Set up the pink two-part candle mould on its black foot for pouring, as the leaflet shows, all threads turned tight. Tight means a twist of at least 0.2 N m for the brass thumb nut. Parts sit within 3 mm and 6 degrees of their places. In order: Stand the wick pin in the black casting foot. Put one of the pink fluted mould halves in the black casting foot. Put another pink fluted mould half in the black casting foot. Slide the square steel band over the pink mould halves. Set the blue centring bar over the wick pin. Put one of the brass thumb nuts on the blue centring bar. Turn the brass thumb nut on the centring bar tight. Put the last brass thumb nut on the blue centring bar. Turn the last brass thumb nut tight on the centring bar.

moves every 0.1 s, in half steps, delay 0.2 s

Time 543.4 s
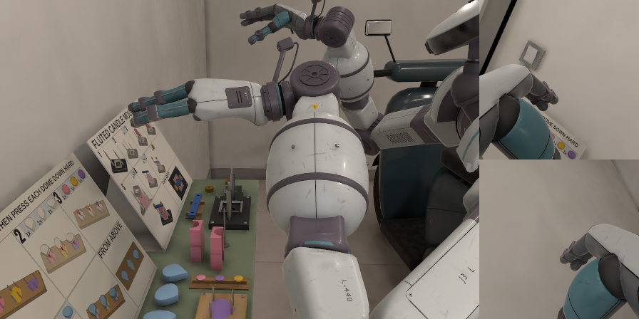C520 R509528604405531497486464592119t521486652i530630654m506630655e611615629 L471552451425540553564523573119t521513652i530370654m506370654e531602347

hold
Ri499500500m500498500
Ri497500500m500476498
Ri494500500m501446482
Ri493500499m502434454
Rm502453449
Rm502480464
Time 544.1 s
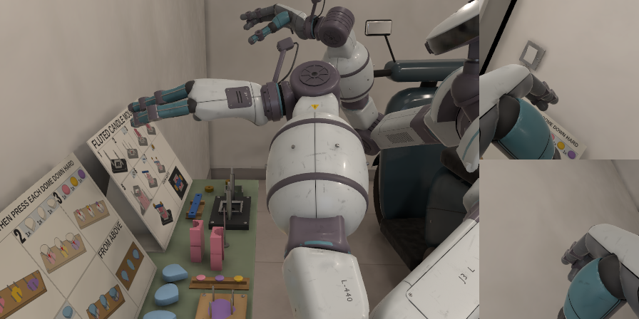C520 R509528604405531497486464592102t521486652i525629653m506588644e611615629 L471552451425540553564523573119t521513652i530370654m506370654e531602347

hold
Rm500498492
Ri499499500m500500494
R494508489510496500500t500503501i499496500m500500496 L500508492490502500500
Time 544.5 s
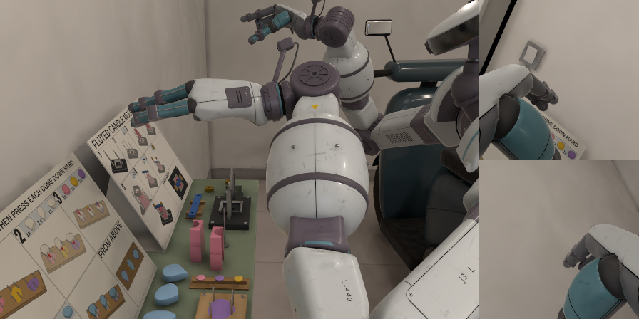C520 R509528604405531497486464592083t521486652i522625654m508555598e611615629 L471552451425540553564523573119t521513652i530370654m506370654e531602347

R485520471524490503500t500507501i500493500 L499518482476506497500
R482528458532486504500t500510501i500493499 L501526474468508498500
R480530453534486503500t500511501i500493499 L500528469466510497500
R480530453534486503500t500510500i500493499e540512506 L500528469464510495500e548466442
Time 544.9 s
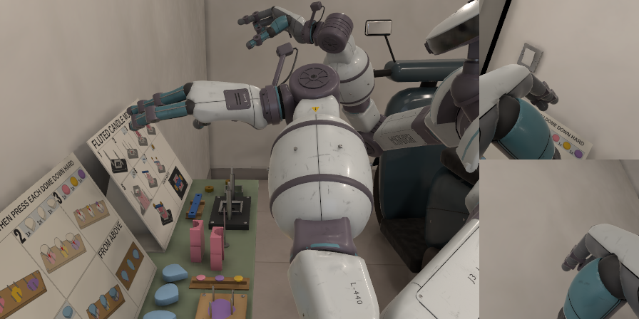C520 R507531600405530496482454587074t522492653i521617656m508554593e614617629 L471555448427546550566530568119t521514652i530370654m506370654e534601344

R478530453536486505500t500510500i500492500e542510506 L499528471464512495500
R480530455536484505500t500511500i500490496 L501528472466512496500
R480532453534484504500t500509498i501490490 L503530472467514494500
R482530454534484504500t500510492i502490485 L504532470467514494500
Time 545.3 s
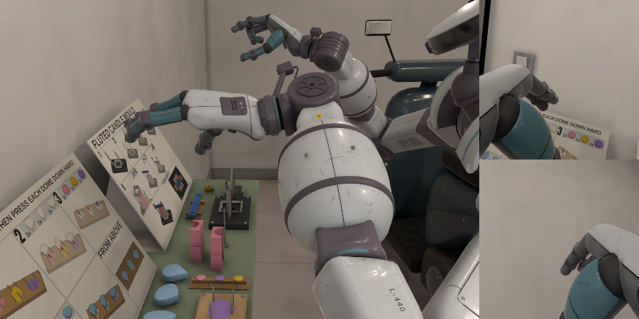C520 R502537590405530495475433570055t522505653i521607654m508554593e621620630 L471562442432560542572545553119t521514652i530370654m506370654e543595332

R481532451534484504500t502510486i503491485 L504530470467514494500
R482532454534484504500t502510483i502491491 L506530471467516492500
R482532454536486505500t502507487i502491496e523496507 L507530473469516492500
R485530452536486505500t500507493i501491499 L510532471469518492500
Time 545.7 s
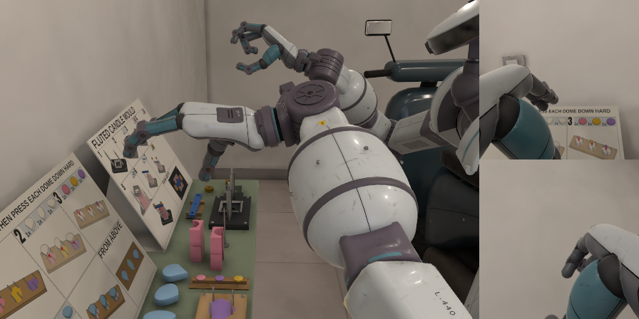C520 R498543579405529492471417548034t523519643i524592637m508554593e627622630 L472569435439572532579552533119t521514652i530370654m506370654e553588323

R485530452534484504500t500508498i501490500 L510532471469518490500
R485532452533484506500t500509500i501495500 L512532472470518488500
R485532452535486507500t500507500i500495500 L512532472472518488500
R487534451534486504500t500507500i500496500 L512534472472520488500
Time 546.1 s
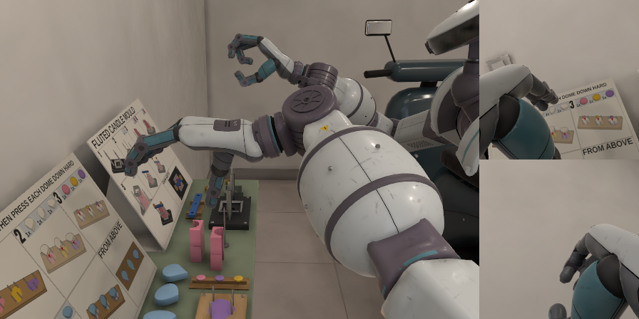C520 R495550569405528490470407521018t524529633i526581635m508554593e631621631 L474577428447582521585552510119t521514652i530370654m506370654e564581316

R489532449534486504500t500508500i500497500e502482509 L514534470472520488500
R489532449535486507500t501502498i501494498m500500498e500480508 L514532470472520486500
R489530449535486507500t500497500i500499500m500500499e495484507 L514532472474518487500
R489532449533484506500t500499500i500501500m500500501e492482509 L510528478480516488500
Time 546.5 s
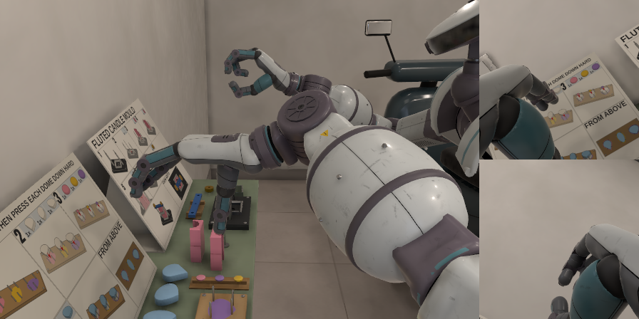C520 R493557558404527488474404494007t524538634i526576635m508554593e631620632 L478584422457590509589544486119t521514652i530370654m506370654e572575311

R492534447534486504500t500503501m500500501e488478508 L509520485485512491500
R494532448536486505500t500501500i500499500e488472510 L506512489491508494500
R494532446535486507500t500507497i501492497m500500497e486468511 L503508493495504495500
R496534446535486507500t500502500i500501500m500501500 L501506496496502497500
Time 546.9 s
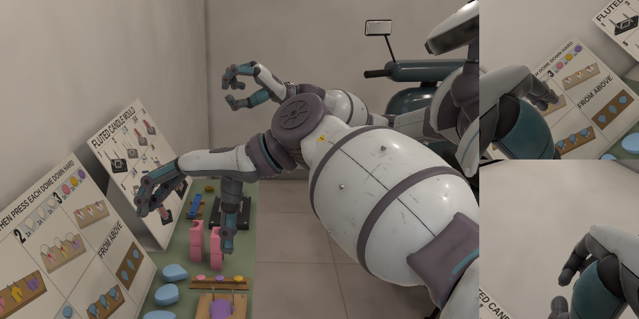C520 R491564546404526486480408467007t524538634i527576635m508554593e629617633 L480590417464593500589535471119t521514652i530370654m506370654e577572309

R496534446535486507500i500503501m500500501 L500502498
R496534446535486507500
R498532445535486507500
R499532443535488507500
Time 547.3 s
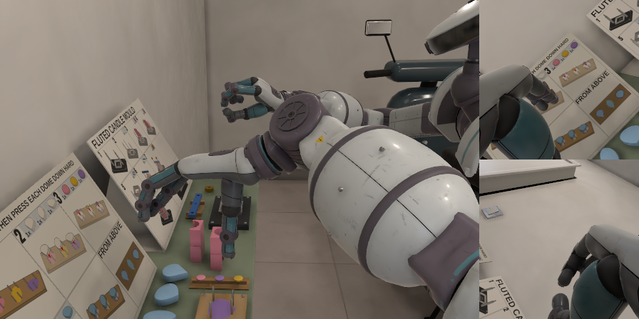C520 R490571535404524483490419442004t524541633i527576635m508555593e625611635 L481591416465594498589533469119t521514652i530370654m506370654e578571309

R499534443533488506500
R501534443533488506500
R503534443535488507500
R503534442535486507500
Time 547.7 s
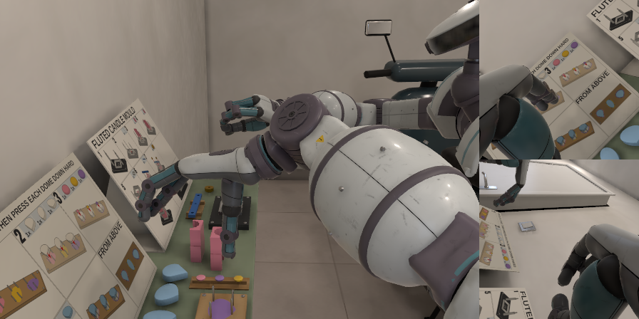C520 R490579522404523481500436423004t524540633i527576635m508554593e618602636 L481591416465594498589533469119t521514652i530370654m506370654e578571309

R504534440535486507500
R502534439535488507500
R504536440535488507500
R505538440535488507500
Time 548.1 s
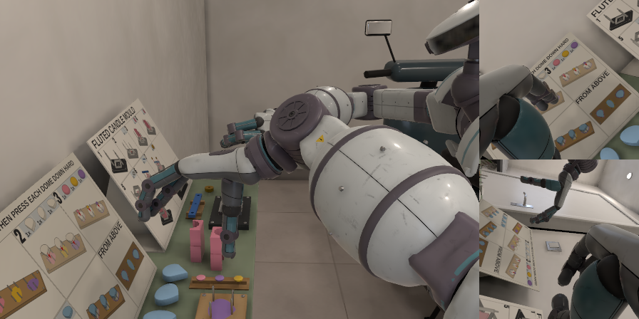C520 R490586509405521479511458410004t524540633i527576635m508554593e609590636 L481591416465594498589533469119t521514652i530370654m506370654e578571309

R505538442535488507500
R504534448533490506500
R504530458527492505500
R504526470518494503500e465450481
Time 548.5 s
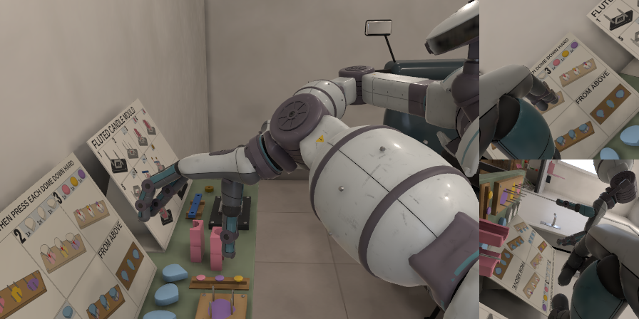C520 R491594497405520476521484403004t524540633i527576635m508554593e597575633 L481591416465594498589533469119t521514652i530370654m506370654e578571309

R501522484508498502500e480474490
R501516494504500499500e491492496
R500510498
R500506500
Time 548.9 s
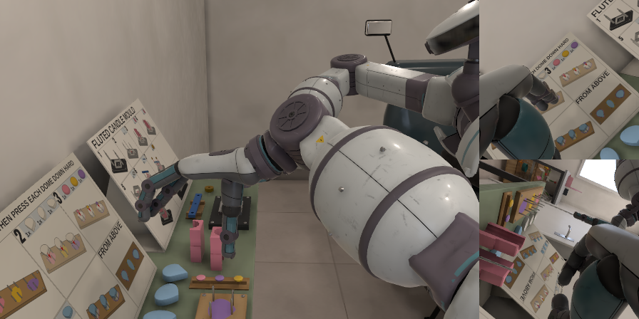C520 R491599491405520476524495403004t524540633i527576635m508554593e589566629 L481591416465594499589533469119t521514652i530370654m506370654e578571309

hold
hold
R500504500
R500522498
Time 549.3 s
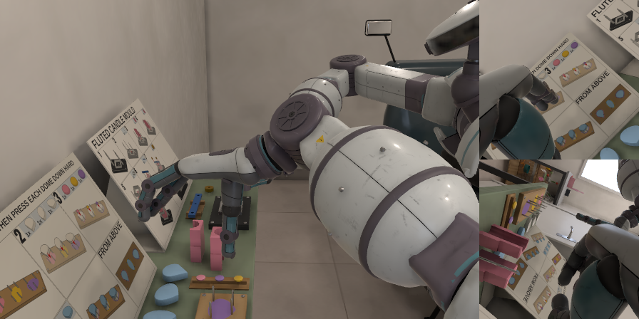C520 R491600491405521476524496403004t524540633i527576635m508554593e588567629 L481591416465594499589533469119t521514652i530370654m506370654e578571309

R501546496498498502500
R501564494
R501568496 L500500502
R500556498
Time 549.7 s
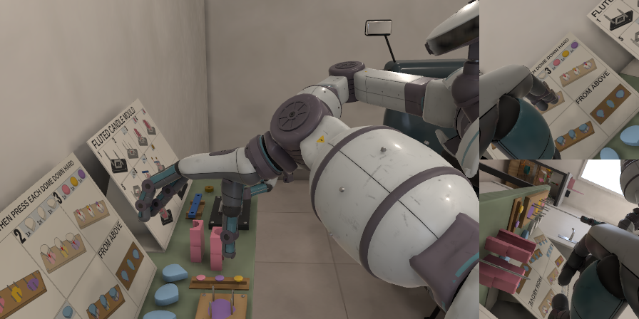C520 R492607490405520475525495403004t524540633i527576635m508554593e588572629 L481591416465594499589533469119t521514652i530370654m506370654e578571309

R502542500
R502526500
R500516500
R500510500
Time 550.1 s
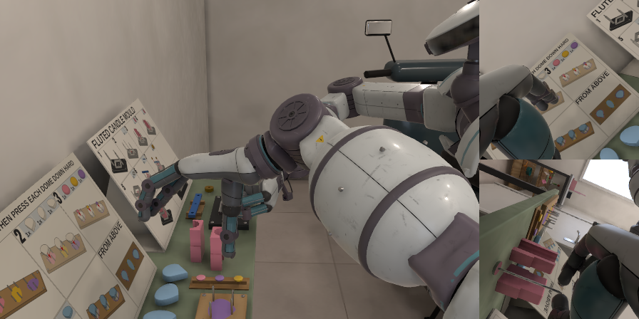C520 R492618490405520475525495403004t524540633i527576635m508554593e589585628 L481591416465594499589533469119t521514652i530370654m506370654e578572309

R500504500
hold
hold
Rt500502500i500498500
Rt500505500i500495500
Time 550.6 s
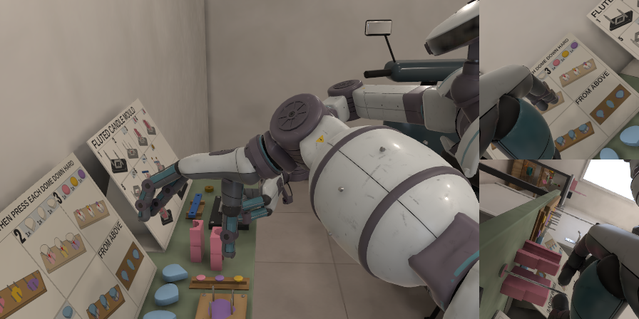C520 R492619490405520475525495403004t524540633i527576635m508554593e589587628 L481591416465594499589533469119t521514652i530370654m506370654e578572309

Ri500495500
Rt500504500i501495500
Rt500503500i501495500
Rt500503500i501495500
Rt500504500i500495500
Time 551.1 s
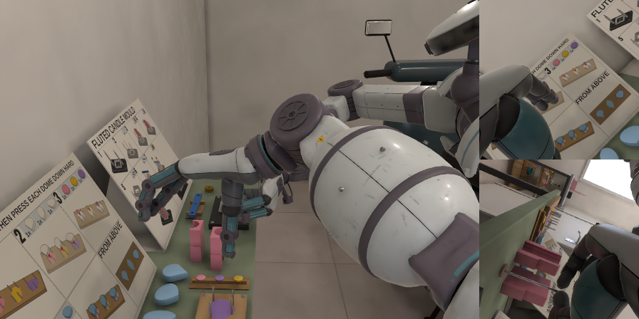C520 R492619490405520475525495403000t524545633i527572635m508554593e589587628 L481591416465594499589533469119t521514652i530370654m506370654e578572309

Rt500504500i500497500
Rt500501499i500499499
Rt500502498i500497498m500500498
Rm500499496
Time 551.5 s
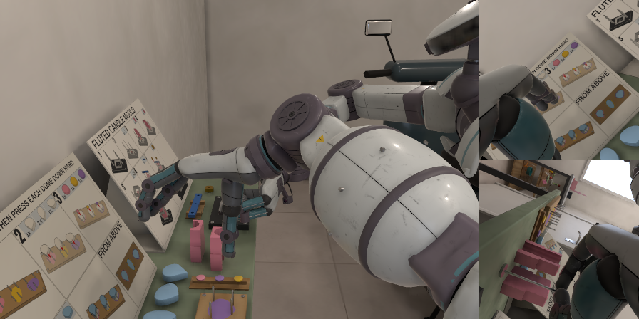C520 R492619490405520475525495403000t524549634i528566636m508554593e589587628 L481591416465594499589533469119t521514652i530370654m506370654e578572309

Rt500503499i501496499
Rt501504498i501496498m500500496
R500496500t501505498i501495498m500500496
R500474500i501495497m500500496
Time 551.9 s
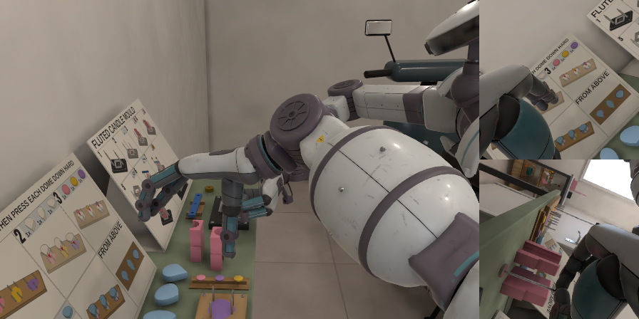C520 R492619490405520475525495403000t524549633i528565635m509554590e589587628 L481591416465594499589533469119t521514652i530370654m506370654e578572309

R500448502t501506497m500500496
R495428517500504500500m500500496
R487424538500508498500
R477442567500512498500m500500497e537428521
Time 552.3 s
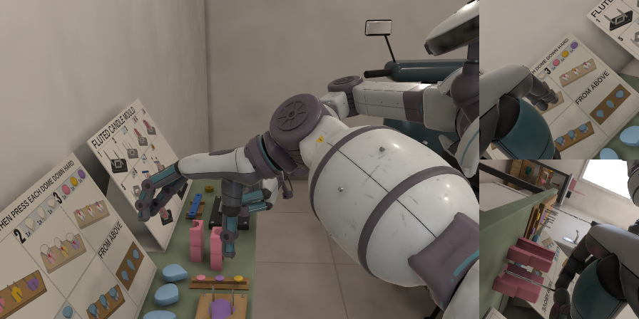C520 R492614490405520475525495403000t525549633i528565636m509554585e589582628 L481591416465594499589533469119t521514652i530370654m506370654e578572309

R470470590500514498500
R476492603500518498500m500501497
R488506606500518500500
R514514598500518500500
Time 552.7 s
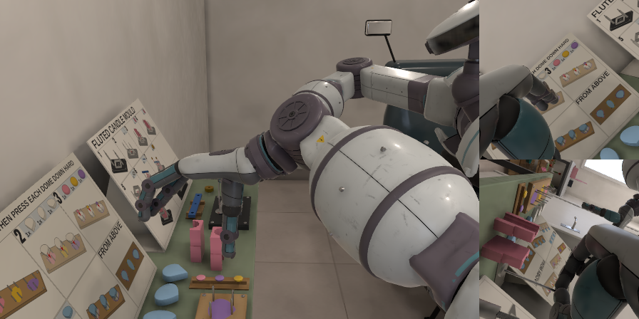C520 R487602503404521483517495402000t525549633i528565636m509554581e596569633 L481591416465594499589533469119t521514652i530370654m506370654e578571309

R536522586502518502500
R543526561502516502500
R535528541500512502500
R521528520
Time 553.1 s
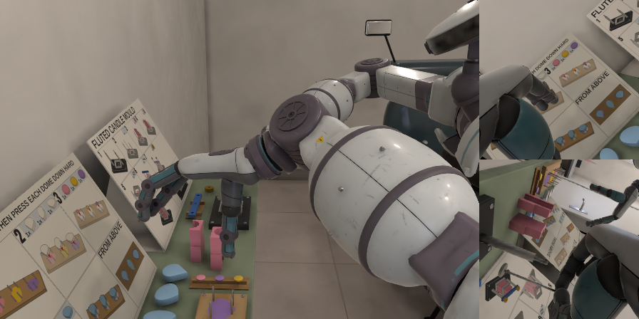C520 R490605525402521495504495400000t525549633i528565636m509555579e614572639 L481591416465594499589533469119t521514652i530370654m506370654e578571309

R509524508
R502516500
R500510500
R500506500
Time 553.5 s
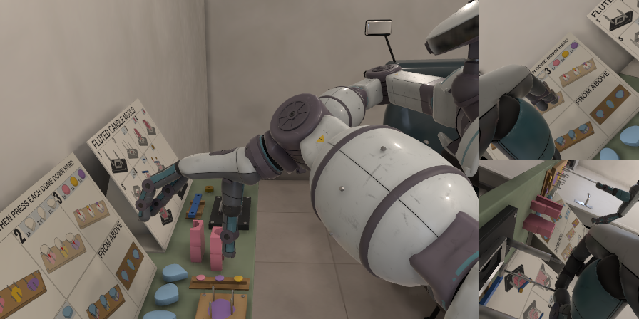C520 R495610531402520500499495400000t525549633i528565636m509555579e622577641 L481591416465594499589533469119t521514652i530370654m506370654e578571309

hold
hold
hold
R496506497502500500500
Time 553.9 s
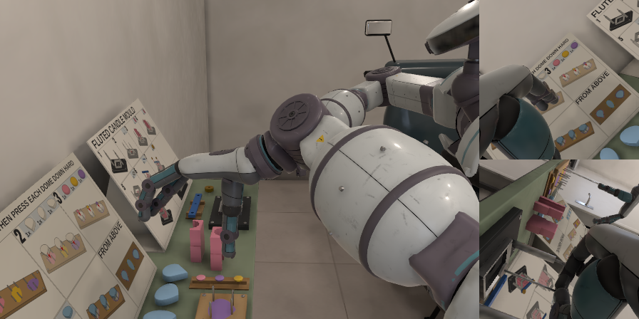C520 R495612531402520500499495400000t525549633i528565636m509555579e622578641 L481591416465594499589533469119t521514652i530370654m506370654e578571309

R496514497
R496516499
R498514502
R500510500
R500506500
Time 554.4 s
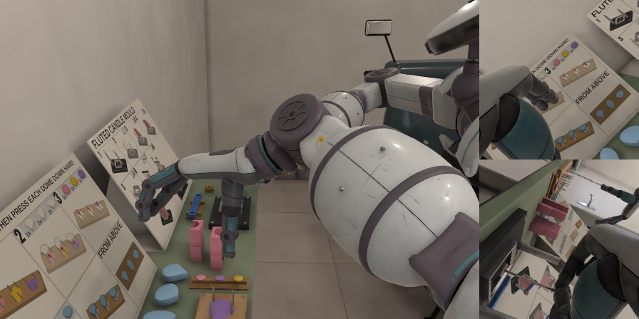C520 R494614530402520500499496400000t525549633i528565636m509555579e621580641 L481591416465594499589533469119t521514652i530370654m506370654e578571309

R500506500
R500506500
hold
hold
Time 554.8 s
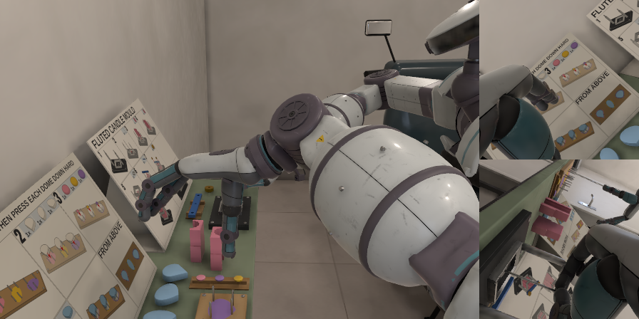C520 R494616530402520500499496400000t525549633i528565636m509555579e621581640 L481591416465594499589533469119t521514652i530370654m506370654e578571309

hold
Rt500503499i500497499
Rt500500499i500499500
Rt500499500i500501500
hold
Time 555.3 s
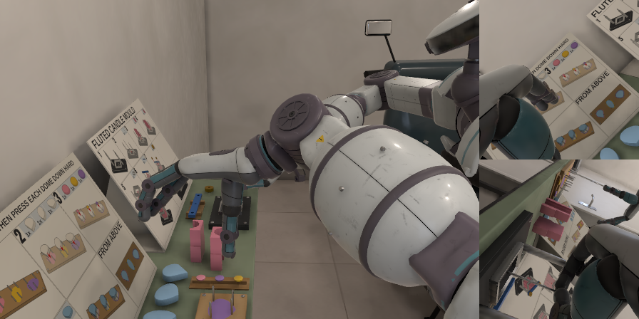C520 R494616530402520500499496400000t524549633i528565636m509555579e621581640 L481591416465594499589533469119t521514652i530370654m506370654e578571309

Rt500498500i500503500m500500501
Rt500495500i499507500m500499507
Rt500493500i499509500m500500507
Rt500495500m500500508
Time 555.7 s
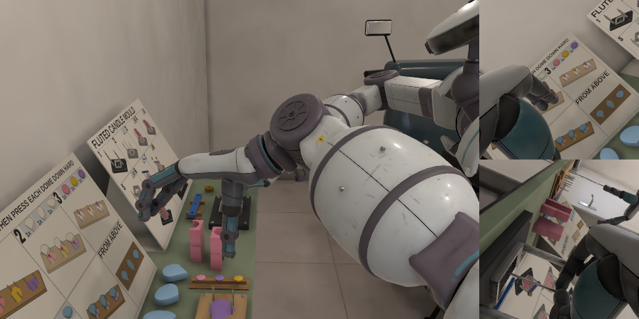C520 R494616530402520500499496400000t524547633i528567636m509555580e621581640 L481591416465594499589533469119t521514652i530370654m506370654e578571309

Rt500498500m500500507
Rm500500506
hold
hold
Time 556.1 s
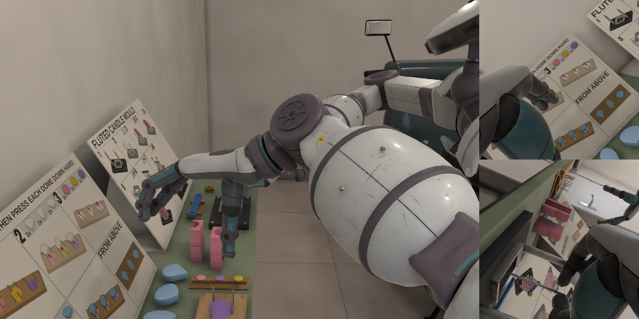C520 R494616530402520500499496400003t524541633i527575636m509554590e621581640 L481591416465594499589533469119t521514652i530370654m506370654e578571309

Rm500500501
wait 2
Lm500501500
Li497500500m500518500
Li494500500m500549485
Li493500499m502566457
Li495500499m503552443
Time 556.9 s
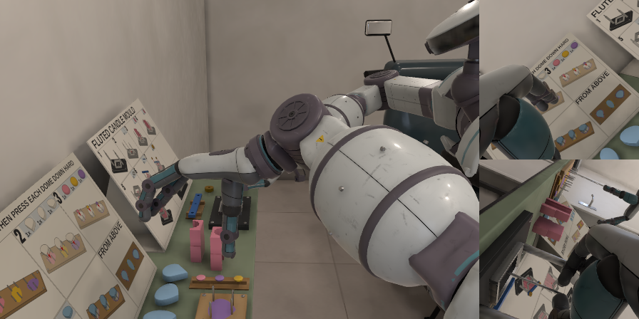C520 R494616530402520500499496400003t524541633i527575636m509554593e621581640 L481591416465594499589533469119t521514652i529370654m506375655e578571309

Lm503524457
hold
Lm500501494
hold
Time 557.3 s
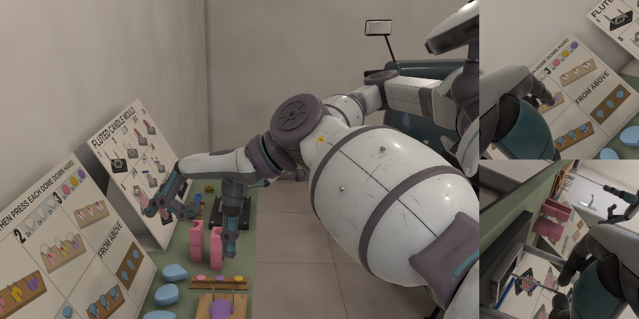C520 R494616530402520500499496400003t524541633i527575636m509554593e621581640 L481591416465594499589533469086t521514652i522371653m508444599e578571309

Lt500499500i499505501
R501474504 L501506515497510495500t500496501i499511502
R502438511e509444506 L503512535492524490500t500493501i500514502
R504428523491504494500 L503516549490532486500t500491501i500513501
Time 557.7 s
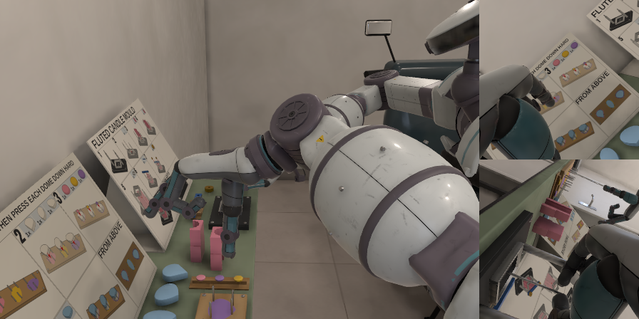C520 R494616530402520500499496400003t524541633i527575636m509554593e621581640 L481591416466594499589532468083t522513652i521374653m508445593e578571309

R506444534480508486500 L502518551491534484500t500490500i500511500
R508464544473510481500 L502518551493534484500t500490500i500510500e448526527
R507474550469510480500 L504518552494534487500t500490500i500510500
R506480552469512480500 L504518552494536487500t500489500i500505500
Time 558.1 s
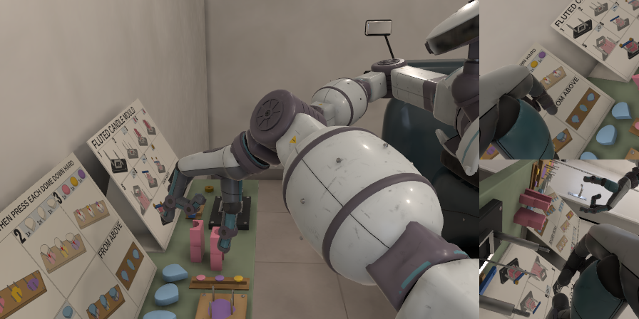C520 R495603536404526502494487401003t524541633i527575636m509554593e626572642 L482595427475597499582521446063t522501653i521391655m508445593e569578313

R508486553471514480500 L502520551495536485500t500489500i500505500
R506488552471516480500 L502518551495534485500t500489500i500505500
R506488552471518480500 L502518551497534485500t500496500i501507500m500500499
R508488553473520481500 L504518552499536485500t500501500i500501500m500501500
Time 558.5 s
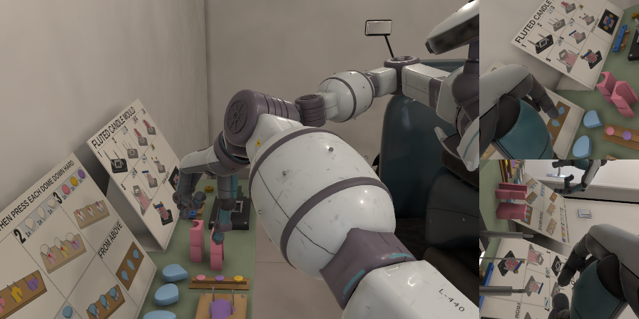C520 R497600547409541504481467407003t524541633i527575636m509554593e636570643 L483599438485599500567510426046t522488653i521399655m508445593e558583320

R508490553473520481500 L503518549499536485500t500499500i499500500
R508490553473520481500 L503518549499534485500i500501500
R506490552475522481500 L502518551501534486500t500485499i501514498m500500497
R506490554477524481500 L502520551501536486500t499498500i500499500m500499500
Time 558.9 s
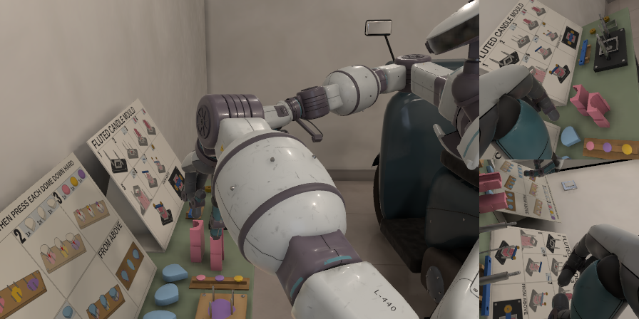C520 R499598559417555506463453420003t524541633i527575636m509554593e644568644 L485602449495600501546503411041t522485653i521402655m508446593e546590329

R506488552477524483500 L502520551503536486500t500499500i500497500
R508488553477526483500 L504520552503534486500t500504501i500492501m500500502e455522552
R508488553479526482500 L505522550503534486500t500502500i500497500
R508488553481528482500 L503522547505534487500
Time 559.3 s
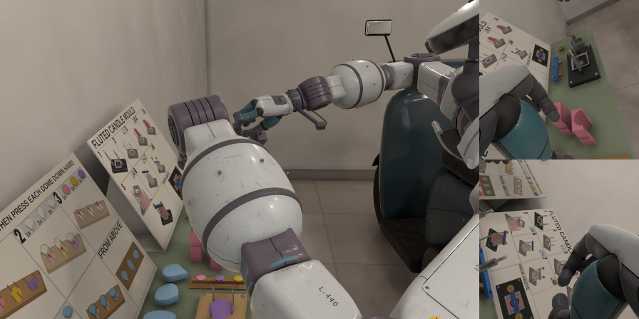C520 R501597570427567509444446437003t524541633i527575636m509554593e651567643 L486607460506600502521501402035t521480653i522404654m509445593e536596340

R506490552481528482500 L501522545505532487500
R506490552481530482500 L501522535504524491500
R506490552483530482500 L502520521503512494500
R506490552485530483500 L500516508500504498500
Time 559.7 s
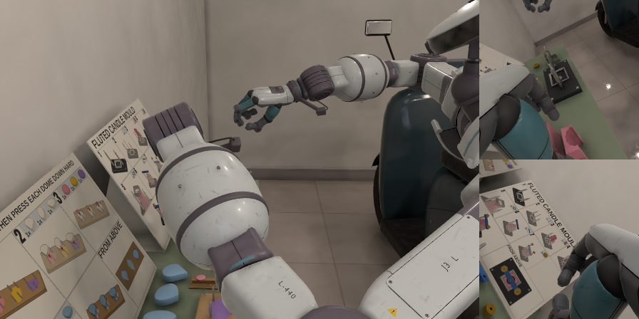C520 R503595581438578511426447459003t524541633i527575636m509554593e656567643 L487611470516599502497503400038t521482653i522402654m509446593e527601352

R506488552487532485500 L500512502
R506490552489534486500e496486499 L500508500500500500500e500502502
R506492552489534484500 Le503498496
R506488552489534484500
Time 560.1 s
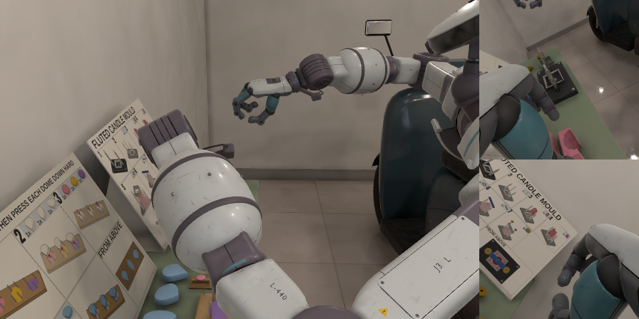C520 R505593593451586514413453483003t524541633i527575636m509554593e657567643 L488614472518598502493503400038t521482653i522402654m509446593e526604355

R505490548491532484500
R503494539494526487500
R501494529498518491500
R502496519499512494500
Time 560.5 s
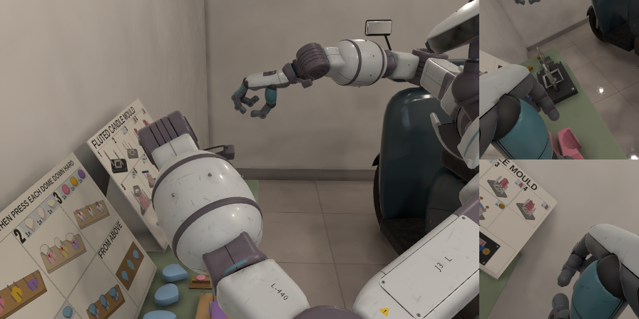C520 R507592604465592516407463508003t524541633i527575636m509554593e655564643 L488615471518598502493504400038t521482653i522402654m509446593e526604355

R502498513501508496500
R501498506500506498500
hold
hold
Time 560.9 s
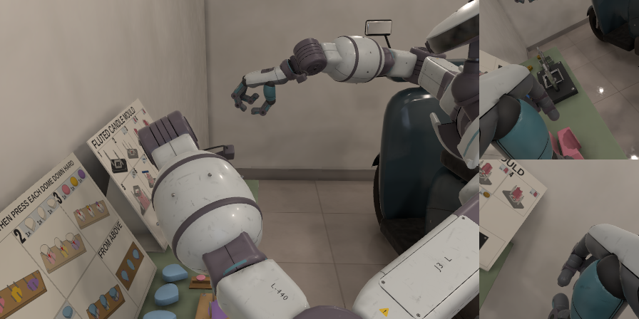C520 R508591608470594518407467516003t524541633i527575636m509554593e653562643 L488615471518598502493504400038t521482653i522402654m509446593e526604355

L499514504
L498530508498502498500
L499534506
L500526502
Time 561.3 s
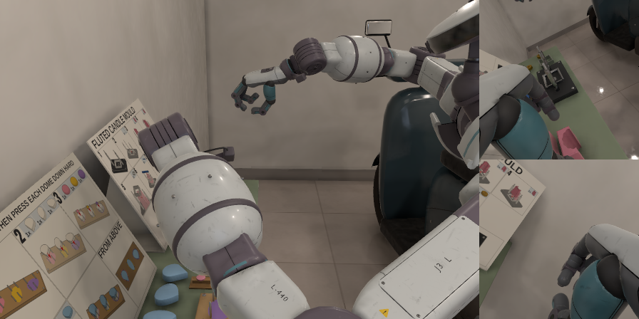C520 R508591608470594518407467517003t524541633i527575636m509554593e653562643 L488617472518598502493503400038t521482653i522402654m509446593e526604355

L502518500
L502512500
L500506500
hold
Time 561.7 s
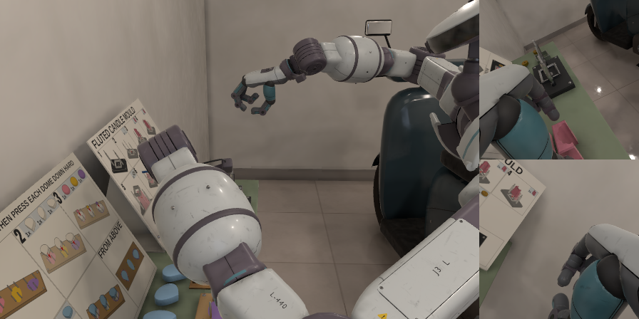C520 R508591608470594518407467517003t524541633i527575636m509554593e653562643 L488622472519598502493503400038t521482653i522402654m509446593e527607356

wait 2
Lt500496500i500503500
Lt500494500i500505500
hold
Lt500496500i500504500
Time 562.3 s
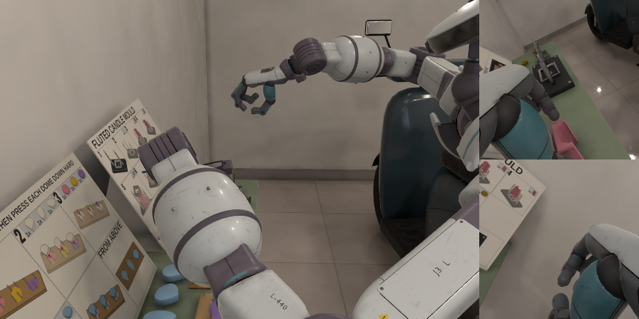C520 R508591608470594518407467517003t524541633i527575636m509554593e653562643 L488622472519598502493503400037t521481653i522402654m509446593e527607356

Lt500497500i500504500
Lt500497500i500504500
Lt500496500i500504500
Lt500496500i500504500
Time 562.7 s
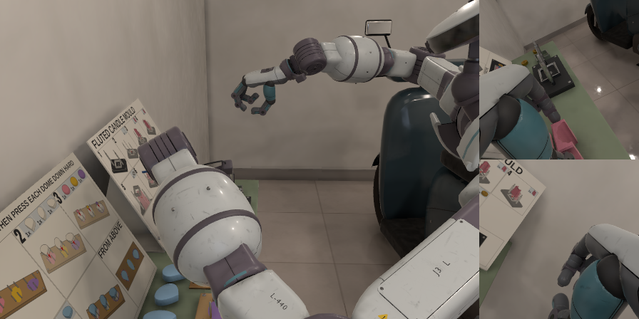C520 R508591608470594518407467517003t524541633i527575636m509554593e653562643 L488622472519598501493503400028t521476653i522408654m509446593e527607356

Lt500498500i500502500
Lt501491498i501509498m500500497
Lt501484497i502516497m500501496
Lt502482496i503518496m500501496
Lt502481496i503519496m500500496
Lm500500496
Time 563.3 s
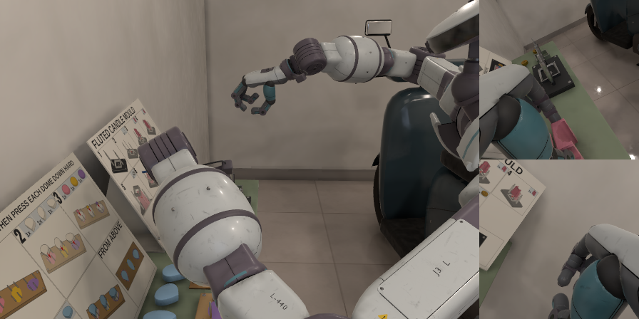C520 R508591608470594518407467517003t524541633i527575636m509554593e653562643 L488622472519598501493503400023t521473653i522412654m509446590e527607356

Lm500500496
Lm500500496
hold
L500486500m500500496
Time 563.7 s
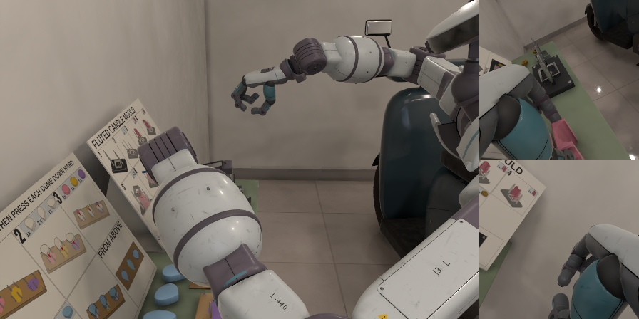C520 R508591608470594518407467517003t524541633i527575636m509554593e653562643 L488622472519598501493503400023t521472653i523412654m509446585e527607356

L502460502
L502436519
L501422545m500499498
L503422568e452468558
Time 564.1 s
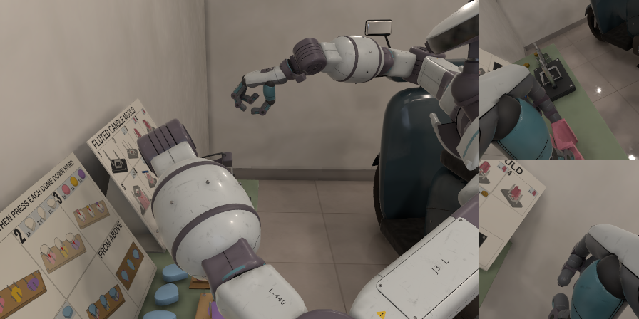C520 R508591608470594518407467517003t524541633i527575636m509554593e653562643 L488617473519598502493503400023t521473653i523412654m509446581e526606356

L502428584500498500500e447464573
L503432592m500499499e450468580
L504434595e453468585
L506436595e457464585
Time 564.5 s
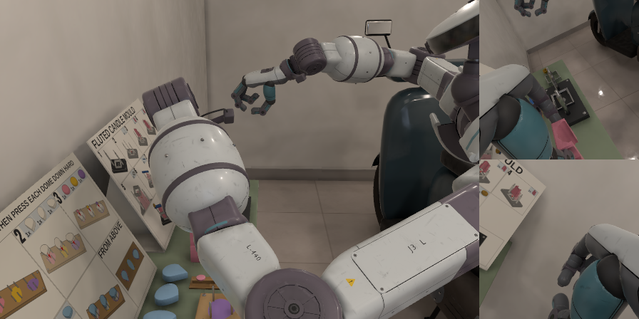C520 R508591608470594518407467517003t524541633i527575636m509554593e652563643 L488601488519598501493503400024t521473653i523412654m509445579e517599368

L506438595500498500500
L504438596
L504438596502498502500
L506456595502498502500
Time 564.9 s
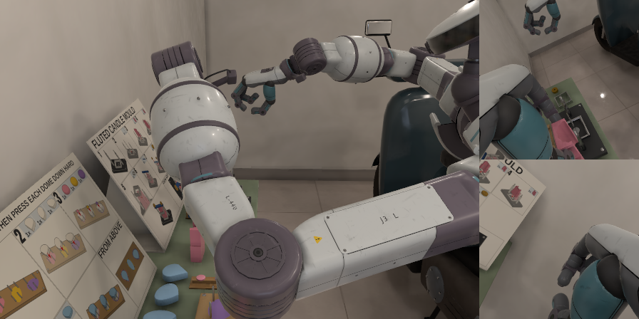C520 R508591608470594518407467517003t524541633i527575636m509554593e652562643 L489587508519598501494502400024t521473653i523412654m509444578e507592387

R500500500 L506488595
L503534578e494508554
L500578545e503538515
L497606514502498500500e511560486
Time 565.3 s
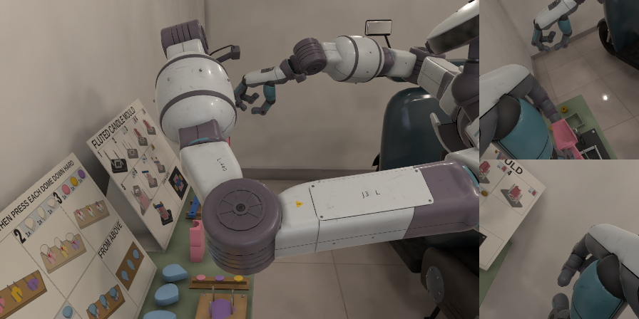C520 R508591608470594518407467517003t524541633i527575636m509554593e652562643 L491581529518598501495502400024t521472653i523412654m509444578e502585407

L498614500e515568474
L500598498e517558477
L500576500e513544484
L500552500
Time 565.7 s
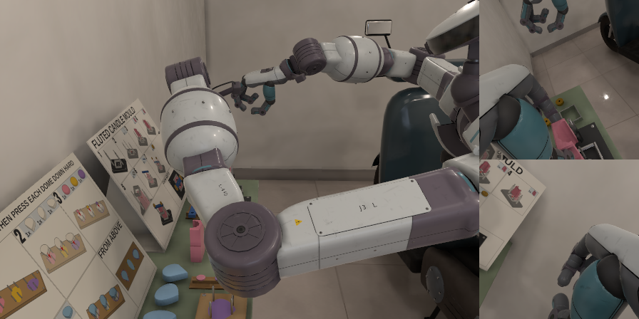C520 R507591607470594518407467517003t524541633i527575636m509554593e652563643 L491602532519598501496502400024t521473653i523412654m509444578e504595407

L500536498
L500520498
L500512500
L500508500
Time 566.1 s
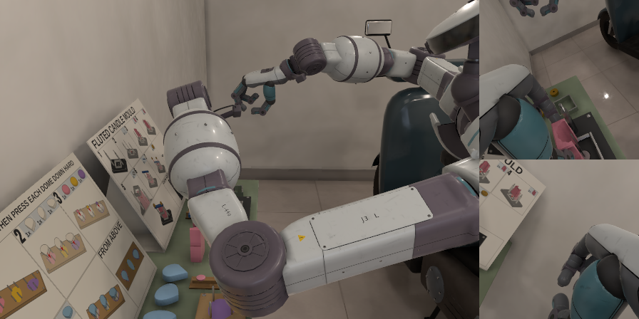C520 R508591608470594518407467517003t524541633i527575636m509554593e653563643 L491613532518598502496503400024t521473653i523412654m509444578e506602405

hold
hold
hold
L502504500
L502510500500500502500
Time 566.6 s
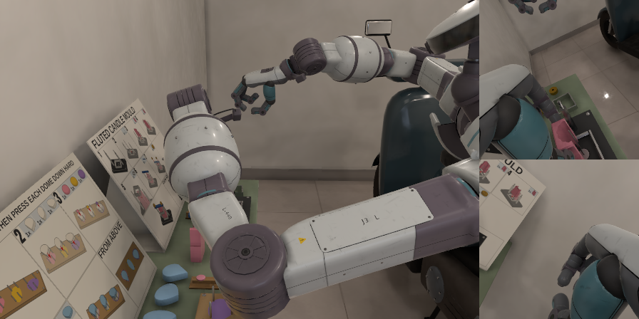C520 R508591608470594518407467517003t524541633i527575636m509554593e652562643 L491614532518598502496503400024t521473653i523412654m509444578e506603405

L500512500
L500508500
L500508500
L500510500
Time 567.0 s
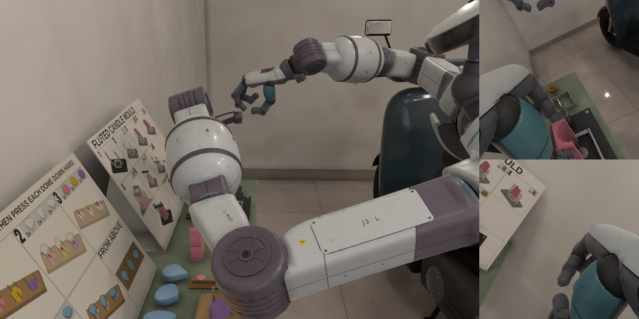C520 R508591608470594518407467517003t524541633i527575636m509554593e652562643 L491616532517598502495502400024t521473653i523412654m509444578e506604404

L500510500
L500506500
hold
L500500500
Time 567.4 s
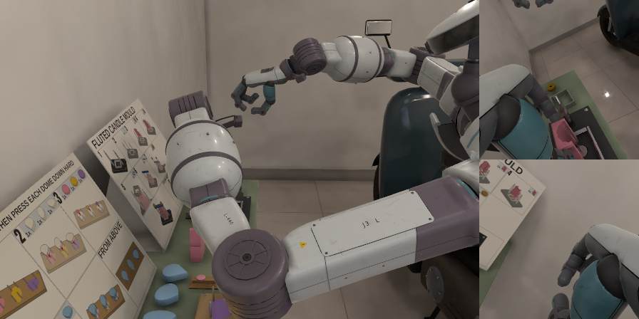C520 R508591608470594518407467517003t524541633i527575636m509554593e652562643 L491618532517598502495502400024t521473653i523412654m509444578e507605404

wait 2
Lt502490498i501509498
Lt500501500i500501500
Li500499500
hold
Lt499500500i500499500
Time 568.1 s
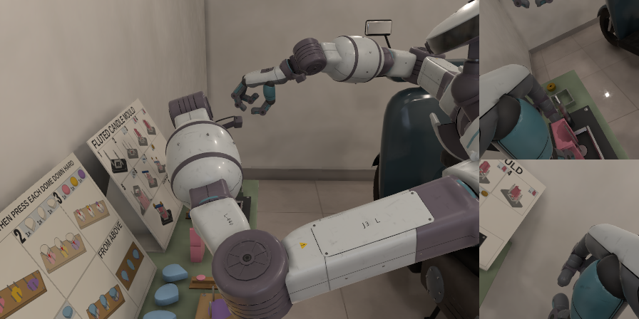C520 R508591608470594518407467517003t524541633i527575636m509554593e652562643 L491618532517598502495502400026t522474653i522411655m509444578e507605404

Lt500501500i500499500
Lt500504500i500496500
Lt500504500
Lm500501503
Li499499500m500500507
Lm500500507
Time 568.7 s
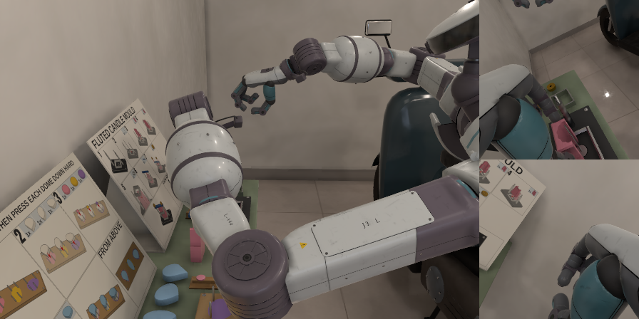C520 R508591608470594518407467517003t524541633i527575636m509554593e652562643 L491618532517598502495502400032t521478653i522407655m509444578e507605404

Lm500500508
Lm500500507
Lm500501506
hold
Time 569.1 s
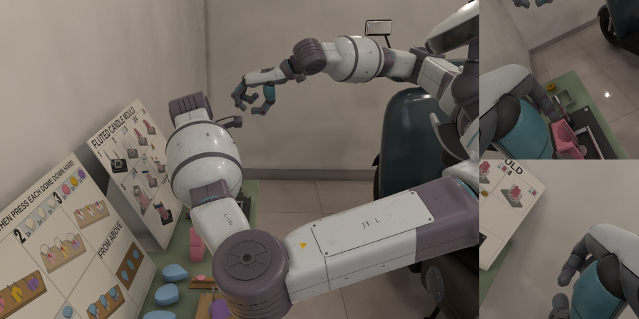C520 R508591608470594518407467517003t524541633i527575636m509554593e652562643 L491618532517598502495502400033t521479653i521406655m509445587e507605404

L500482500t500503500i500497500
L500448500
L498420489500500502500i500497500
L495414471499500506500e489448484
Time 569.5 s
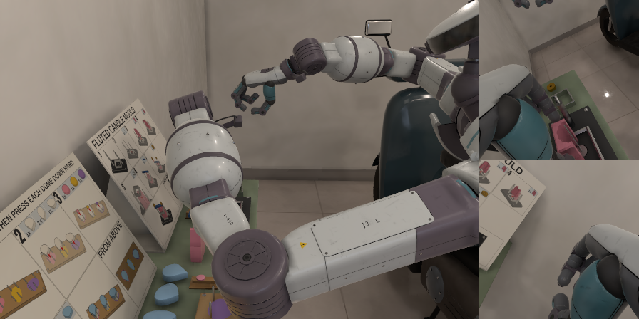C520 R507591608470594518407467517003t524541633i527575636m509554593e652563643 L491617532518598502495502400033t521479653i521405655m509446592e507605404

L491434443501500515500e497456453
L486470416502500523500
L482504401503502527500
L481522399501502527500
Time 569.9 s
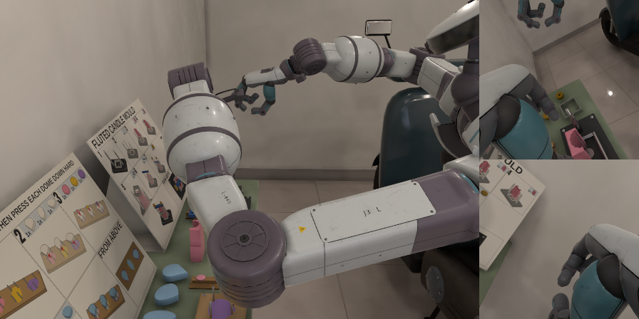C520 R508591608470594518407467517003t524541633i527575636m509554593e653563643 L490601526512599502495503400037t521481653i521402655m509446592e505595400

L482530401501502529500
L482530403501502529500e547510391
L484530403501502529500e551506396
L485530408501502527500e555510403
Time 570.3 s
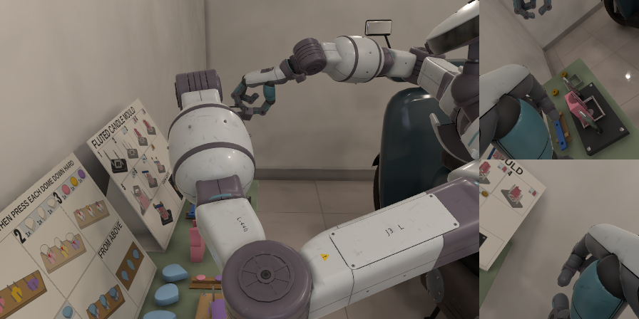C520 R507591608470594518407467517003t524541633i527575636m509554593e653563643 L484604505491600504494503400037t521482653i521402655m509446592e511598379

L487530422500500522500e550510418
L489524443501500516500e540504440
L494522466500500510500e528504461
L496518481
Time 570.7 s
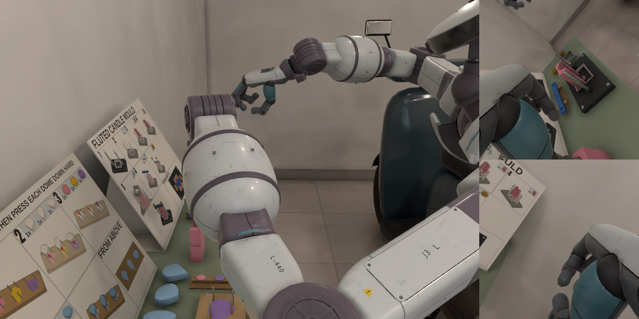C520 R508591607470594518407467517003t524541633i527575636m509554593e653563643 L480610486472596506492503400037t521482653i521402655m509446592e522599358

L498516491
L498512498
L500508500
hold
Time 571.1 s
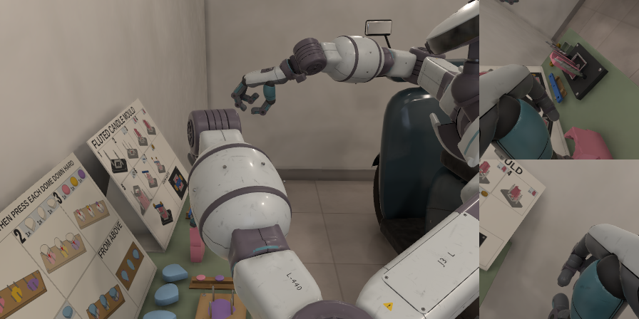C520 R508591608470594518407467517003t524541633i527575636m509554593e653563643 L479614481467594506492503400037t521482653i521402655m509446592e527600352

hold
hold
L498516500500502502500
L498530500
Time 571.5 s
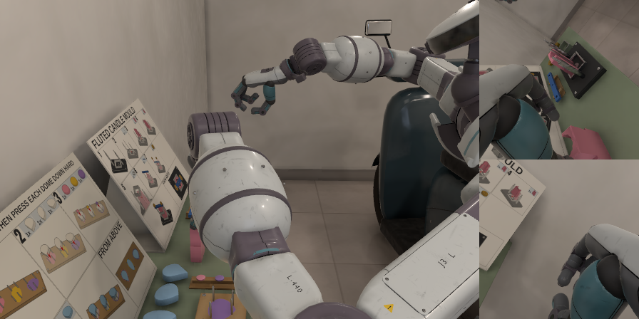C520 R508591608470594518407467517003t524541633i527575636m509554593e652563643 L479615481467594506492503400037t521482653i521402655m509446592e527601352

L500532498
L500524498
L500518500
L500512502
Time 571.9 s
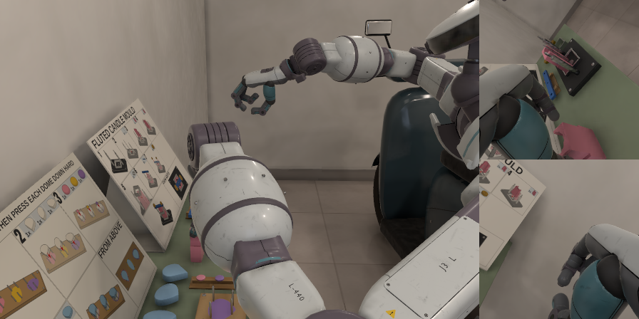C520 R507591608470594518407467517003t524541633i527575636m509554593e652563643 L479620480467594506491503400037t521482653i521402655m509446592e528603351

L500506502
L500502500
hold
hold
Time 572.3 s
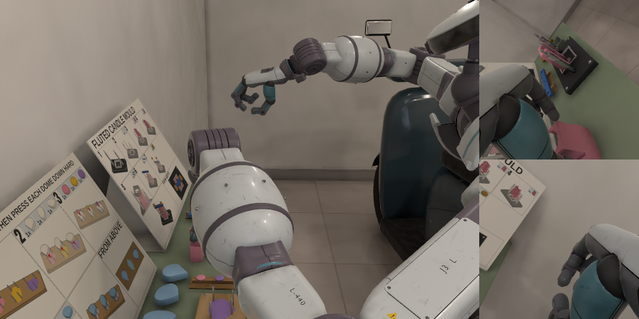C520 R508591608470594518407467517003t524541633i527575636m509554593e652563643 L479623481467594506491503400037t521482653i521402655m509446592e529604351

Lt500497500i500502500
Lt500494500i500505500
hold
Lt500496500i500505500
Lt501496500i501505500
Li500505500
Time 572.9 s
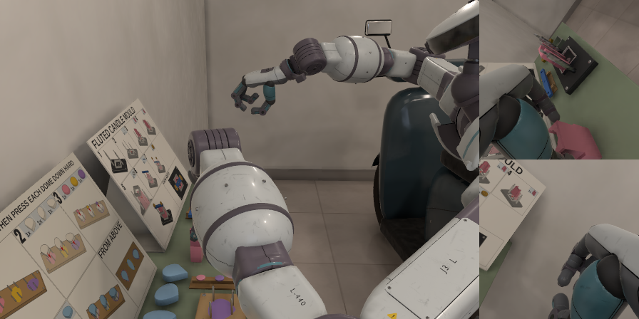C520 R508591608470594518407467517003t524541633i527575636m509554593e652563643 L479623481467594506491503400031t521477653i521406655m509446592e529604351

Lt500496500i500505500
Lt500498500i500503500
Lt500491498i501509498m500500497
Lt501484496i502516496m500501496
Lt501482496i502518496m500500496
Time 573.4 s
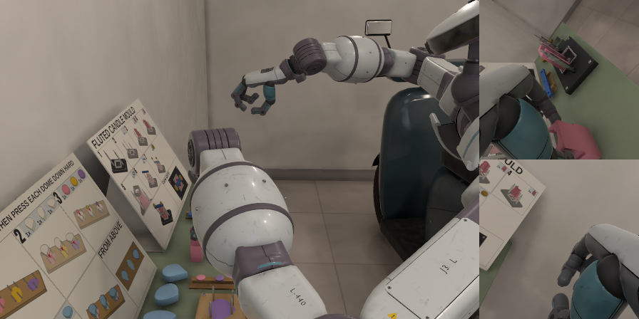C520 R508591608470594518407467517003t524541633i527575636m509554593e652563643 L479622481467594506491503400026t521474654i522411655m509446592e529604351

Lt502481496i503518496m500500496
Lm500500496
Lm500500496
Lm500500496
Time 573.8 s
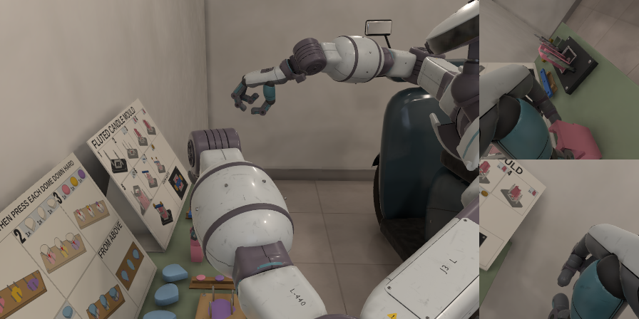C520 R508591608470594518407467517003t524541633i527575636m509554593e652563643 L479623481467594506491503400023t521473653i522412654m509446588e529604351

L500494500
L500472500m500500496
L502446502
L508422514
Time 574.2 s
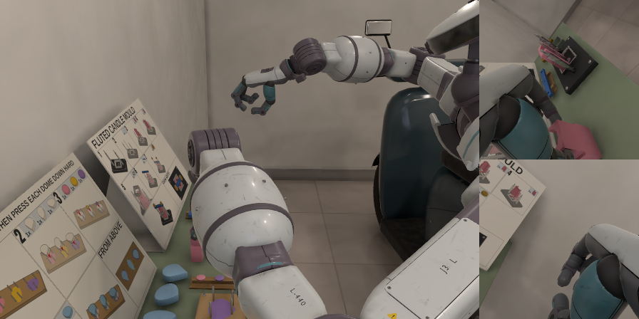C520 R508591608470594518407467517003t524541633i527575636m509554593e652563643 L479622481467594506491503400023t521473653i523412654m509446583e529604351

L513410529i502518496m500498499e463460536
L522412553
L529424573500498500500
L535434584
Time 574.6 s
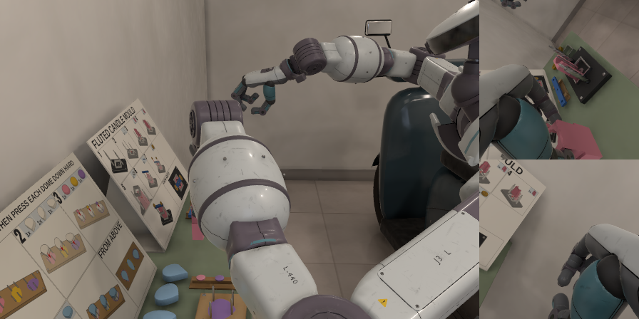C520 R508591607470594518407467517003t524541633i527575636m509554593e652563643 L480607483466594506491503400024t521473653i523412654m509446580e524598355

L536438588
L538440589
L538442589e457458587
L539444591502498500500
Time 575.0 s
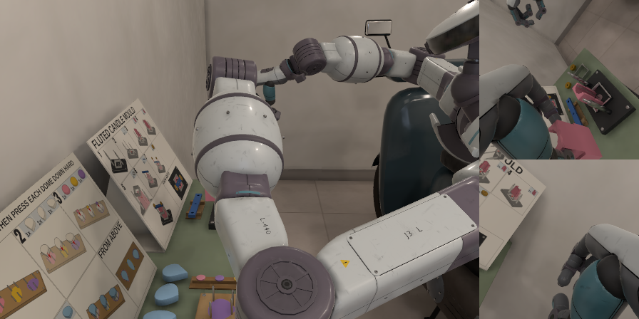C520 R507591608470594518407467517003t524541633i527575636m509554593e652563643 L487592500466594505492503400024t521473653i522412654m509444579e513592372

L537450591
L538480589
L535516582
L520562555
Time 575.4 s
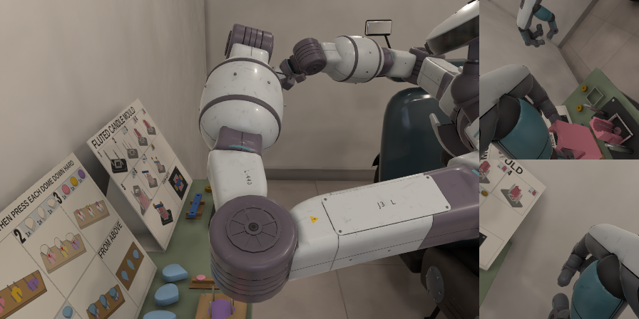C520 R508591608470594518407467517003t524541633i527575636m509554593e652563643 L495581520466594505493503400024t521473653i522412654m509444579e505583392

L508596524502498502500
L502610502e515562476
L500604498502500500500
L500584498
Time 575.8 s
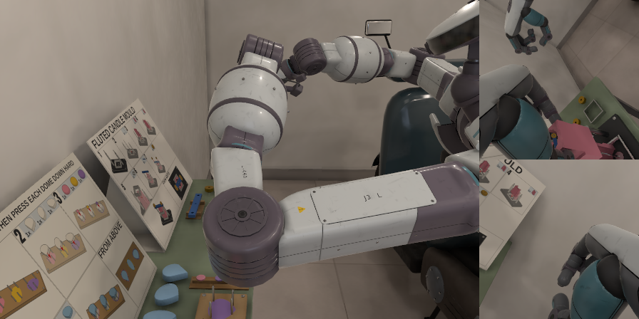C520 R508591608470594518407467517003t524541633i527575636m509554593e652563643 L500592532466594505494503400024t521473653i522412654m509444579e503589402

L500564500
L500540500
L500526500
L500516500
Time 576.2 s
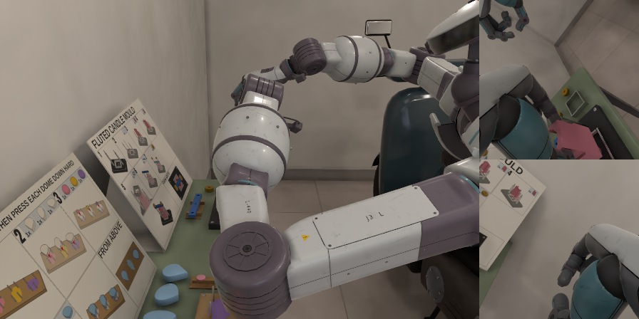C520 R508591608470594518407467517003t524541633i527575636m509554593e652563643 L500610532466594505494503400024t521473653i522412654m509444579e506599398

L500510500
hold
hold
hold
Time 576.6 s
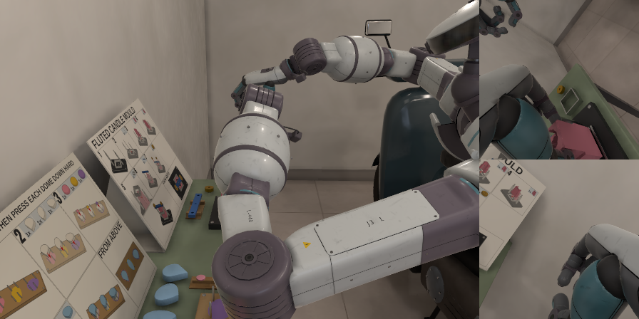C520 R508591608470594518407467517003t524541633i527575636m509554593e652563643 L500614532466594505494504400024t521473653i522412654m509444579e507602397

L496504501
L492506500498500500500
L494506501
L498504502
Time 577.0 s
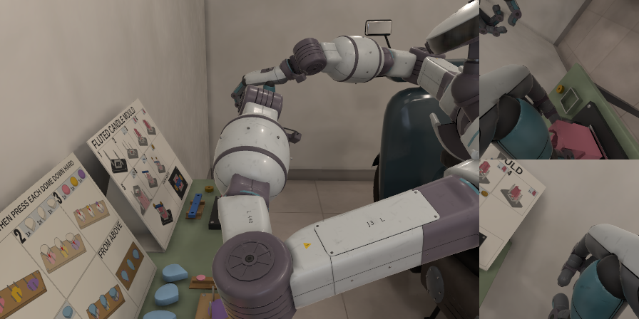C520 R508591608470594518407467517003t524541633i527575636m509554593e652563643 L500615532466594505494503400024t521473653i522412654m509444579e507602397

L500506500
L500506500
L500508500
L500510500
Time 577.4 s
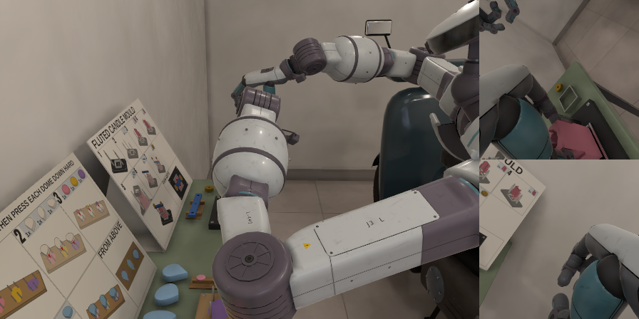C520 R508591608470594518407467517003t524541633i527575636m509554593e652563643 L499616532466594505494503400024t521473653i522412654m509444579e507603397

L500510498
L500508500
L500504500
hold
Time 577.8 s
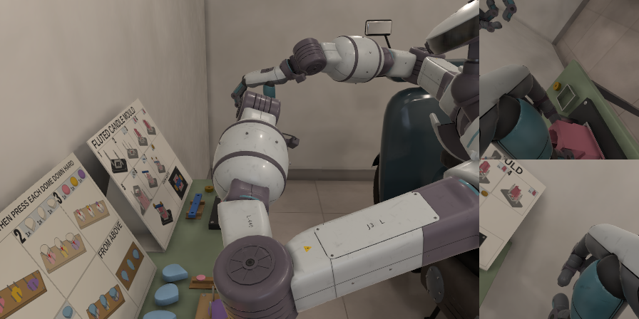C520 R508591608470594518407467517003t524541633i527575636m509554593e652563643 L499618532466594505494503400024t521473653i522412654m509444579e508604397

hold
Lt501490499i501509499
Lt500499500i500501500
Lt500501500i500499500
hold
Lt500501500
Li500499500
Lt500504500i499496500
Lt500504500
Lm500501502
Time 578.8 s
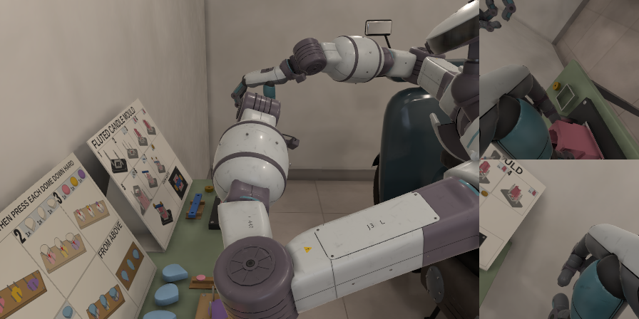C520 R508591608470594518407467517003t524541633i527575636m509554593e652563643 L499619532466594505494503400028t521475653i522410655m509444579e508604397

Lt500501500m500501507
Li500499500m500500507
Lm500500508
Lm500500507
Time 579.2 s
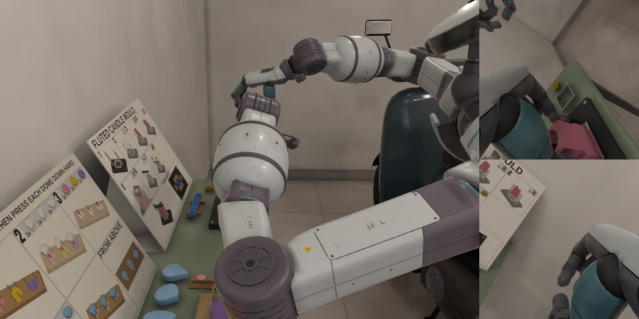C520 R508591608470594518407467517003t524541633i527575636m509554593e652563643 L499619532466594505494503400033t521479653i521406655m509445584e508604397

hold
Lm500500503
Rt500499501i499501502
Rt500491509i497512512
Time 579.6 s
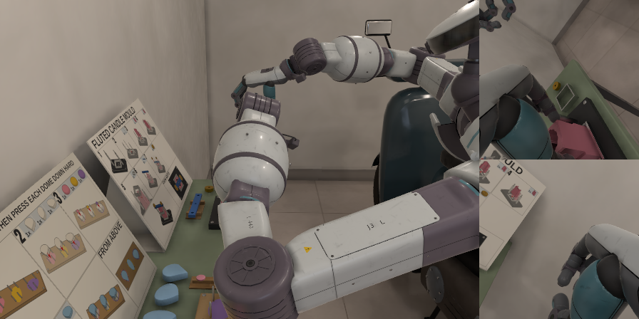C520 R508591608470594518407467517003t524541633i527575636m509554593e652563643 L499619532466594505494503400033t521479653i521406655m509445592e508604397

Rt500471520i495532519
Rt498455518i496545514
Rt500457508i498537504
Rt498475499i500519498
Rt498489497i500507498
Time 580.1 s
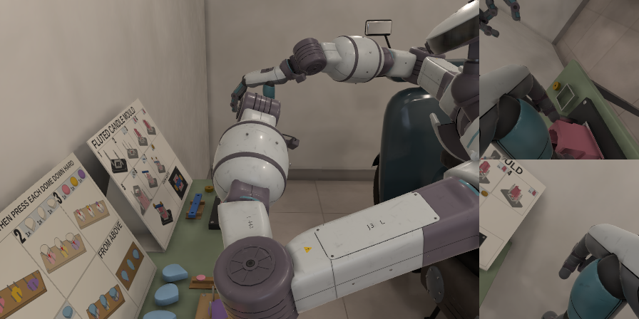C520 R508591608470594518407467517048t524513653i522609656m509554593e652563643 L499619532466594505494503400033t521479653i521406655m509445593e508604397

hold
hold
R493522474497496493500t500504501i500499500 L500464498
R484544448496492487500t500509501i500496501 L500428492e487456502
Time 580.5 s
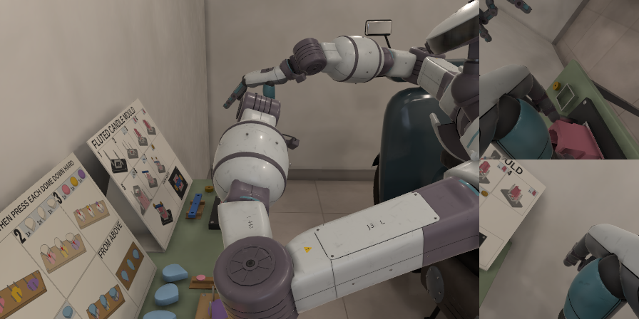C520 R508591608470594518407467517084t522487652i521629653m509554593e652563643 L499619532466594505494503400033t521479653i521406655m509445593e508604397

R478556433495490485500t500512501i500493501 L494420468504490501500e494456480
R478560426493488482500t500512500i500491501 L489436443508478500500e506472450
R478562422493488482500t500511500i500490501 L487454422513472498500e516488426
R476560422493488482500t500510500i500490500 L486468412515468497500
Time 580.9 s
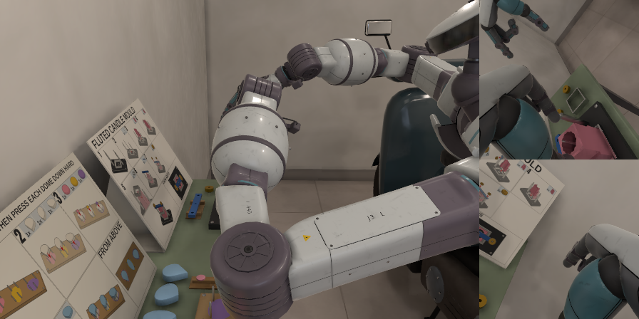C520 R505599599476596515404475513074t522496653i521625654m509554593e645561643 L499607529465594505496504400033t521479653i521406655m509445593e506598395

R478564424491488482500t500508500i500490500e427490490 L485482408513466496500
R478562426491488484500t500507500i500490500e431486489 L483486407513466496500
R479562431490488486500t500506500i500494500 L483488407513466496500
R482556437492490486500i500494500 L483488407513466496500
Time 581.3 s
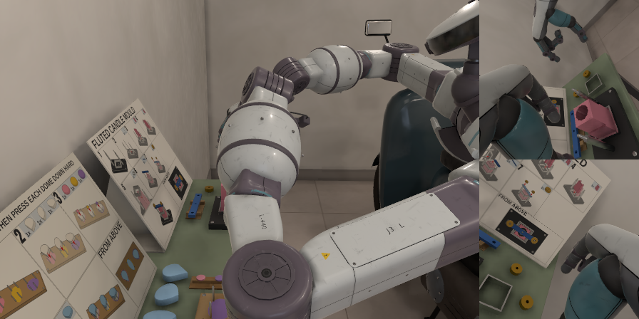C520 R501612582489599508401488505054t522508653i522611654m509554593e629558642 L496599511466594506520514403033t521479653i521406655m509445593e511597378

R485546450494492489500t500501500i500498500 L485488408513466498500
R490534468495494493500t500504500i500495500m500500498 L485488408513466498500
R495524483497496495500t500499500i500499500m499500500 L485486409513466496500
R500518492t500503500i500496500m500500499 L485486409511466496500e553484425
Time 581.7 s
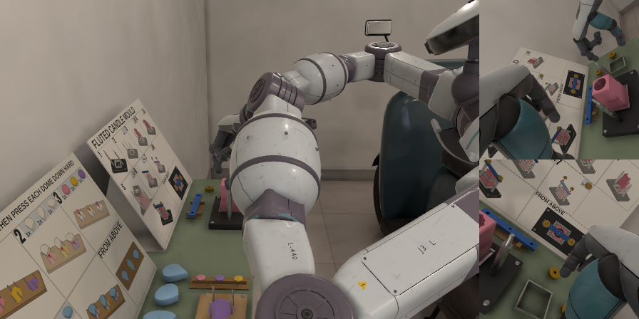C520 R497624568498600502400498498045t522514653i522603655m509554593e616558639 L492597492467594507543522413033t521479653i521406655m509445593e521598360

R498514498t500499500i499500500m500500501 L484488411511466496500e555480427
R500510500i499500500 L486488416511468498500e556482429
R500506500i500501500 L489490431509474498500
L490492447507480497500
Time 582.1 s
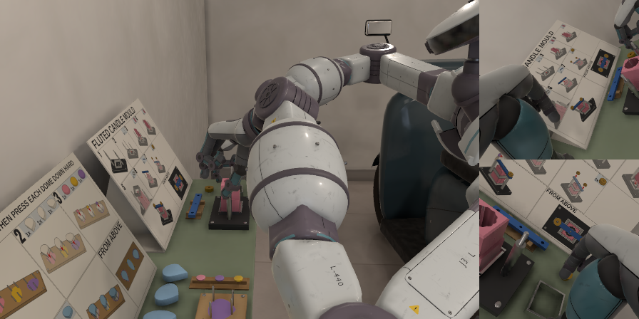C520 R496629566500600501400500497041t522515653i521600655m508554592e613559638 L488594472467594508564529429033t521479653i521406655m509445593e533595343

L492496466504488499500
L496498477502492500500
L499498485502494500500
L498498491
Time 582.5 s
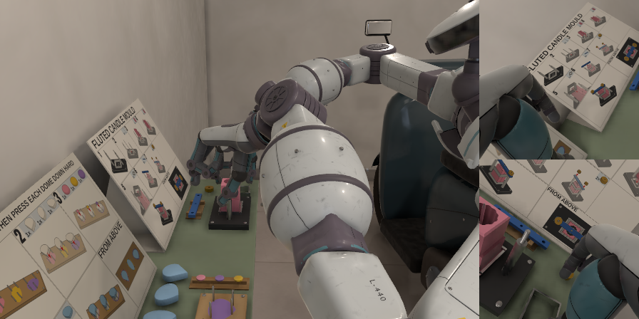C520 R497629566500600500400500497043t522514653i521601655m508554593e613559638 L486592460467594509575532441033t521479653i521406655m509445593e541593334

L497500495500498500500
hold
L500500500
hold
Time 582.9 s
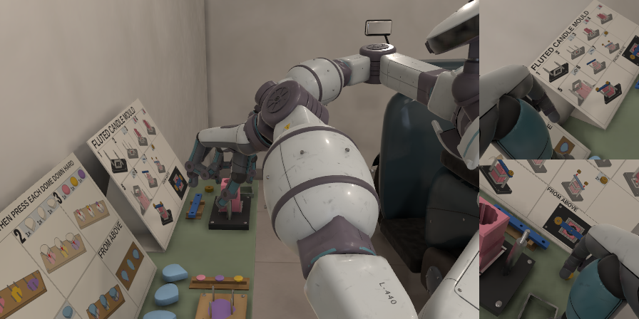C520 R497629566500600500400500497043t522514653i521601655m508554593e613559638 L486592458467594509576532444033t521479653i521406655m509445593e543592332

R502500500498500500500
R516500499488500500500
R531498498478498500500
R533498498478498500500
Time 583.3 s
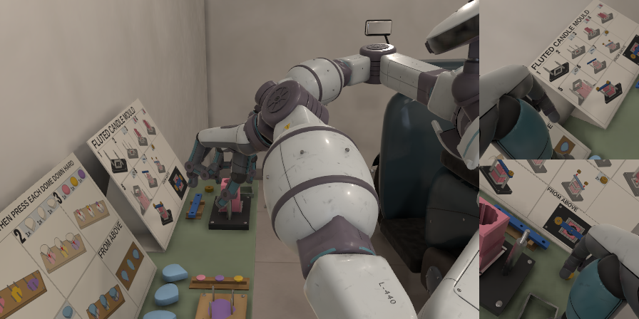C520 R497629566500600499400500496043t522514653i521601655m508554593e613559638 L486592458467594509576532444033t521479653i522406655m509445593e543592332

R525498497484498499500
R515500497490500498500
R509502498492500498500
hold
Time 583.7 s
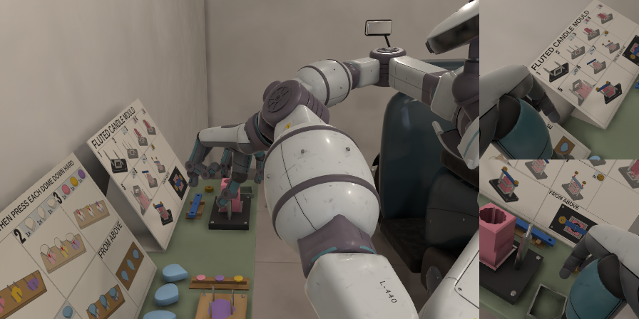C520 R503629565501599486400500495043t522514653i521601655m508554593e622562641 L486591458467594509576532444033t521479653i521406655m509445593e543592332

hold
hold
hold
R500516500
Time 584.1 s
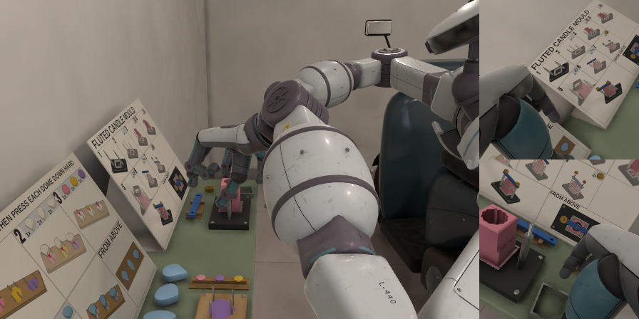C520 R504629564501599483400500495043t522514653i521601655m508554593e624563641 L486592458467594509576532444033t521479653i521406655m509445593e543592332

R500530500
R500532500e494500499
R500524500e498500500
R500516500
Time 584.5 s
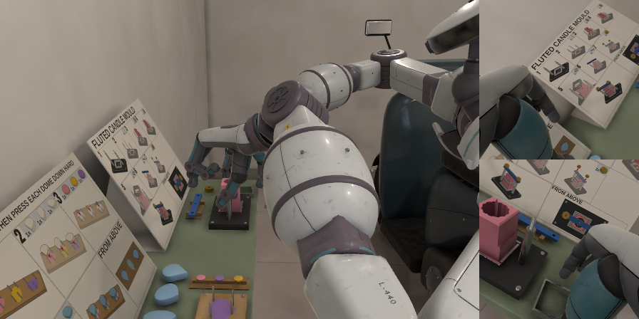C520 R504633564501599483400501495043t522514653i521601655m508554593e623564641 L486592458467594509576532444033t521479653i522406655m509445593e543592332

R500512500
hold
R500502500
hold
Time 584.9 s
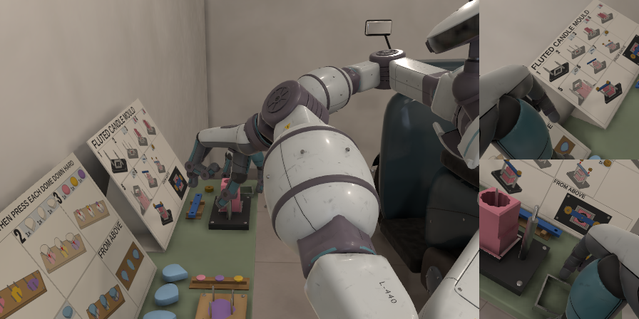C520 R504637564501599483400501495043t522514653i521601655m508554593e623564641 L486592458467594509576532444033t521479653i521406655m509445593e543592332

hold
Rt500504500i500496500
Rt500505500i500495500
Rt500505500i500495500
Rt499504500i500495500
Rt499504500i500495500
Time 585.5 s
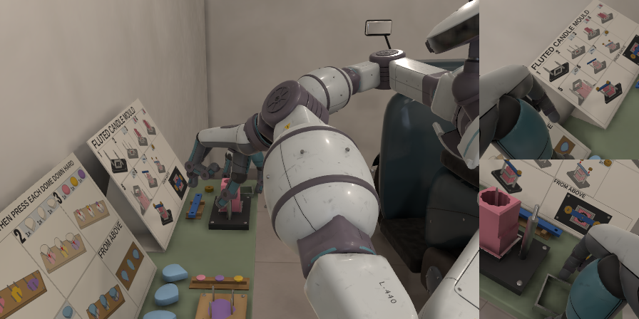C520 R504637564501599483400500495039t522517653i521598655m508554593e623564641 L486592458467594509576532444033t521479653i522406655m509445593e543592332

Ri501495500
Rt500504500i500495500
Rt500502500i500497500
Rt501508499i501492499m500500497
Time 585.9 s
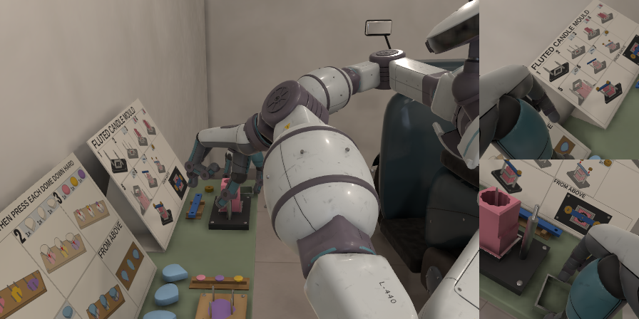C520 R504637564501599483400500495032t521521653i522593655m508554593e623564641 L486592458467594509576532444033t521479653i522406655m509445593e543592332

Rt502514498i502486498m500499496
Rt502516498i502484497m500500496
Rt501517497i502483497m500500496
Rt501518497i502483497m500500496
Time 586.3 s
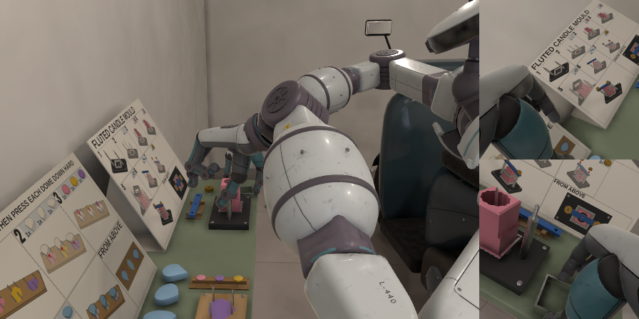C520 R504637564501599483400500495029t521523653i522591655m508554589e623564641 L486592458467594509576532444033t521479653i522406655m509445593e543592332

Rm500500496
Rm500500496
R500486500
R500460500m500500496
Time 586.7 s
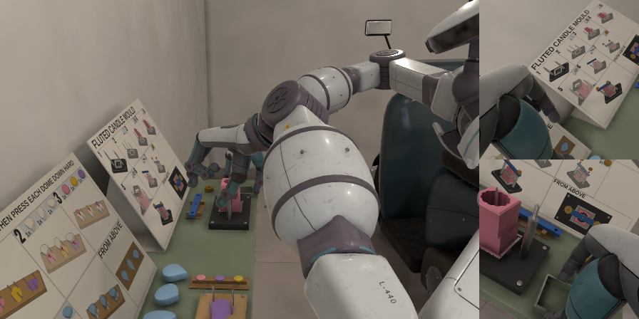C520 R504637564501599483400500495029t521523653i522591655m509554584e623564641 L486592458467594509576532444033t521479653i521406655m509445593e543592332

R500430500
R500406500e508470500 Le498500500
R500392498m500501498e503464496
R501386496e501466496
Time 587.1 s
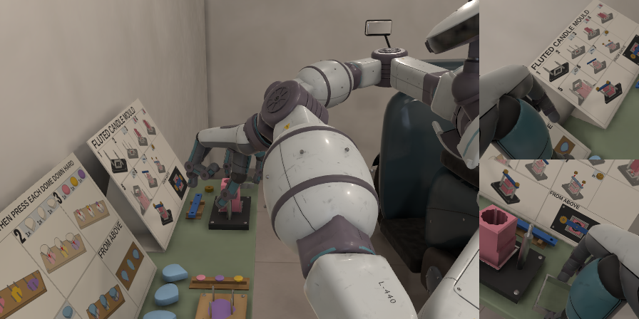C520 R504626564501599483400500495029t521523653i522591655m509554580e624563641 L486592458467594509576532444033t521479653i521406655m509445593e543592332

R496392481500502500500e483462491
R488406455498504500500e466458487
R479434427498506498500e441456480
R473470405500508498500e418462472
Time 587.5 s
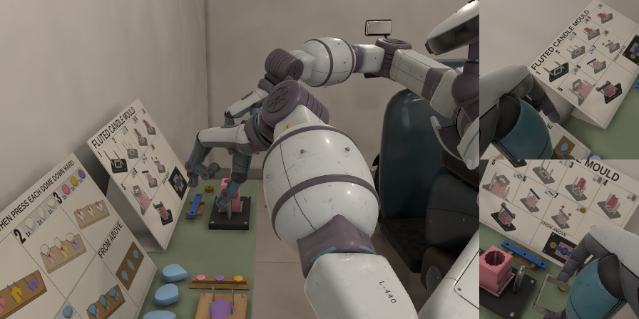C520 R503603562500599483400500497030t521523653i522591655m509555579e624555641 L486592458467594509576532444033t521479653i521406655m509445593e543592332

R471504395500508500500e409470466
R471526397500508500500e407482464
R479540417500508500500e421492466
R487548449e451506480
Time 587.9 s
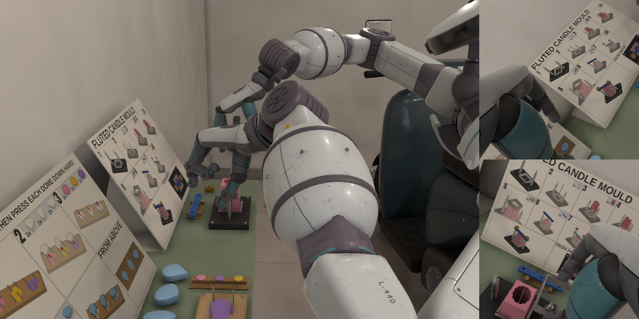C520 R498599542500598482400501502030t521523653i522591655m509555579e608547635 L486592458467594509576532444033t521479653i521406655m509445593e543592332

R494544477e475512491
R499534494498500502500
R500520500
R502516502
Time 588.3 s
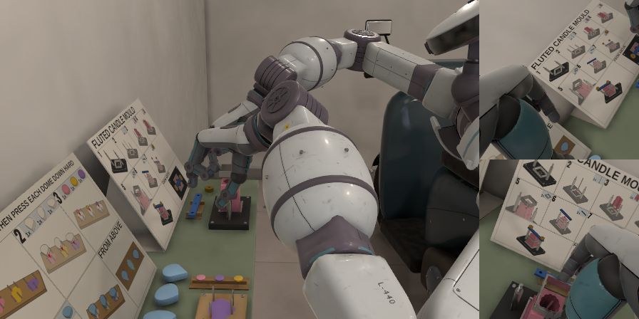C520 R495608532500598482400501505030t521523653i522591655m509555579e596547630 L485591458467594509576532444033t521479653i521406655m509445593e542592332

R500508500
hold
hold
hold
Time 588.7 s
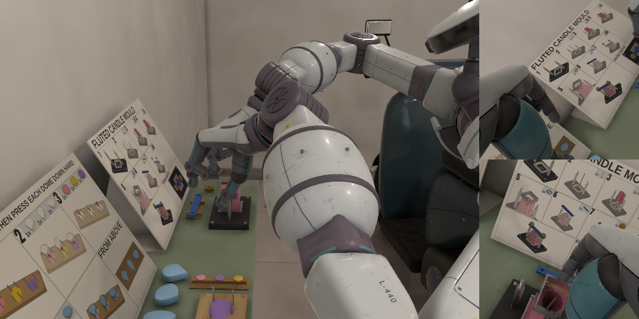C520 R495611532500598482400501505030t521523653i522591655m509555579e596549631 L486592458467594509576532444033t521479653i521406655m509445593e543591332

R498506500
R498512500502502500500
R500512500
R500508498
R500508500
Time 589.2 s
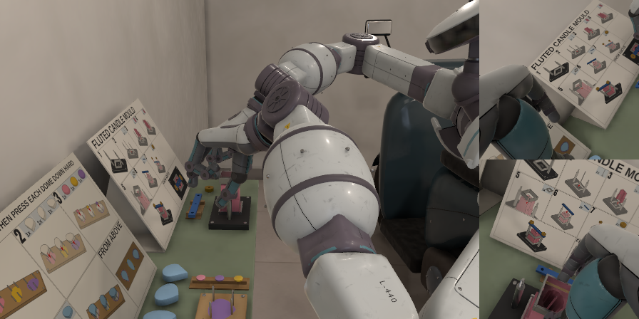C520 R495612532499598482400500506030t521523653i522591655m509555579e595550630 L486592458467594509576532444033t521479653i521406655m509445593e543591332

R500512500
R500516500
R500520500
R500524500e498504500
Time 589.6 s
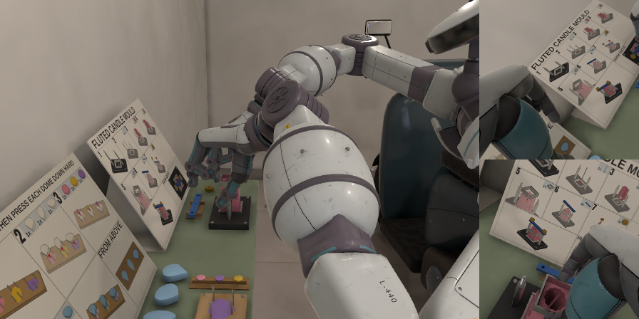C520 R495615532499598483400500506030t521523653i522591655m509555579e595551630 L486592458467594509576532444033t521479653i521406655m509445593e543591332

R500530500
R500526500
R502522500
R500512500
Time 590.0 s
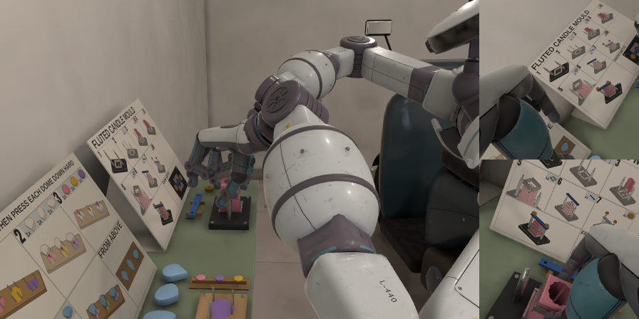C520 R495620532499598483400500506030t521523653i522591655m509555579e594552630 L486592458467594509576532444033t521479653i522406655m509445593e543591332

R500506500
hold
hold
hold
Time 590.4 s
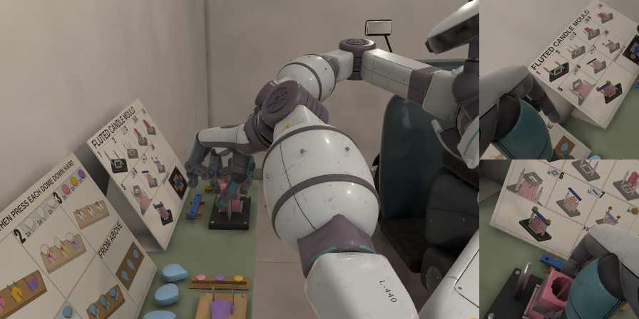C520 R495623532499598483400500506030t521523653i522591655m509555579e594554630 L486592458467594509576532444033t521479653i522406655m509445593e543591332

R500500500t501509499i501491499
Rt500501500i500499500
Rt500499500i500501500
hold
Rt500499500i500501500
Rt500499500
Rt500495500i500505500m500500501
Rt500494500i500507500m500499507
Rt500496500i500505500m500500507
Rm500500507
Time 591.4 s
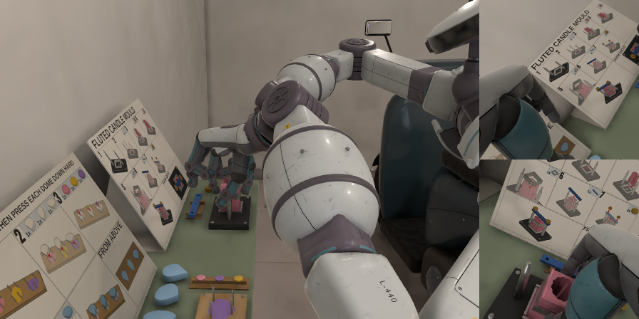C520 R495623532499598483400500506037t521518653i522596655m509555579e594554630 L486592458467594509576532444033t521479653i521406655m509445593e543591332

Rm500500507
Rm500500506
Rm500500505
hold
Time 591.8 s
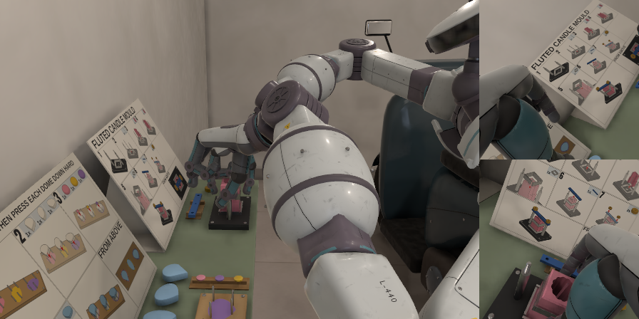C520 R495623532499598483400500506041t521516653i521600655m509554589e594554630 L486592458467594509576532444033t521479653i522406655m509445593e543591332

hold
R500464500
R500430500e510466500
R502420500e511460498
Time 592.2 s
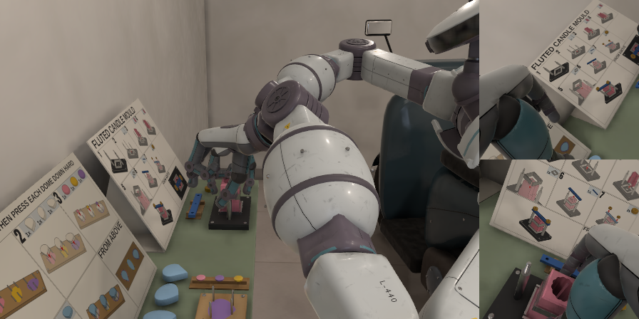C520 R495622532499598483400501506041t521516653i521600655m509554593e594554630 L486592458467594509576532444033t521479653i521406655m509445593e543591332

R502434498e507470497
R498458500e504480499
R500488500500500498500
hold
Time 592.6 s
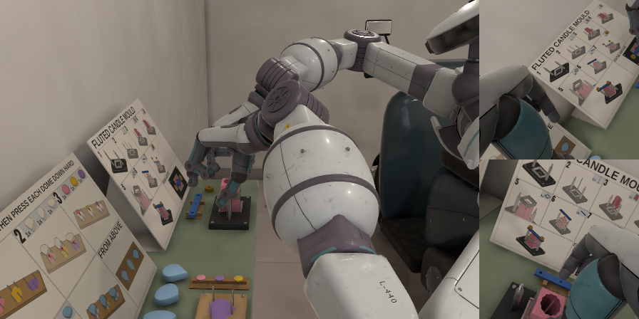C520 R495607532499598483400500506041t521516653i521600655m509554593e596547630 L486591458467594509576532444033t521479653i522406655m509445593e543592332

hold
hold
Rt500497501i499505501
Rt500488502i499514501
Rt500478500i500520500
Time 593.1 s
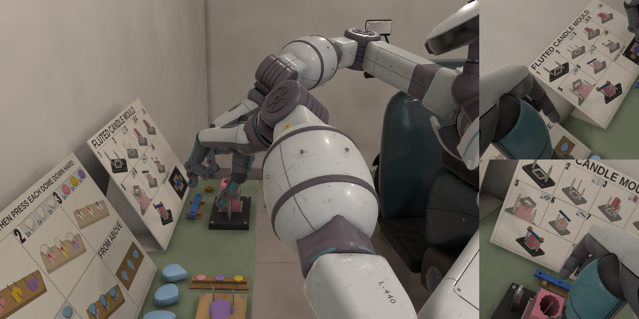C520 R495606532500598483400501506041t521516653i521600655m509554593e596546630 L486592458467594509576532444033t521479653i522406655m509445593e543592332

Rt501476498i501521498
Rt501483497i501515497
Ri501508498
hold
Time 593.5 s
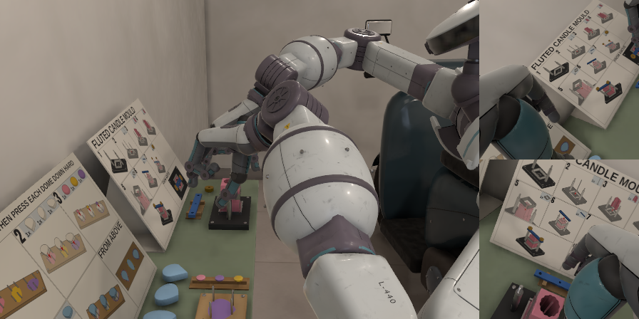C520 R495606532500598483400501506078t521491653i521624654m509554593e596546630 L486592458467594509576532444033t521479653i521406655m509445593e543592332

hold
R491502502t500501500i500498500
R483506505498500500500t499505501i499495501
R478508506t499508501i499493501
R481506504498502500500t500510501i500494500
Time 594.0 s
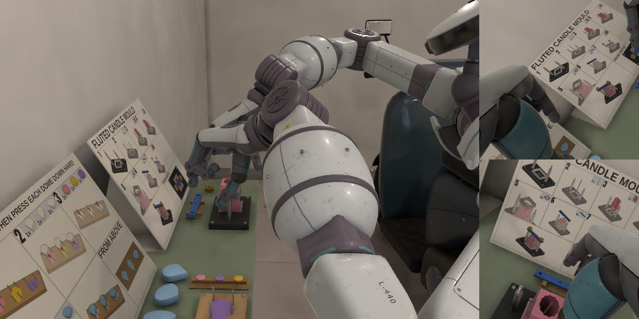C520 R495606532500598483400501506083t522487652i522627654m509554593e595547630 L486592458467594509576532444033t521479653i521406655m509445593e543592332

R481506504t500510500i500494498
R483506505498502500500t500510500i500498498
R483506505t500511500
R481506504498502502500t500511500i500497499
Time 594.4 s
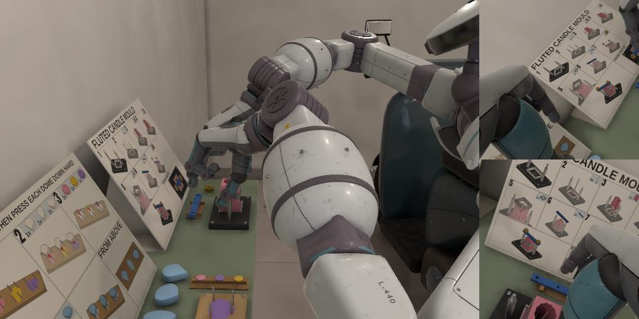C520 R490608533500598481400501507065t522498653i522613657m509554593e594548629 L486592458467594509576532444033t521479653i521406655m509445593e543592332

R479506504t500510496i500493500
R478508506498502500500t501510489i500490495e493500497
R478510506t502510484i501490490e489500494
R478510506498502500500t502507486i502491485e491506496
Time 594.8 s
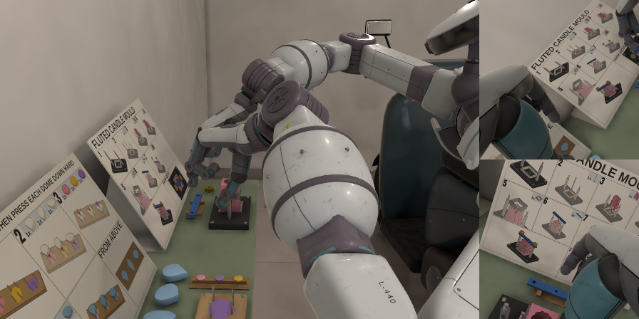C520 R487609534500598480400501508052t521510653i522610655m509554593e592549629 L486592458467594509576532444033t521479653i521406655m509445593e543592332

R478510506t501506490i502492485e491506496
R478512508496502499500t501507496i502491491e494506499
R478510506t500509498i502491496
R478510506t500509499i501490499
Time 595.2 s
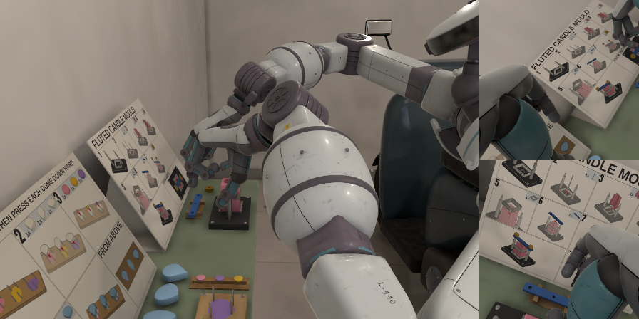C520 R481611535500598479400502509031t524523635i524594639m509554593e590550627 L486592458467594509576532444033t521479653i521406655m509445593e542592332

R481514502498502502500i501495500
R483516503i500495500
R485518505498502500500t500499500i500496500
R487516506t501500500
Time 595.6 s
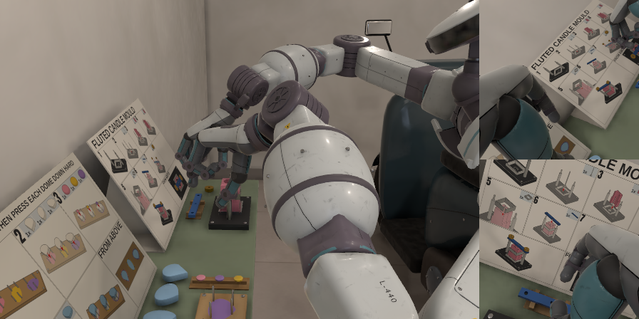C520 R477614536500597477401502510015t524533633i526583635m509554593e588551627 L486592458467594509576532444033t521479653i521406655m509445593e543592332

R487518504t500502500
R487518504498500500500t500504500
R489520502498502500500t500501499i500498499m500500499
R489518502t499500500i500500501m499500500e493506497
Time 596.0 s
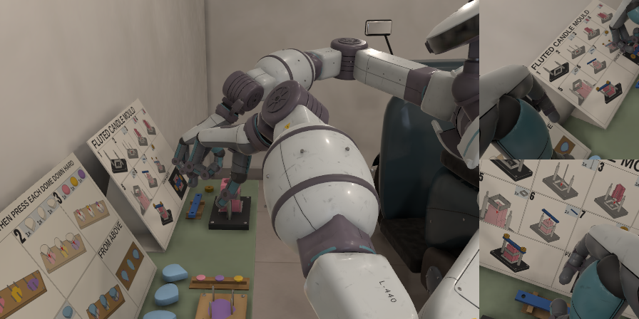C520 R474617537500597476401503511012t524534633i526579635m509554593e586553626 L486592458467594509576532444033t521479653i522406655m509445593e543592332

R491516502t500499500i500499500m499500500e494502497
R491514502498500502500t501504499i501496499m500500498e498506500
R496512501t500502500i500501500m501500500e500502500
R500512502500500500500e498506500
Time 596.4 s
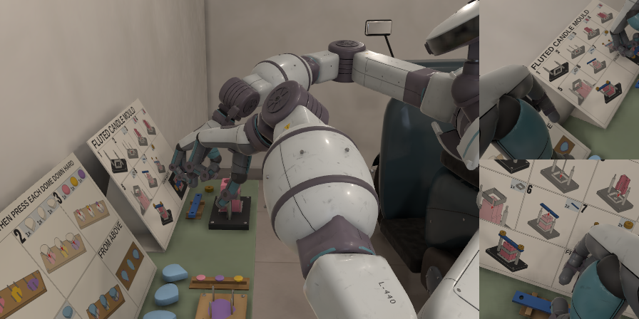C520 R472622538500597475401503512011t524536633i526579636m508554593e584555625 L486592458467594509576532444033t521479653i521406655m509445593e542592332

R500510500e498506500
R500512500m500500501e498508500
R498510500e500500500
R500514500e498506500
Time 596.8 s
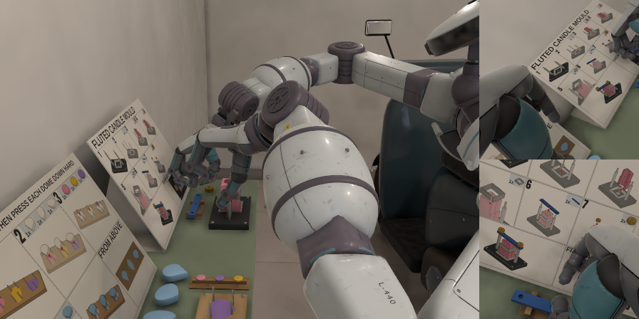C520 R471624538500597474401503511009t524538633i526579635m509554592e584556626 L486592458467594509576532444033t521479653i522406655m509445593e542592332

R500510500e498508500
R500510500e498508500
R500506500
R500506500
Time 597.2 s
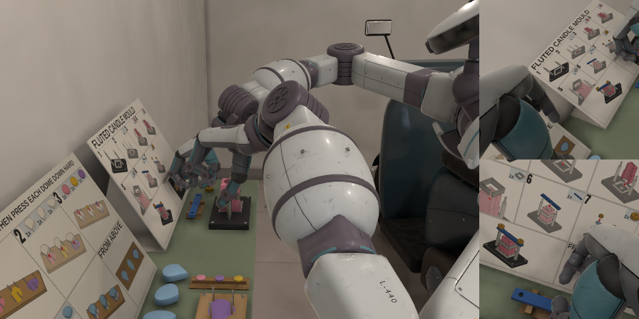C520 R471626538500597474401503511009t524538633i526580635m509554593e584557625 L486592458467594509576532444033t521479653i521406655m509445593e543592332

R500506500
R500506500
R500506498
R500504498
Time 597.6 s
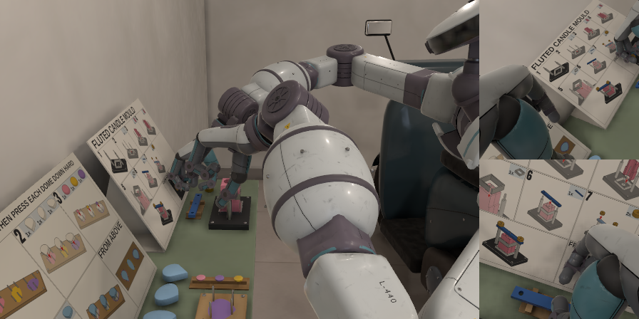C520 R471628538500597474401503511009t524538633i526580635m509554593e584558625 L486592458467594509576532444033t521479653i521406655m509445593e543592332

R500504500
R500504500
R500504500
R500504500
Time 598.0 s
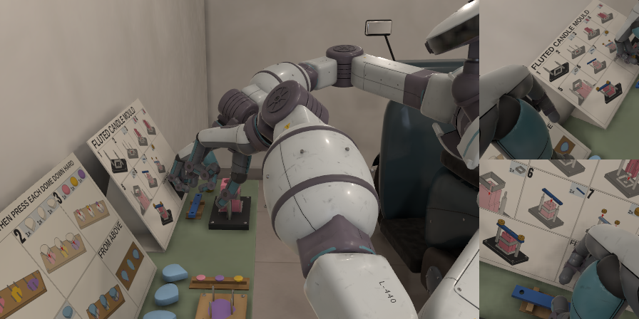C520 R471629538500597474401503511009t524538633i526580635m509554593e584559625 L486592458467594509576532444033t521479653i521406655m509445593e543592332

hold
R500502500
R500502500
hold
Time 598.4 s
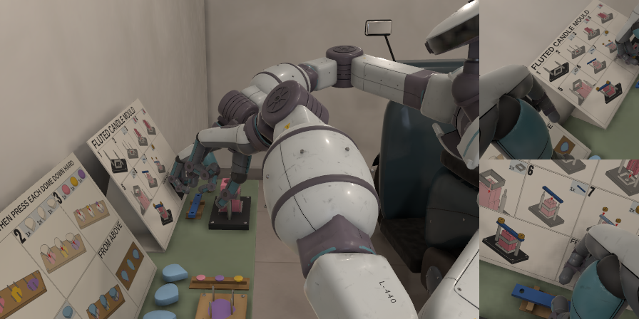C520 R471630538500597474401503511009t524538633i526580635m509554593e584559625 L486592458467594509576532444033t521479653i521406655m509445593e543592332

R500502500
hold
hold
hold
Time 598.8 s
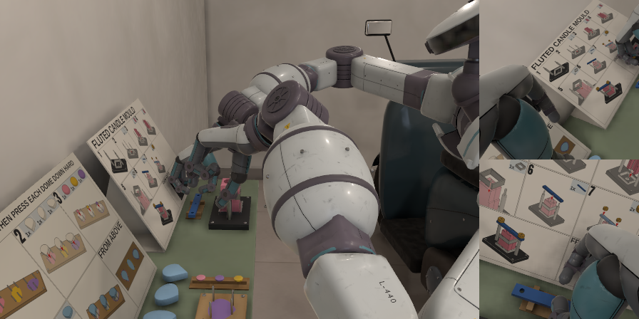C520 R471630538500597474401503511009t524538633i526580635m509554593e584559625 L486592458467594509576532444033t521479653i522406655m509445593e543592332

R500516500
R500532500e494508497
R500536502
R500526502
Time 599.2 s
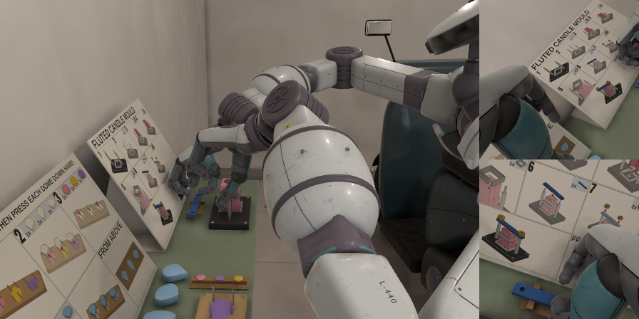C520 R471632538500597474401503511009t524538633i526580635m509554593e583560625 L486592458467594509576532444033t521479653i521406655m509445593e543592332

R502518500500502500500
R500512500
R498508500
hold
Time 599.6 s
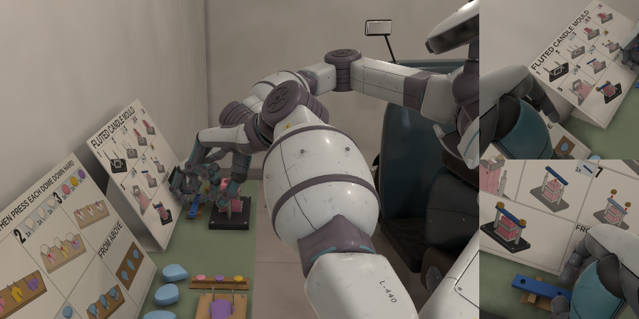C520 R471637538500597474401503512009t524538633i526579635m509554593e583562625 L486592458467594509576532444033t521479653i522406655m509445593e543592332

R500504500
hold
Rt500501500i500498500
Rt500505500i500495500
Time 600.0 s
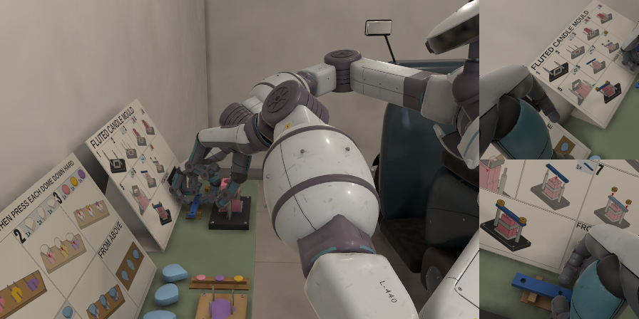C520 R471638538499597474401502512009t524538633i526579635m509554593e583563625 L486592458467594509576532444033t521479653i521406655m509445593e543592332

hold
Ri501495500
Rt500502500i501495500
Rt500499499i500498499m500500499
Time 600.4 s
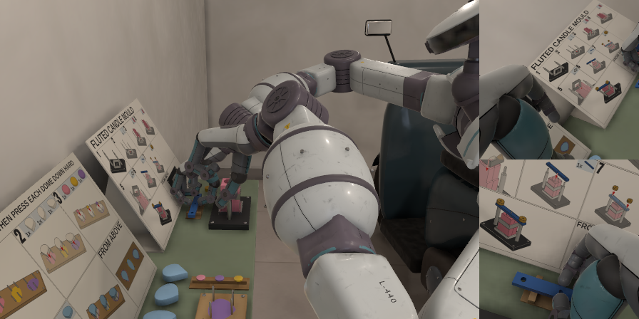C520 R471638538500597474401503512003t524542633i526575636m509554593e583563625 L486592458467594509576532444033t521479653i521406655m509445593e543592332

Rt500502498i500497497m500500497
Rt501503498m500499496
Rt501506498i501495498m500500496
Ri501494498m500500496
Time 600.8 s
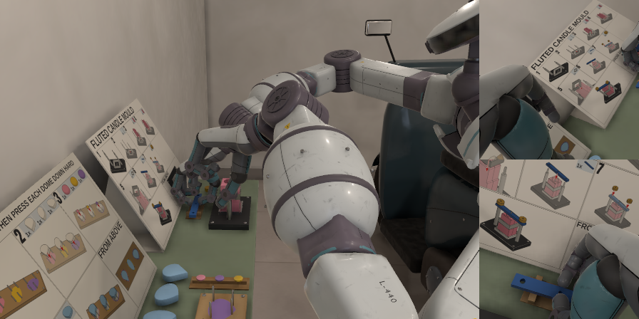C520 R471638538500597474401503512003t524541633i527574635m509554591e583562625 L486592458467594509576532444033t521479653i521406655m509445593e543592332

Rt501507498m500500496
Rt501507497i501493497m500500496
Rm500500496
R500496500t501504498i501496498m500500496
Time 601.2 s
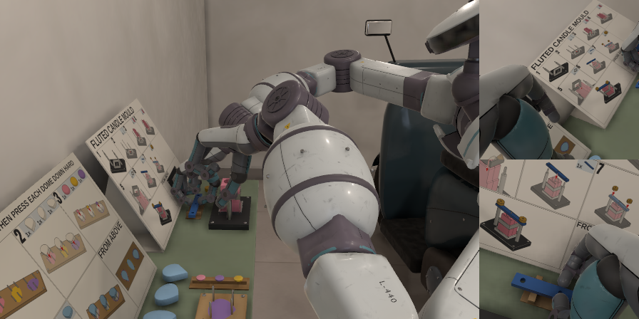C520 R471638538500597474401503512002t524541633i527574636m509554586e583562625 L486592458467594509576532444033t521479653i521406655m509445593e543592332

R500474500
R500448500t500503499m500501498
R509422498t500504499e513458505
R522408494i500497499m500501500e521452508
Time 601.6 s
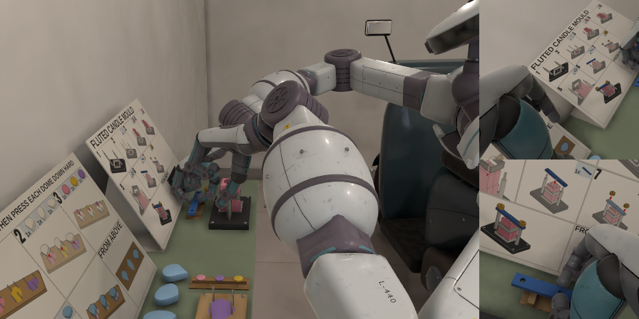C520 R471634538500597474401503512003t524541633i527574636m509554581e583562625 L486592458467594509576532444033t521479653i522406655m509445593e543592332

R536400491e529456510
R549406487500500500500t501505498i501496498e536462515
R560408485498500500500i501495497m500500499e538460513
R568420485t501506497i501494497m500500498e540464514
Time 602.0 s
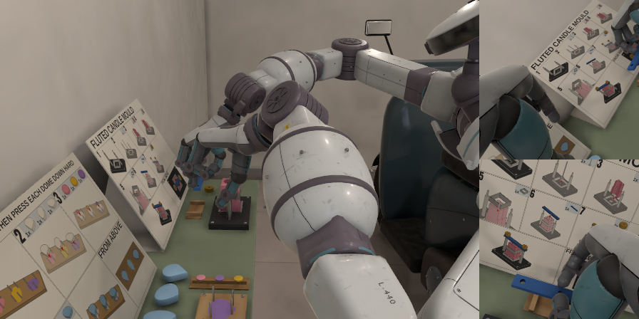C520 R477615536499597474401503512003t524541634i527574636m509555581e587553627 L486591458467594509576532444033t521479653i521406655m509445593e543592332

R570442483
R569472483t501507496i501493497
R545512488
R517538495498498500500
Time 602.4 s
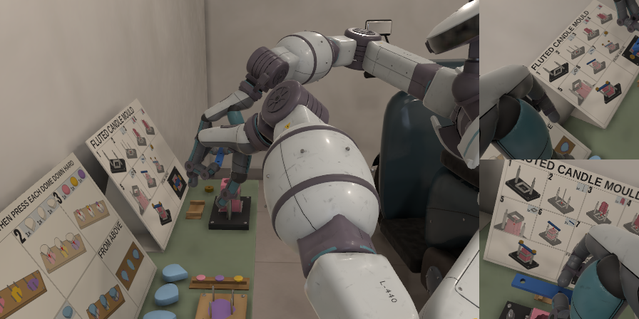C520 R491600533499596474401502513003t524541634i527574636m509555579e596546630 L486591458467594509576532444033t521479653i521406655m509445593e543591332

R502544500t501506497i501494497m500501499e502512502
R498532502t501504498i501496498e498508500
R500516500m500500501
R500510500t500503499
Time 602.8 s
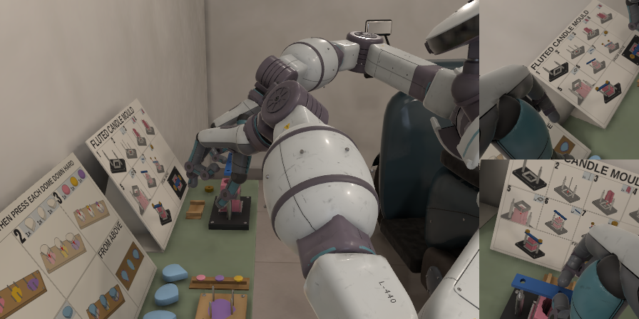C520 R495607532499596473401502512003t524541633i527574636m509556579e598549632 L485592458467594509576532444033t521479653i522406655m509445593e543592332

R500504500m500499502
hold
Rt500504498m500500502
R500500500
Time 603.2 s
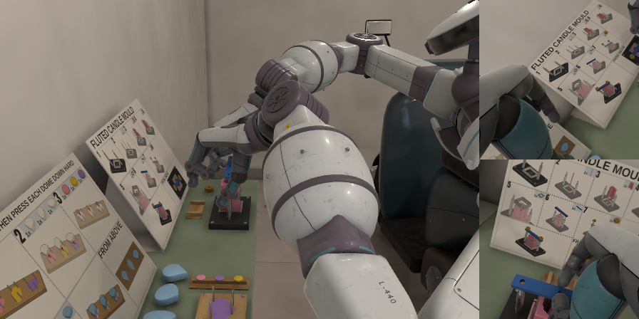C520 R495609532499596473401502512003t524541633i527573636m509555580e598550632 L486592458467594509576532444033t521479653i521406655m509445593e543592332

R500502500
R500508502494502497500
R498514502489502494500
R498514502
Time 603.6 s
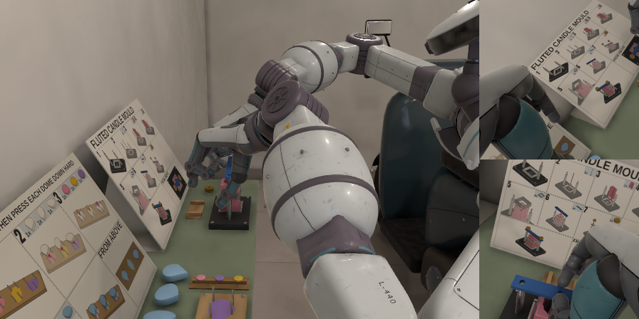C520 R495609532499596472401503512003t524541633i527574636m509555582e598550632 L486592458467594509576532444033t521479653i521406655m509445593e543592332

R500514500
R502510498
R502508498
R500508500
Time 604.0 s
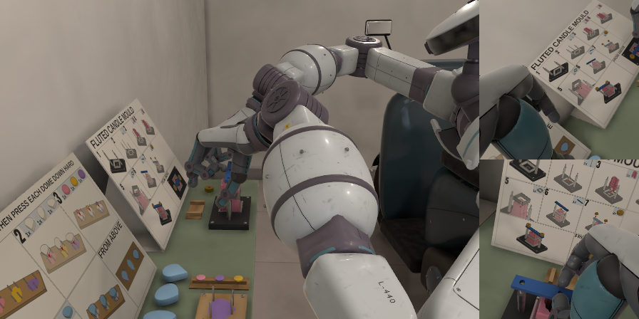C520 R495612532502595468401506512003t524541633i527574636m509555582e599552632 L486592458467594509576532444033t521479653i521406655m509445593e543592332

R500512500
R500516500
R500518500
R500516500
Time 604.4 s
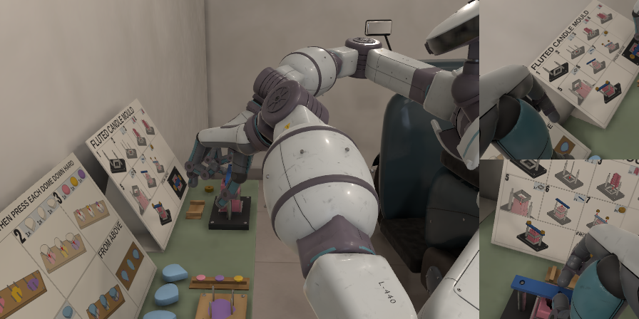C520 R495614532501595468401506512003t524541633i527574636m509555582e598553632 L486592458467594509576532444033t521479653i522406655m509445593e543592332

R500514500
R500508500
hold
hold
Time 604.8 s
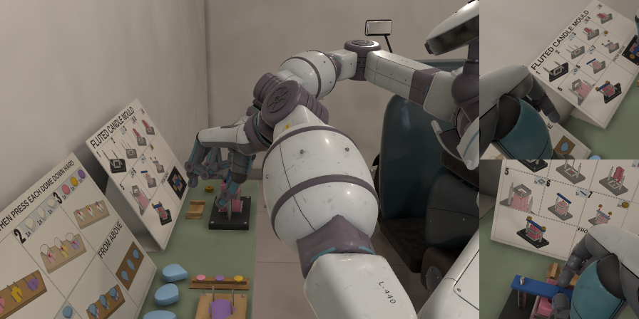C520 R495617532502595468401506512003t524541633i527574636m509555582e598555633 L486592458467594509576532444033t521479653i521406655m509445593e543592332

Rt500502499i500499499
Rt501500500i500499500
Rt500499500i500501500
hold
Rt500498500i500502500
Rt500497500i499504500m500499505
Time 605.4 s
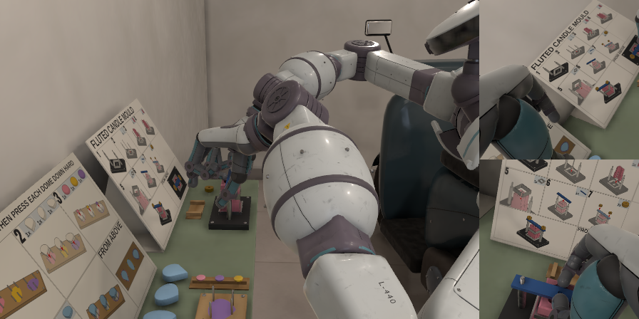C520 R495617532501595468401506512004t524541633i527574636m509555582e598555633 L486592458467594509576532444033t521479653i522406655m509445593e543592332

Rt500498500m500500507
Rm500500507
Rm500500506
hold
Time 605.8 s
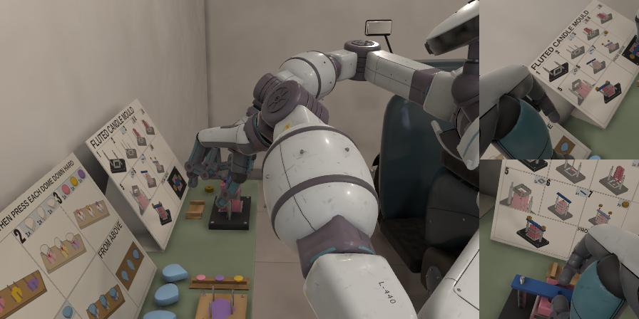C520 R495617532501595468401506512008t524538633i526578636m509555587e598555633 L486592458467594509576532444033t521479653i521406655m509445593e543592332

hold
Rm500500501
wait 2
R500472500e504480499
R500446500
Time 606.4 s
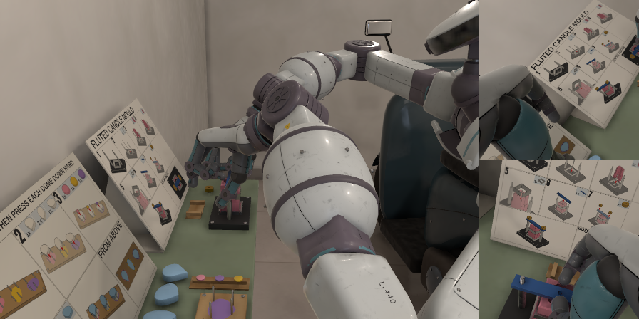C520 R495617532501595468401506512008t524538633i526578636m509554592e598555633 L486592458467594509576532444033t521479653i521406655m509445593e543592332

R500456498
R500484498
R500500500
hold
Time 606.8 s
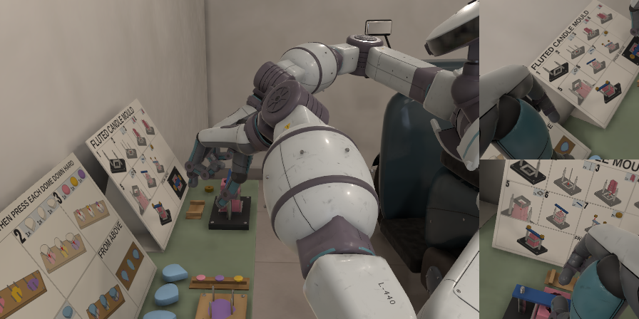C520 R495610531501595468401506513008t524538633i526578636m509554592e599552632 L486591458467594509576532444033t521479653i521406655m509445593e542592332

hold
Rt500497505i500505506m499500506
Rt500483515i499520516m498506527
Rt499465519i500539518m498534552
Rt500461514i507539511m501562552
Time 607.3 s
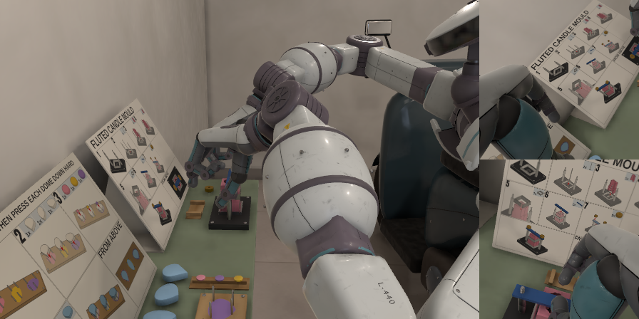C520 R495610532501595468401506512009t524537635i526579637m509554594e599551632 L486592458467594509576532444033t521479653i522406655m509445593e542592332

Rt499470504i505525502m502561531
Rt498483498i506512498m501541509
Rt498491498m501521501
Rm500510500
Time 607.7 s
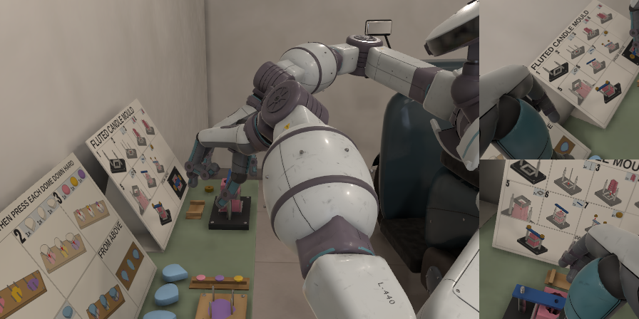C520 R495610532501595468401506512101t524495654i530625655m508610654e599551632 L486592458467594509576532444033t521479653i522406655m509445593e542592332

hold
R500490500t500507501i501495501m500498499
R500454502t500511501i501491501m500494499
R500428508500496502500t500512501i500489501m500491500e514472501
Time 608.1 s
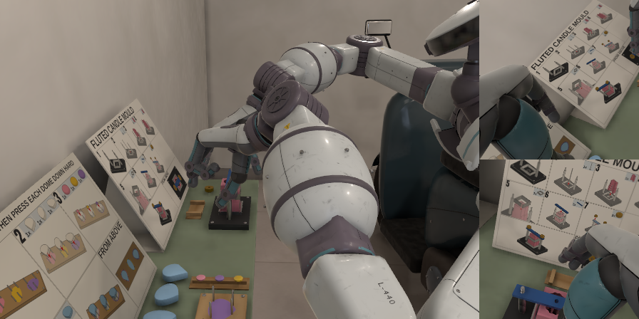C520 R495610532501595468401506512119t522486652i533629654m509630655e599551632 L486592458467594509576532444033t521479653i521406655m509445593e542592332

R499432526503488505500t500510500i500490500m500490500
R500458545505480507500t500510500i500490500m500489500
R497492557507472507500t499510500i500490500m500489500
R497520558509468508500t500511500i500490500m500489500
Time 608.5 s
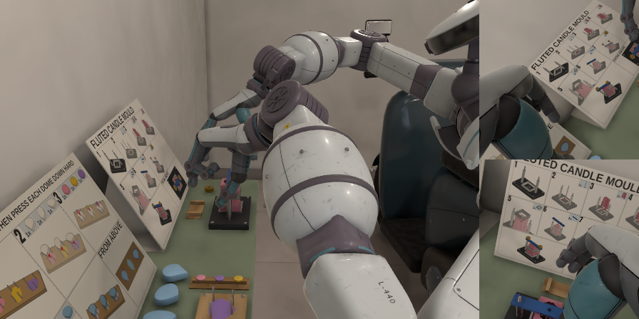C520 R495598534501595469400504509098t522500653i533617655m509621654e602547633 L486591458467594509576532444033t521479653i521406655m509445593e543592332

R497532557510466510500t500511500i500490500m500489500
R500536553510464510500t500510500i500489500m500489500e534524515
R498536553511464508500t500510500i500489500m500489500
R498536553509464508500t500509500i500489500m500489500
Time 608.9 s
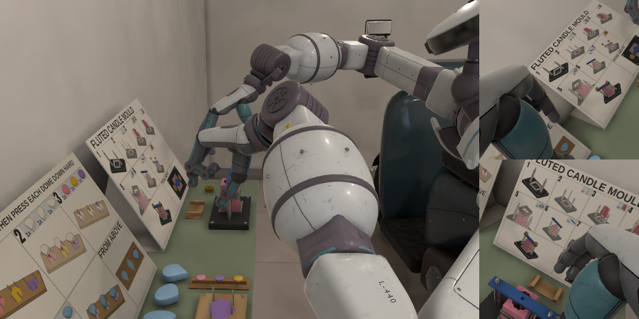C520 R494600546501597476401498486071t522513653i534604655m509606654e610553637 L486592458467594509576532444033t521479653i522406655m509445593e543592332

R498538551509464508500t500508500i500495500m500489500
R498538553509464506500t500507500i500494500m500495500
R498538551511464506500t500502500i500496500m500495500
R498536551511464504500t500503500m500496500e504516503
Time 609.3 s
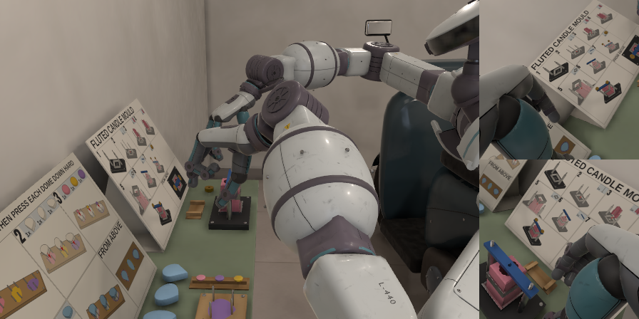C520 R494608557501599483409494460047t521524653i534591655m509592654e615558639 L486592458467594509576532444033t521479653i521406655m509445593e542592332

R498538551509464504500i500498500m500498500e496512499
R498536551509464504500t500499500
R498540551512464502500t500501500m501500500
R499540549512464502500
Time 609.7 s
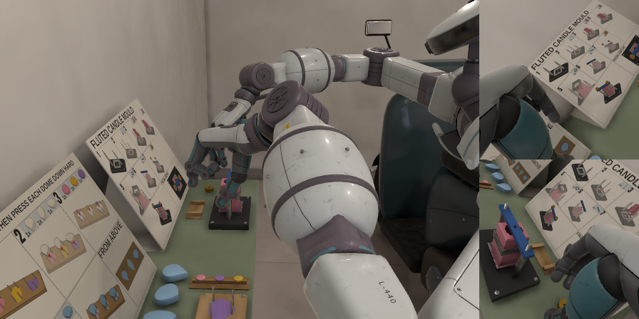C520 R494615567500599490421494439039t521528653i534587655m509587654e615562639 L486592458467594509576532444033t521479653i521406655m509445593e543591332

R498536542510468500500m500499500
R497534534508474500500
R498526522506482499500
R500520512
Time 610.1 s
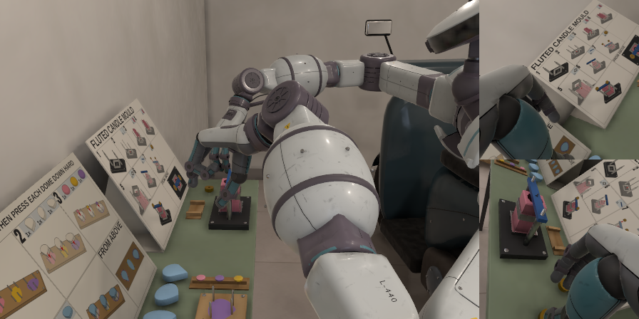C520 R494624579500600498442498419037t522529653i534586655m509587654e613566639 L486592458467594509576532444033t521479653i521406655m509445593e543591332

R499514504
R500510500500500500500
hold
hold
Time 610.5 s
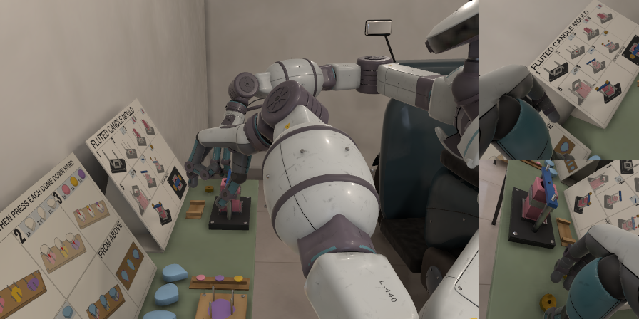C520 R494629582500600500449500414037t522529653i534586655m509587654e611568638 L486592458467594509576532444033t521479653i521406655m509445593e543591332

R500516502
R500530502502500500500e496502499
R498534502
R498522500
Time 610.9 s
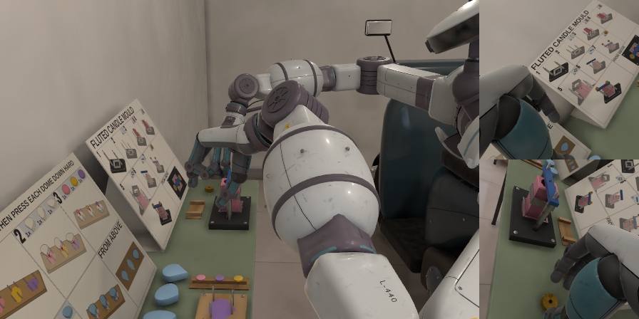C520 R493630582500600500449500414037t522529653i534586655m509587654e611569638 L486592458467594509576532444033t521479653i521406655m509445593e543591332

R500518500
R500512500
R500506500
hold
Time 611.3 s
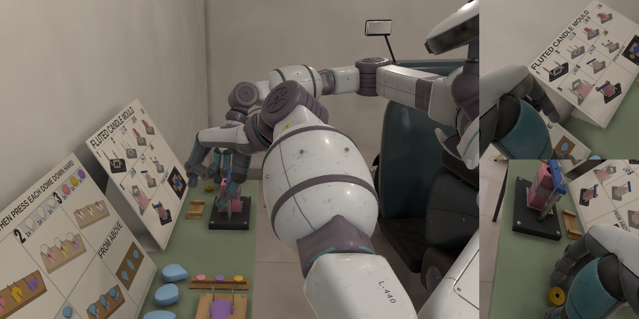C520 R493636583500600501449501414037t522529653i534586655m509587654e611570638 L486592458467594509576532444033t521479653i521406655m509445593e543592332

hold
Rt500504500i500496500m500497500
Rt500505500i500494500m500495500
Rt500505500i500494500
Rt500505500i500493500m500495500
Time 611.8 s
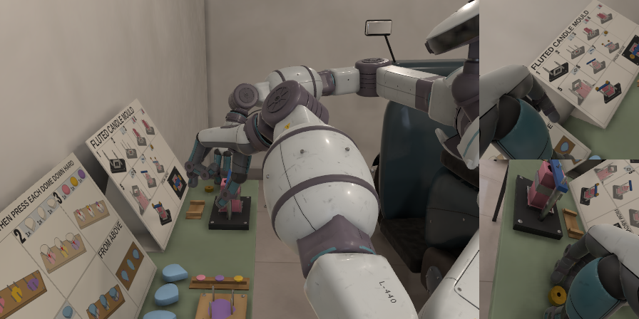C520 R493637583500600501449501414033t522531653i534584655m509585654e611570638 L486592458467594509576532444033t521479653i521406655m509445593e543592332

Rt500504500i500493500m500495500
Rt500505500i500493499m500495500
Rt499500500i500498499m500495500
Rt500503499i500496499m500499500
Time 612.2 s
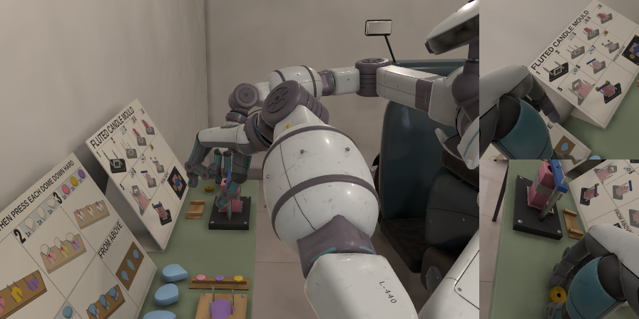C520 R493637582500600501449501414021t522536654i534577655m509579654e611570638 L486592458467594509576532444033t521479653i522406655m509445593e543592332

Rt501510497i499494498m500497498
Rt501515496i499492498m500496497
hold
Rm500495498
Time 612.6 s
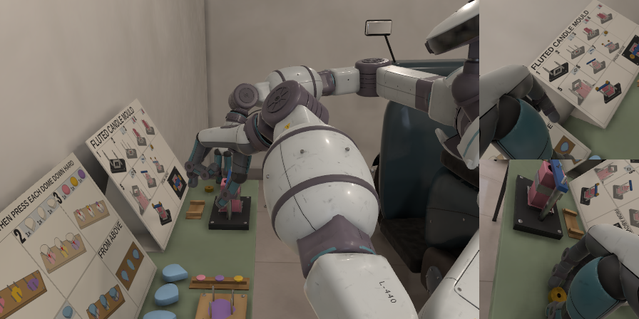C520 R493637583500600501449501414018t522537653i534575655m509577654e611570638 L486592458467594509576532444033t521479653i521406655m509445593e543592332

Rt502512497
Rt502513497i498492498m500494498
hold
R500486500t503514496
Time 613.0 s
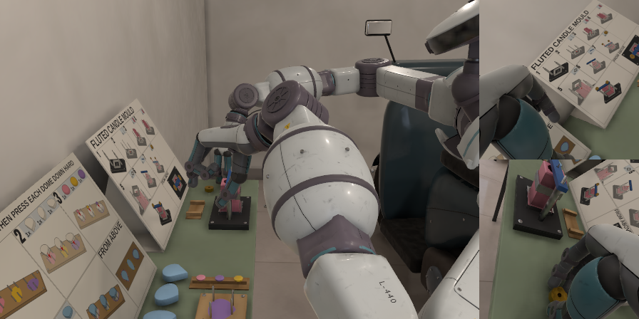C520 R493637583500600501449501414018t521538653i535575655m509578654e611570638 L486592458467594509576532444033t521479653i521406655m509445593e543592332

R500460500
R501430496i498492497m499493498e502474500
R502408490t503514496i498491497e500468500
R501400474500494500500t503515496e489466496 Le500500500
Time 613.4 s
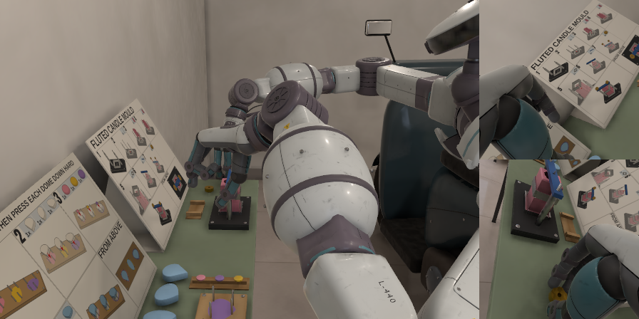C520 R493631583500600501449501414017t521539653i534575655m509578654e611569638 L486592458467594509576532444033t521479653i521406655m509445593e543592332

R502406449500484498500e472466488
R501420423500478498500t502517495i498490497m500493497e460470484
R502442405500478498500e453478481
R500452396500478498500e447480478
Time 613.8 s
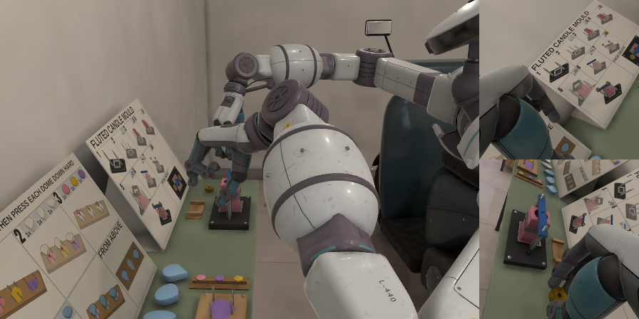C520 R494611575499600501455501411017t522538653i534575655m509577654e609562637 L486591458467594509576532444033t521479653i521406655m509445593e543592332

R500456394498478500500e442476473
R504464393498476498500e441482470
R502458393498476500500e437476466 L500498500500500500500
R502464393500478500500e438480464
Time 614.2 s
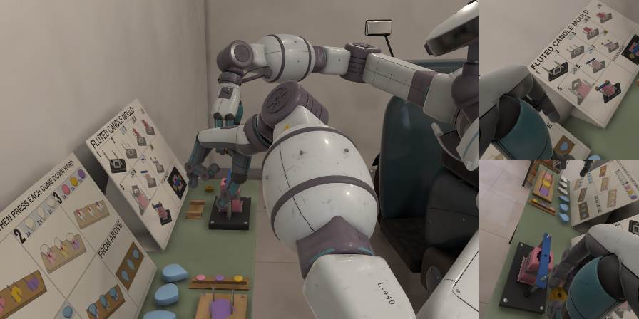C520 R494601553500600501471501404017t521539653i534575655m509577654e597557633 L486592458467594509576532444033t521479653i521406655m509445593e542592332

R500464392500478500500e435480459
R502482396498478500500e435486457
R502510403498480500500e442498460
R503536429498486500500e457514471
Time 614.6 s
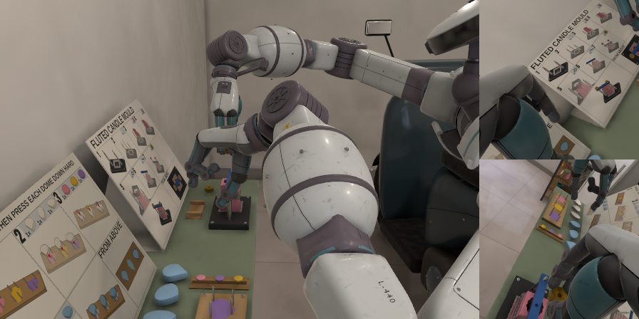C520 R494593530500600501487501401017t521539653i534575655m509577654e584553625 L486592458467594508577532444033t521479653i521406655m509445593e542592332

R501550465e478524488
R499548494e494520499
R502536502
R502522502500500500500
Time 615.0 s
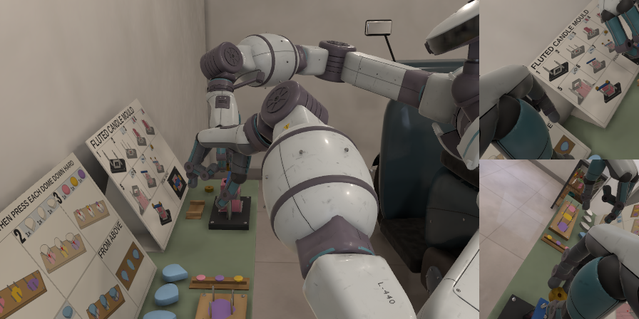C520 R494601517500600501496501400017t521539653i534575655m509577654e574554618 L485592458467594509577532444033t521479653i521406655m509445593e542592332

R500512500
R498508500
hold
R500500500
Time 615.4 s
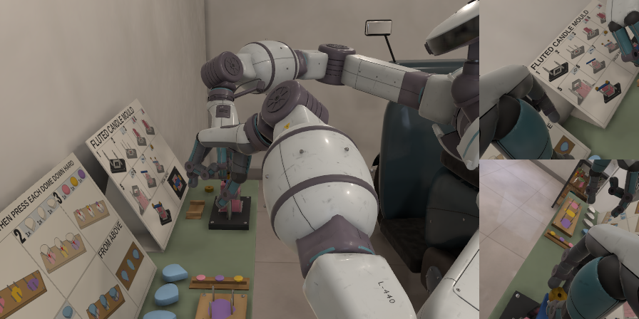C520 R495606518500600501496501400017t521539653i534575655m509577654e574556619 L486592458467594509576532444033t521479653i521406655m509445593e542592332

hold
hold
R500504500
R500510500
R502512500498500500500
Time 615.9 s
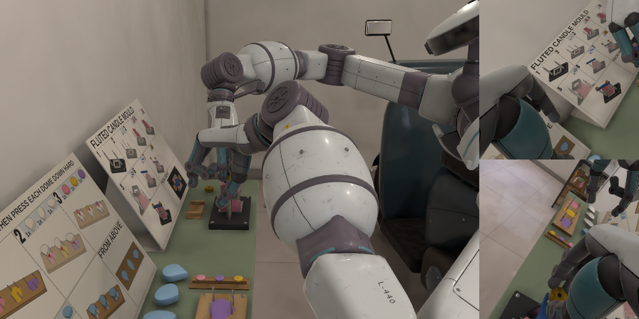C520 R495606518500600501496501400017t521539653i534575655m509577654e574557619 L486592458467594509576532444033t521479653i522406655m509445593e542592332

R502508500
R500508500
R500510500
R500510500
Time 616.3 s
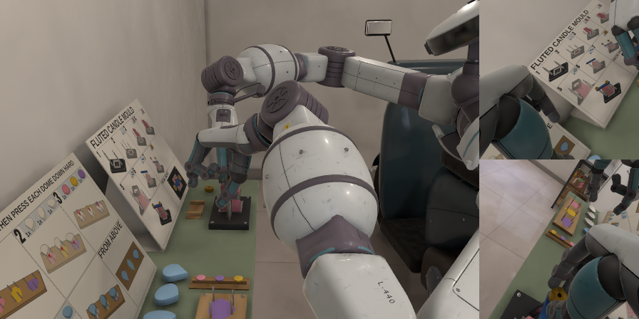C520 R495608518500600500496500400017t521539653i534575655m509577654e575558619 L486592458467594509576532444033t521479653i522406655m509445593e542592332

R500508500
hold
hold
R500500498502516500500
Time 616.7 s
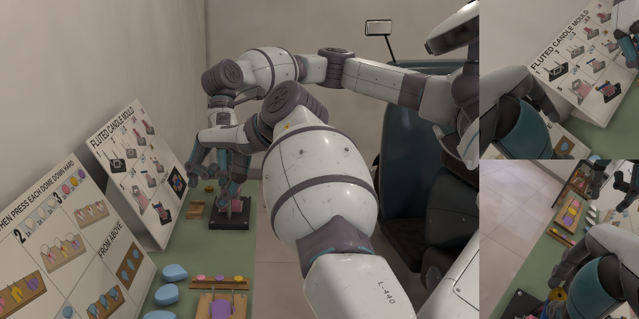C520 R495610518500600500496500400017t521539653i534574655m509577654e575559619 L486592458467594509576532444033t521479653i521406655m509445593e542592332

R500500498502536502500e526476515
R502500500502556502500
R502500500500568502500
R500502500500572502500e536456515
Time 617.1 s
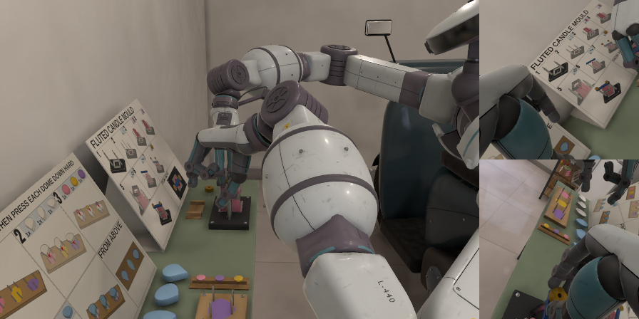C520 R495610518500600501478501402017t521538653i534574655m509577654e577557621 L486591458467594509576532444033t521479653i521406655m509445593e543592332

R500500500500570502500t504517495
R500500500500554502500
R500500500500534502500e508478500
R500500500500516502500
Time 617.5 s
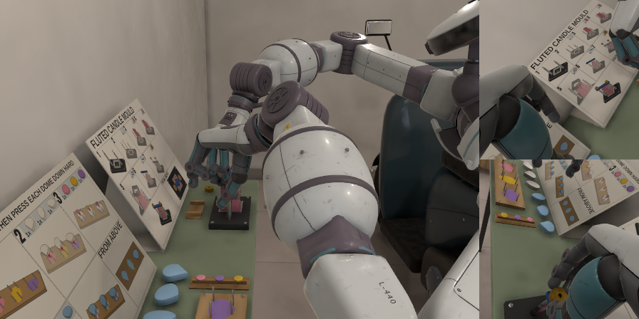C520 R495610517500600501434501425017t521538653i534574655m509577654e584548624 L486592458467594509577532444033t521479653i521406655m509445593e542592332

hold
hold
R500500500500500500500t503515496i498492497
Rt501507499i499496499m500497499
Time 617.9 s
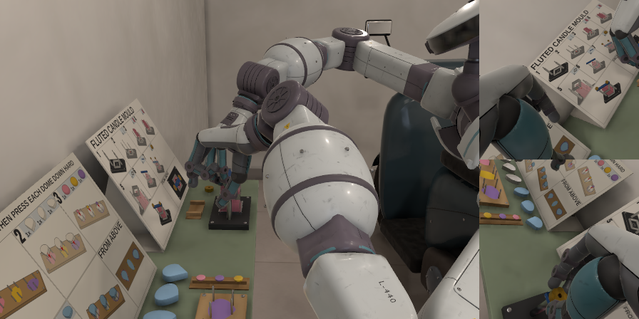C520 R495610517500600501426500433017t522538653i534574655m509577654e585545624 L486592458467594509576532444033t521479653i521406655m509445593e543592332

Rt500499500i500501500m500501500
hold
Ri500501500m500501500
Rt500500499m500501500
Rt500499500i500502500m500502500
Rt500496500i500504500m500504500
Ri500505499
Rm500502500
Rt500501500i500504500
R496500497t500501500i500502500
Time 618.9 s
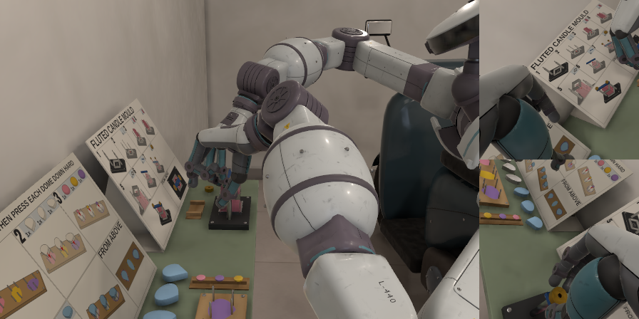C520 R495610517500600501426500433027t521533653i534579655m509582654e585545624 L486592458467594509576532444033t521479653i522406655m509445593e543592332

R491498494
R491498484
R497500471
R495500464e474488479
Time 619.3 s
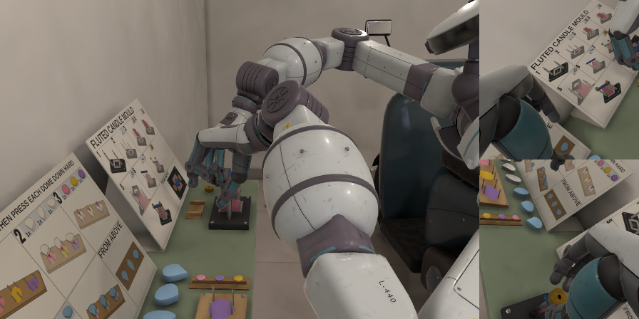C520 R494610517500600501426500433029t521533653i534582654m509583654e585545624 L486592458467594509576532444033t521479653i522406655m509445593e543592332

R484500464t501507499e468486474
R472500474t501510499
R464500487500500500500t498512498
R464500507t495512498
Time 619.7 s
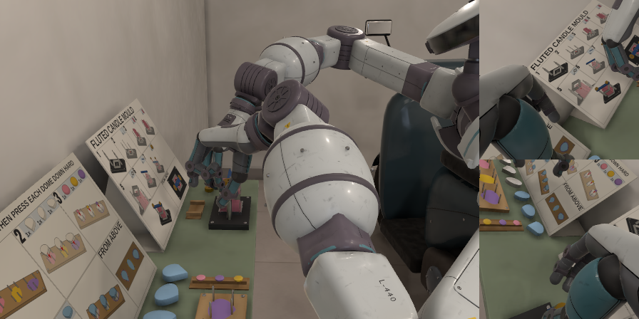C520 R493610511500600501426501433037t523525654i534582654m509583654e580543620 L486591458467594509576532444033t521479653i522406655m509445593e542592332

R469500523t493507498
R484500531t493502499
R497500536t496498500
R512500531t497496501e527500519
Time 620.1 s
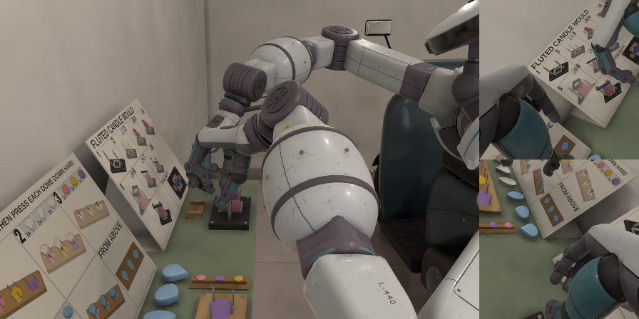C520 R486610510501600501426501433022t523540652i534583654m509583654e576544618 L485592458467594509577532444033t521479653i521406655m509445593e543592332

R524502521t499494501
R531500508t501493502
R534502494t504491502
R530502479t507492502
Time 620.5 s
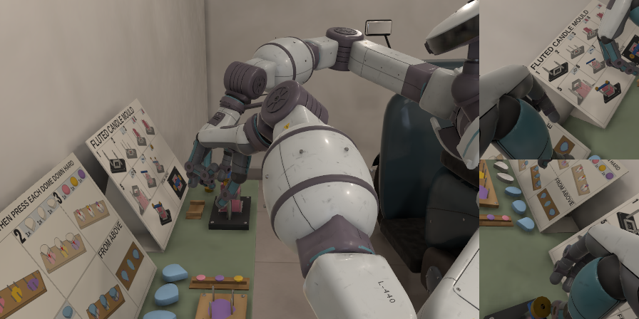C520 R488610517500600501426500433021t516541651i534583654m509583654e581545621 L486592458467594509576532444033t521479653i522406655m509445593e543592332

R521502467t510496502
R503500462t510501501
R487500463t508505500e472490478
R474500475t504509499e474488479
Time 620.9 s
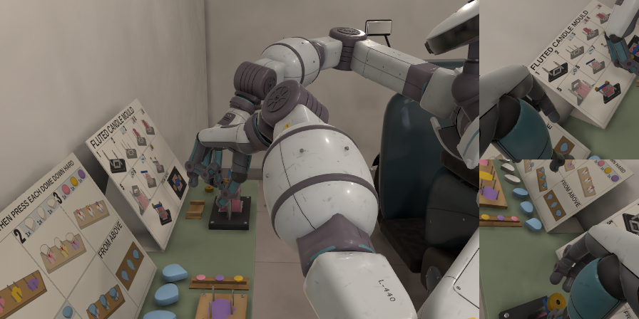C520 R494610515500600501426501433035t518527654i534583654m509583654e582545622 L486592458467594509576532444033t521479653i522406655m509445593e542592332

R466500487t500510498
R466500506t497510498
R470500521t494507499
R479500533t491504499
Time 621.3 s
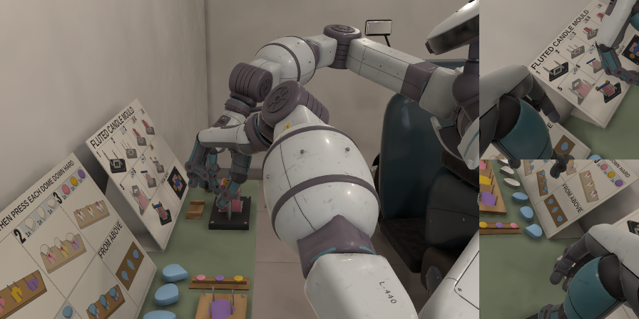C520 R490610509500600501426501433032t529531654i534583654m509583654e577543618 L486592457467594509577532444033t521479653i522406655m509445593e543592332

R495500538t490499500
R512502533t492495501
R526502523t494491502
R533500508t498489502e524494515
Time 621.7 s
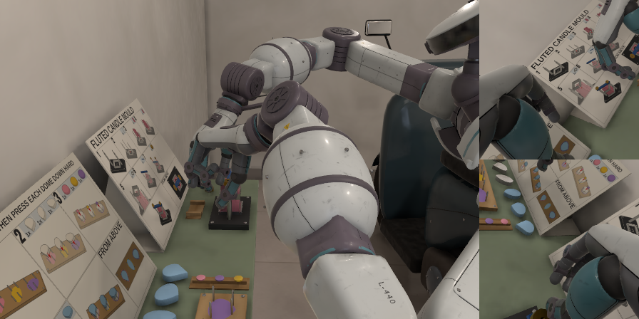C520 R485610514500600501426501433019t523544651i534583654m509583654e578545619 L485592458467594509577532444033t521479653i521406655m509445593e543592332

R536500495t502488502
R530502479t505490502
R520502469t508495502
R503502464t508500501
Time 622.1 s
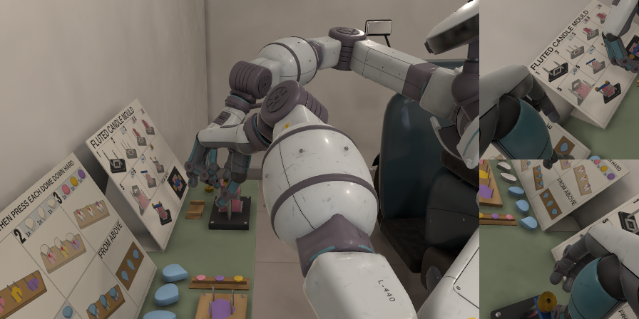C520 R491610517500600501426500433028t513534652i534583654m509583654e583545623 L486592458467594509576532444033t521479653i521406655m509445593e543591332

R486500465t507504500
R474500475t504508499
R466500487t501511499e477492481
R464500505t497512498e484498487
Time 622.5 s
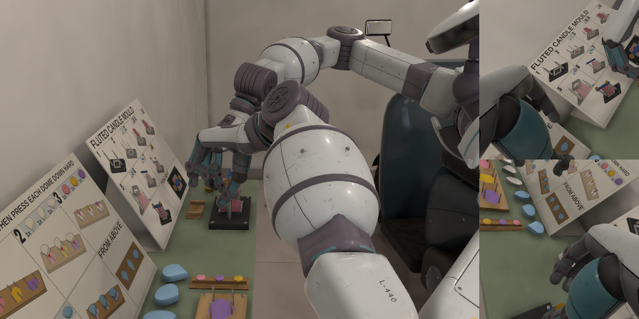C520 R493610511500600501426501433039t523524655i534583654m509583654e580544620 L486592458467594509576532444033t521479653i521406655m509445593e543592332

R468500520t494508498e496508499
R479500533t491506499e510508510
R495502538t490500500
R512502533t492496501
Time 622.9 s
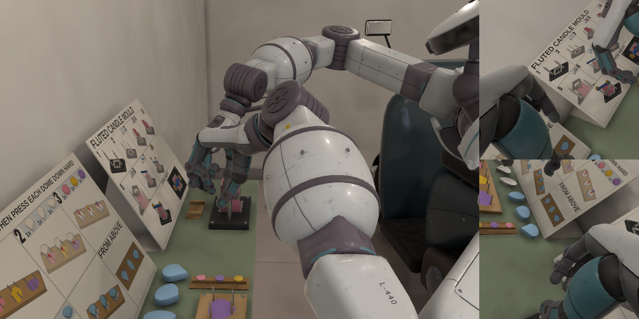C520 R487610510500600501426501433024t529538652i534583654m509583654e576544618 L486592457467594509577532444033t521479653i521406655m509445593e543592332

R526500523t493491502
R533500510t498488502
R534502494t502487502
R528502479t505489502
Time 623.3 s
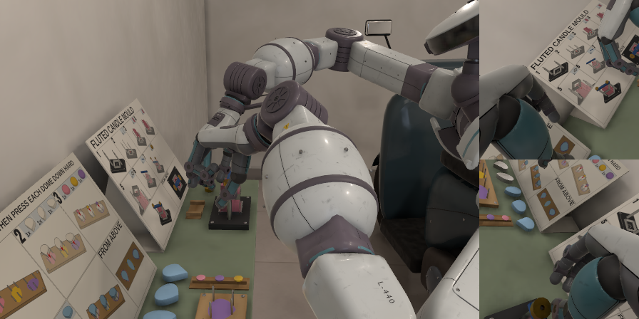C520 R488610517500600501426500433019t516543651i534583654m509583654e581545621 L485592458467594509576532444033t521479653i521406655m509445593e542592332

R518502469t508494502
R503502464t509500501e481486484
R488502465t508505500
R476500475t505509499
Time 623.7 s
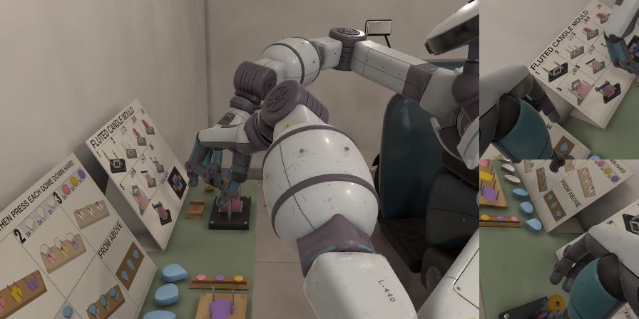C520 R493610514500600501426501433037t516526654i534583654m509583654e582545622 L486592458467594509576532444033t521479653i521406655m509445593e542592332

R466502487t501511499
R464500505t498512498
R468500520t494509498
R479500533t491506499
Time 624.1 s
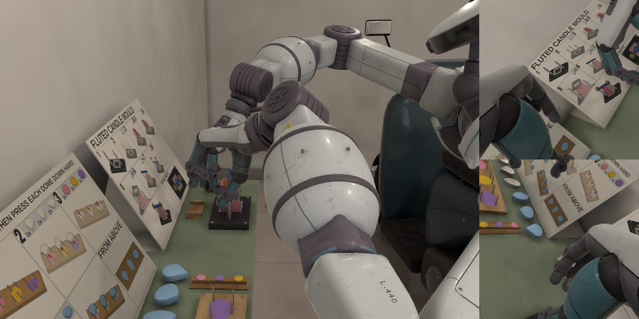C520 R490610509500600501426501433034t529528654i534583654m509583654e577544618 L486592458467594509577532444033t521479653i521406655m509445593e543592332

R495500538t490500500
R512502531t492496501e525498517
R524502523t492490502e527494517
R533500510t497489502e522502514
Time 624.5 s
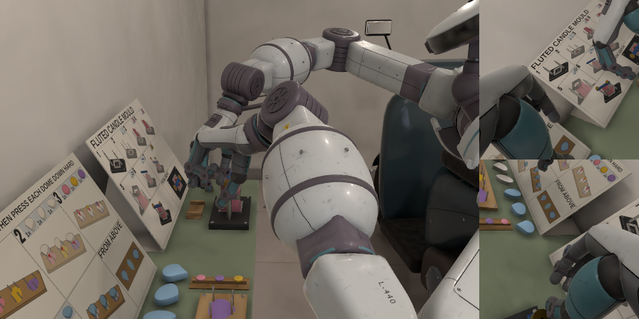C520 R486610514500600501426501433018t525545651i534583654m509583654e578545619 L485592458467594509577532444033t521479653i521406655m509445593e543592332

R535502497t501487503e516502511
R526504491t504489502
Rt508493502
Rt508498501
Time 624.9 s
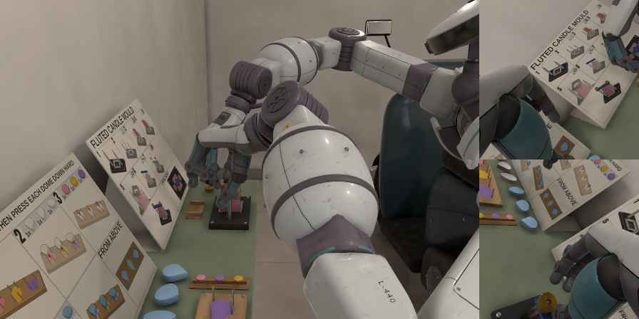C520 R491610517500600501426500433027t513535652i534583654m509583654e583545623 L486592458467594509576532444033t521479653i522406655m509445593e542592332

Rt506501500
Rt504503500
R502500488t503505500
R507498477t502506499
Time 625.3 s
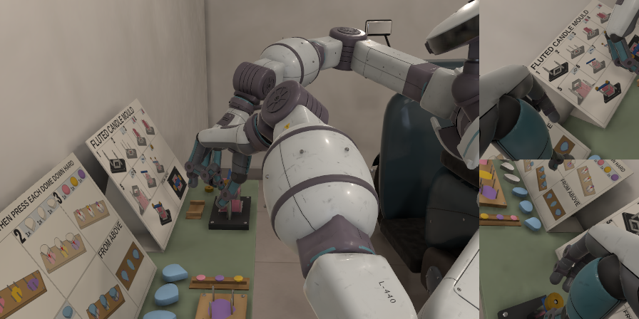C520 R493610516500600501426501433035t521527654i534583654m509583654e583545623 L486592458467594509576532444033t521479653i521406655m509445593e543592332

R502500470t502508499
R490500469t501509498
R478500477t500511498
R468500488t498511498
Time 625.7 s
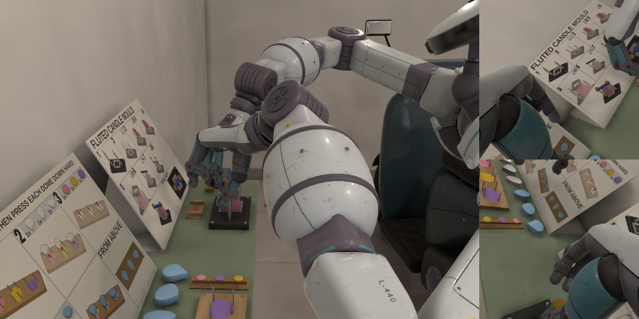C520 R494610513500600501426501433035t523527654i534583654m509583654e581544621 L486592458467594509576532444033t521479653i522406655m509445593e542592332

R467500502t496509498e486498489
R469500514t493506499e493500495
R477500526t492503499e505504505
R490502533t497497501e512508511
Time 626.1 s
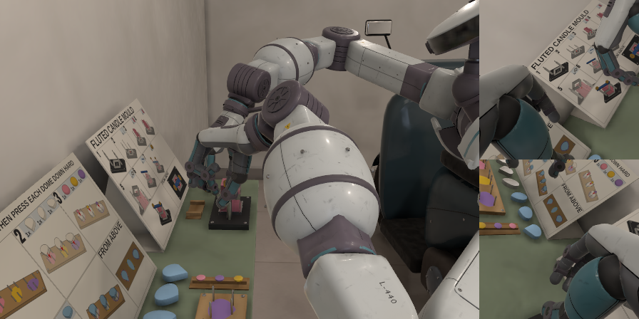C520 R489610509501600501426501433026t528536653i534583654m509583654e576544618 L486592457467594509577532444033t521479653i521406655m509445593e543592332

R494500531t499494501e516506513
R492498529t499491502e512506511
R506498530t500493501e521506516
R528500534t501497501e538500526
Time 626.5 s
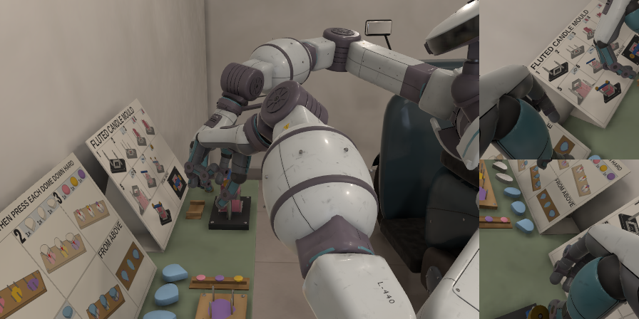C520 R485610515500600501426501433023t521539652i534583654m509583654e578545619 L486592458467594509576532444033t521479653i521406655m509445593e542592332

R546504515
R551504487t501501500
R537504479
R512502488
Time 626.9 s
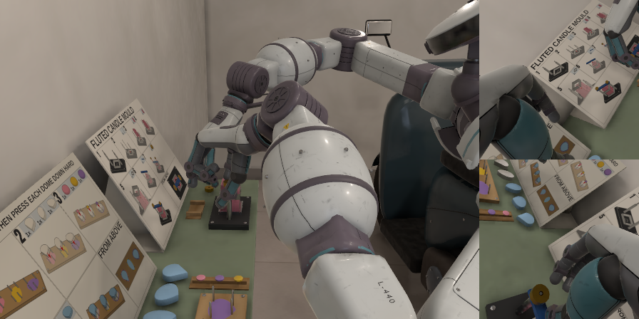C520 R490610521500600501426500433029t521533654i534583654m509583654e585546624 L486592458467594509576532444033t521479653i521406655m509445593e543592332

R500502498
hold
Rt500501500
Rt500504500i500497500m500496500
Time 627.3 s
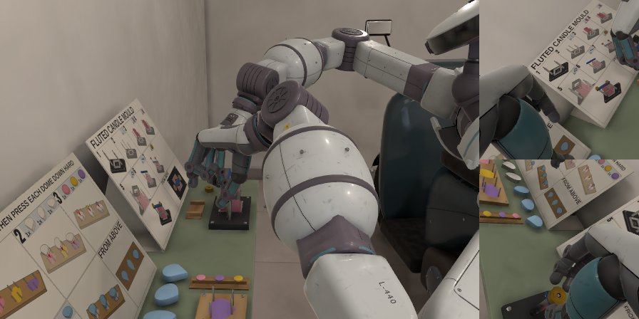C520 R495611518500600501426501433028t521534653i534583654m509583654e585546624 L486592458467594509577532444033t521479653i521406655m509445593e543592332

Rt500505500i500496500m500495500
Rt500505500i500496500m500495500
Rt500505500i500496500m500495500
Rt500499500i500496500m500501500
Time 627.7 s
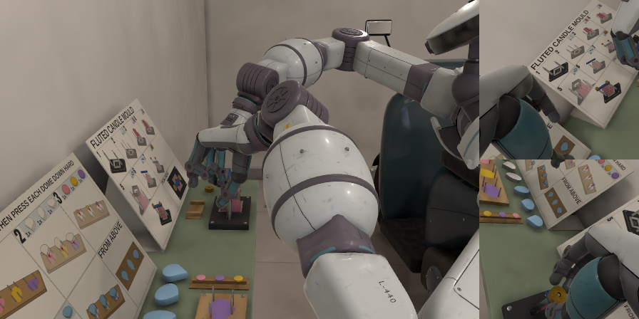C520 R495611518500600501426501433023t521537653i534580654m509580654e585546624 L486592458467594509576532444033t521479653i521406655m509445593e543592332

Rt500503499i499499500m500499499
Rt501517495i498494498m500492497
Rt503528491i498489496m499487495
Rt503526491
Ri498489496m499488495
hold
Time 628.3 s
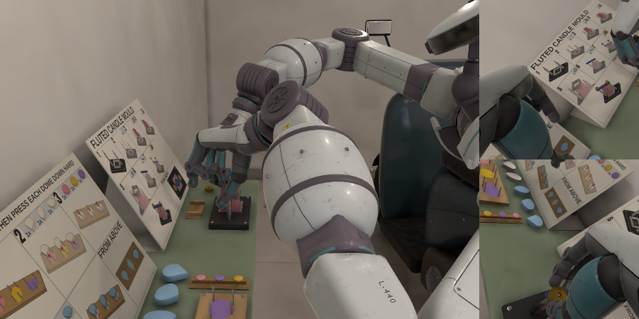C520 R495611518500600501426501433017t521540653i533577654m509577654e585546624 L486592458467594509576532444033t521479653i522406655m509445593e543592332

Rt503527490i498487496m500487495
Rt504531488i498485495m500485494
Rt504534486i498484494m500484493
Ri497484494
R500500498500506500500
R500500498500512500500t504534486
R500500498500524500500
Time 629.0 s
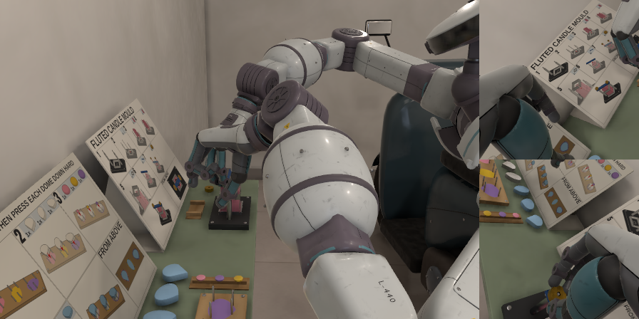C520 R495611518500600501425501433015t521540653i534576654m509576654e585546624 L486592458467594509576532444033t521479653i521406655m509445593e543592332

R500500498500538500500e496480491
R500498498500546500500
R498498498502548500500
R498498498502536500500
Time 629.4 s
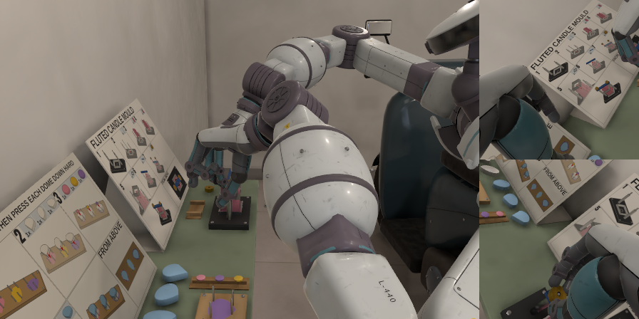C520 R495611518500600501413501450015t519541653i534576654m509576654e585544624 L486592458467594509576532444033t521479653i521406655m509445593e543592332

Re493488493
Rt508534486
R498498500500502500500
hold
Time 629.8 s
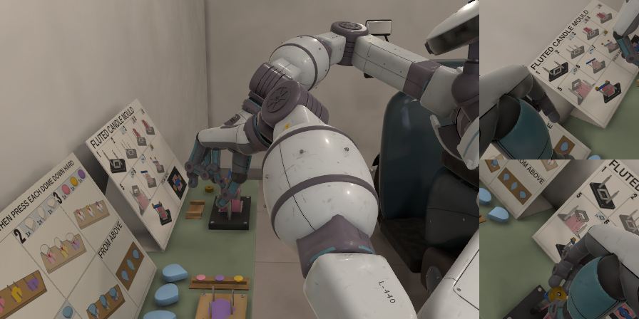C520 R495611518501600501405501468015t519541653i534576654m509576654e584541622 L486592458467594509576532444033t521479653i521406655m509445593e542592332

hold
R498498498500504500500
R498498498500512500500
R498498498500526500500
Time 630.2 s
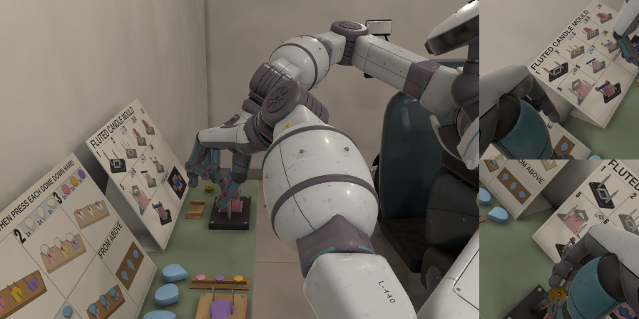C520 R495611518501600501405501469015t520540653i534576654m509576654e583541622 L486592458467594509576532444033t521479653i521406655m509445593e542592332

R498500498500540500500e481480482
R498500498502546500500
R498500498502548500500t509535485m498483492
R498500498502550500500
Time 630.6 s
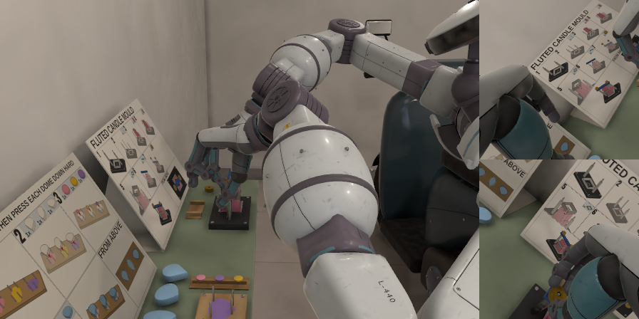C520 R495611518501600500401501490015t519540653i534576654m509576654e581539620 L486592458467594509576532444033t521479653i521406655m509445593e542592332

R498498500502550500500e464482467
R498498500502536500500
hold
Rt511534486i497484494
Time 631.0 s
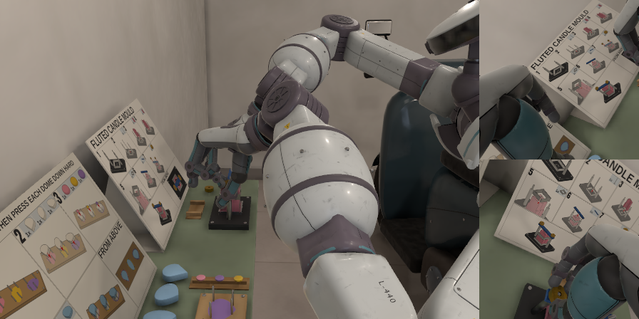C520 R495611517501600500403501523015t518541653i534576654m507576654e574536614 L486592458467594509577532444033t521479653i521406655m509445593e542592332

hold
hold
R498498502500508500500
R498500502500514500500
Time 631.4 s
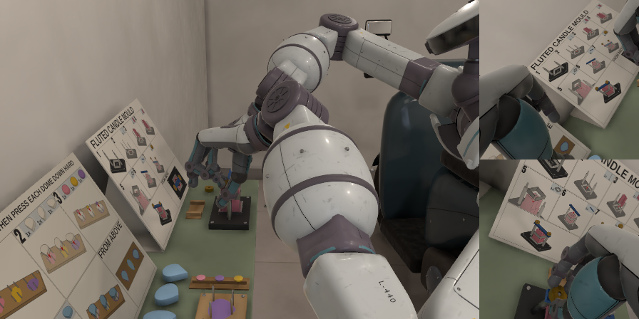C520 R495611517501600501404501526014t519541653i535575654m507576654e573535612 L486592458467594509576532444033t521479653i522406655m509445593e543592332

R498500502500526500500e482486478
R498500502500540500500
R498498502502546500500
R498498502502548500500e463486458
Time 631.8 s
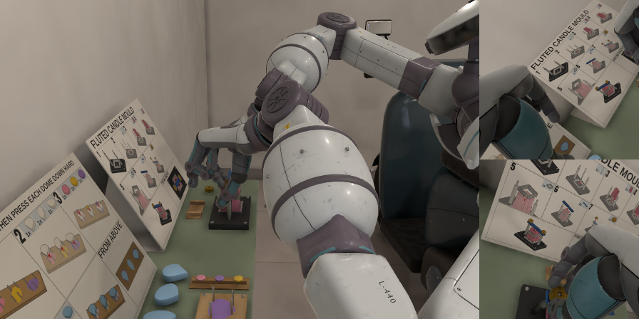C520 R495611517501600500408501539014t521541653i535574654m507577654e571534610 L486592458467594509577532444033t521479653i521406655m509445593e543592332

R500500502502534500500
R500498502500516500500t511534486i496486495
hold
hold
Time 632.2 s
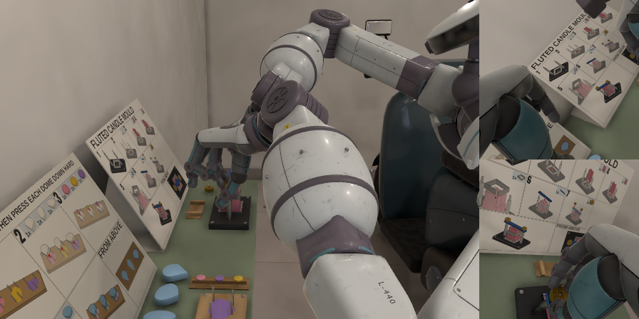C520 R495611517501600500421500562014t518541653i535574653m507578654e564532603 L486592457467594509577532444033t521479653i521406655m509445593e543592332

Rt512531488i496487495m500483493
R499500504502496498500t505514496i498494498m500492497
R499500504502482498500t499500500i500499500m500501500
R499500504500464500500t499500500i501500500e529504530
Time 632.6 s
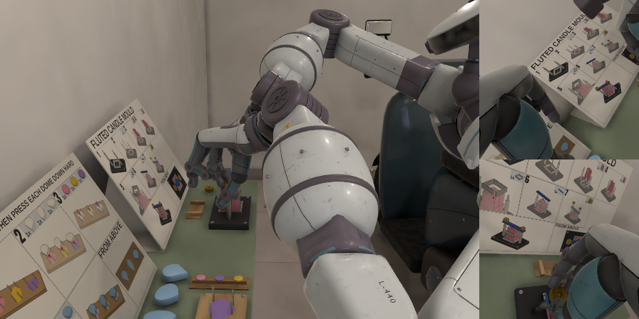C520 R495611517501600500422500562015t519541653i535575654m507577654e564532603 L486592458467594509576532444033t521479653i521406655m509445593e543592332

R502500502498434500500t500500499
R502500502498410500500t500501499i500501499m500501500e570528572
R501500504498404500500t500500499i500502499m500502500
R501498504498408502500t500496500i499506500m500506500e568518558
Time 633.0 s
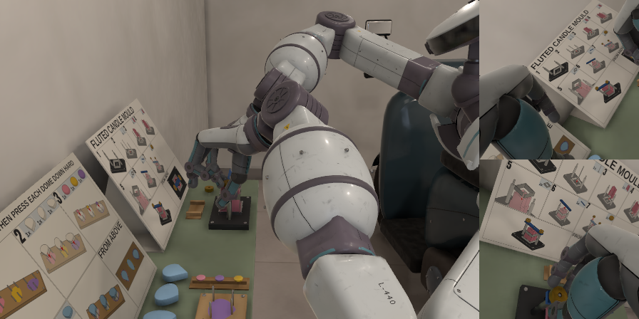C520 R495611517502600501405501530019t519538653i536576654m507579654e570533609 L486592458467594509576532444033t521479653i521406655m509445593e542592332

R500498502498416502500t501495500i499507501m501505500
R498496500498424502500t502496501i498506501m501502500e540518534
R500500502496430499500i499501501m501499500
R498500502496440499500t502500500i499499500
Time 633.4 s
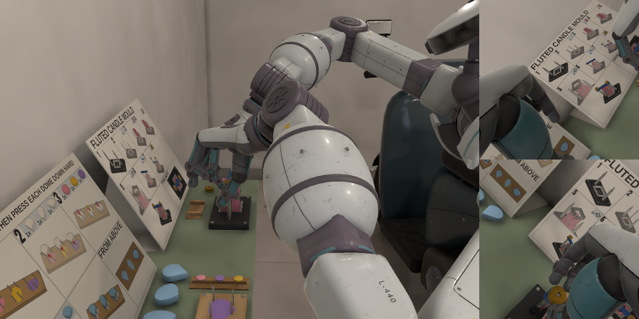C520 R495611518501600503405501467029t519534653i535583654m508584654e582537620 L486592458467594509576532444033t521479653i521406655m509445593e543592332

R498502502496458499500m501499500e506518509
R500500500498476502500
R500500500
hold
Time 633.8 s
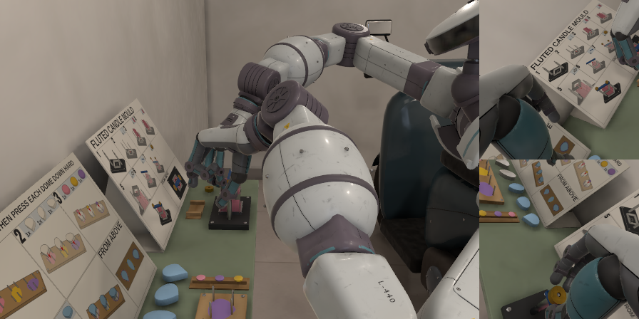C520 R495611518500600501424501435029t521534653i534582654m509582654e585542623 L486592458467594509576532444033t521479653i521406655m509445593e543592332

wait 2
Rt500501500i500498500m500497500
Rt500504500i500496500m500495500
Ri500496500m500495500
Rt500504500i500496500m500495500
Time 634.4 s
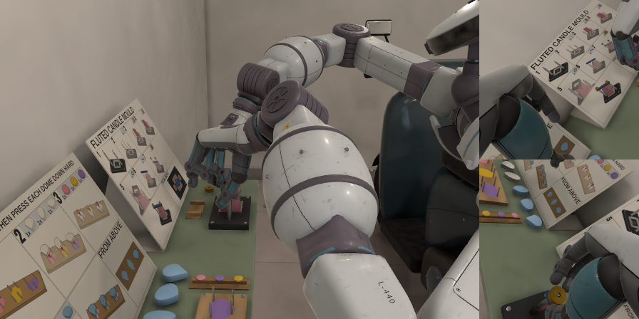C520 R495611518499600501425500434028t521534653i534582654m509582654e586542624 L486592458467594509576532444033t521479653i521406655m509445593e542592332

Rt500499500i500496500m500499500
Rt500502500i500499500m500498499
Rt501516496i499493498m499492497
Rt502526492i498489496m499488495
Rt502524492
Rt502524492i498488496m499488495
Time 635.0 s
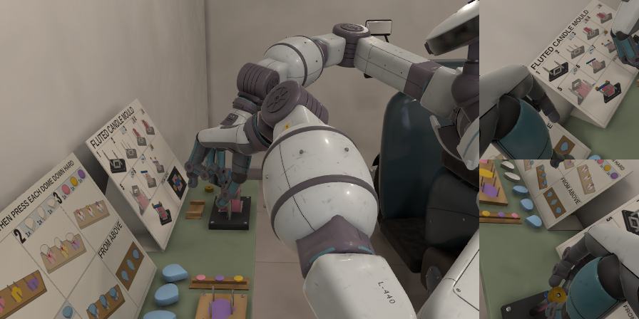C520 R495611518499600501425500434019t522537653i534577655m509577654e586542624 L486592458467594509576532444033t521479653i521406655m509445593e542592332

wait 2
R500498500500506498500m500488495
R500500500500514498500
R500500500500528500500
R500498500500542500500
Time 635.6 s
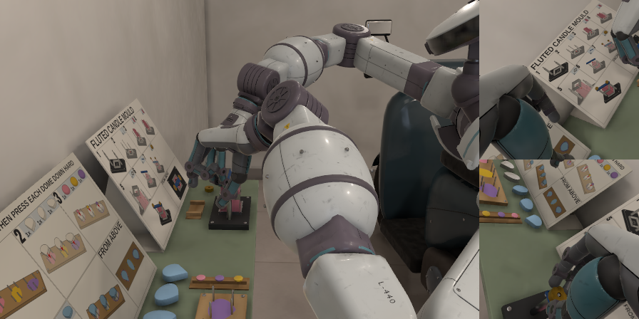C520 R495611518500600501424501435016t522539653i534576654m508575654e586542623 L486592458467594509576532444033t521479653i522406655m509445593e542592332

R500498500500548500500e492472486
R500500500500546500500t505525491i498488496m499487494
R500498500502528500500t507529489i498487495m499485493
Rt509532488i497486495m499483492
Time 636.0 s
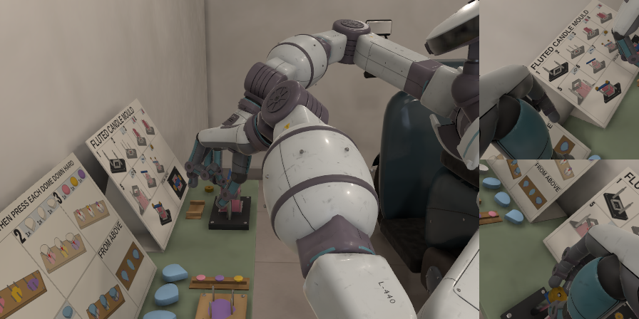C520 R495611518501600500410501457016t518539652i534575654m509576654e585539622 L486592458467594509577532444033t521479653i521406655m509445593e542592332

R500498500500502500500t510533487i497485494m499482492
hold
Rt510533487m500484493
hold
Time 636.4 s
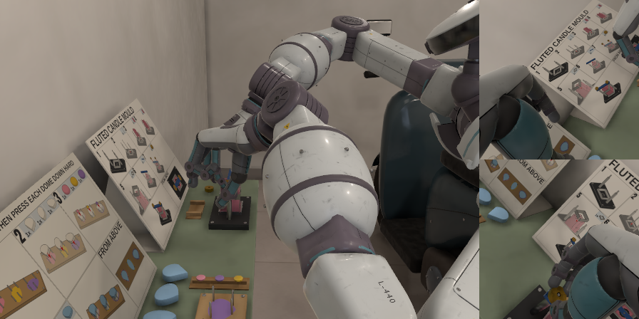C520 R495611518501600501405501469014t517540652i534575654m508575654e584537621 L486592458467594509576532444033t521479653i521406655m509445593e542592332

hold
R500498498502508500500t511533487i496484494
R500498498502516500500
R500500498500526500500
R500500498500534500500
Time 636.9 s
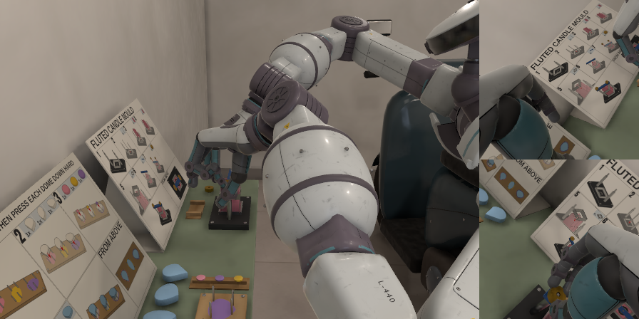C520 R495611518501600501404501471014t518540652i535575654m509574654e584537621 L486592458467594509576532444033t521479653i521406655m509445593e542592332

R500500498500540500500e478480477
R500500498500538500500t514533487
R500498498502526500500
Rt518533487m499483492
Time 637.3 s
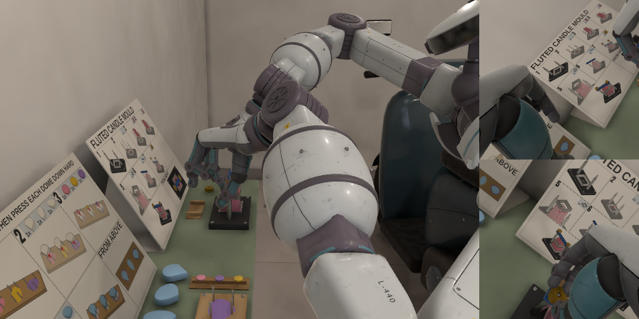C520 R495611518501600500400501496013t514541652i535574654m509575654e581535618 L486592458467594509577532444033t521479653i522406655m509445593e543592332

hold
hold
Rt515525491i497488495m499487494
Rt505509498i499496499m499496498
Rt499500500i500499500m500501500
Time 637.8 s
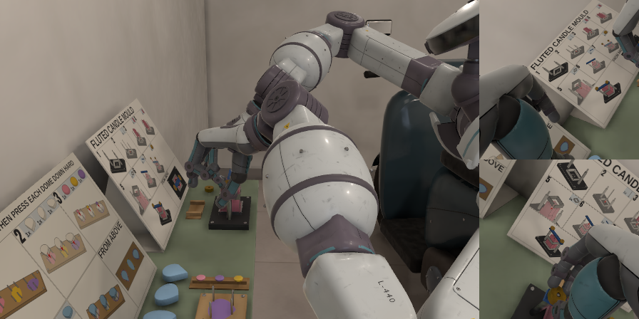C520 R495611518500600501400500503014t514540652i535575654m509575654e579534616 L486592458467594509576532444033t521479653i522406655m509445593e542592332

Rt500499500i500501500
hold
Rt501499500i499501500m500500499
Rt501498500i500503500m500502500
Rt504493500i499507500m500507500
Rt507493501i499508500m500508500
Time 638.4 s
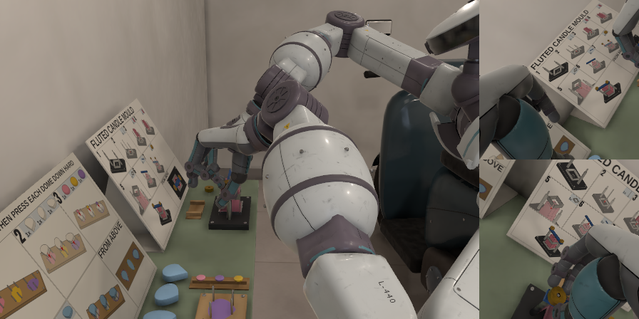C520 R495611517500600501400500503018t513538652i536577654m509577655e578533616 L486592458467594509576532444033t521479653i521406655m509445593e543592332

Rt506496501i499505501m500505500
Ri499501501m500501500
Rt502501500i499499500m500499500
hold
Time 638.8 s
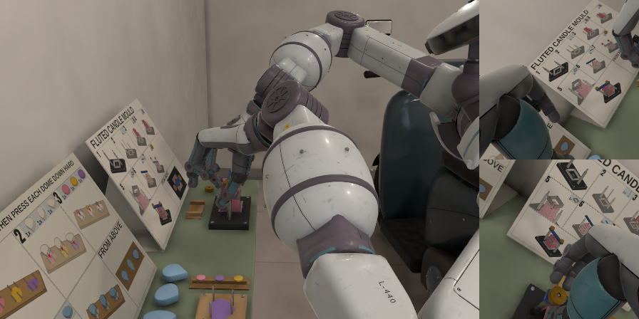C520 R495611517501600501400500504033t519532653i534585654m509585655e578533615 L486592458467594509576532444033t521479653i521406655m509445593e543592332

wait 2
R498468508500498500500t500498500i500503500m500502500
R495438515500496500500t500497500e524492515
R489440535500484500500e535518531
R486470552500470498500e545536543
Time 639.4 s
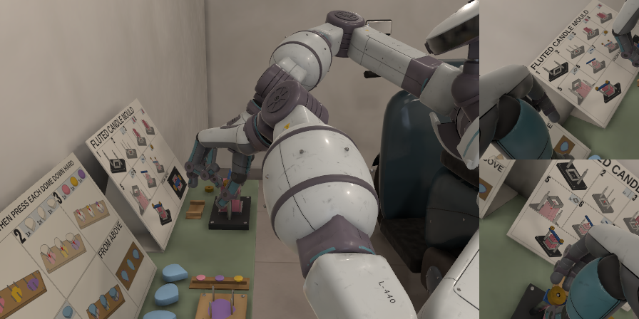C520 R495609518501600501400501503032t521532653i533584654m509584655e579533616 L486592458467594509577532444033t521479653i521406655m509445593e543592332

R480492563498464498500e549540544
R479500565498462500500t501500500e549536540
R480506561498462502500e546532535
R480506561498464502500
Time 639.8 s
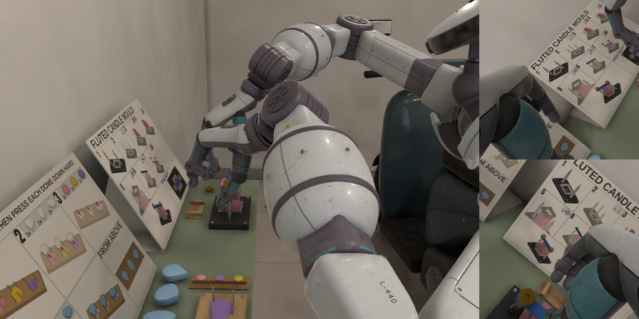C520 R492600527501600501401501485036t521529653i533586654m509586655e588538623 L486592458467594509576532444033t521479653i521406655m509445593e543592332

R480508561500464500500
R480510563500462500500
R480510563500462500500
R480510561498464500500
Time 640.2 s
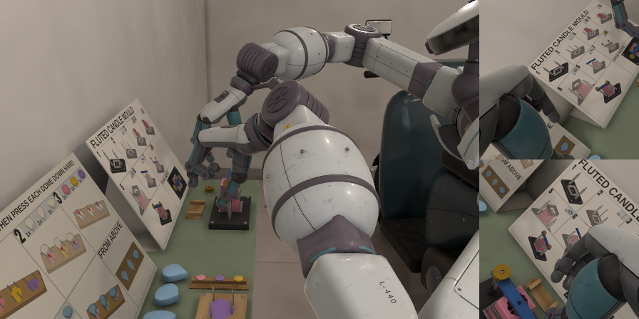C520 R488601540500600501409501458036t521529653i533586654m509586655e596544629 L486592458467594509576532444033t521479653i521406655m509445593e543592332

R482510562500464500500e505526507
R480512561500462500500e499524504
R481518557500462500500
R481528555500462498500
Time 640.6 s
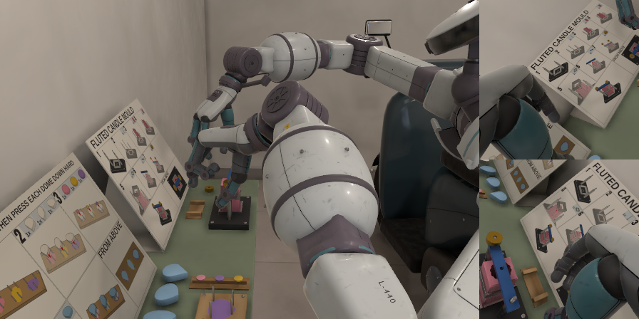C520 R484603554500600501424500435036t521529653i533586654m509586655e598551632 L486592458467594509576532444033t521479653i522406655m509445593e543592332

R482538550500464498500
R486546542500466500500
R490562531502472500500e485532495
R494572519502482500500e487526495
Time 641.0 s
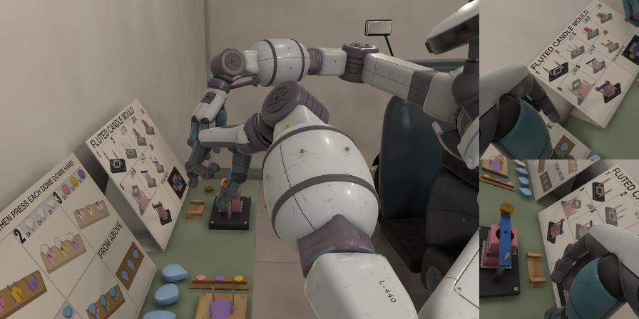C520 R480609565500600500445500417036t521529653i533586654m509586655e595558632 L486592458467594509576532444033t521479653i521406655m509445593e543592332

R498568508
R500552502500498500500
R500538500
R500524500
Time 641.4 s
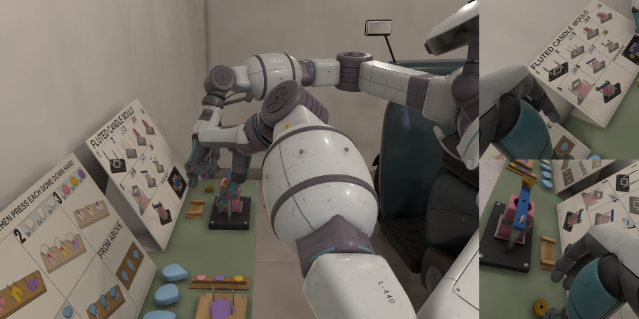C520 R478623570500600500457500410036t521529653i533586654m509586655e592565631 L486592458467594509576532444033t521479653i522406655m509445593e542592332

R500514500
R500510500
hold
R500502500
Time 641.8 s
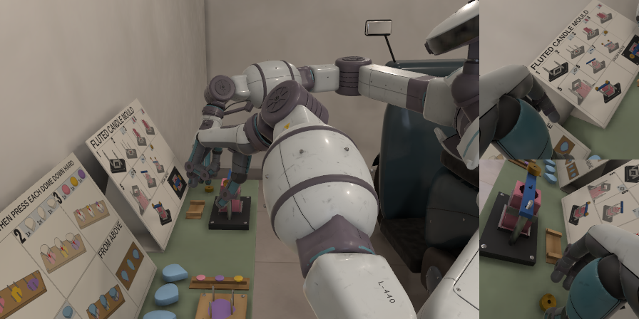C520 R478629570500600500458500409036t521529653i533586654m509586655e592568631 L486592458467594509576532444033t521479653i521406655m509445593e542592332

hold
hold
R500516500502500500500
R500530500e500506500
R500532500e500504500
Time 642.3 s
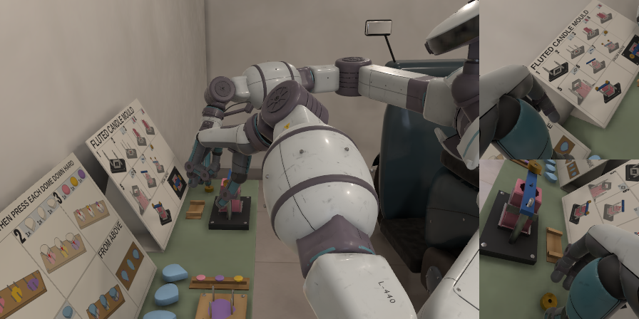C520 R478629570500600500458500409036t521529653i533586654m509586655e592568631 L486592458467594509576532444033t521479653i521406655m509445593e542592332

R500524500
R500518500
R500512500
R500506500
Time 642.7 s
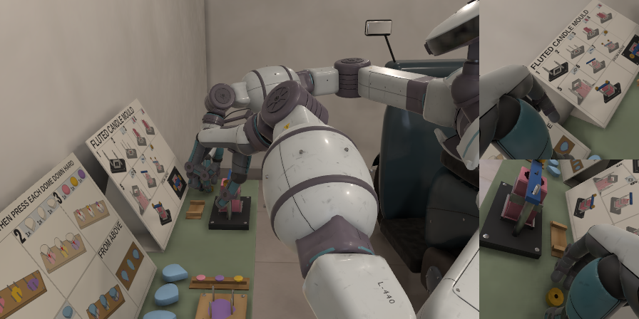C520 R478635570500600501458501409036t521529653i533586654m509586655e592569631 L486592458467594509577532444033t521479653i521406655m509445593e542592332

hold
hold
Rt500503500i500497500m500496500
Rt500504500i500496500m500495500
Ri500496500m500495500
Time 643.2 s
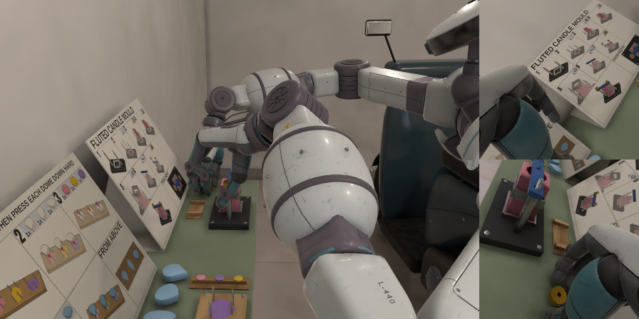C520 R478637570500600501458501409036t521529653i533586654m509586655e592570631 L486592458467594509576532444033t521479653i521406655m509445593e542592332

Rt500503500i500496500m500495500
Rt500503500i500496500m500495500
Rt500503500i500496500m500495500
Rt500503500i500495500m500495500
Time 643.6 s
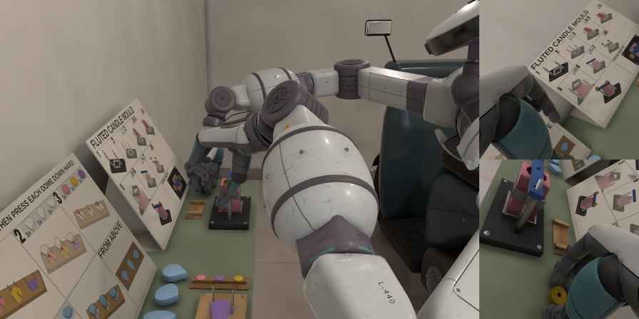C520 R478637570500600501458501409026t522534653i534582654m509579655e592570631 L486592458467594509576532444033t521479653i521406655m509445593e542592332

Rt500503500i500495500m500498500
Rt499499500i500495500m500500499
Rt500501500i500499500m500498499
Rt500508498i499498499m499495498
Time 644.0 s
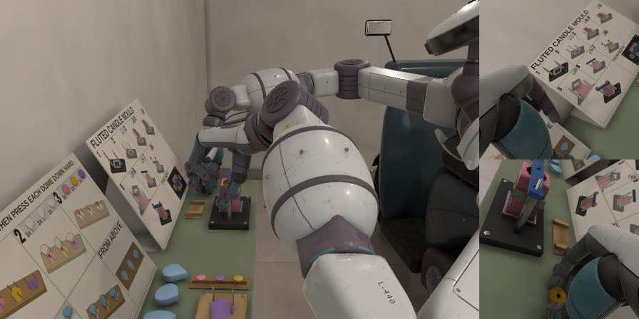C520 R478637570500600501458501409020t522535653i534576655m509576655e592570631 L486592458467594509576532444033t521479653i522406655m509445593e542592332

Rt501515496i499495498m499492497
Rt502518495i499493497m499491497
hold
Ri499493498
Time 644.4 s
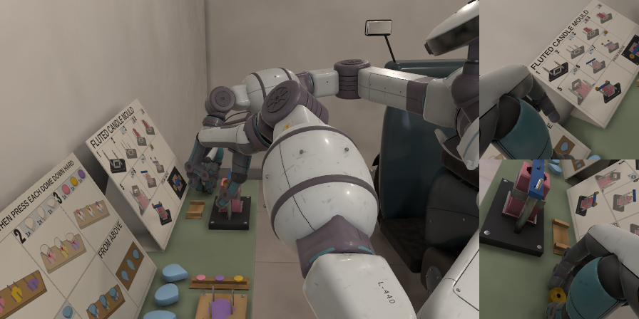C520 R478637570500600501458501409018t522537653i533576654m509575654e592570631 L486592458467594509576532444033t521479653i522406655m509445593e542592332

hold
hold
R500476500
R500450498
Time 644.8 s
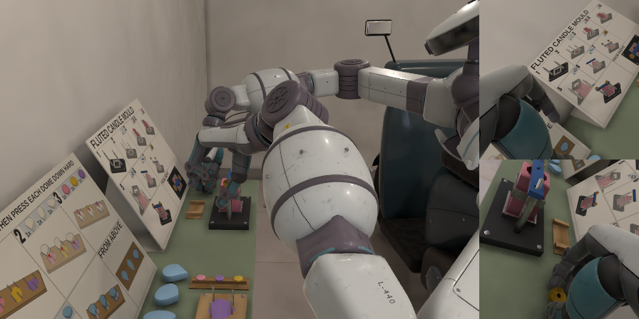C520 R478637570500600501458501409017t522537653i534575654m509574654e592570631 L486592458467594509576532444033t521479653i522406655m509445593e542592332

R503424493e504468501
R511416484500498500500e506462501
R520408471500494500500e508462502
R530414459500492500500e508466502
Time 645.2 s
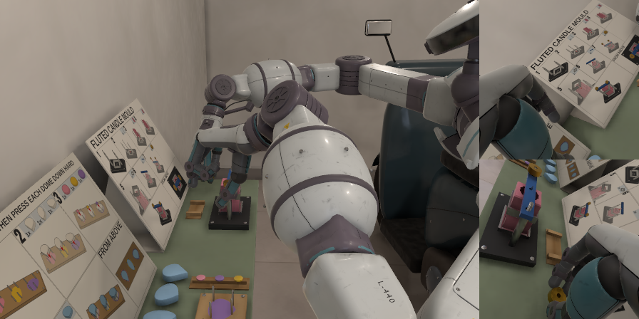C520 R479625569499600501458501409017t522538653i534575654m509574655e592567631 L486592458467594509576532444033t521479653i521406655m509445593e542592332

R534416450500492500500e504464499
R540422442500492500500
R542426439498490500500
R544436439498490500500
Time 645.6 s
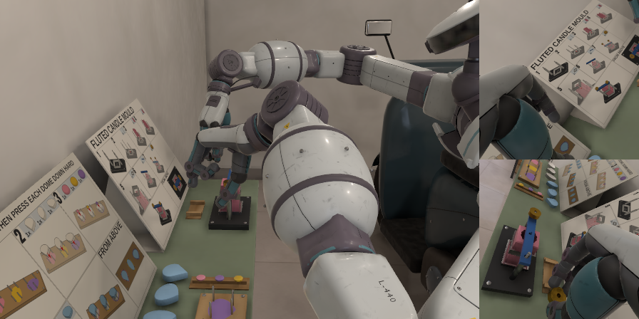C520 R485607560499600501463501407017t522538653i534575654m509574655e594559631 L486592458467594509576532444033t521479653i521406655m509445593e543591332

R540466442e500482500
R534504450498494498500e502494502
R520530469e502504502
R506540489
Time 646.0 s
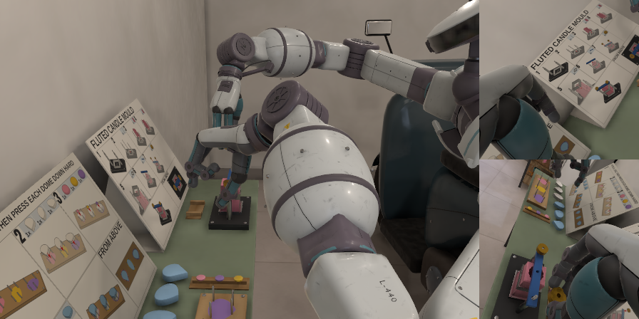C520 R494597547498600501468500405017t522538653i534575654m509574655e595554631 L486592458467594509576532444033t521479653i521406655m509445593e543591332

R500534500500500500500
R500524502
R500514500
R500510500
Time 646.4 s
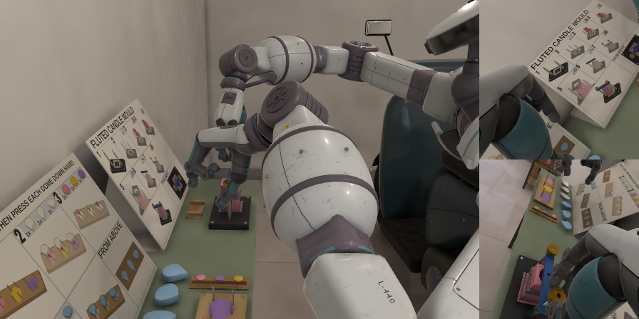C520 R496604545499600501469500405017t522538653i534575654m509574655e595556631 L486592458467594509577532444033t521479653i522406655m509445593e543592332

hold
hold
R500500500
hold
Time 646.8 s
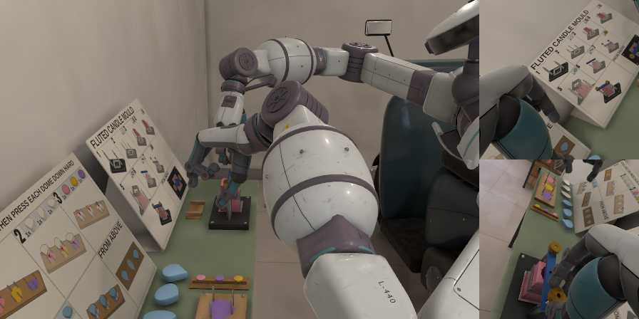C520 R496606545499600501469500405017t522538653i534575654m509574655e595557631 L486592458467594509576532444033t521479653i521406655m509445593e543592332

hold
R500504500500500502500
R502506502499500504500t500516496i498492498
R502506502
R500506500
R500506498
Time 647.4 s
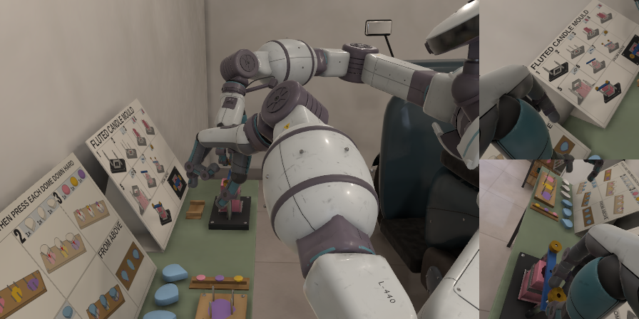C520 R496607545497600500469499405017t522538653i533575655m509575655e596557632 L486592458467594509576532444033t521479653i522406655m509445593e543592332

R500506500
R500508500
R500510500
R500510500
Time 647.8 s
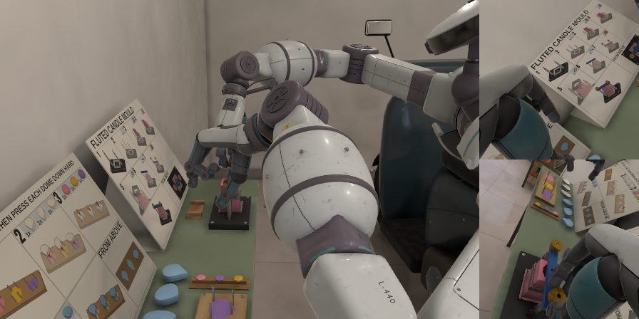C520 R496608545497600500469499405017t521537653i533575655m509575655e596558632 L486592458467594509576532444033t521479653i522406655m509445593e543592332

R500508500
R500506500
hold
hold
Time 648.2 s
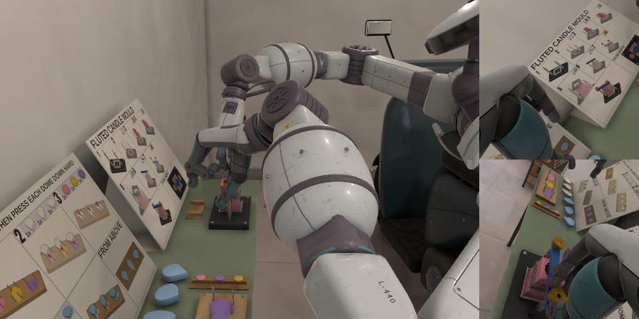C520 R496610545497600500469499405017t521537653i533575655m509575655e596559632 L486592458467594509576532444033t521479653i521406655m509445593e543592332

R498500500500516498500
R498500500501536494500e515480505
R498500500501554496500
R500500500500566500500
R500500500500572502500e535472511
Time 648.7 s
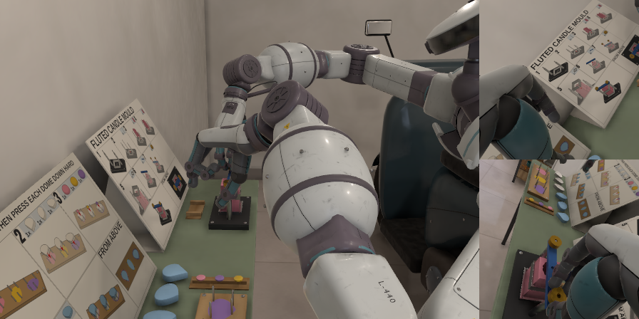C520 R496610545499600501458500409017t521537653i533575655m509575655e597557633 L486592458467594509576532444033t521479653i521406655m509445593e543592332

R500500500500572502500
R500500500500572500500
R500500500500570500500e501472496
R500500500502554502500
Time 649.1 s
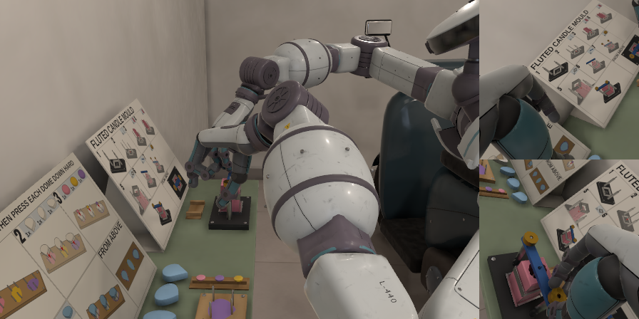C520 R496610545500600501419501441017t521537653i533575655m509574655e603552634 L486592458467594509576532444033t521479653i522406655m509445593e543592332

R500498500502532502500
R500500500502516500500
Rt503517495i499492497m500492497
hold
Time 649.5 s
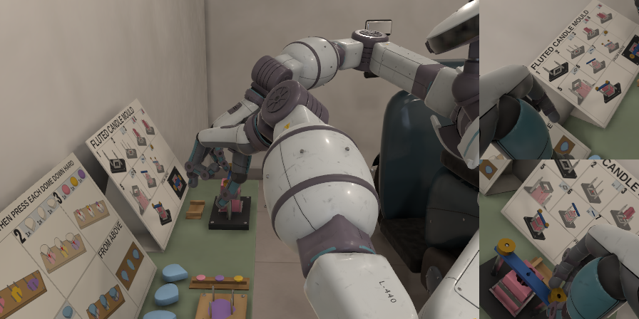C520 R496610545500600500403500477017t520537653i533575655m509574655e603548633 L486592458467594509576532444033t521479653i521406655m509445593e543592332

hold
Rt501510497i499496498m500495498
Rt500502500i500499500m500499500
Rt500499500i500501500m499500500
Rm500501500
Rt500499500i500501500
Rm500501500
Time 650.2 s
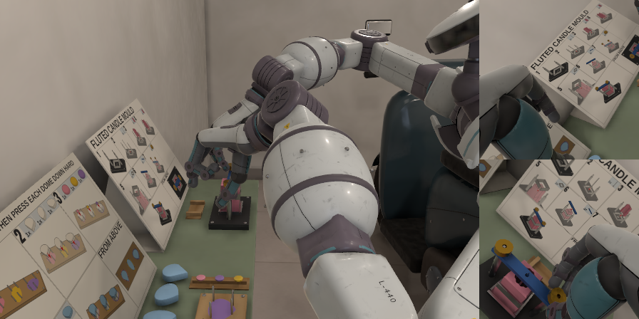C520 R496610545500600501402501479020t520535653i533576655m509576655e602548633 L486592458467594509576532444033t521479653i521406655m509445593e543592332

Rt500496500i499504500m500504500
Ri499505500m500505500
Ri500504500
Rt501501500m500503500
R498500500t501502500i501501500
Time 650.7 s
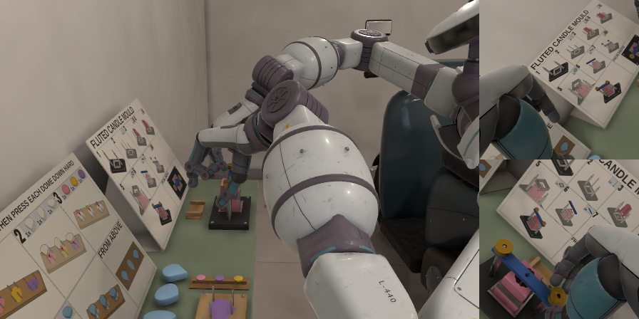C520 R496610545500600501402501479028t520532653i533581654m509580655e602548633 L486592458467594509576532444033t521479653i521406655m509445593e543592332

R494500499m500501499
R489500494
R486500479
R481500470
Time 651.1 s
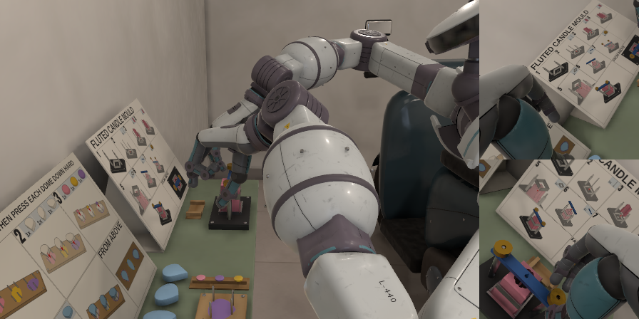C520 R495610545500600501402501479029t521533653i534582655m509582654e602548633 L486592458467594509576532444033t521479653i521406655m509445593e543592332

R473500472t502506499e469488484
R466498485t501509499
R463498501t499511498
R468500518t497511498
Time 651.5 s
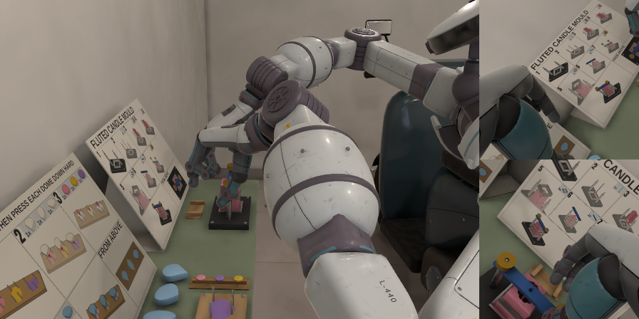C520 R491610540501600501402501479035t524526654i534582655m509582654e596546630 L486592458467594509576532444033t521479653i522406655m509445593e543592332

R477502532t495508498
R492500539t492504499
R510500534t493499500
R522500525t496496501e531504516
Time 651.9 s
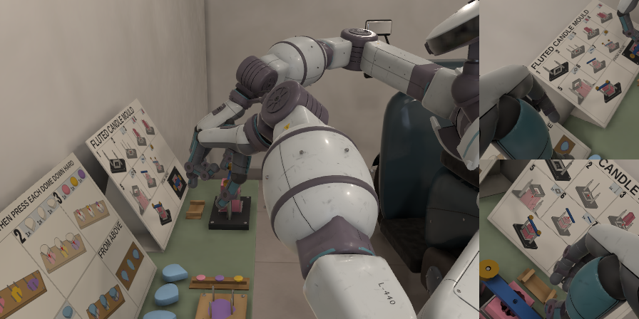C520 R485610543501600501402501480021t524541652i534582655m509582654e593546629 L486592458467594509577532444033t521479653i521406655m509445593e542592332

R530502512t497494501e530500514
R533500498t500492502e524496511
R532502484t502491502
R522500472t505491502
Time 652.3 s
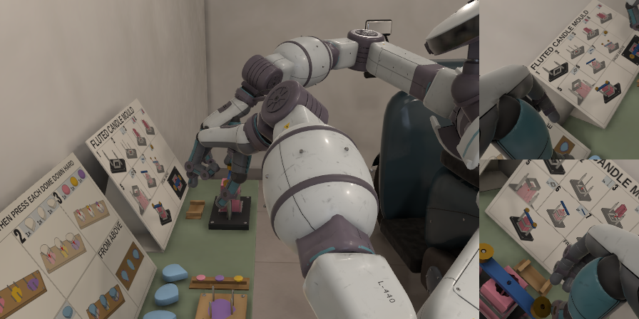C520 R490610548500600501402500479021t516541651i534582655m509582654e599547632 L486592458467594509576532444033t521479653i521406655m509445593e542592332

R507502463t508494502
R491502462t509498501
R477502469t508503500
R468500486t506507499
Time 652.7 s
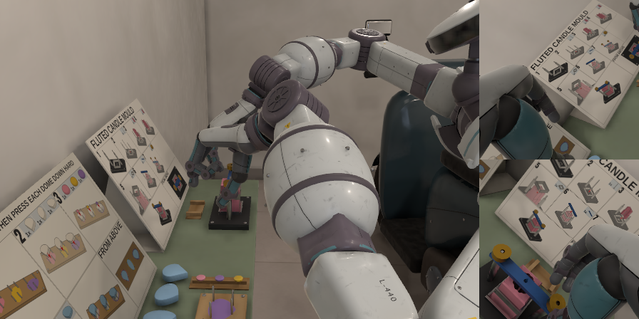C520 R494610543500600501402501479036t518526654i534582655m509582654e600547632 L486592458467594509576532444033t521479653i521406655m509445593e543592332

R465500501t502509499
R468500516t499510499e489500494
R478500528t495509498e506500503
R491500537t492506499e519502510
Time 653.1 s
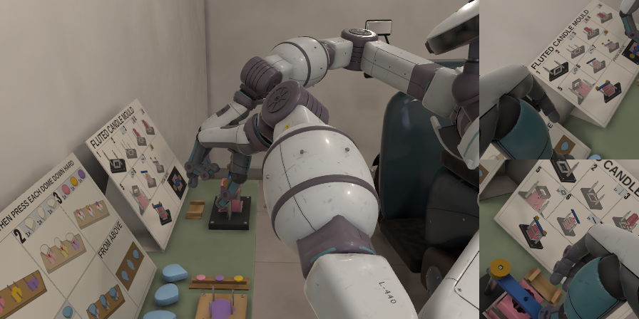C520 R488610540501600501402501479032t529530654i534582655m509582654e593547629 L486592457467594509577532444033t521479653i522406655m509445593e543592332

R507500538t490501499e530504516
R521500528t490496501
R532500514t492491501
R535500499t495488502
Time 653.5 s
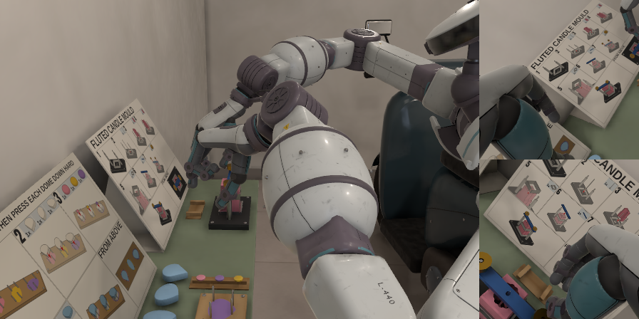C520 R487610546500600501402501480017t524545651i534582655m509582654e596547630 L485592458467594509576532444033t521479653i521406655m509445593e542592332

R532502484t499487503
R522502472t502489503
R507502465t506493502
R490502466t508498501
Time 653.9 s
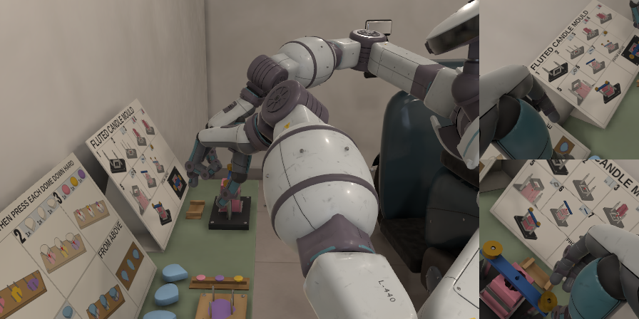C520 R493610546500600501402500479029t513533653i534582655m509582654e601548632 L486592458467594509576532444033t521479653i521406655m509445593e542592332

R477502473t507502500e469490484
R469500484t506507499e474490487
R465500499t503511499e478494488
R468500516t500513498e489500494
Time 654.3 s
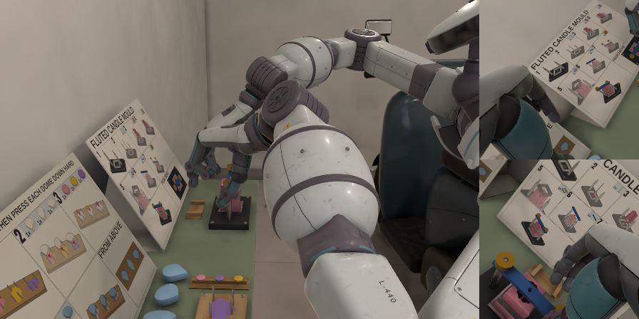C520 R491610540501600501402501479040t522522655i534582655m509582654e596547630 L486591458467594509576532444033t521479653i522406655m509445593e543592332

R476500530t496513498e507504505
R491500537t492510498e517506509
R505500540
R521500530t489498500
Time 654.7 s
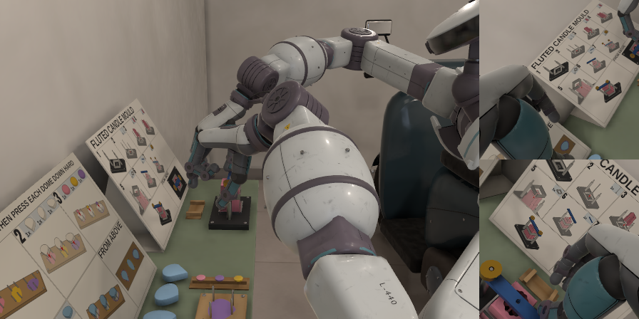C520 R486610542501600501402501480024t532538652i534582655m509582654e593546629 L486592457467594509577532444033t521479653i521406655m509445593e543592332

R531502516t491494501
R535502499t493489503
R532502484t498487503
R520502471t502488503
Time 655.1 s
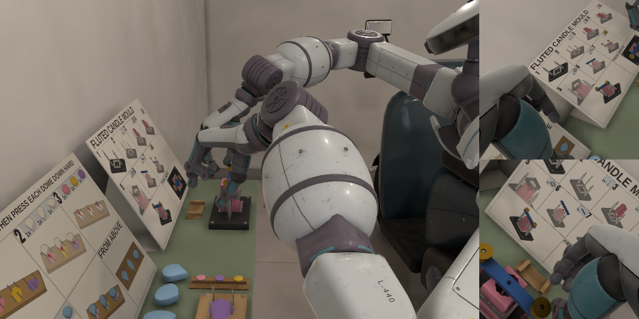C520 R490610548500600501402500480018t517544650i534582655m509582654e599548632 L486592458467594509576532444033t521479653i521406655m509445593e542592332

R507502465t506491502
R490502466t509496501e472486485
R477502471t509502501
R469500484t508507500
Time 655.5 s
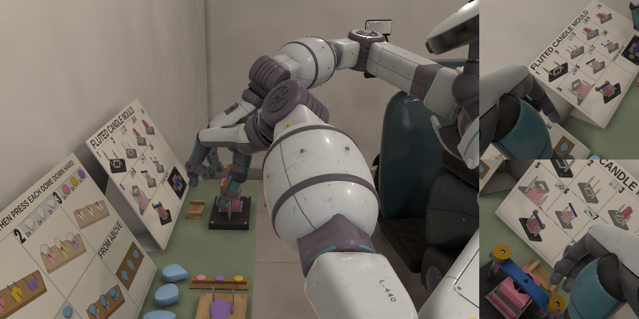C520 R493610543500600501402501479036t514526654i534582655m509582654e599548632 L486592458467594509576532444033t521479653i522406655m509445593e543592332

R465502499t505512499
R468502516t501514498
R476502530t496513498
R491500537t493509498
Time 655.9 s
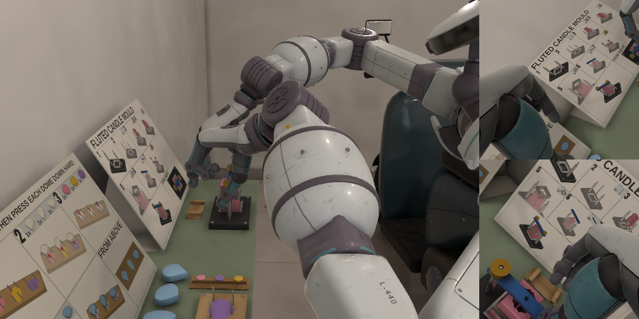C520 R488610540501600501402501479034t529528654i534582655m509582654e594546629 L486592457467594509577532444033t521479653i521406655m509445593e543592332

R505500538t490504499
R521500528t490498500
R532502514t490493501e530502514
R535500499t492488503e524496511
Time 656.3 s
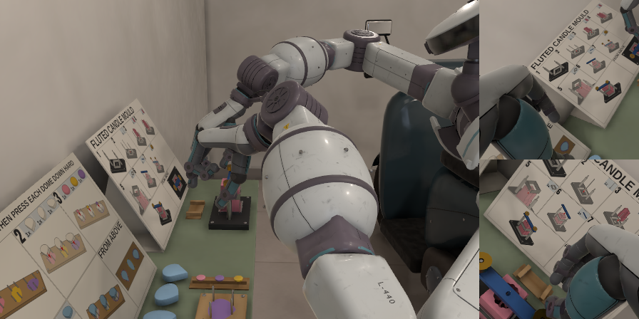C520 R487610546500600501402501480017t526545651i534582655m509582654e596547630 L485592458467594509576532444033t521479653i521406655m509445593e543592332

R532500484t497487503e511496504
R523502478t502487503e502496500
R511506484t506490502
Rt508494502
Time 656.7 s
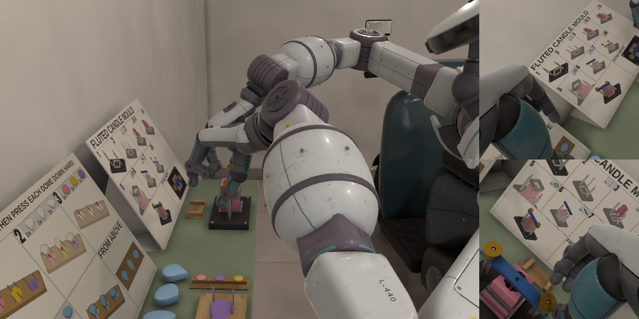C520 R493609546500600501402500479026t513536652i534582655m509582654e601547632 L486592458467594509576532444033t521479653i522406655m509445593e543592332

Rt507499501
Rt505502500
R499498496t504504499
R497500485t503505499
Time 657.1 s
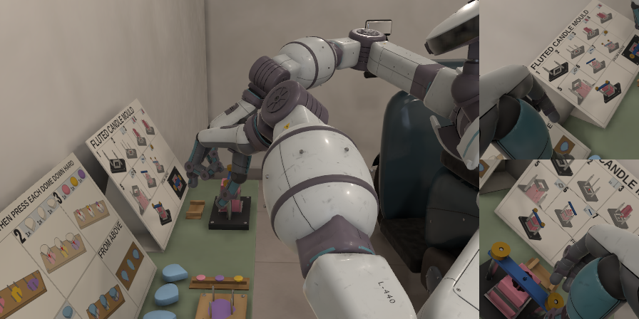C520 R494610544501600501402501479035t520527654i534582655m509582654e600547632 L486592458467594509576532444033t521479653i521406655m509445593e542592332

R492500476t502506499
R484500477t501507499
R477500483t500509499
R473502493t499510498
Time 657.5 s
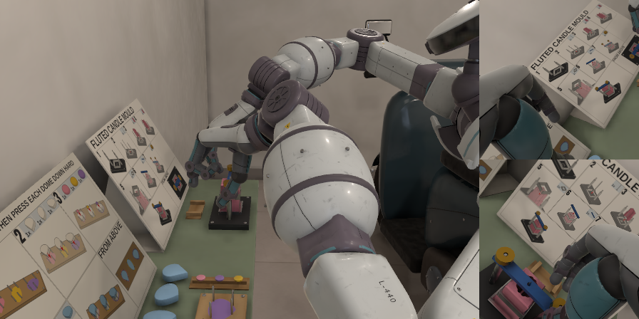C520 R493610541500600501402501479034t523527654i534582655m509582654e598547631 L486592458467594509576532444033t521479653i521406655m509445593e542592332

R471502503t497510498
R473502513t496509498
R476502520t494505499
R472500519t491505499e494498497
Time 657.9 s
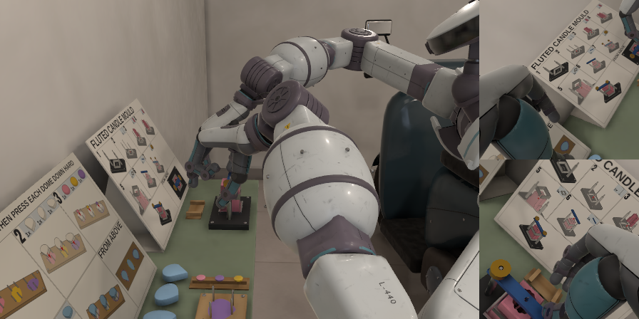C520 R488610539501600501402501479028t527534653i534582655m509582654e593546629 L486592457467594509577532444033t521479653i521406655m509445593e542592332

R472500527t488505499e502494500
R489502549t491503499
R518502554t500497500
R549498540t503495501
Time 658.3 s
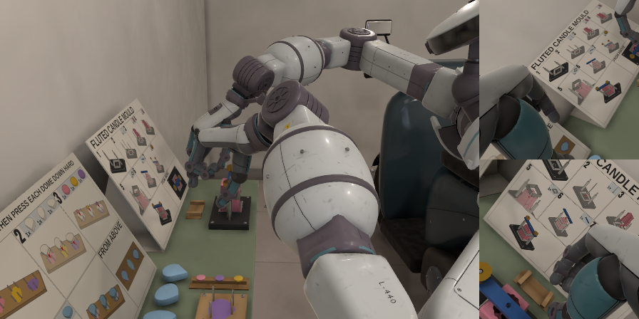C520 R483610544501600501402501479023t519539652i534582655m509582654e592546628 L486592458467594509576532444033t521479653i521406655m509445593e543592332

R563498510
R556504474e523496508
R537506456
R514506468
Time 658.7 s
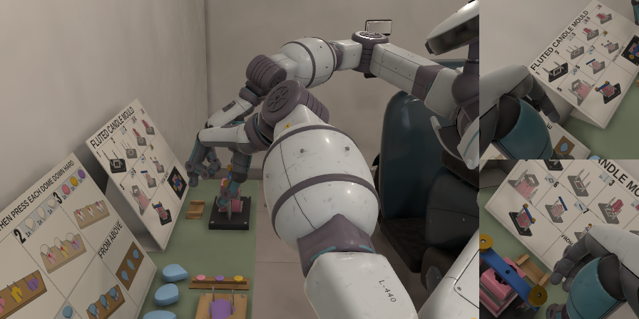C520 R493610550500600501402500479028t521534653i534582655m509582654e603549634 L486591458467594509576532444033t521479653i521406655m509445593e542592332

hold
R500500502
hold
hold
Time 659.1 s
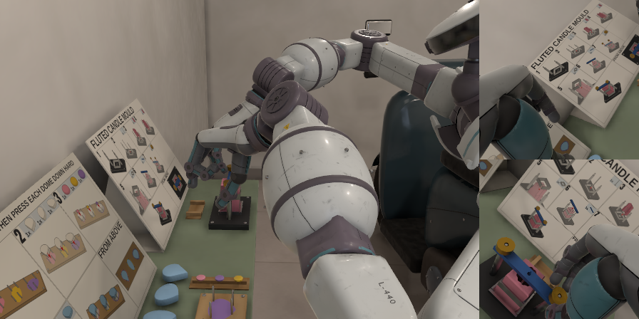C520 R496611545500600502402501479028t521534653i534582655m509582654e602548633 L486592458467594509577532444033t521479653i522406655m509445593e543592332

Rt500501500i500499500
Rt500504500i500496500m500496500
Rt500505500i500495500
Ri500495500m500496500
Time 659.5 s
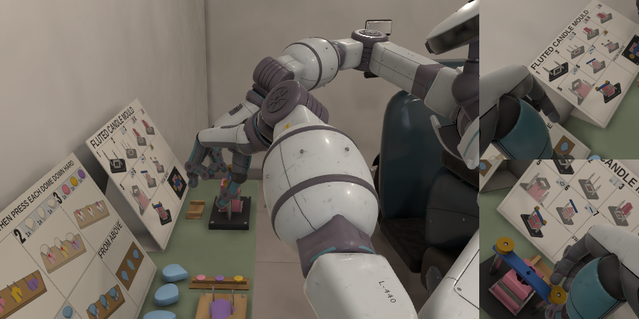C520 R496611545500600501402501479027t521534653i534582655m509582654e602548633 L486592458467594509576532444033t521479653i521406655m509445593e543592332

Rt500499500i500495500m500496500
Ri500500499m500495500
Rt501510497i499495498m500496498
Rt502524492i498489496m499491495
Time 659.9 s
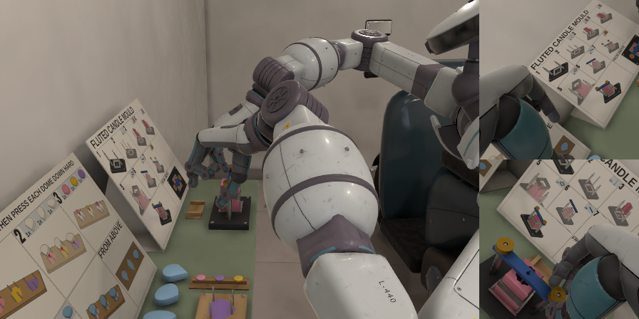C520 R496611545500600501402501479020t521537653i534577655m509578655e602548633 L486592458467594509576532444033t521479653i521406655m509445593e543592332

Rt503532489i498485495m499487494
Rt503524492i498488496m499490495
Rm500490496
hold
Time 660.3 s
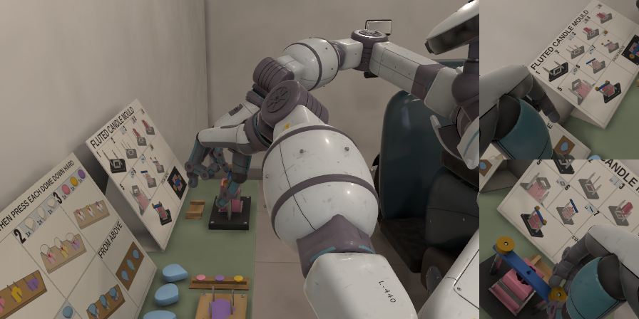C520 R496611545500600501402501479016t521540652i534576654m509577654e602548633 L486592458467594509576532444033t521479653i521406655m509445593e543592332

hold
R500500500500506500500
R500500500500516500500
R500500500500530500500
R500500498500542500500t503524492i498487496m499489495
R500500498500548500500t505528490i498486495m499487494e469482482
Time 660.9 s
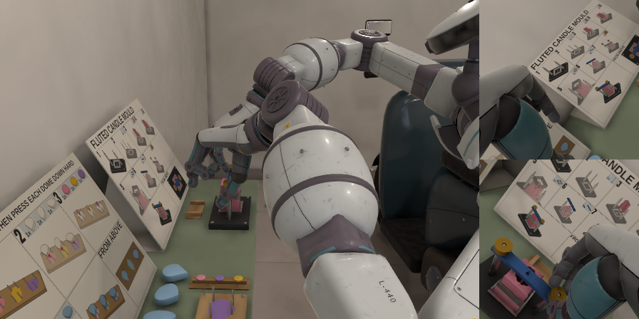C520 R496611545500600501401501484016t521540652i534576654m509577654e602548633 L486592458467594509576532444033t521479653i522406655m509445593e543592332

R500500500500546500500t507531488i497485495m499485493
R500498500502528500500t509532487i496485494m499484493
R498498500502510500500t510532487
Rt512532487
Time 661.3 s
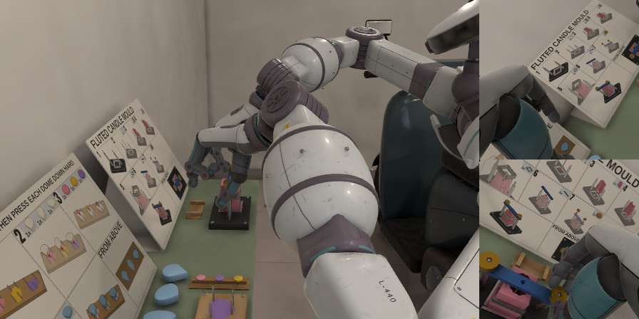C520 R496611545501600500401501516015t516541652i535575654m509577654e597545630 L486592458467594509576532444033t521479653i521406655m509445593e543591332

R500498502
R500498502500502498500
R500500502500508498500
R498500502500516500500
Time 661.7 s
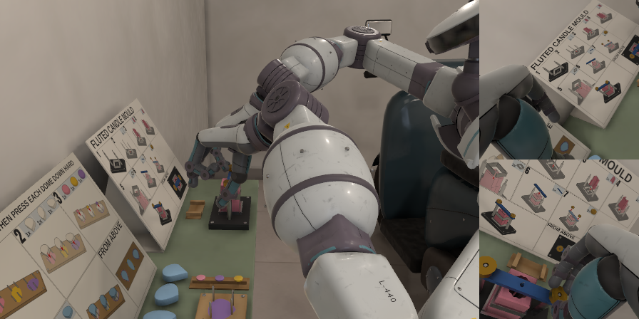C520 R496611544500600501402500520015t516541652i534575654m509577654e596545629 L486592458467594509576532444033t521479653i522406655m509445593e543592332

R498500502500528500500t513532487i497484494e478486486
R500500502500536500500
R498500500502540500500
R498500500502542498500
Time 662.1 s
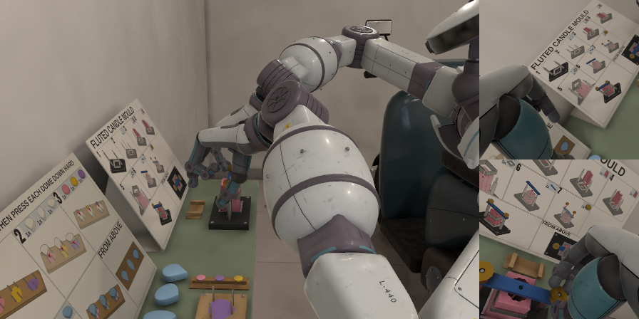C520 R496611544501600500405501531015t517541652i534575654m509577654e593544628 L486592458467594509576532444033t521479653i521406655m509445593e543592332

R498500502502542498500e459484472
R500500502502538498500
R501500504500526500500
R501500504
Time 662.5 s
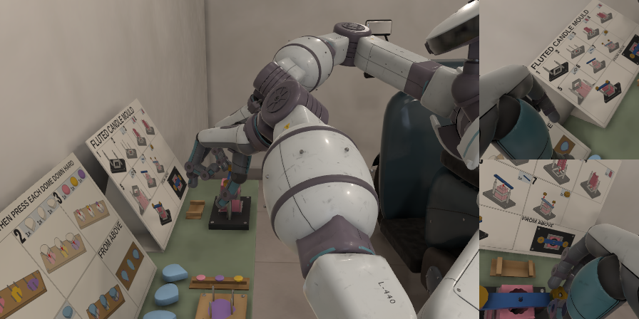C520 R496611544501600500417501556014t521541652i534573653m509578654e585541623 L486592458467594509577532444033t521479653i521406655m509445593e542592332

hold
hold
Rt508525491i497490496m499486494
Rt503509498i499497499m500495498
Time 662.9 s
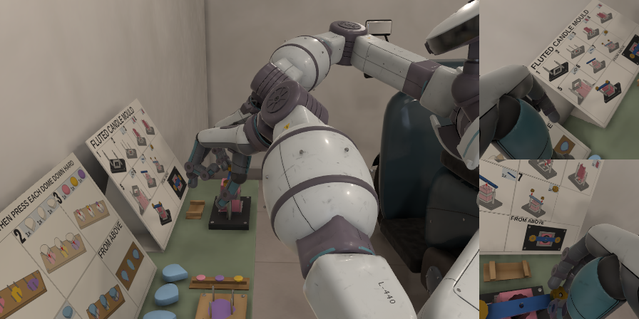C520 R496611544501600500424500565014t520541652i534573653m509578654e583541621 L486592458467594509577532444033t521479653i522406655m509445593e543592332

Rt500499500i500501500m500501500
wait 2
Rt500500499i500500499m500501500
Rt500498499i500502499m500503500
Rt500495500i499506500m500505500
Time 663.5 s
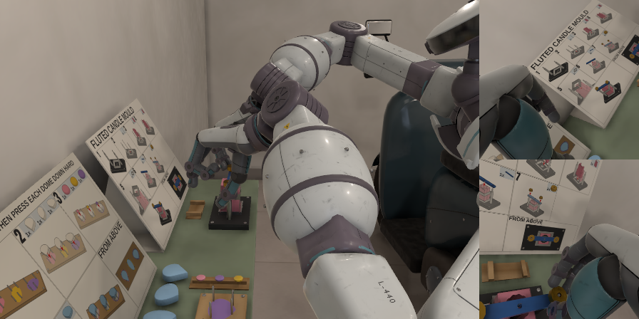C520 R496611545501600500424500565020t520538653i535576654m509580654e583541621 L486592458467594509576532444033t521479653i521406655m509445593e542592332

Rt501494501i499507501m500503500
Rt501496501i499506501
Rt501499501i499502501
hold
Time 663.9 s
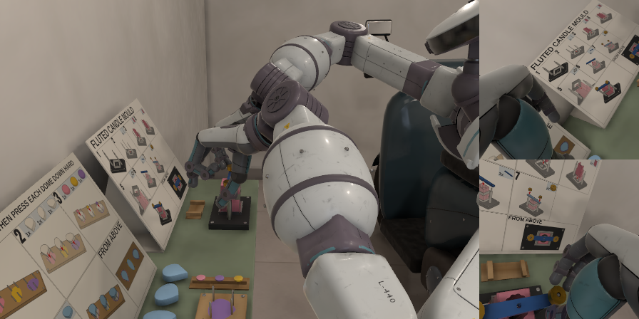C520 R496611545501600500424501565030t521533653i534582654m509584654e583541621 L486592458467594509576532444033t521479653i522406655m509445593e542592332

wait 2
R500500500500498500500t500501500i500499500m500499500
R500500500500494500500
R500500500500482500500t500501500m500499500e517496509
R500500500500464500500
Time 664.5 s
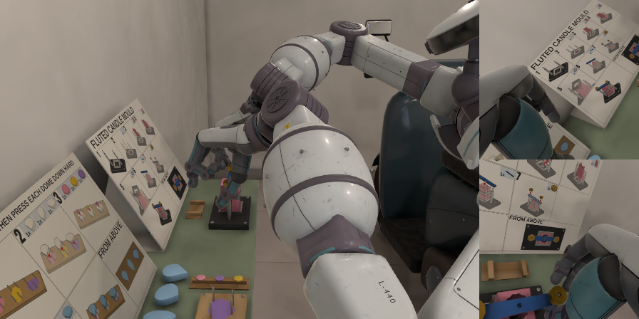C520 R496611545501600500424501564030t521533653i533583655m509583654e583541621 L486592458467594509576532444033t521479653i521406655m509445593e543592332

R502498502500440500500
R502500502500420500500e571528546
R501500504498410500500
R502498502498412500500e565520535
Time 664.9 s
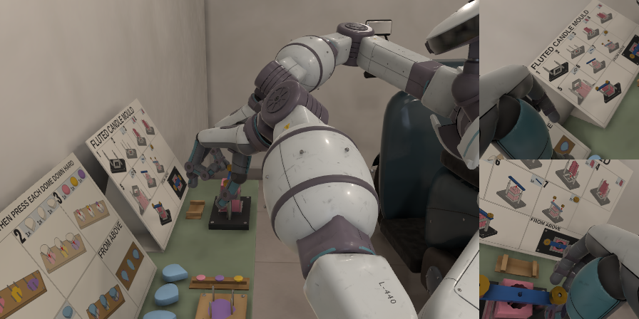C520 R496611544501600501407501536029t521533653i533582655m509583654e589542625 L486592458467594509576532444033t521479653i521406655m509445593e543592332

R500498502498436502500e545504521
R498498502498464502500
R500502500496484499500
hold
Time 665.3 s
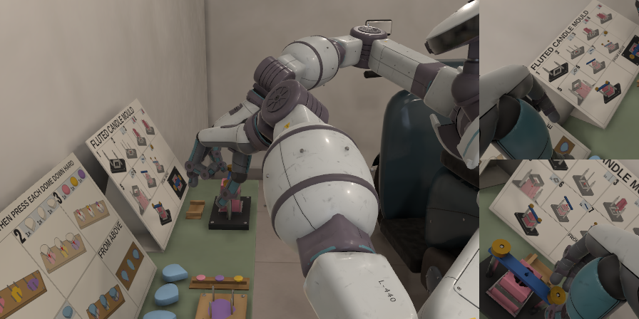C520 R496611545501600502401501483029t521533653i533582655m509583654e601545632 L486592458467594509576532444033t521479653i522406655m509445593e543592332

hold
hold
Rt500502500i500499500m500499500
Rt500505500i500495500m500496500
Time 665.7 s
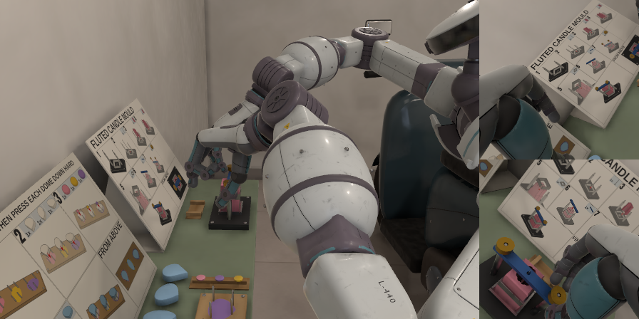C520 R496611545501600501402501479029t521533653i533582655m509583654e603546633 L486592458467594509576532444033t521479653i521406655m509445593e543592332

Rt500505500m500496500
Rt500505500i500495500m500496500
Rt500500499i500495500m500496500
Rt500506498i500497499m500498499
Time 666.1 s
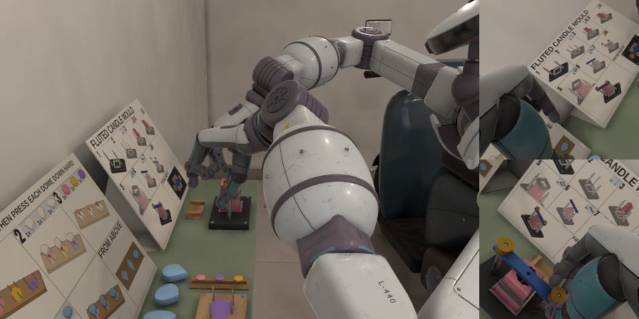C520 R496611545501600501402501479022t521537654i534578655m509579654e603546633 L486592458467594509576532444033t521479653i521406655m509445593e543592332

Rt502519494i499492497m499492497
Rt503532489i498486495m499487494
R500500500t504535486i497484494m499485493
Rt504534486i497484494m499485493
Ri497483494
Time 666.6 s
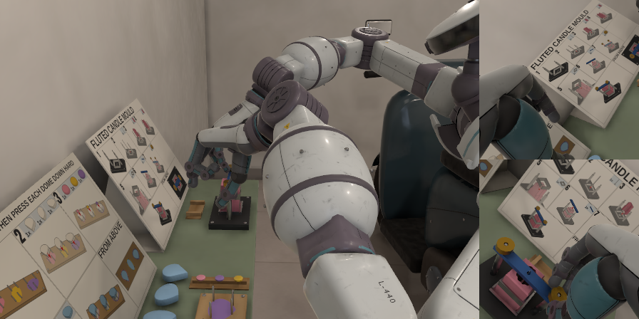C520 R496611545501600501402501479017t522539653i534576654m508577654e603546633 L486592458467594509576532444033t521479653i522406655m509445593e543592332

hold
hold
R498500500500508502500
R498500500502516502500
R498500500502530500500
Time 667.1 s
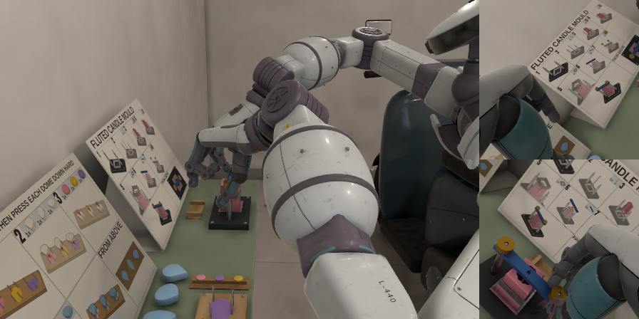C520 R497611545501600501402501480015t522541653i535576654m507576653e603546633 L486592458467594509576532444033t521479653i521406655m509445593e543592332

R496500499500542500500e474484485
R496500499500548500500
R498500500500546500500
R498500502502530500500
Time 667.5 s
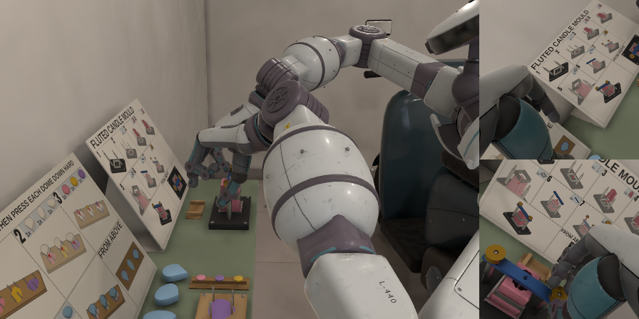C520 R497611545500600500400500503014t519541652i535574654m508577653e600545631 L486592458467594509577532444033t521479653i521406655m509445593e543592332

Rt510533487m500483493
hold
Rt512533487
R499500506500504500500
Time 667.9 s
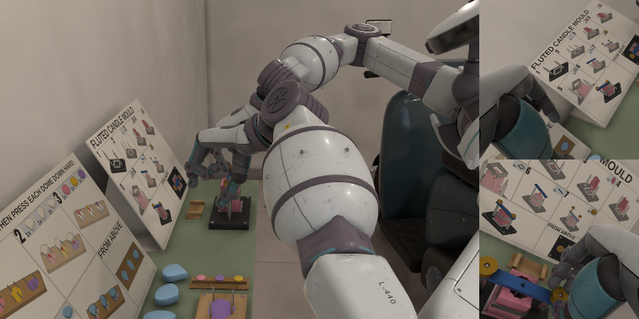C520 R496611544500600501402500520014t516541652i535573654m508578654e596543629 L486592458467594509576532444033t521479653i522406655m509445593e543592332

R499500504500510500500
R499500504500516500500t513533487i496486494e488488489
R497500504500528498500
R497500504500538498500
R499500504500544500500t515533487i496485494
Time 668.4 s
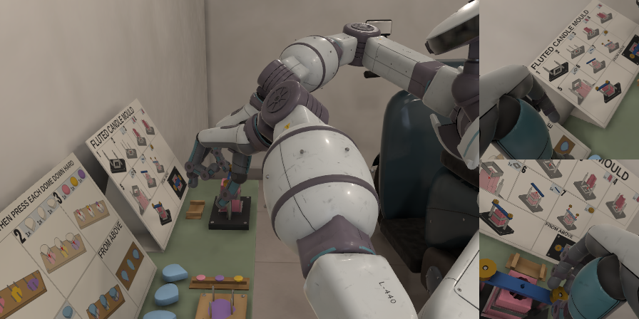C520 R496611544500600501403500525014t516541652i535573654m508578654e594542628 L486592458467594509577532444033t521479653i521406655m509445593e543592332

R500500502500542500500e464484475
R498500502500526500500
Rt517533486i495483493m500486493
R500500502502504500500
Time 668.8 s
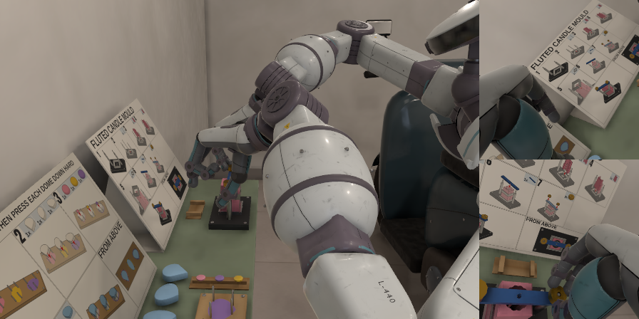C520 R496611545501600500414501551013t515541652i535574654m508576653e588540624 L486592458467594509576532444033t521479653i521406655m509445593e542592332

hold
Rt519534486
Rt515526491i497487495m500489495
Rt505509498i499495499m500496499
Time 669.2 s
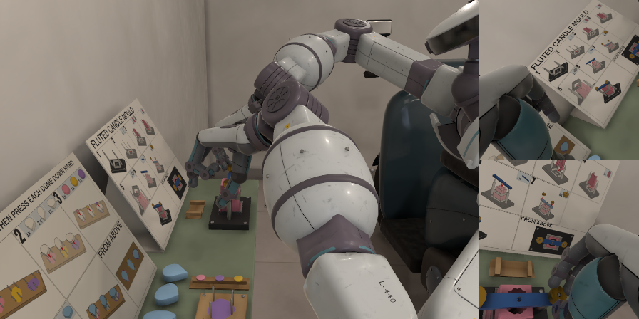C520 R496611545500600500416500554014t515541652i534575654m508576653e587539623 L486592458467594509576532444033t521479653i521406655m509445593e543592332

Rt499500500i500501500m499500500
Rt500499500m500501500
hold
Rt501500500i499500500m500501500
Rt501498500i500502500m500503500
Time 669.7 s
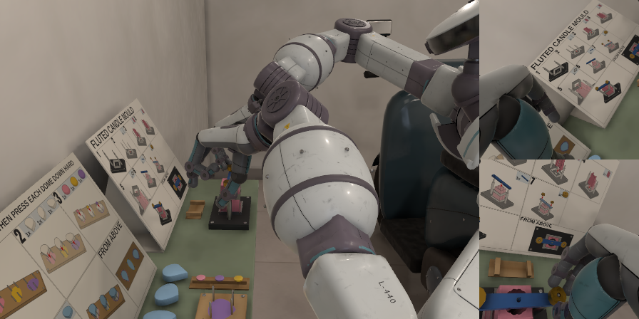C520 R496611545500600501416500554017t513539652i535577654m508577654e587539623 L486592458467594509576532444033t521479653i521406655m509445593e543592332

Rt504493500i500506500m500507500
Rt507492500i499507499
Rt506495501i499505500m501503501
Rt503499501i499501501
Rt501501501
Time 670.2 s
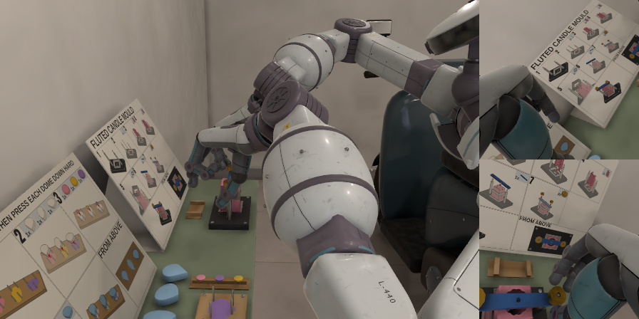C520 R496611545500600501416500555029t518533652i534582654m508583654e586539623 L486592458467594509576532444033t521479653i522406655m509445593e543592332

Rt501501500i500499500
hold
hold
R501472516500496502500t500498500i500502500m500502500
R503444537501490506500t500495500i500505500m500505500
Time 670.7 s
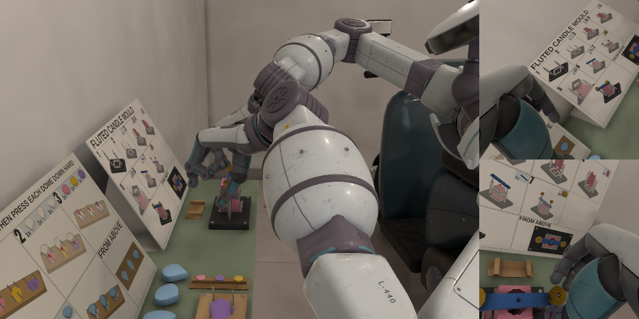C520 R496611545500600501416500555031t521532653i533583655m509584655e586539623 L486592458467594509576532444033t521479653i521406655m509445593e543592332

R508436565501482515500t500492500i500509500m500508500
R512448584502474519500t500490500i500510500m500510500e610542562
R514454598504472521500t500490500i500510500m500510500
R511458600506472522500
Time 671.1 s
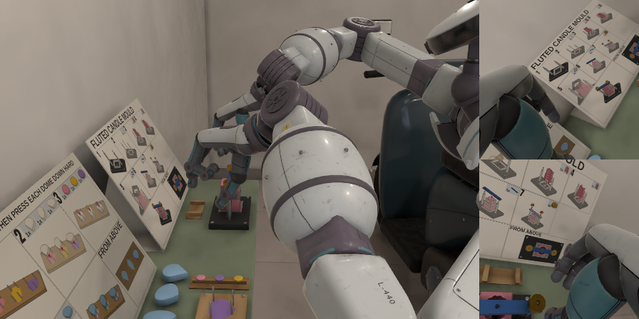C520 R496602552495600501412495548040t521528653i534588655m509589655e596539628 L485592458467594509576532444033t521479653i521406655m509445593e543592332

R510460596506472520500
R510464587507474518500
R506470573507480516500
R504478554506486513500
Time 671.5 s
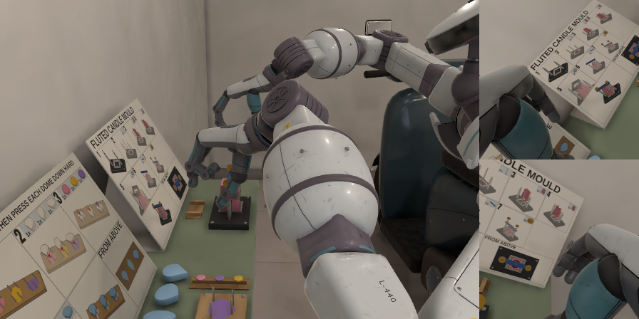C520 R498592572480598503406480528059t521518653i534598655m509598655e622550639 L486592458467594509576532444033t521479653i522406655m509445593e543592332

R503486535502490509500e540510504
R502492523501494504500
R501494515502496502500
R500496510502498502500
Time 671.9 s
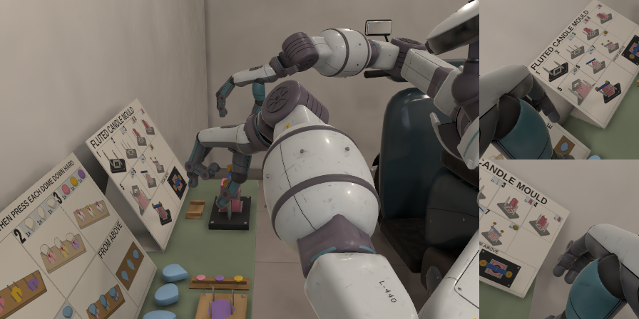C520 R499587585471596504406471516060t521518653i534598655m509598655e637555642 L486592458467594509576532444033t521479653i521406655m509445593e543592332

R501498506
hold
hold
hold
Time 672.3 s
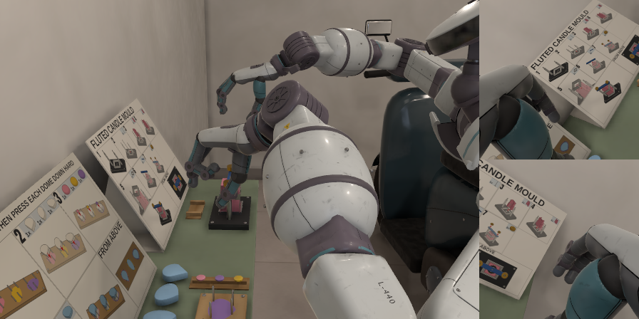C520 R499586587469595505406469514060t521518653i534598655m509598655e639556642 L486592458467594509576532444033t521479653i522406655m509445593e542592332

hold
hold
hold
hold
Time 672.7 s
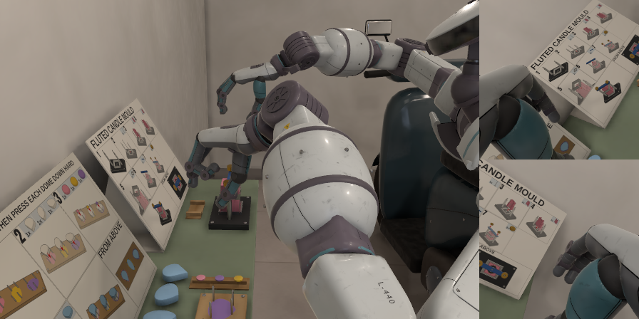C520 R499586587469595505406469514060t521518653i534598655m509598655e639556642 L486592458467594509576532444033t521479653i522406655m509445593e542592332

hold
hold
hold
hold
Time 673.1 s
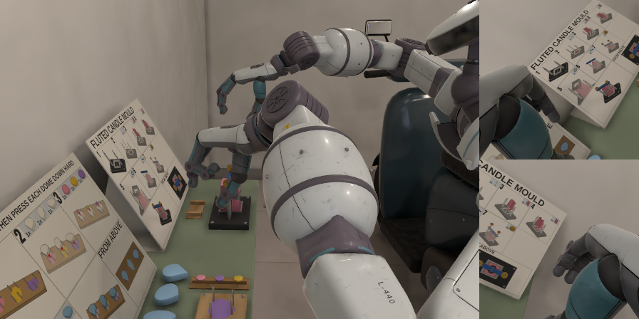C520 R499586587469595505406469514060t521518653i534598655m509598655e639556642 L486592458467594509576532444033t521479653i521406655m509445593e542592332

done
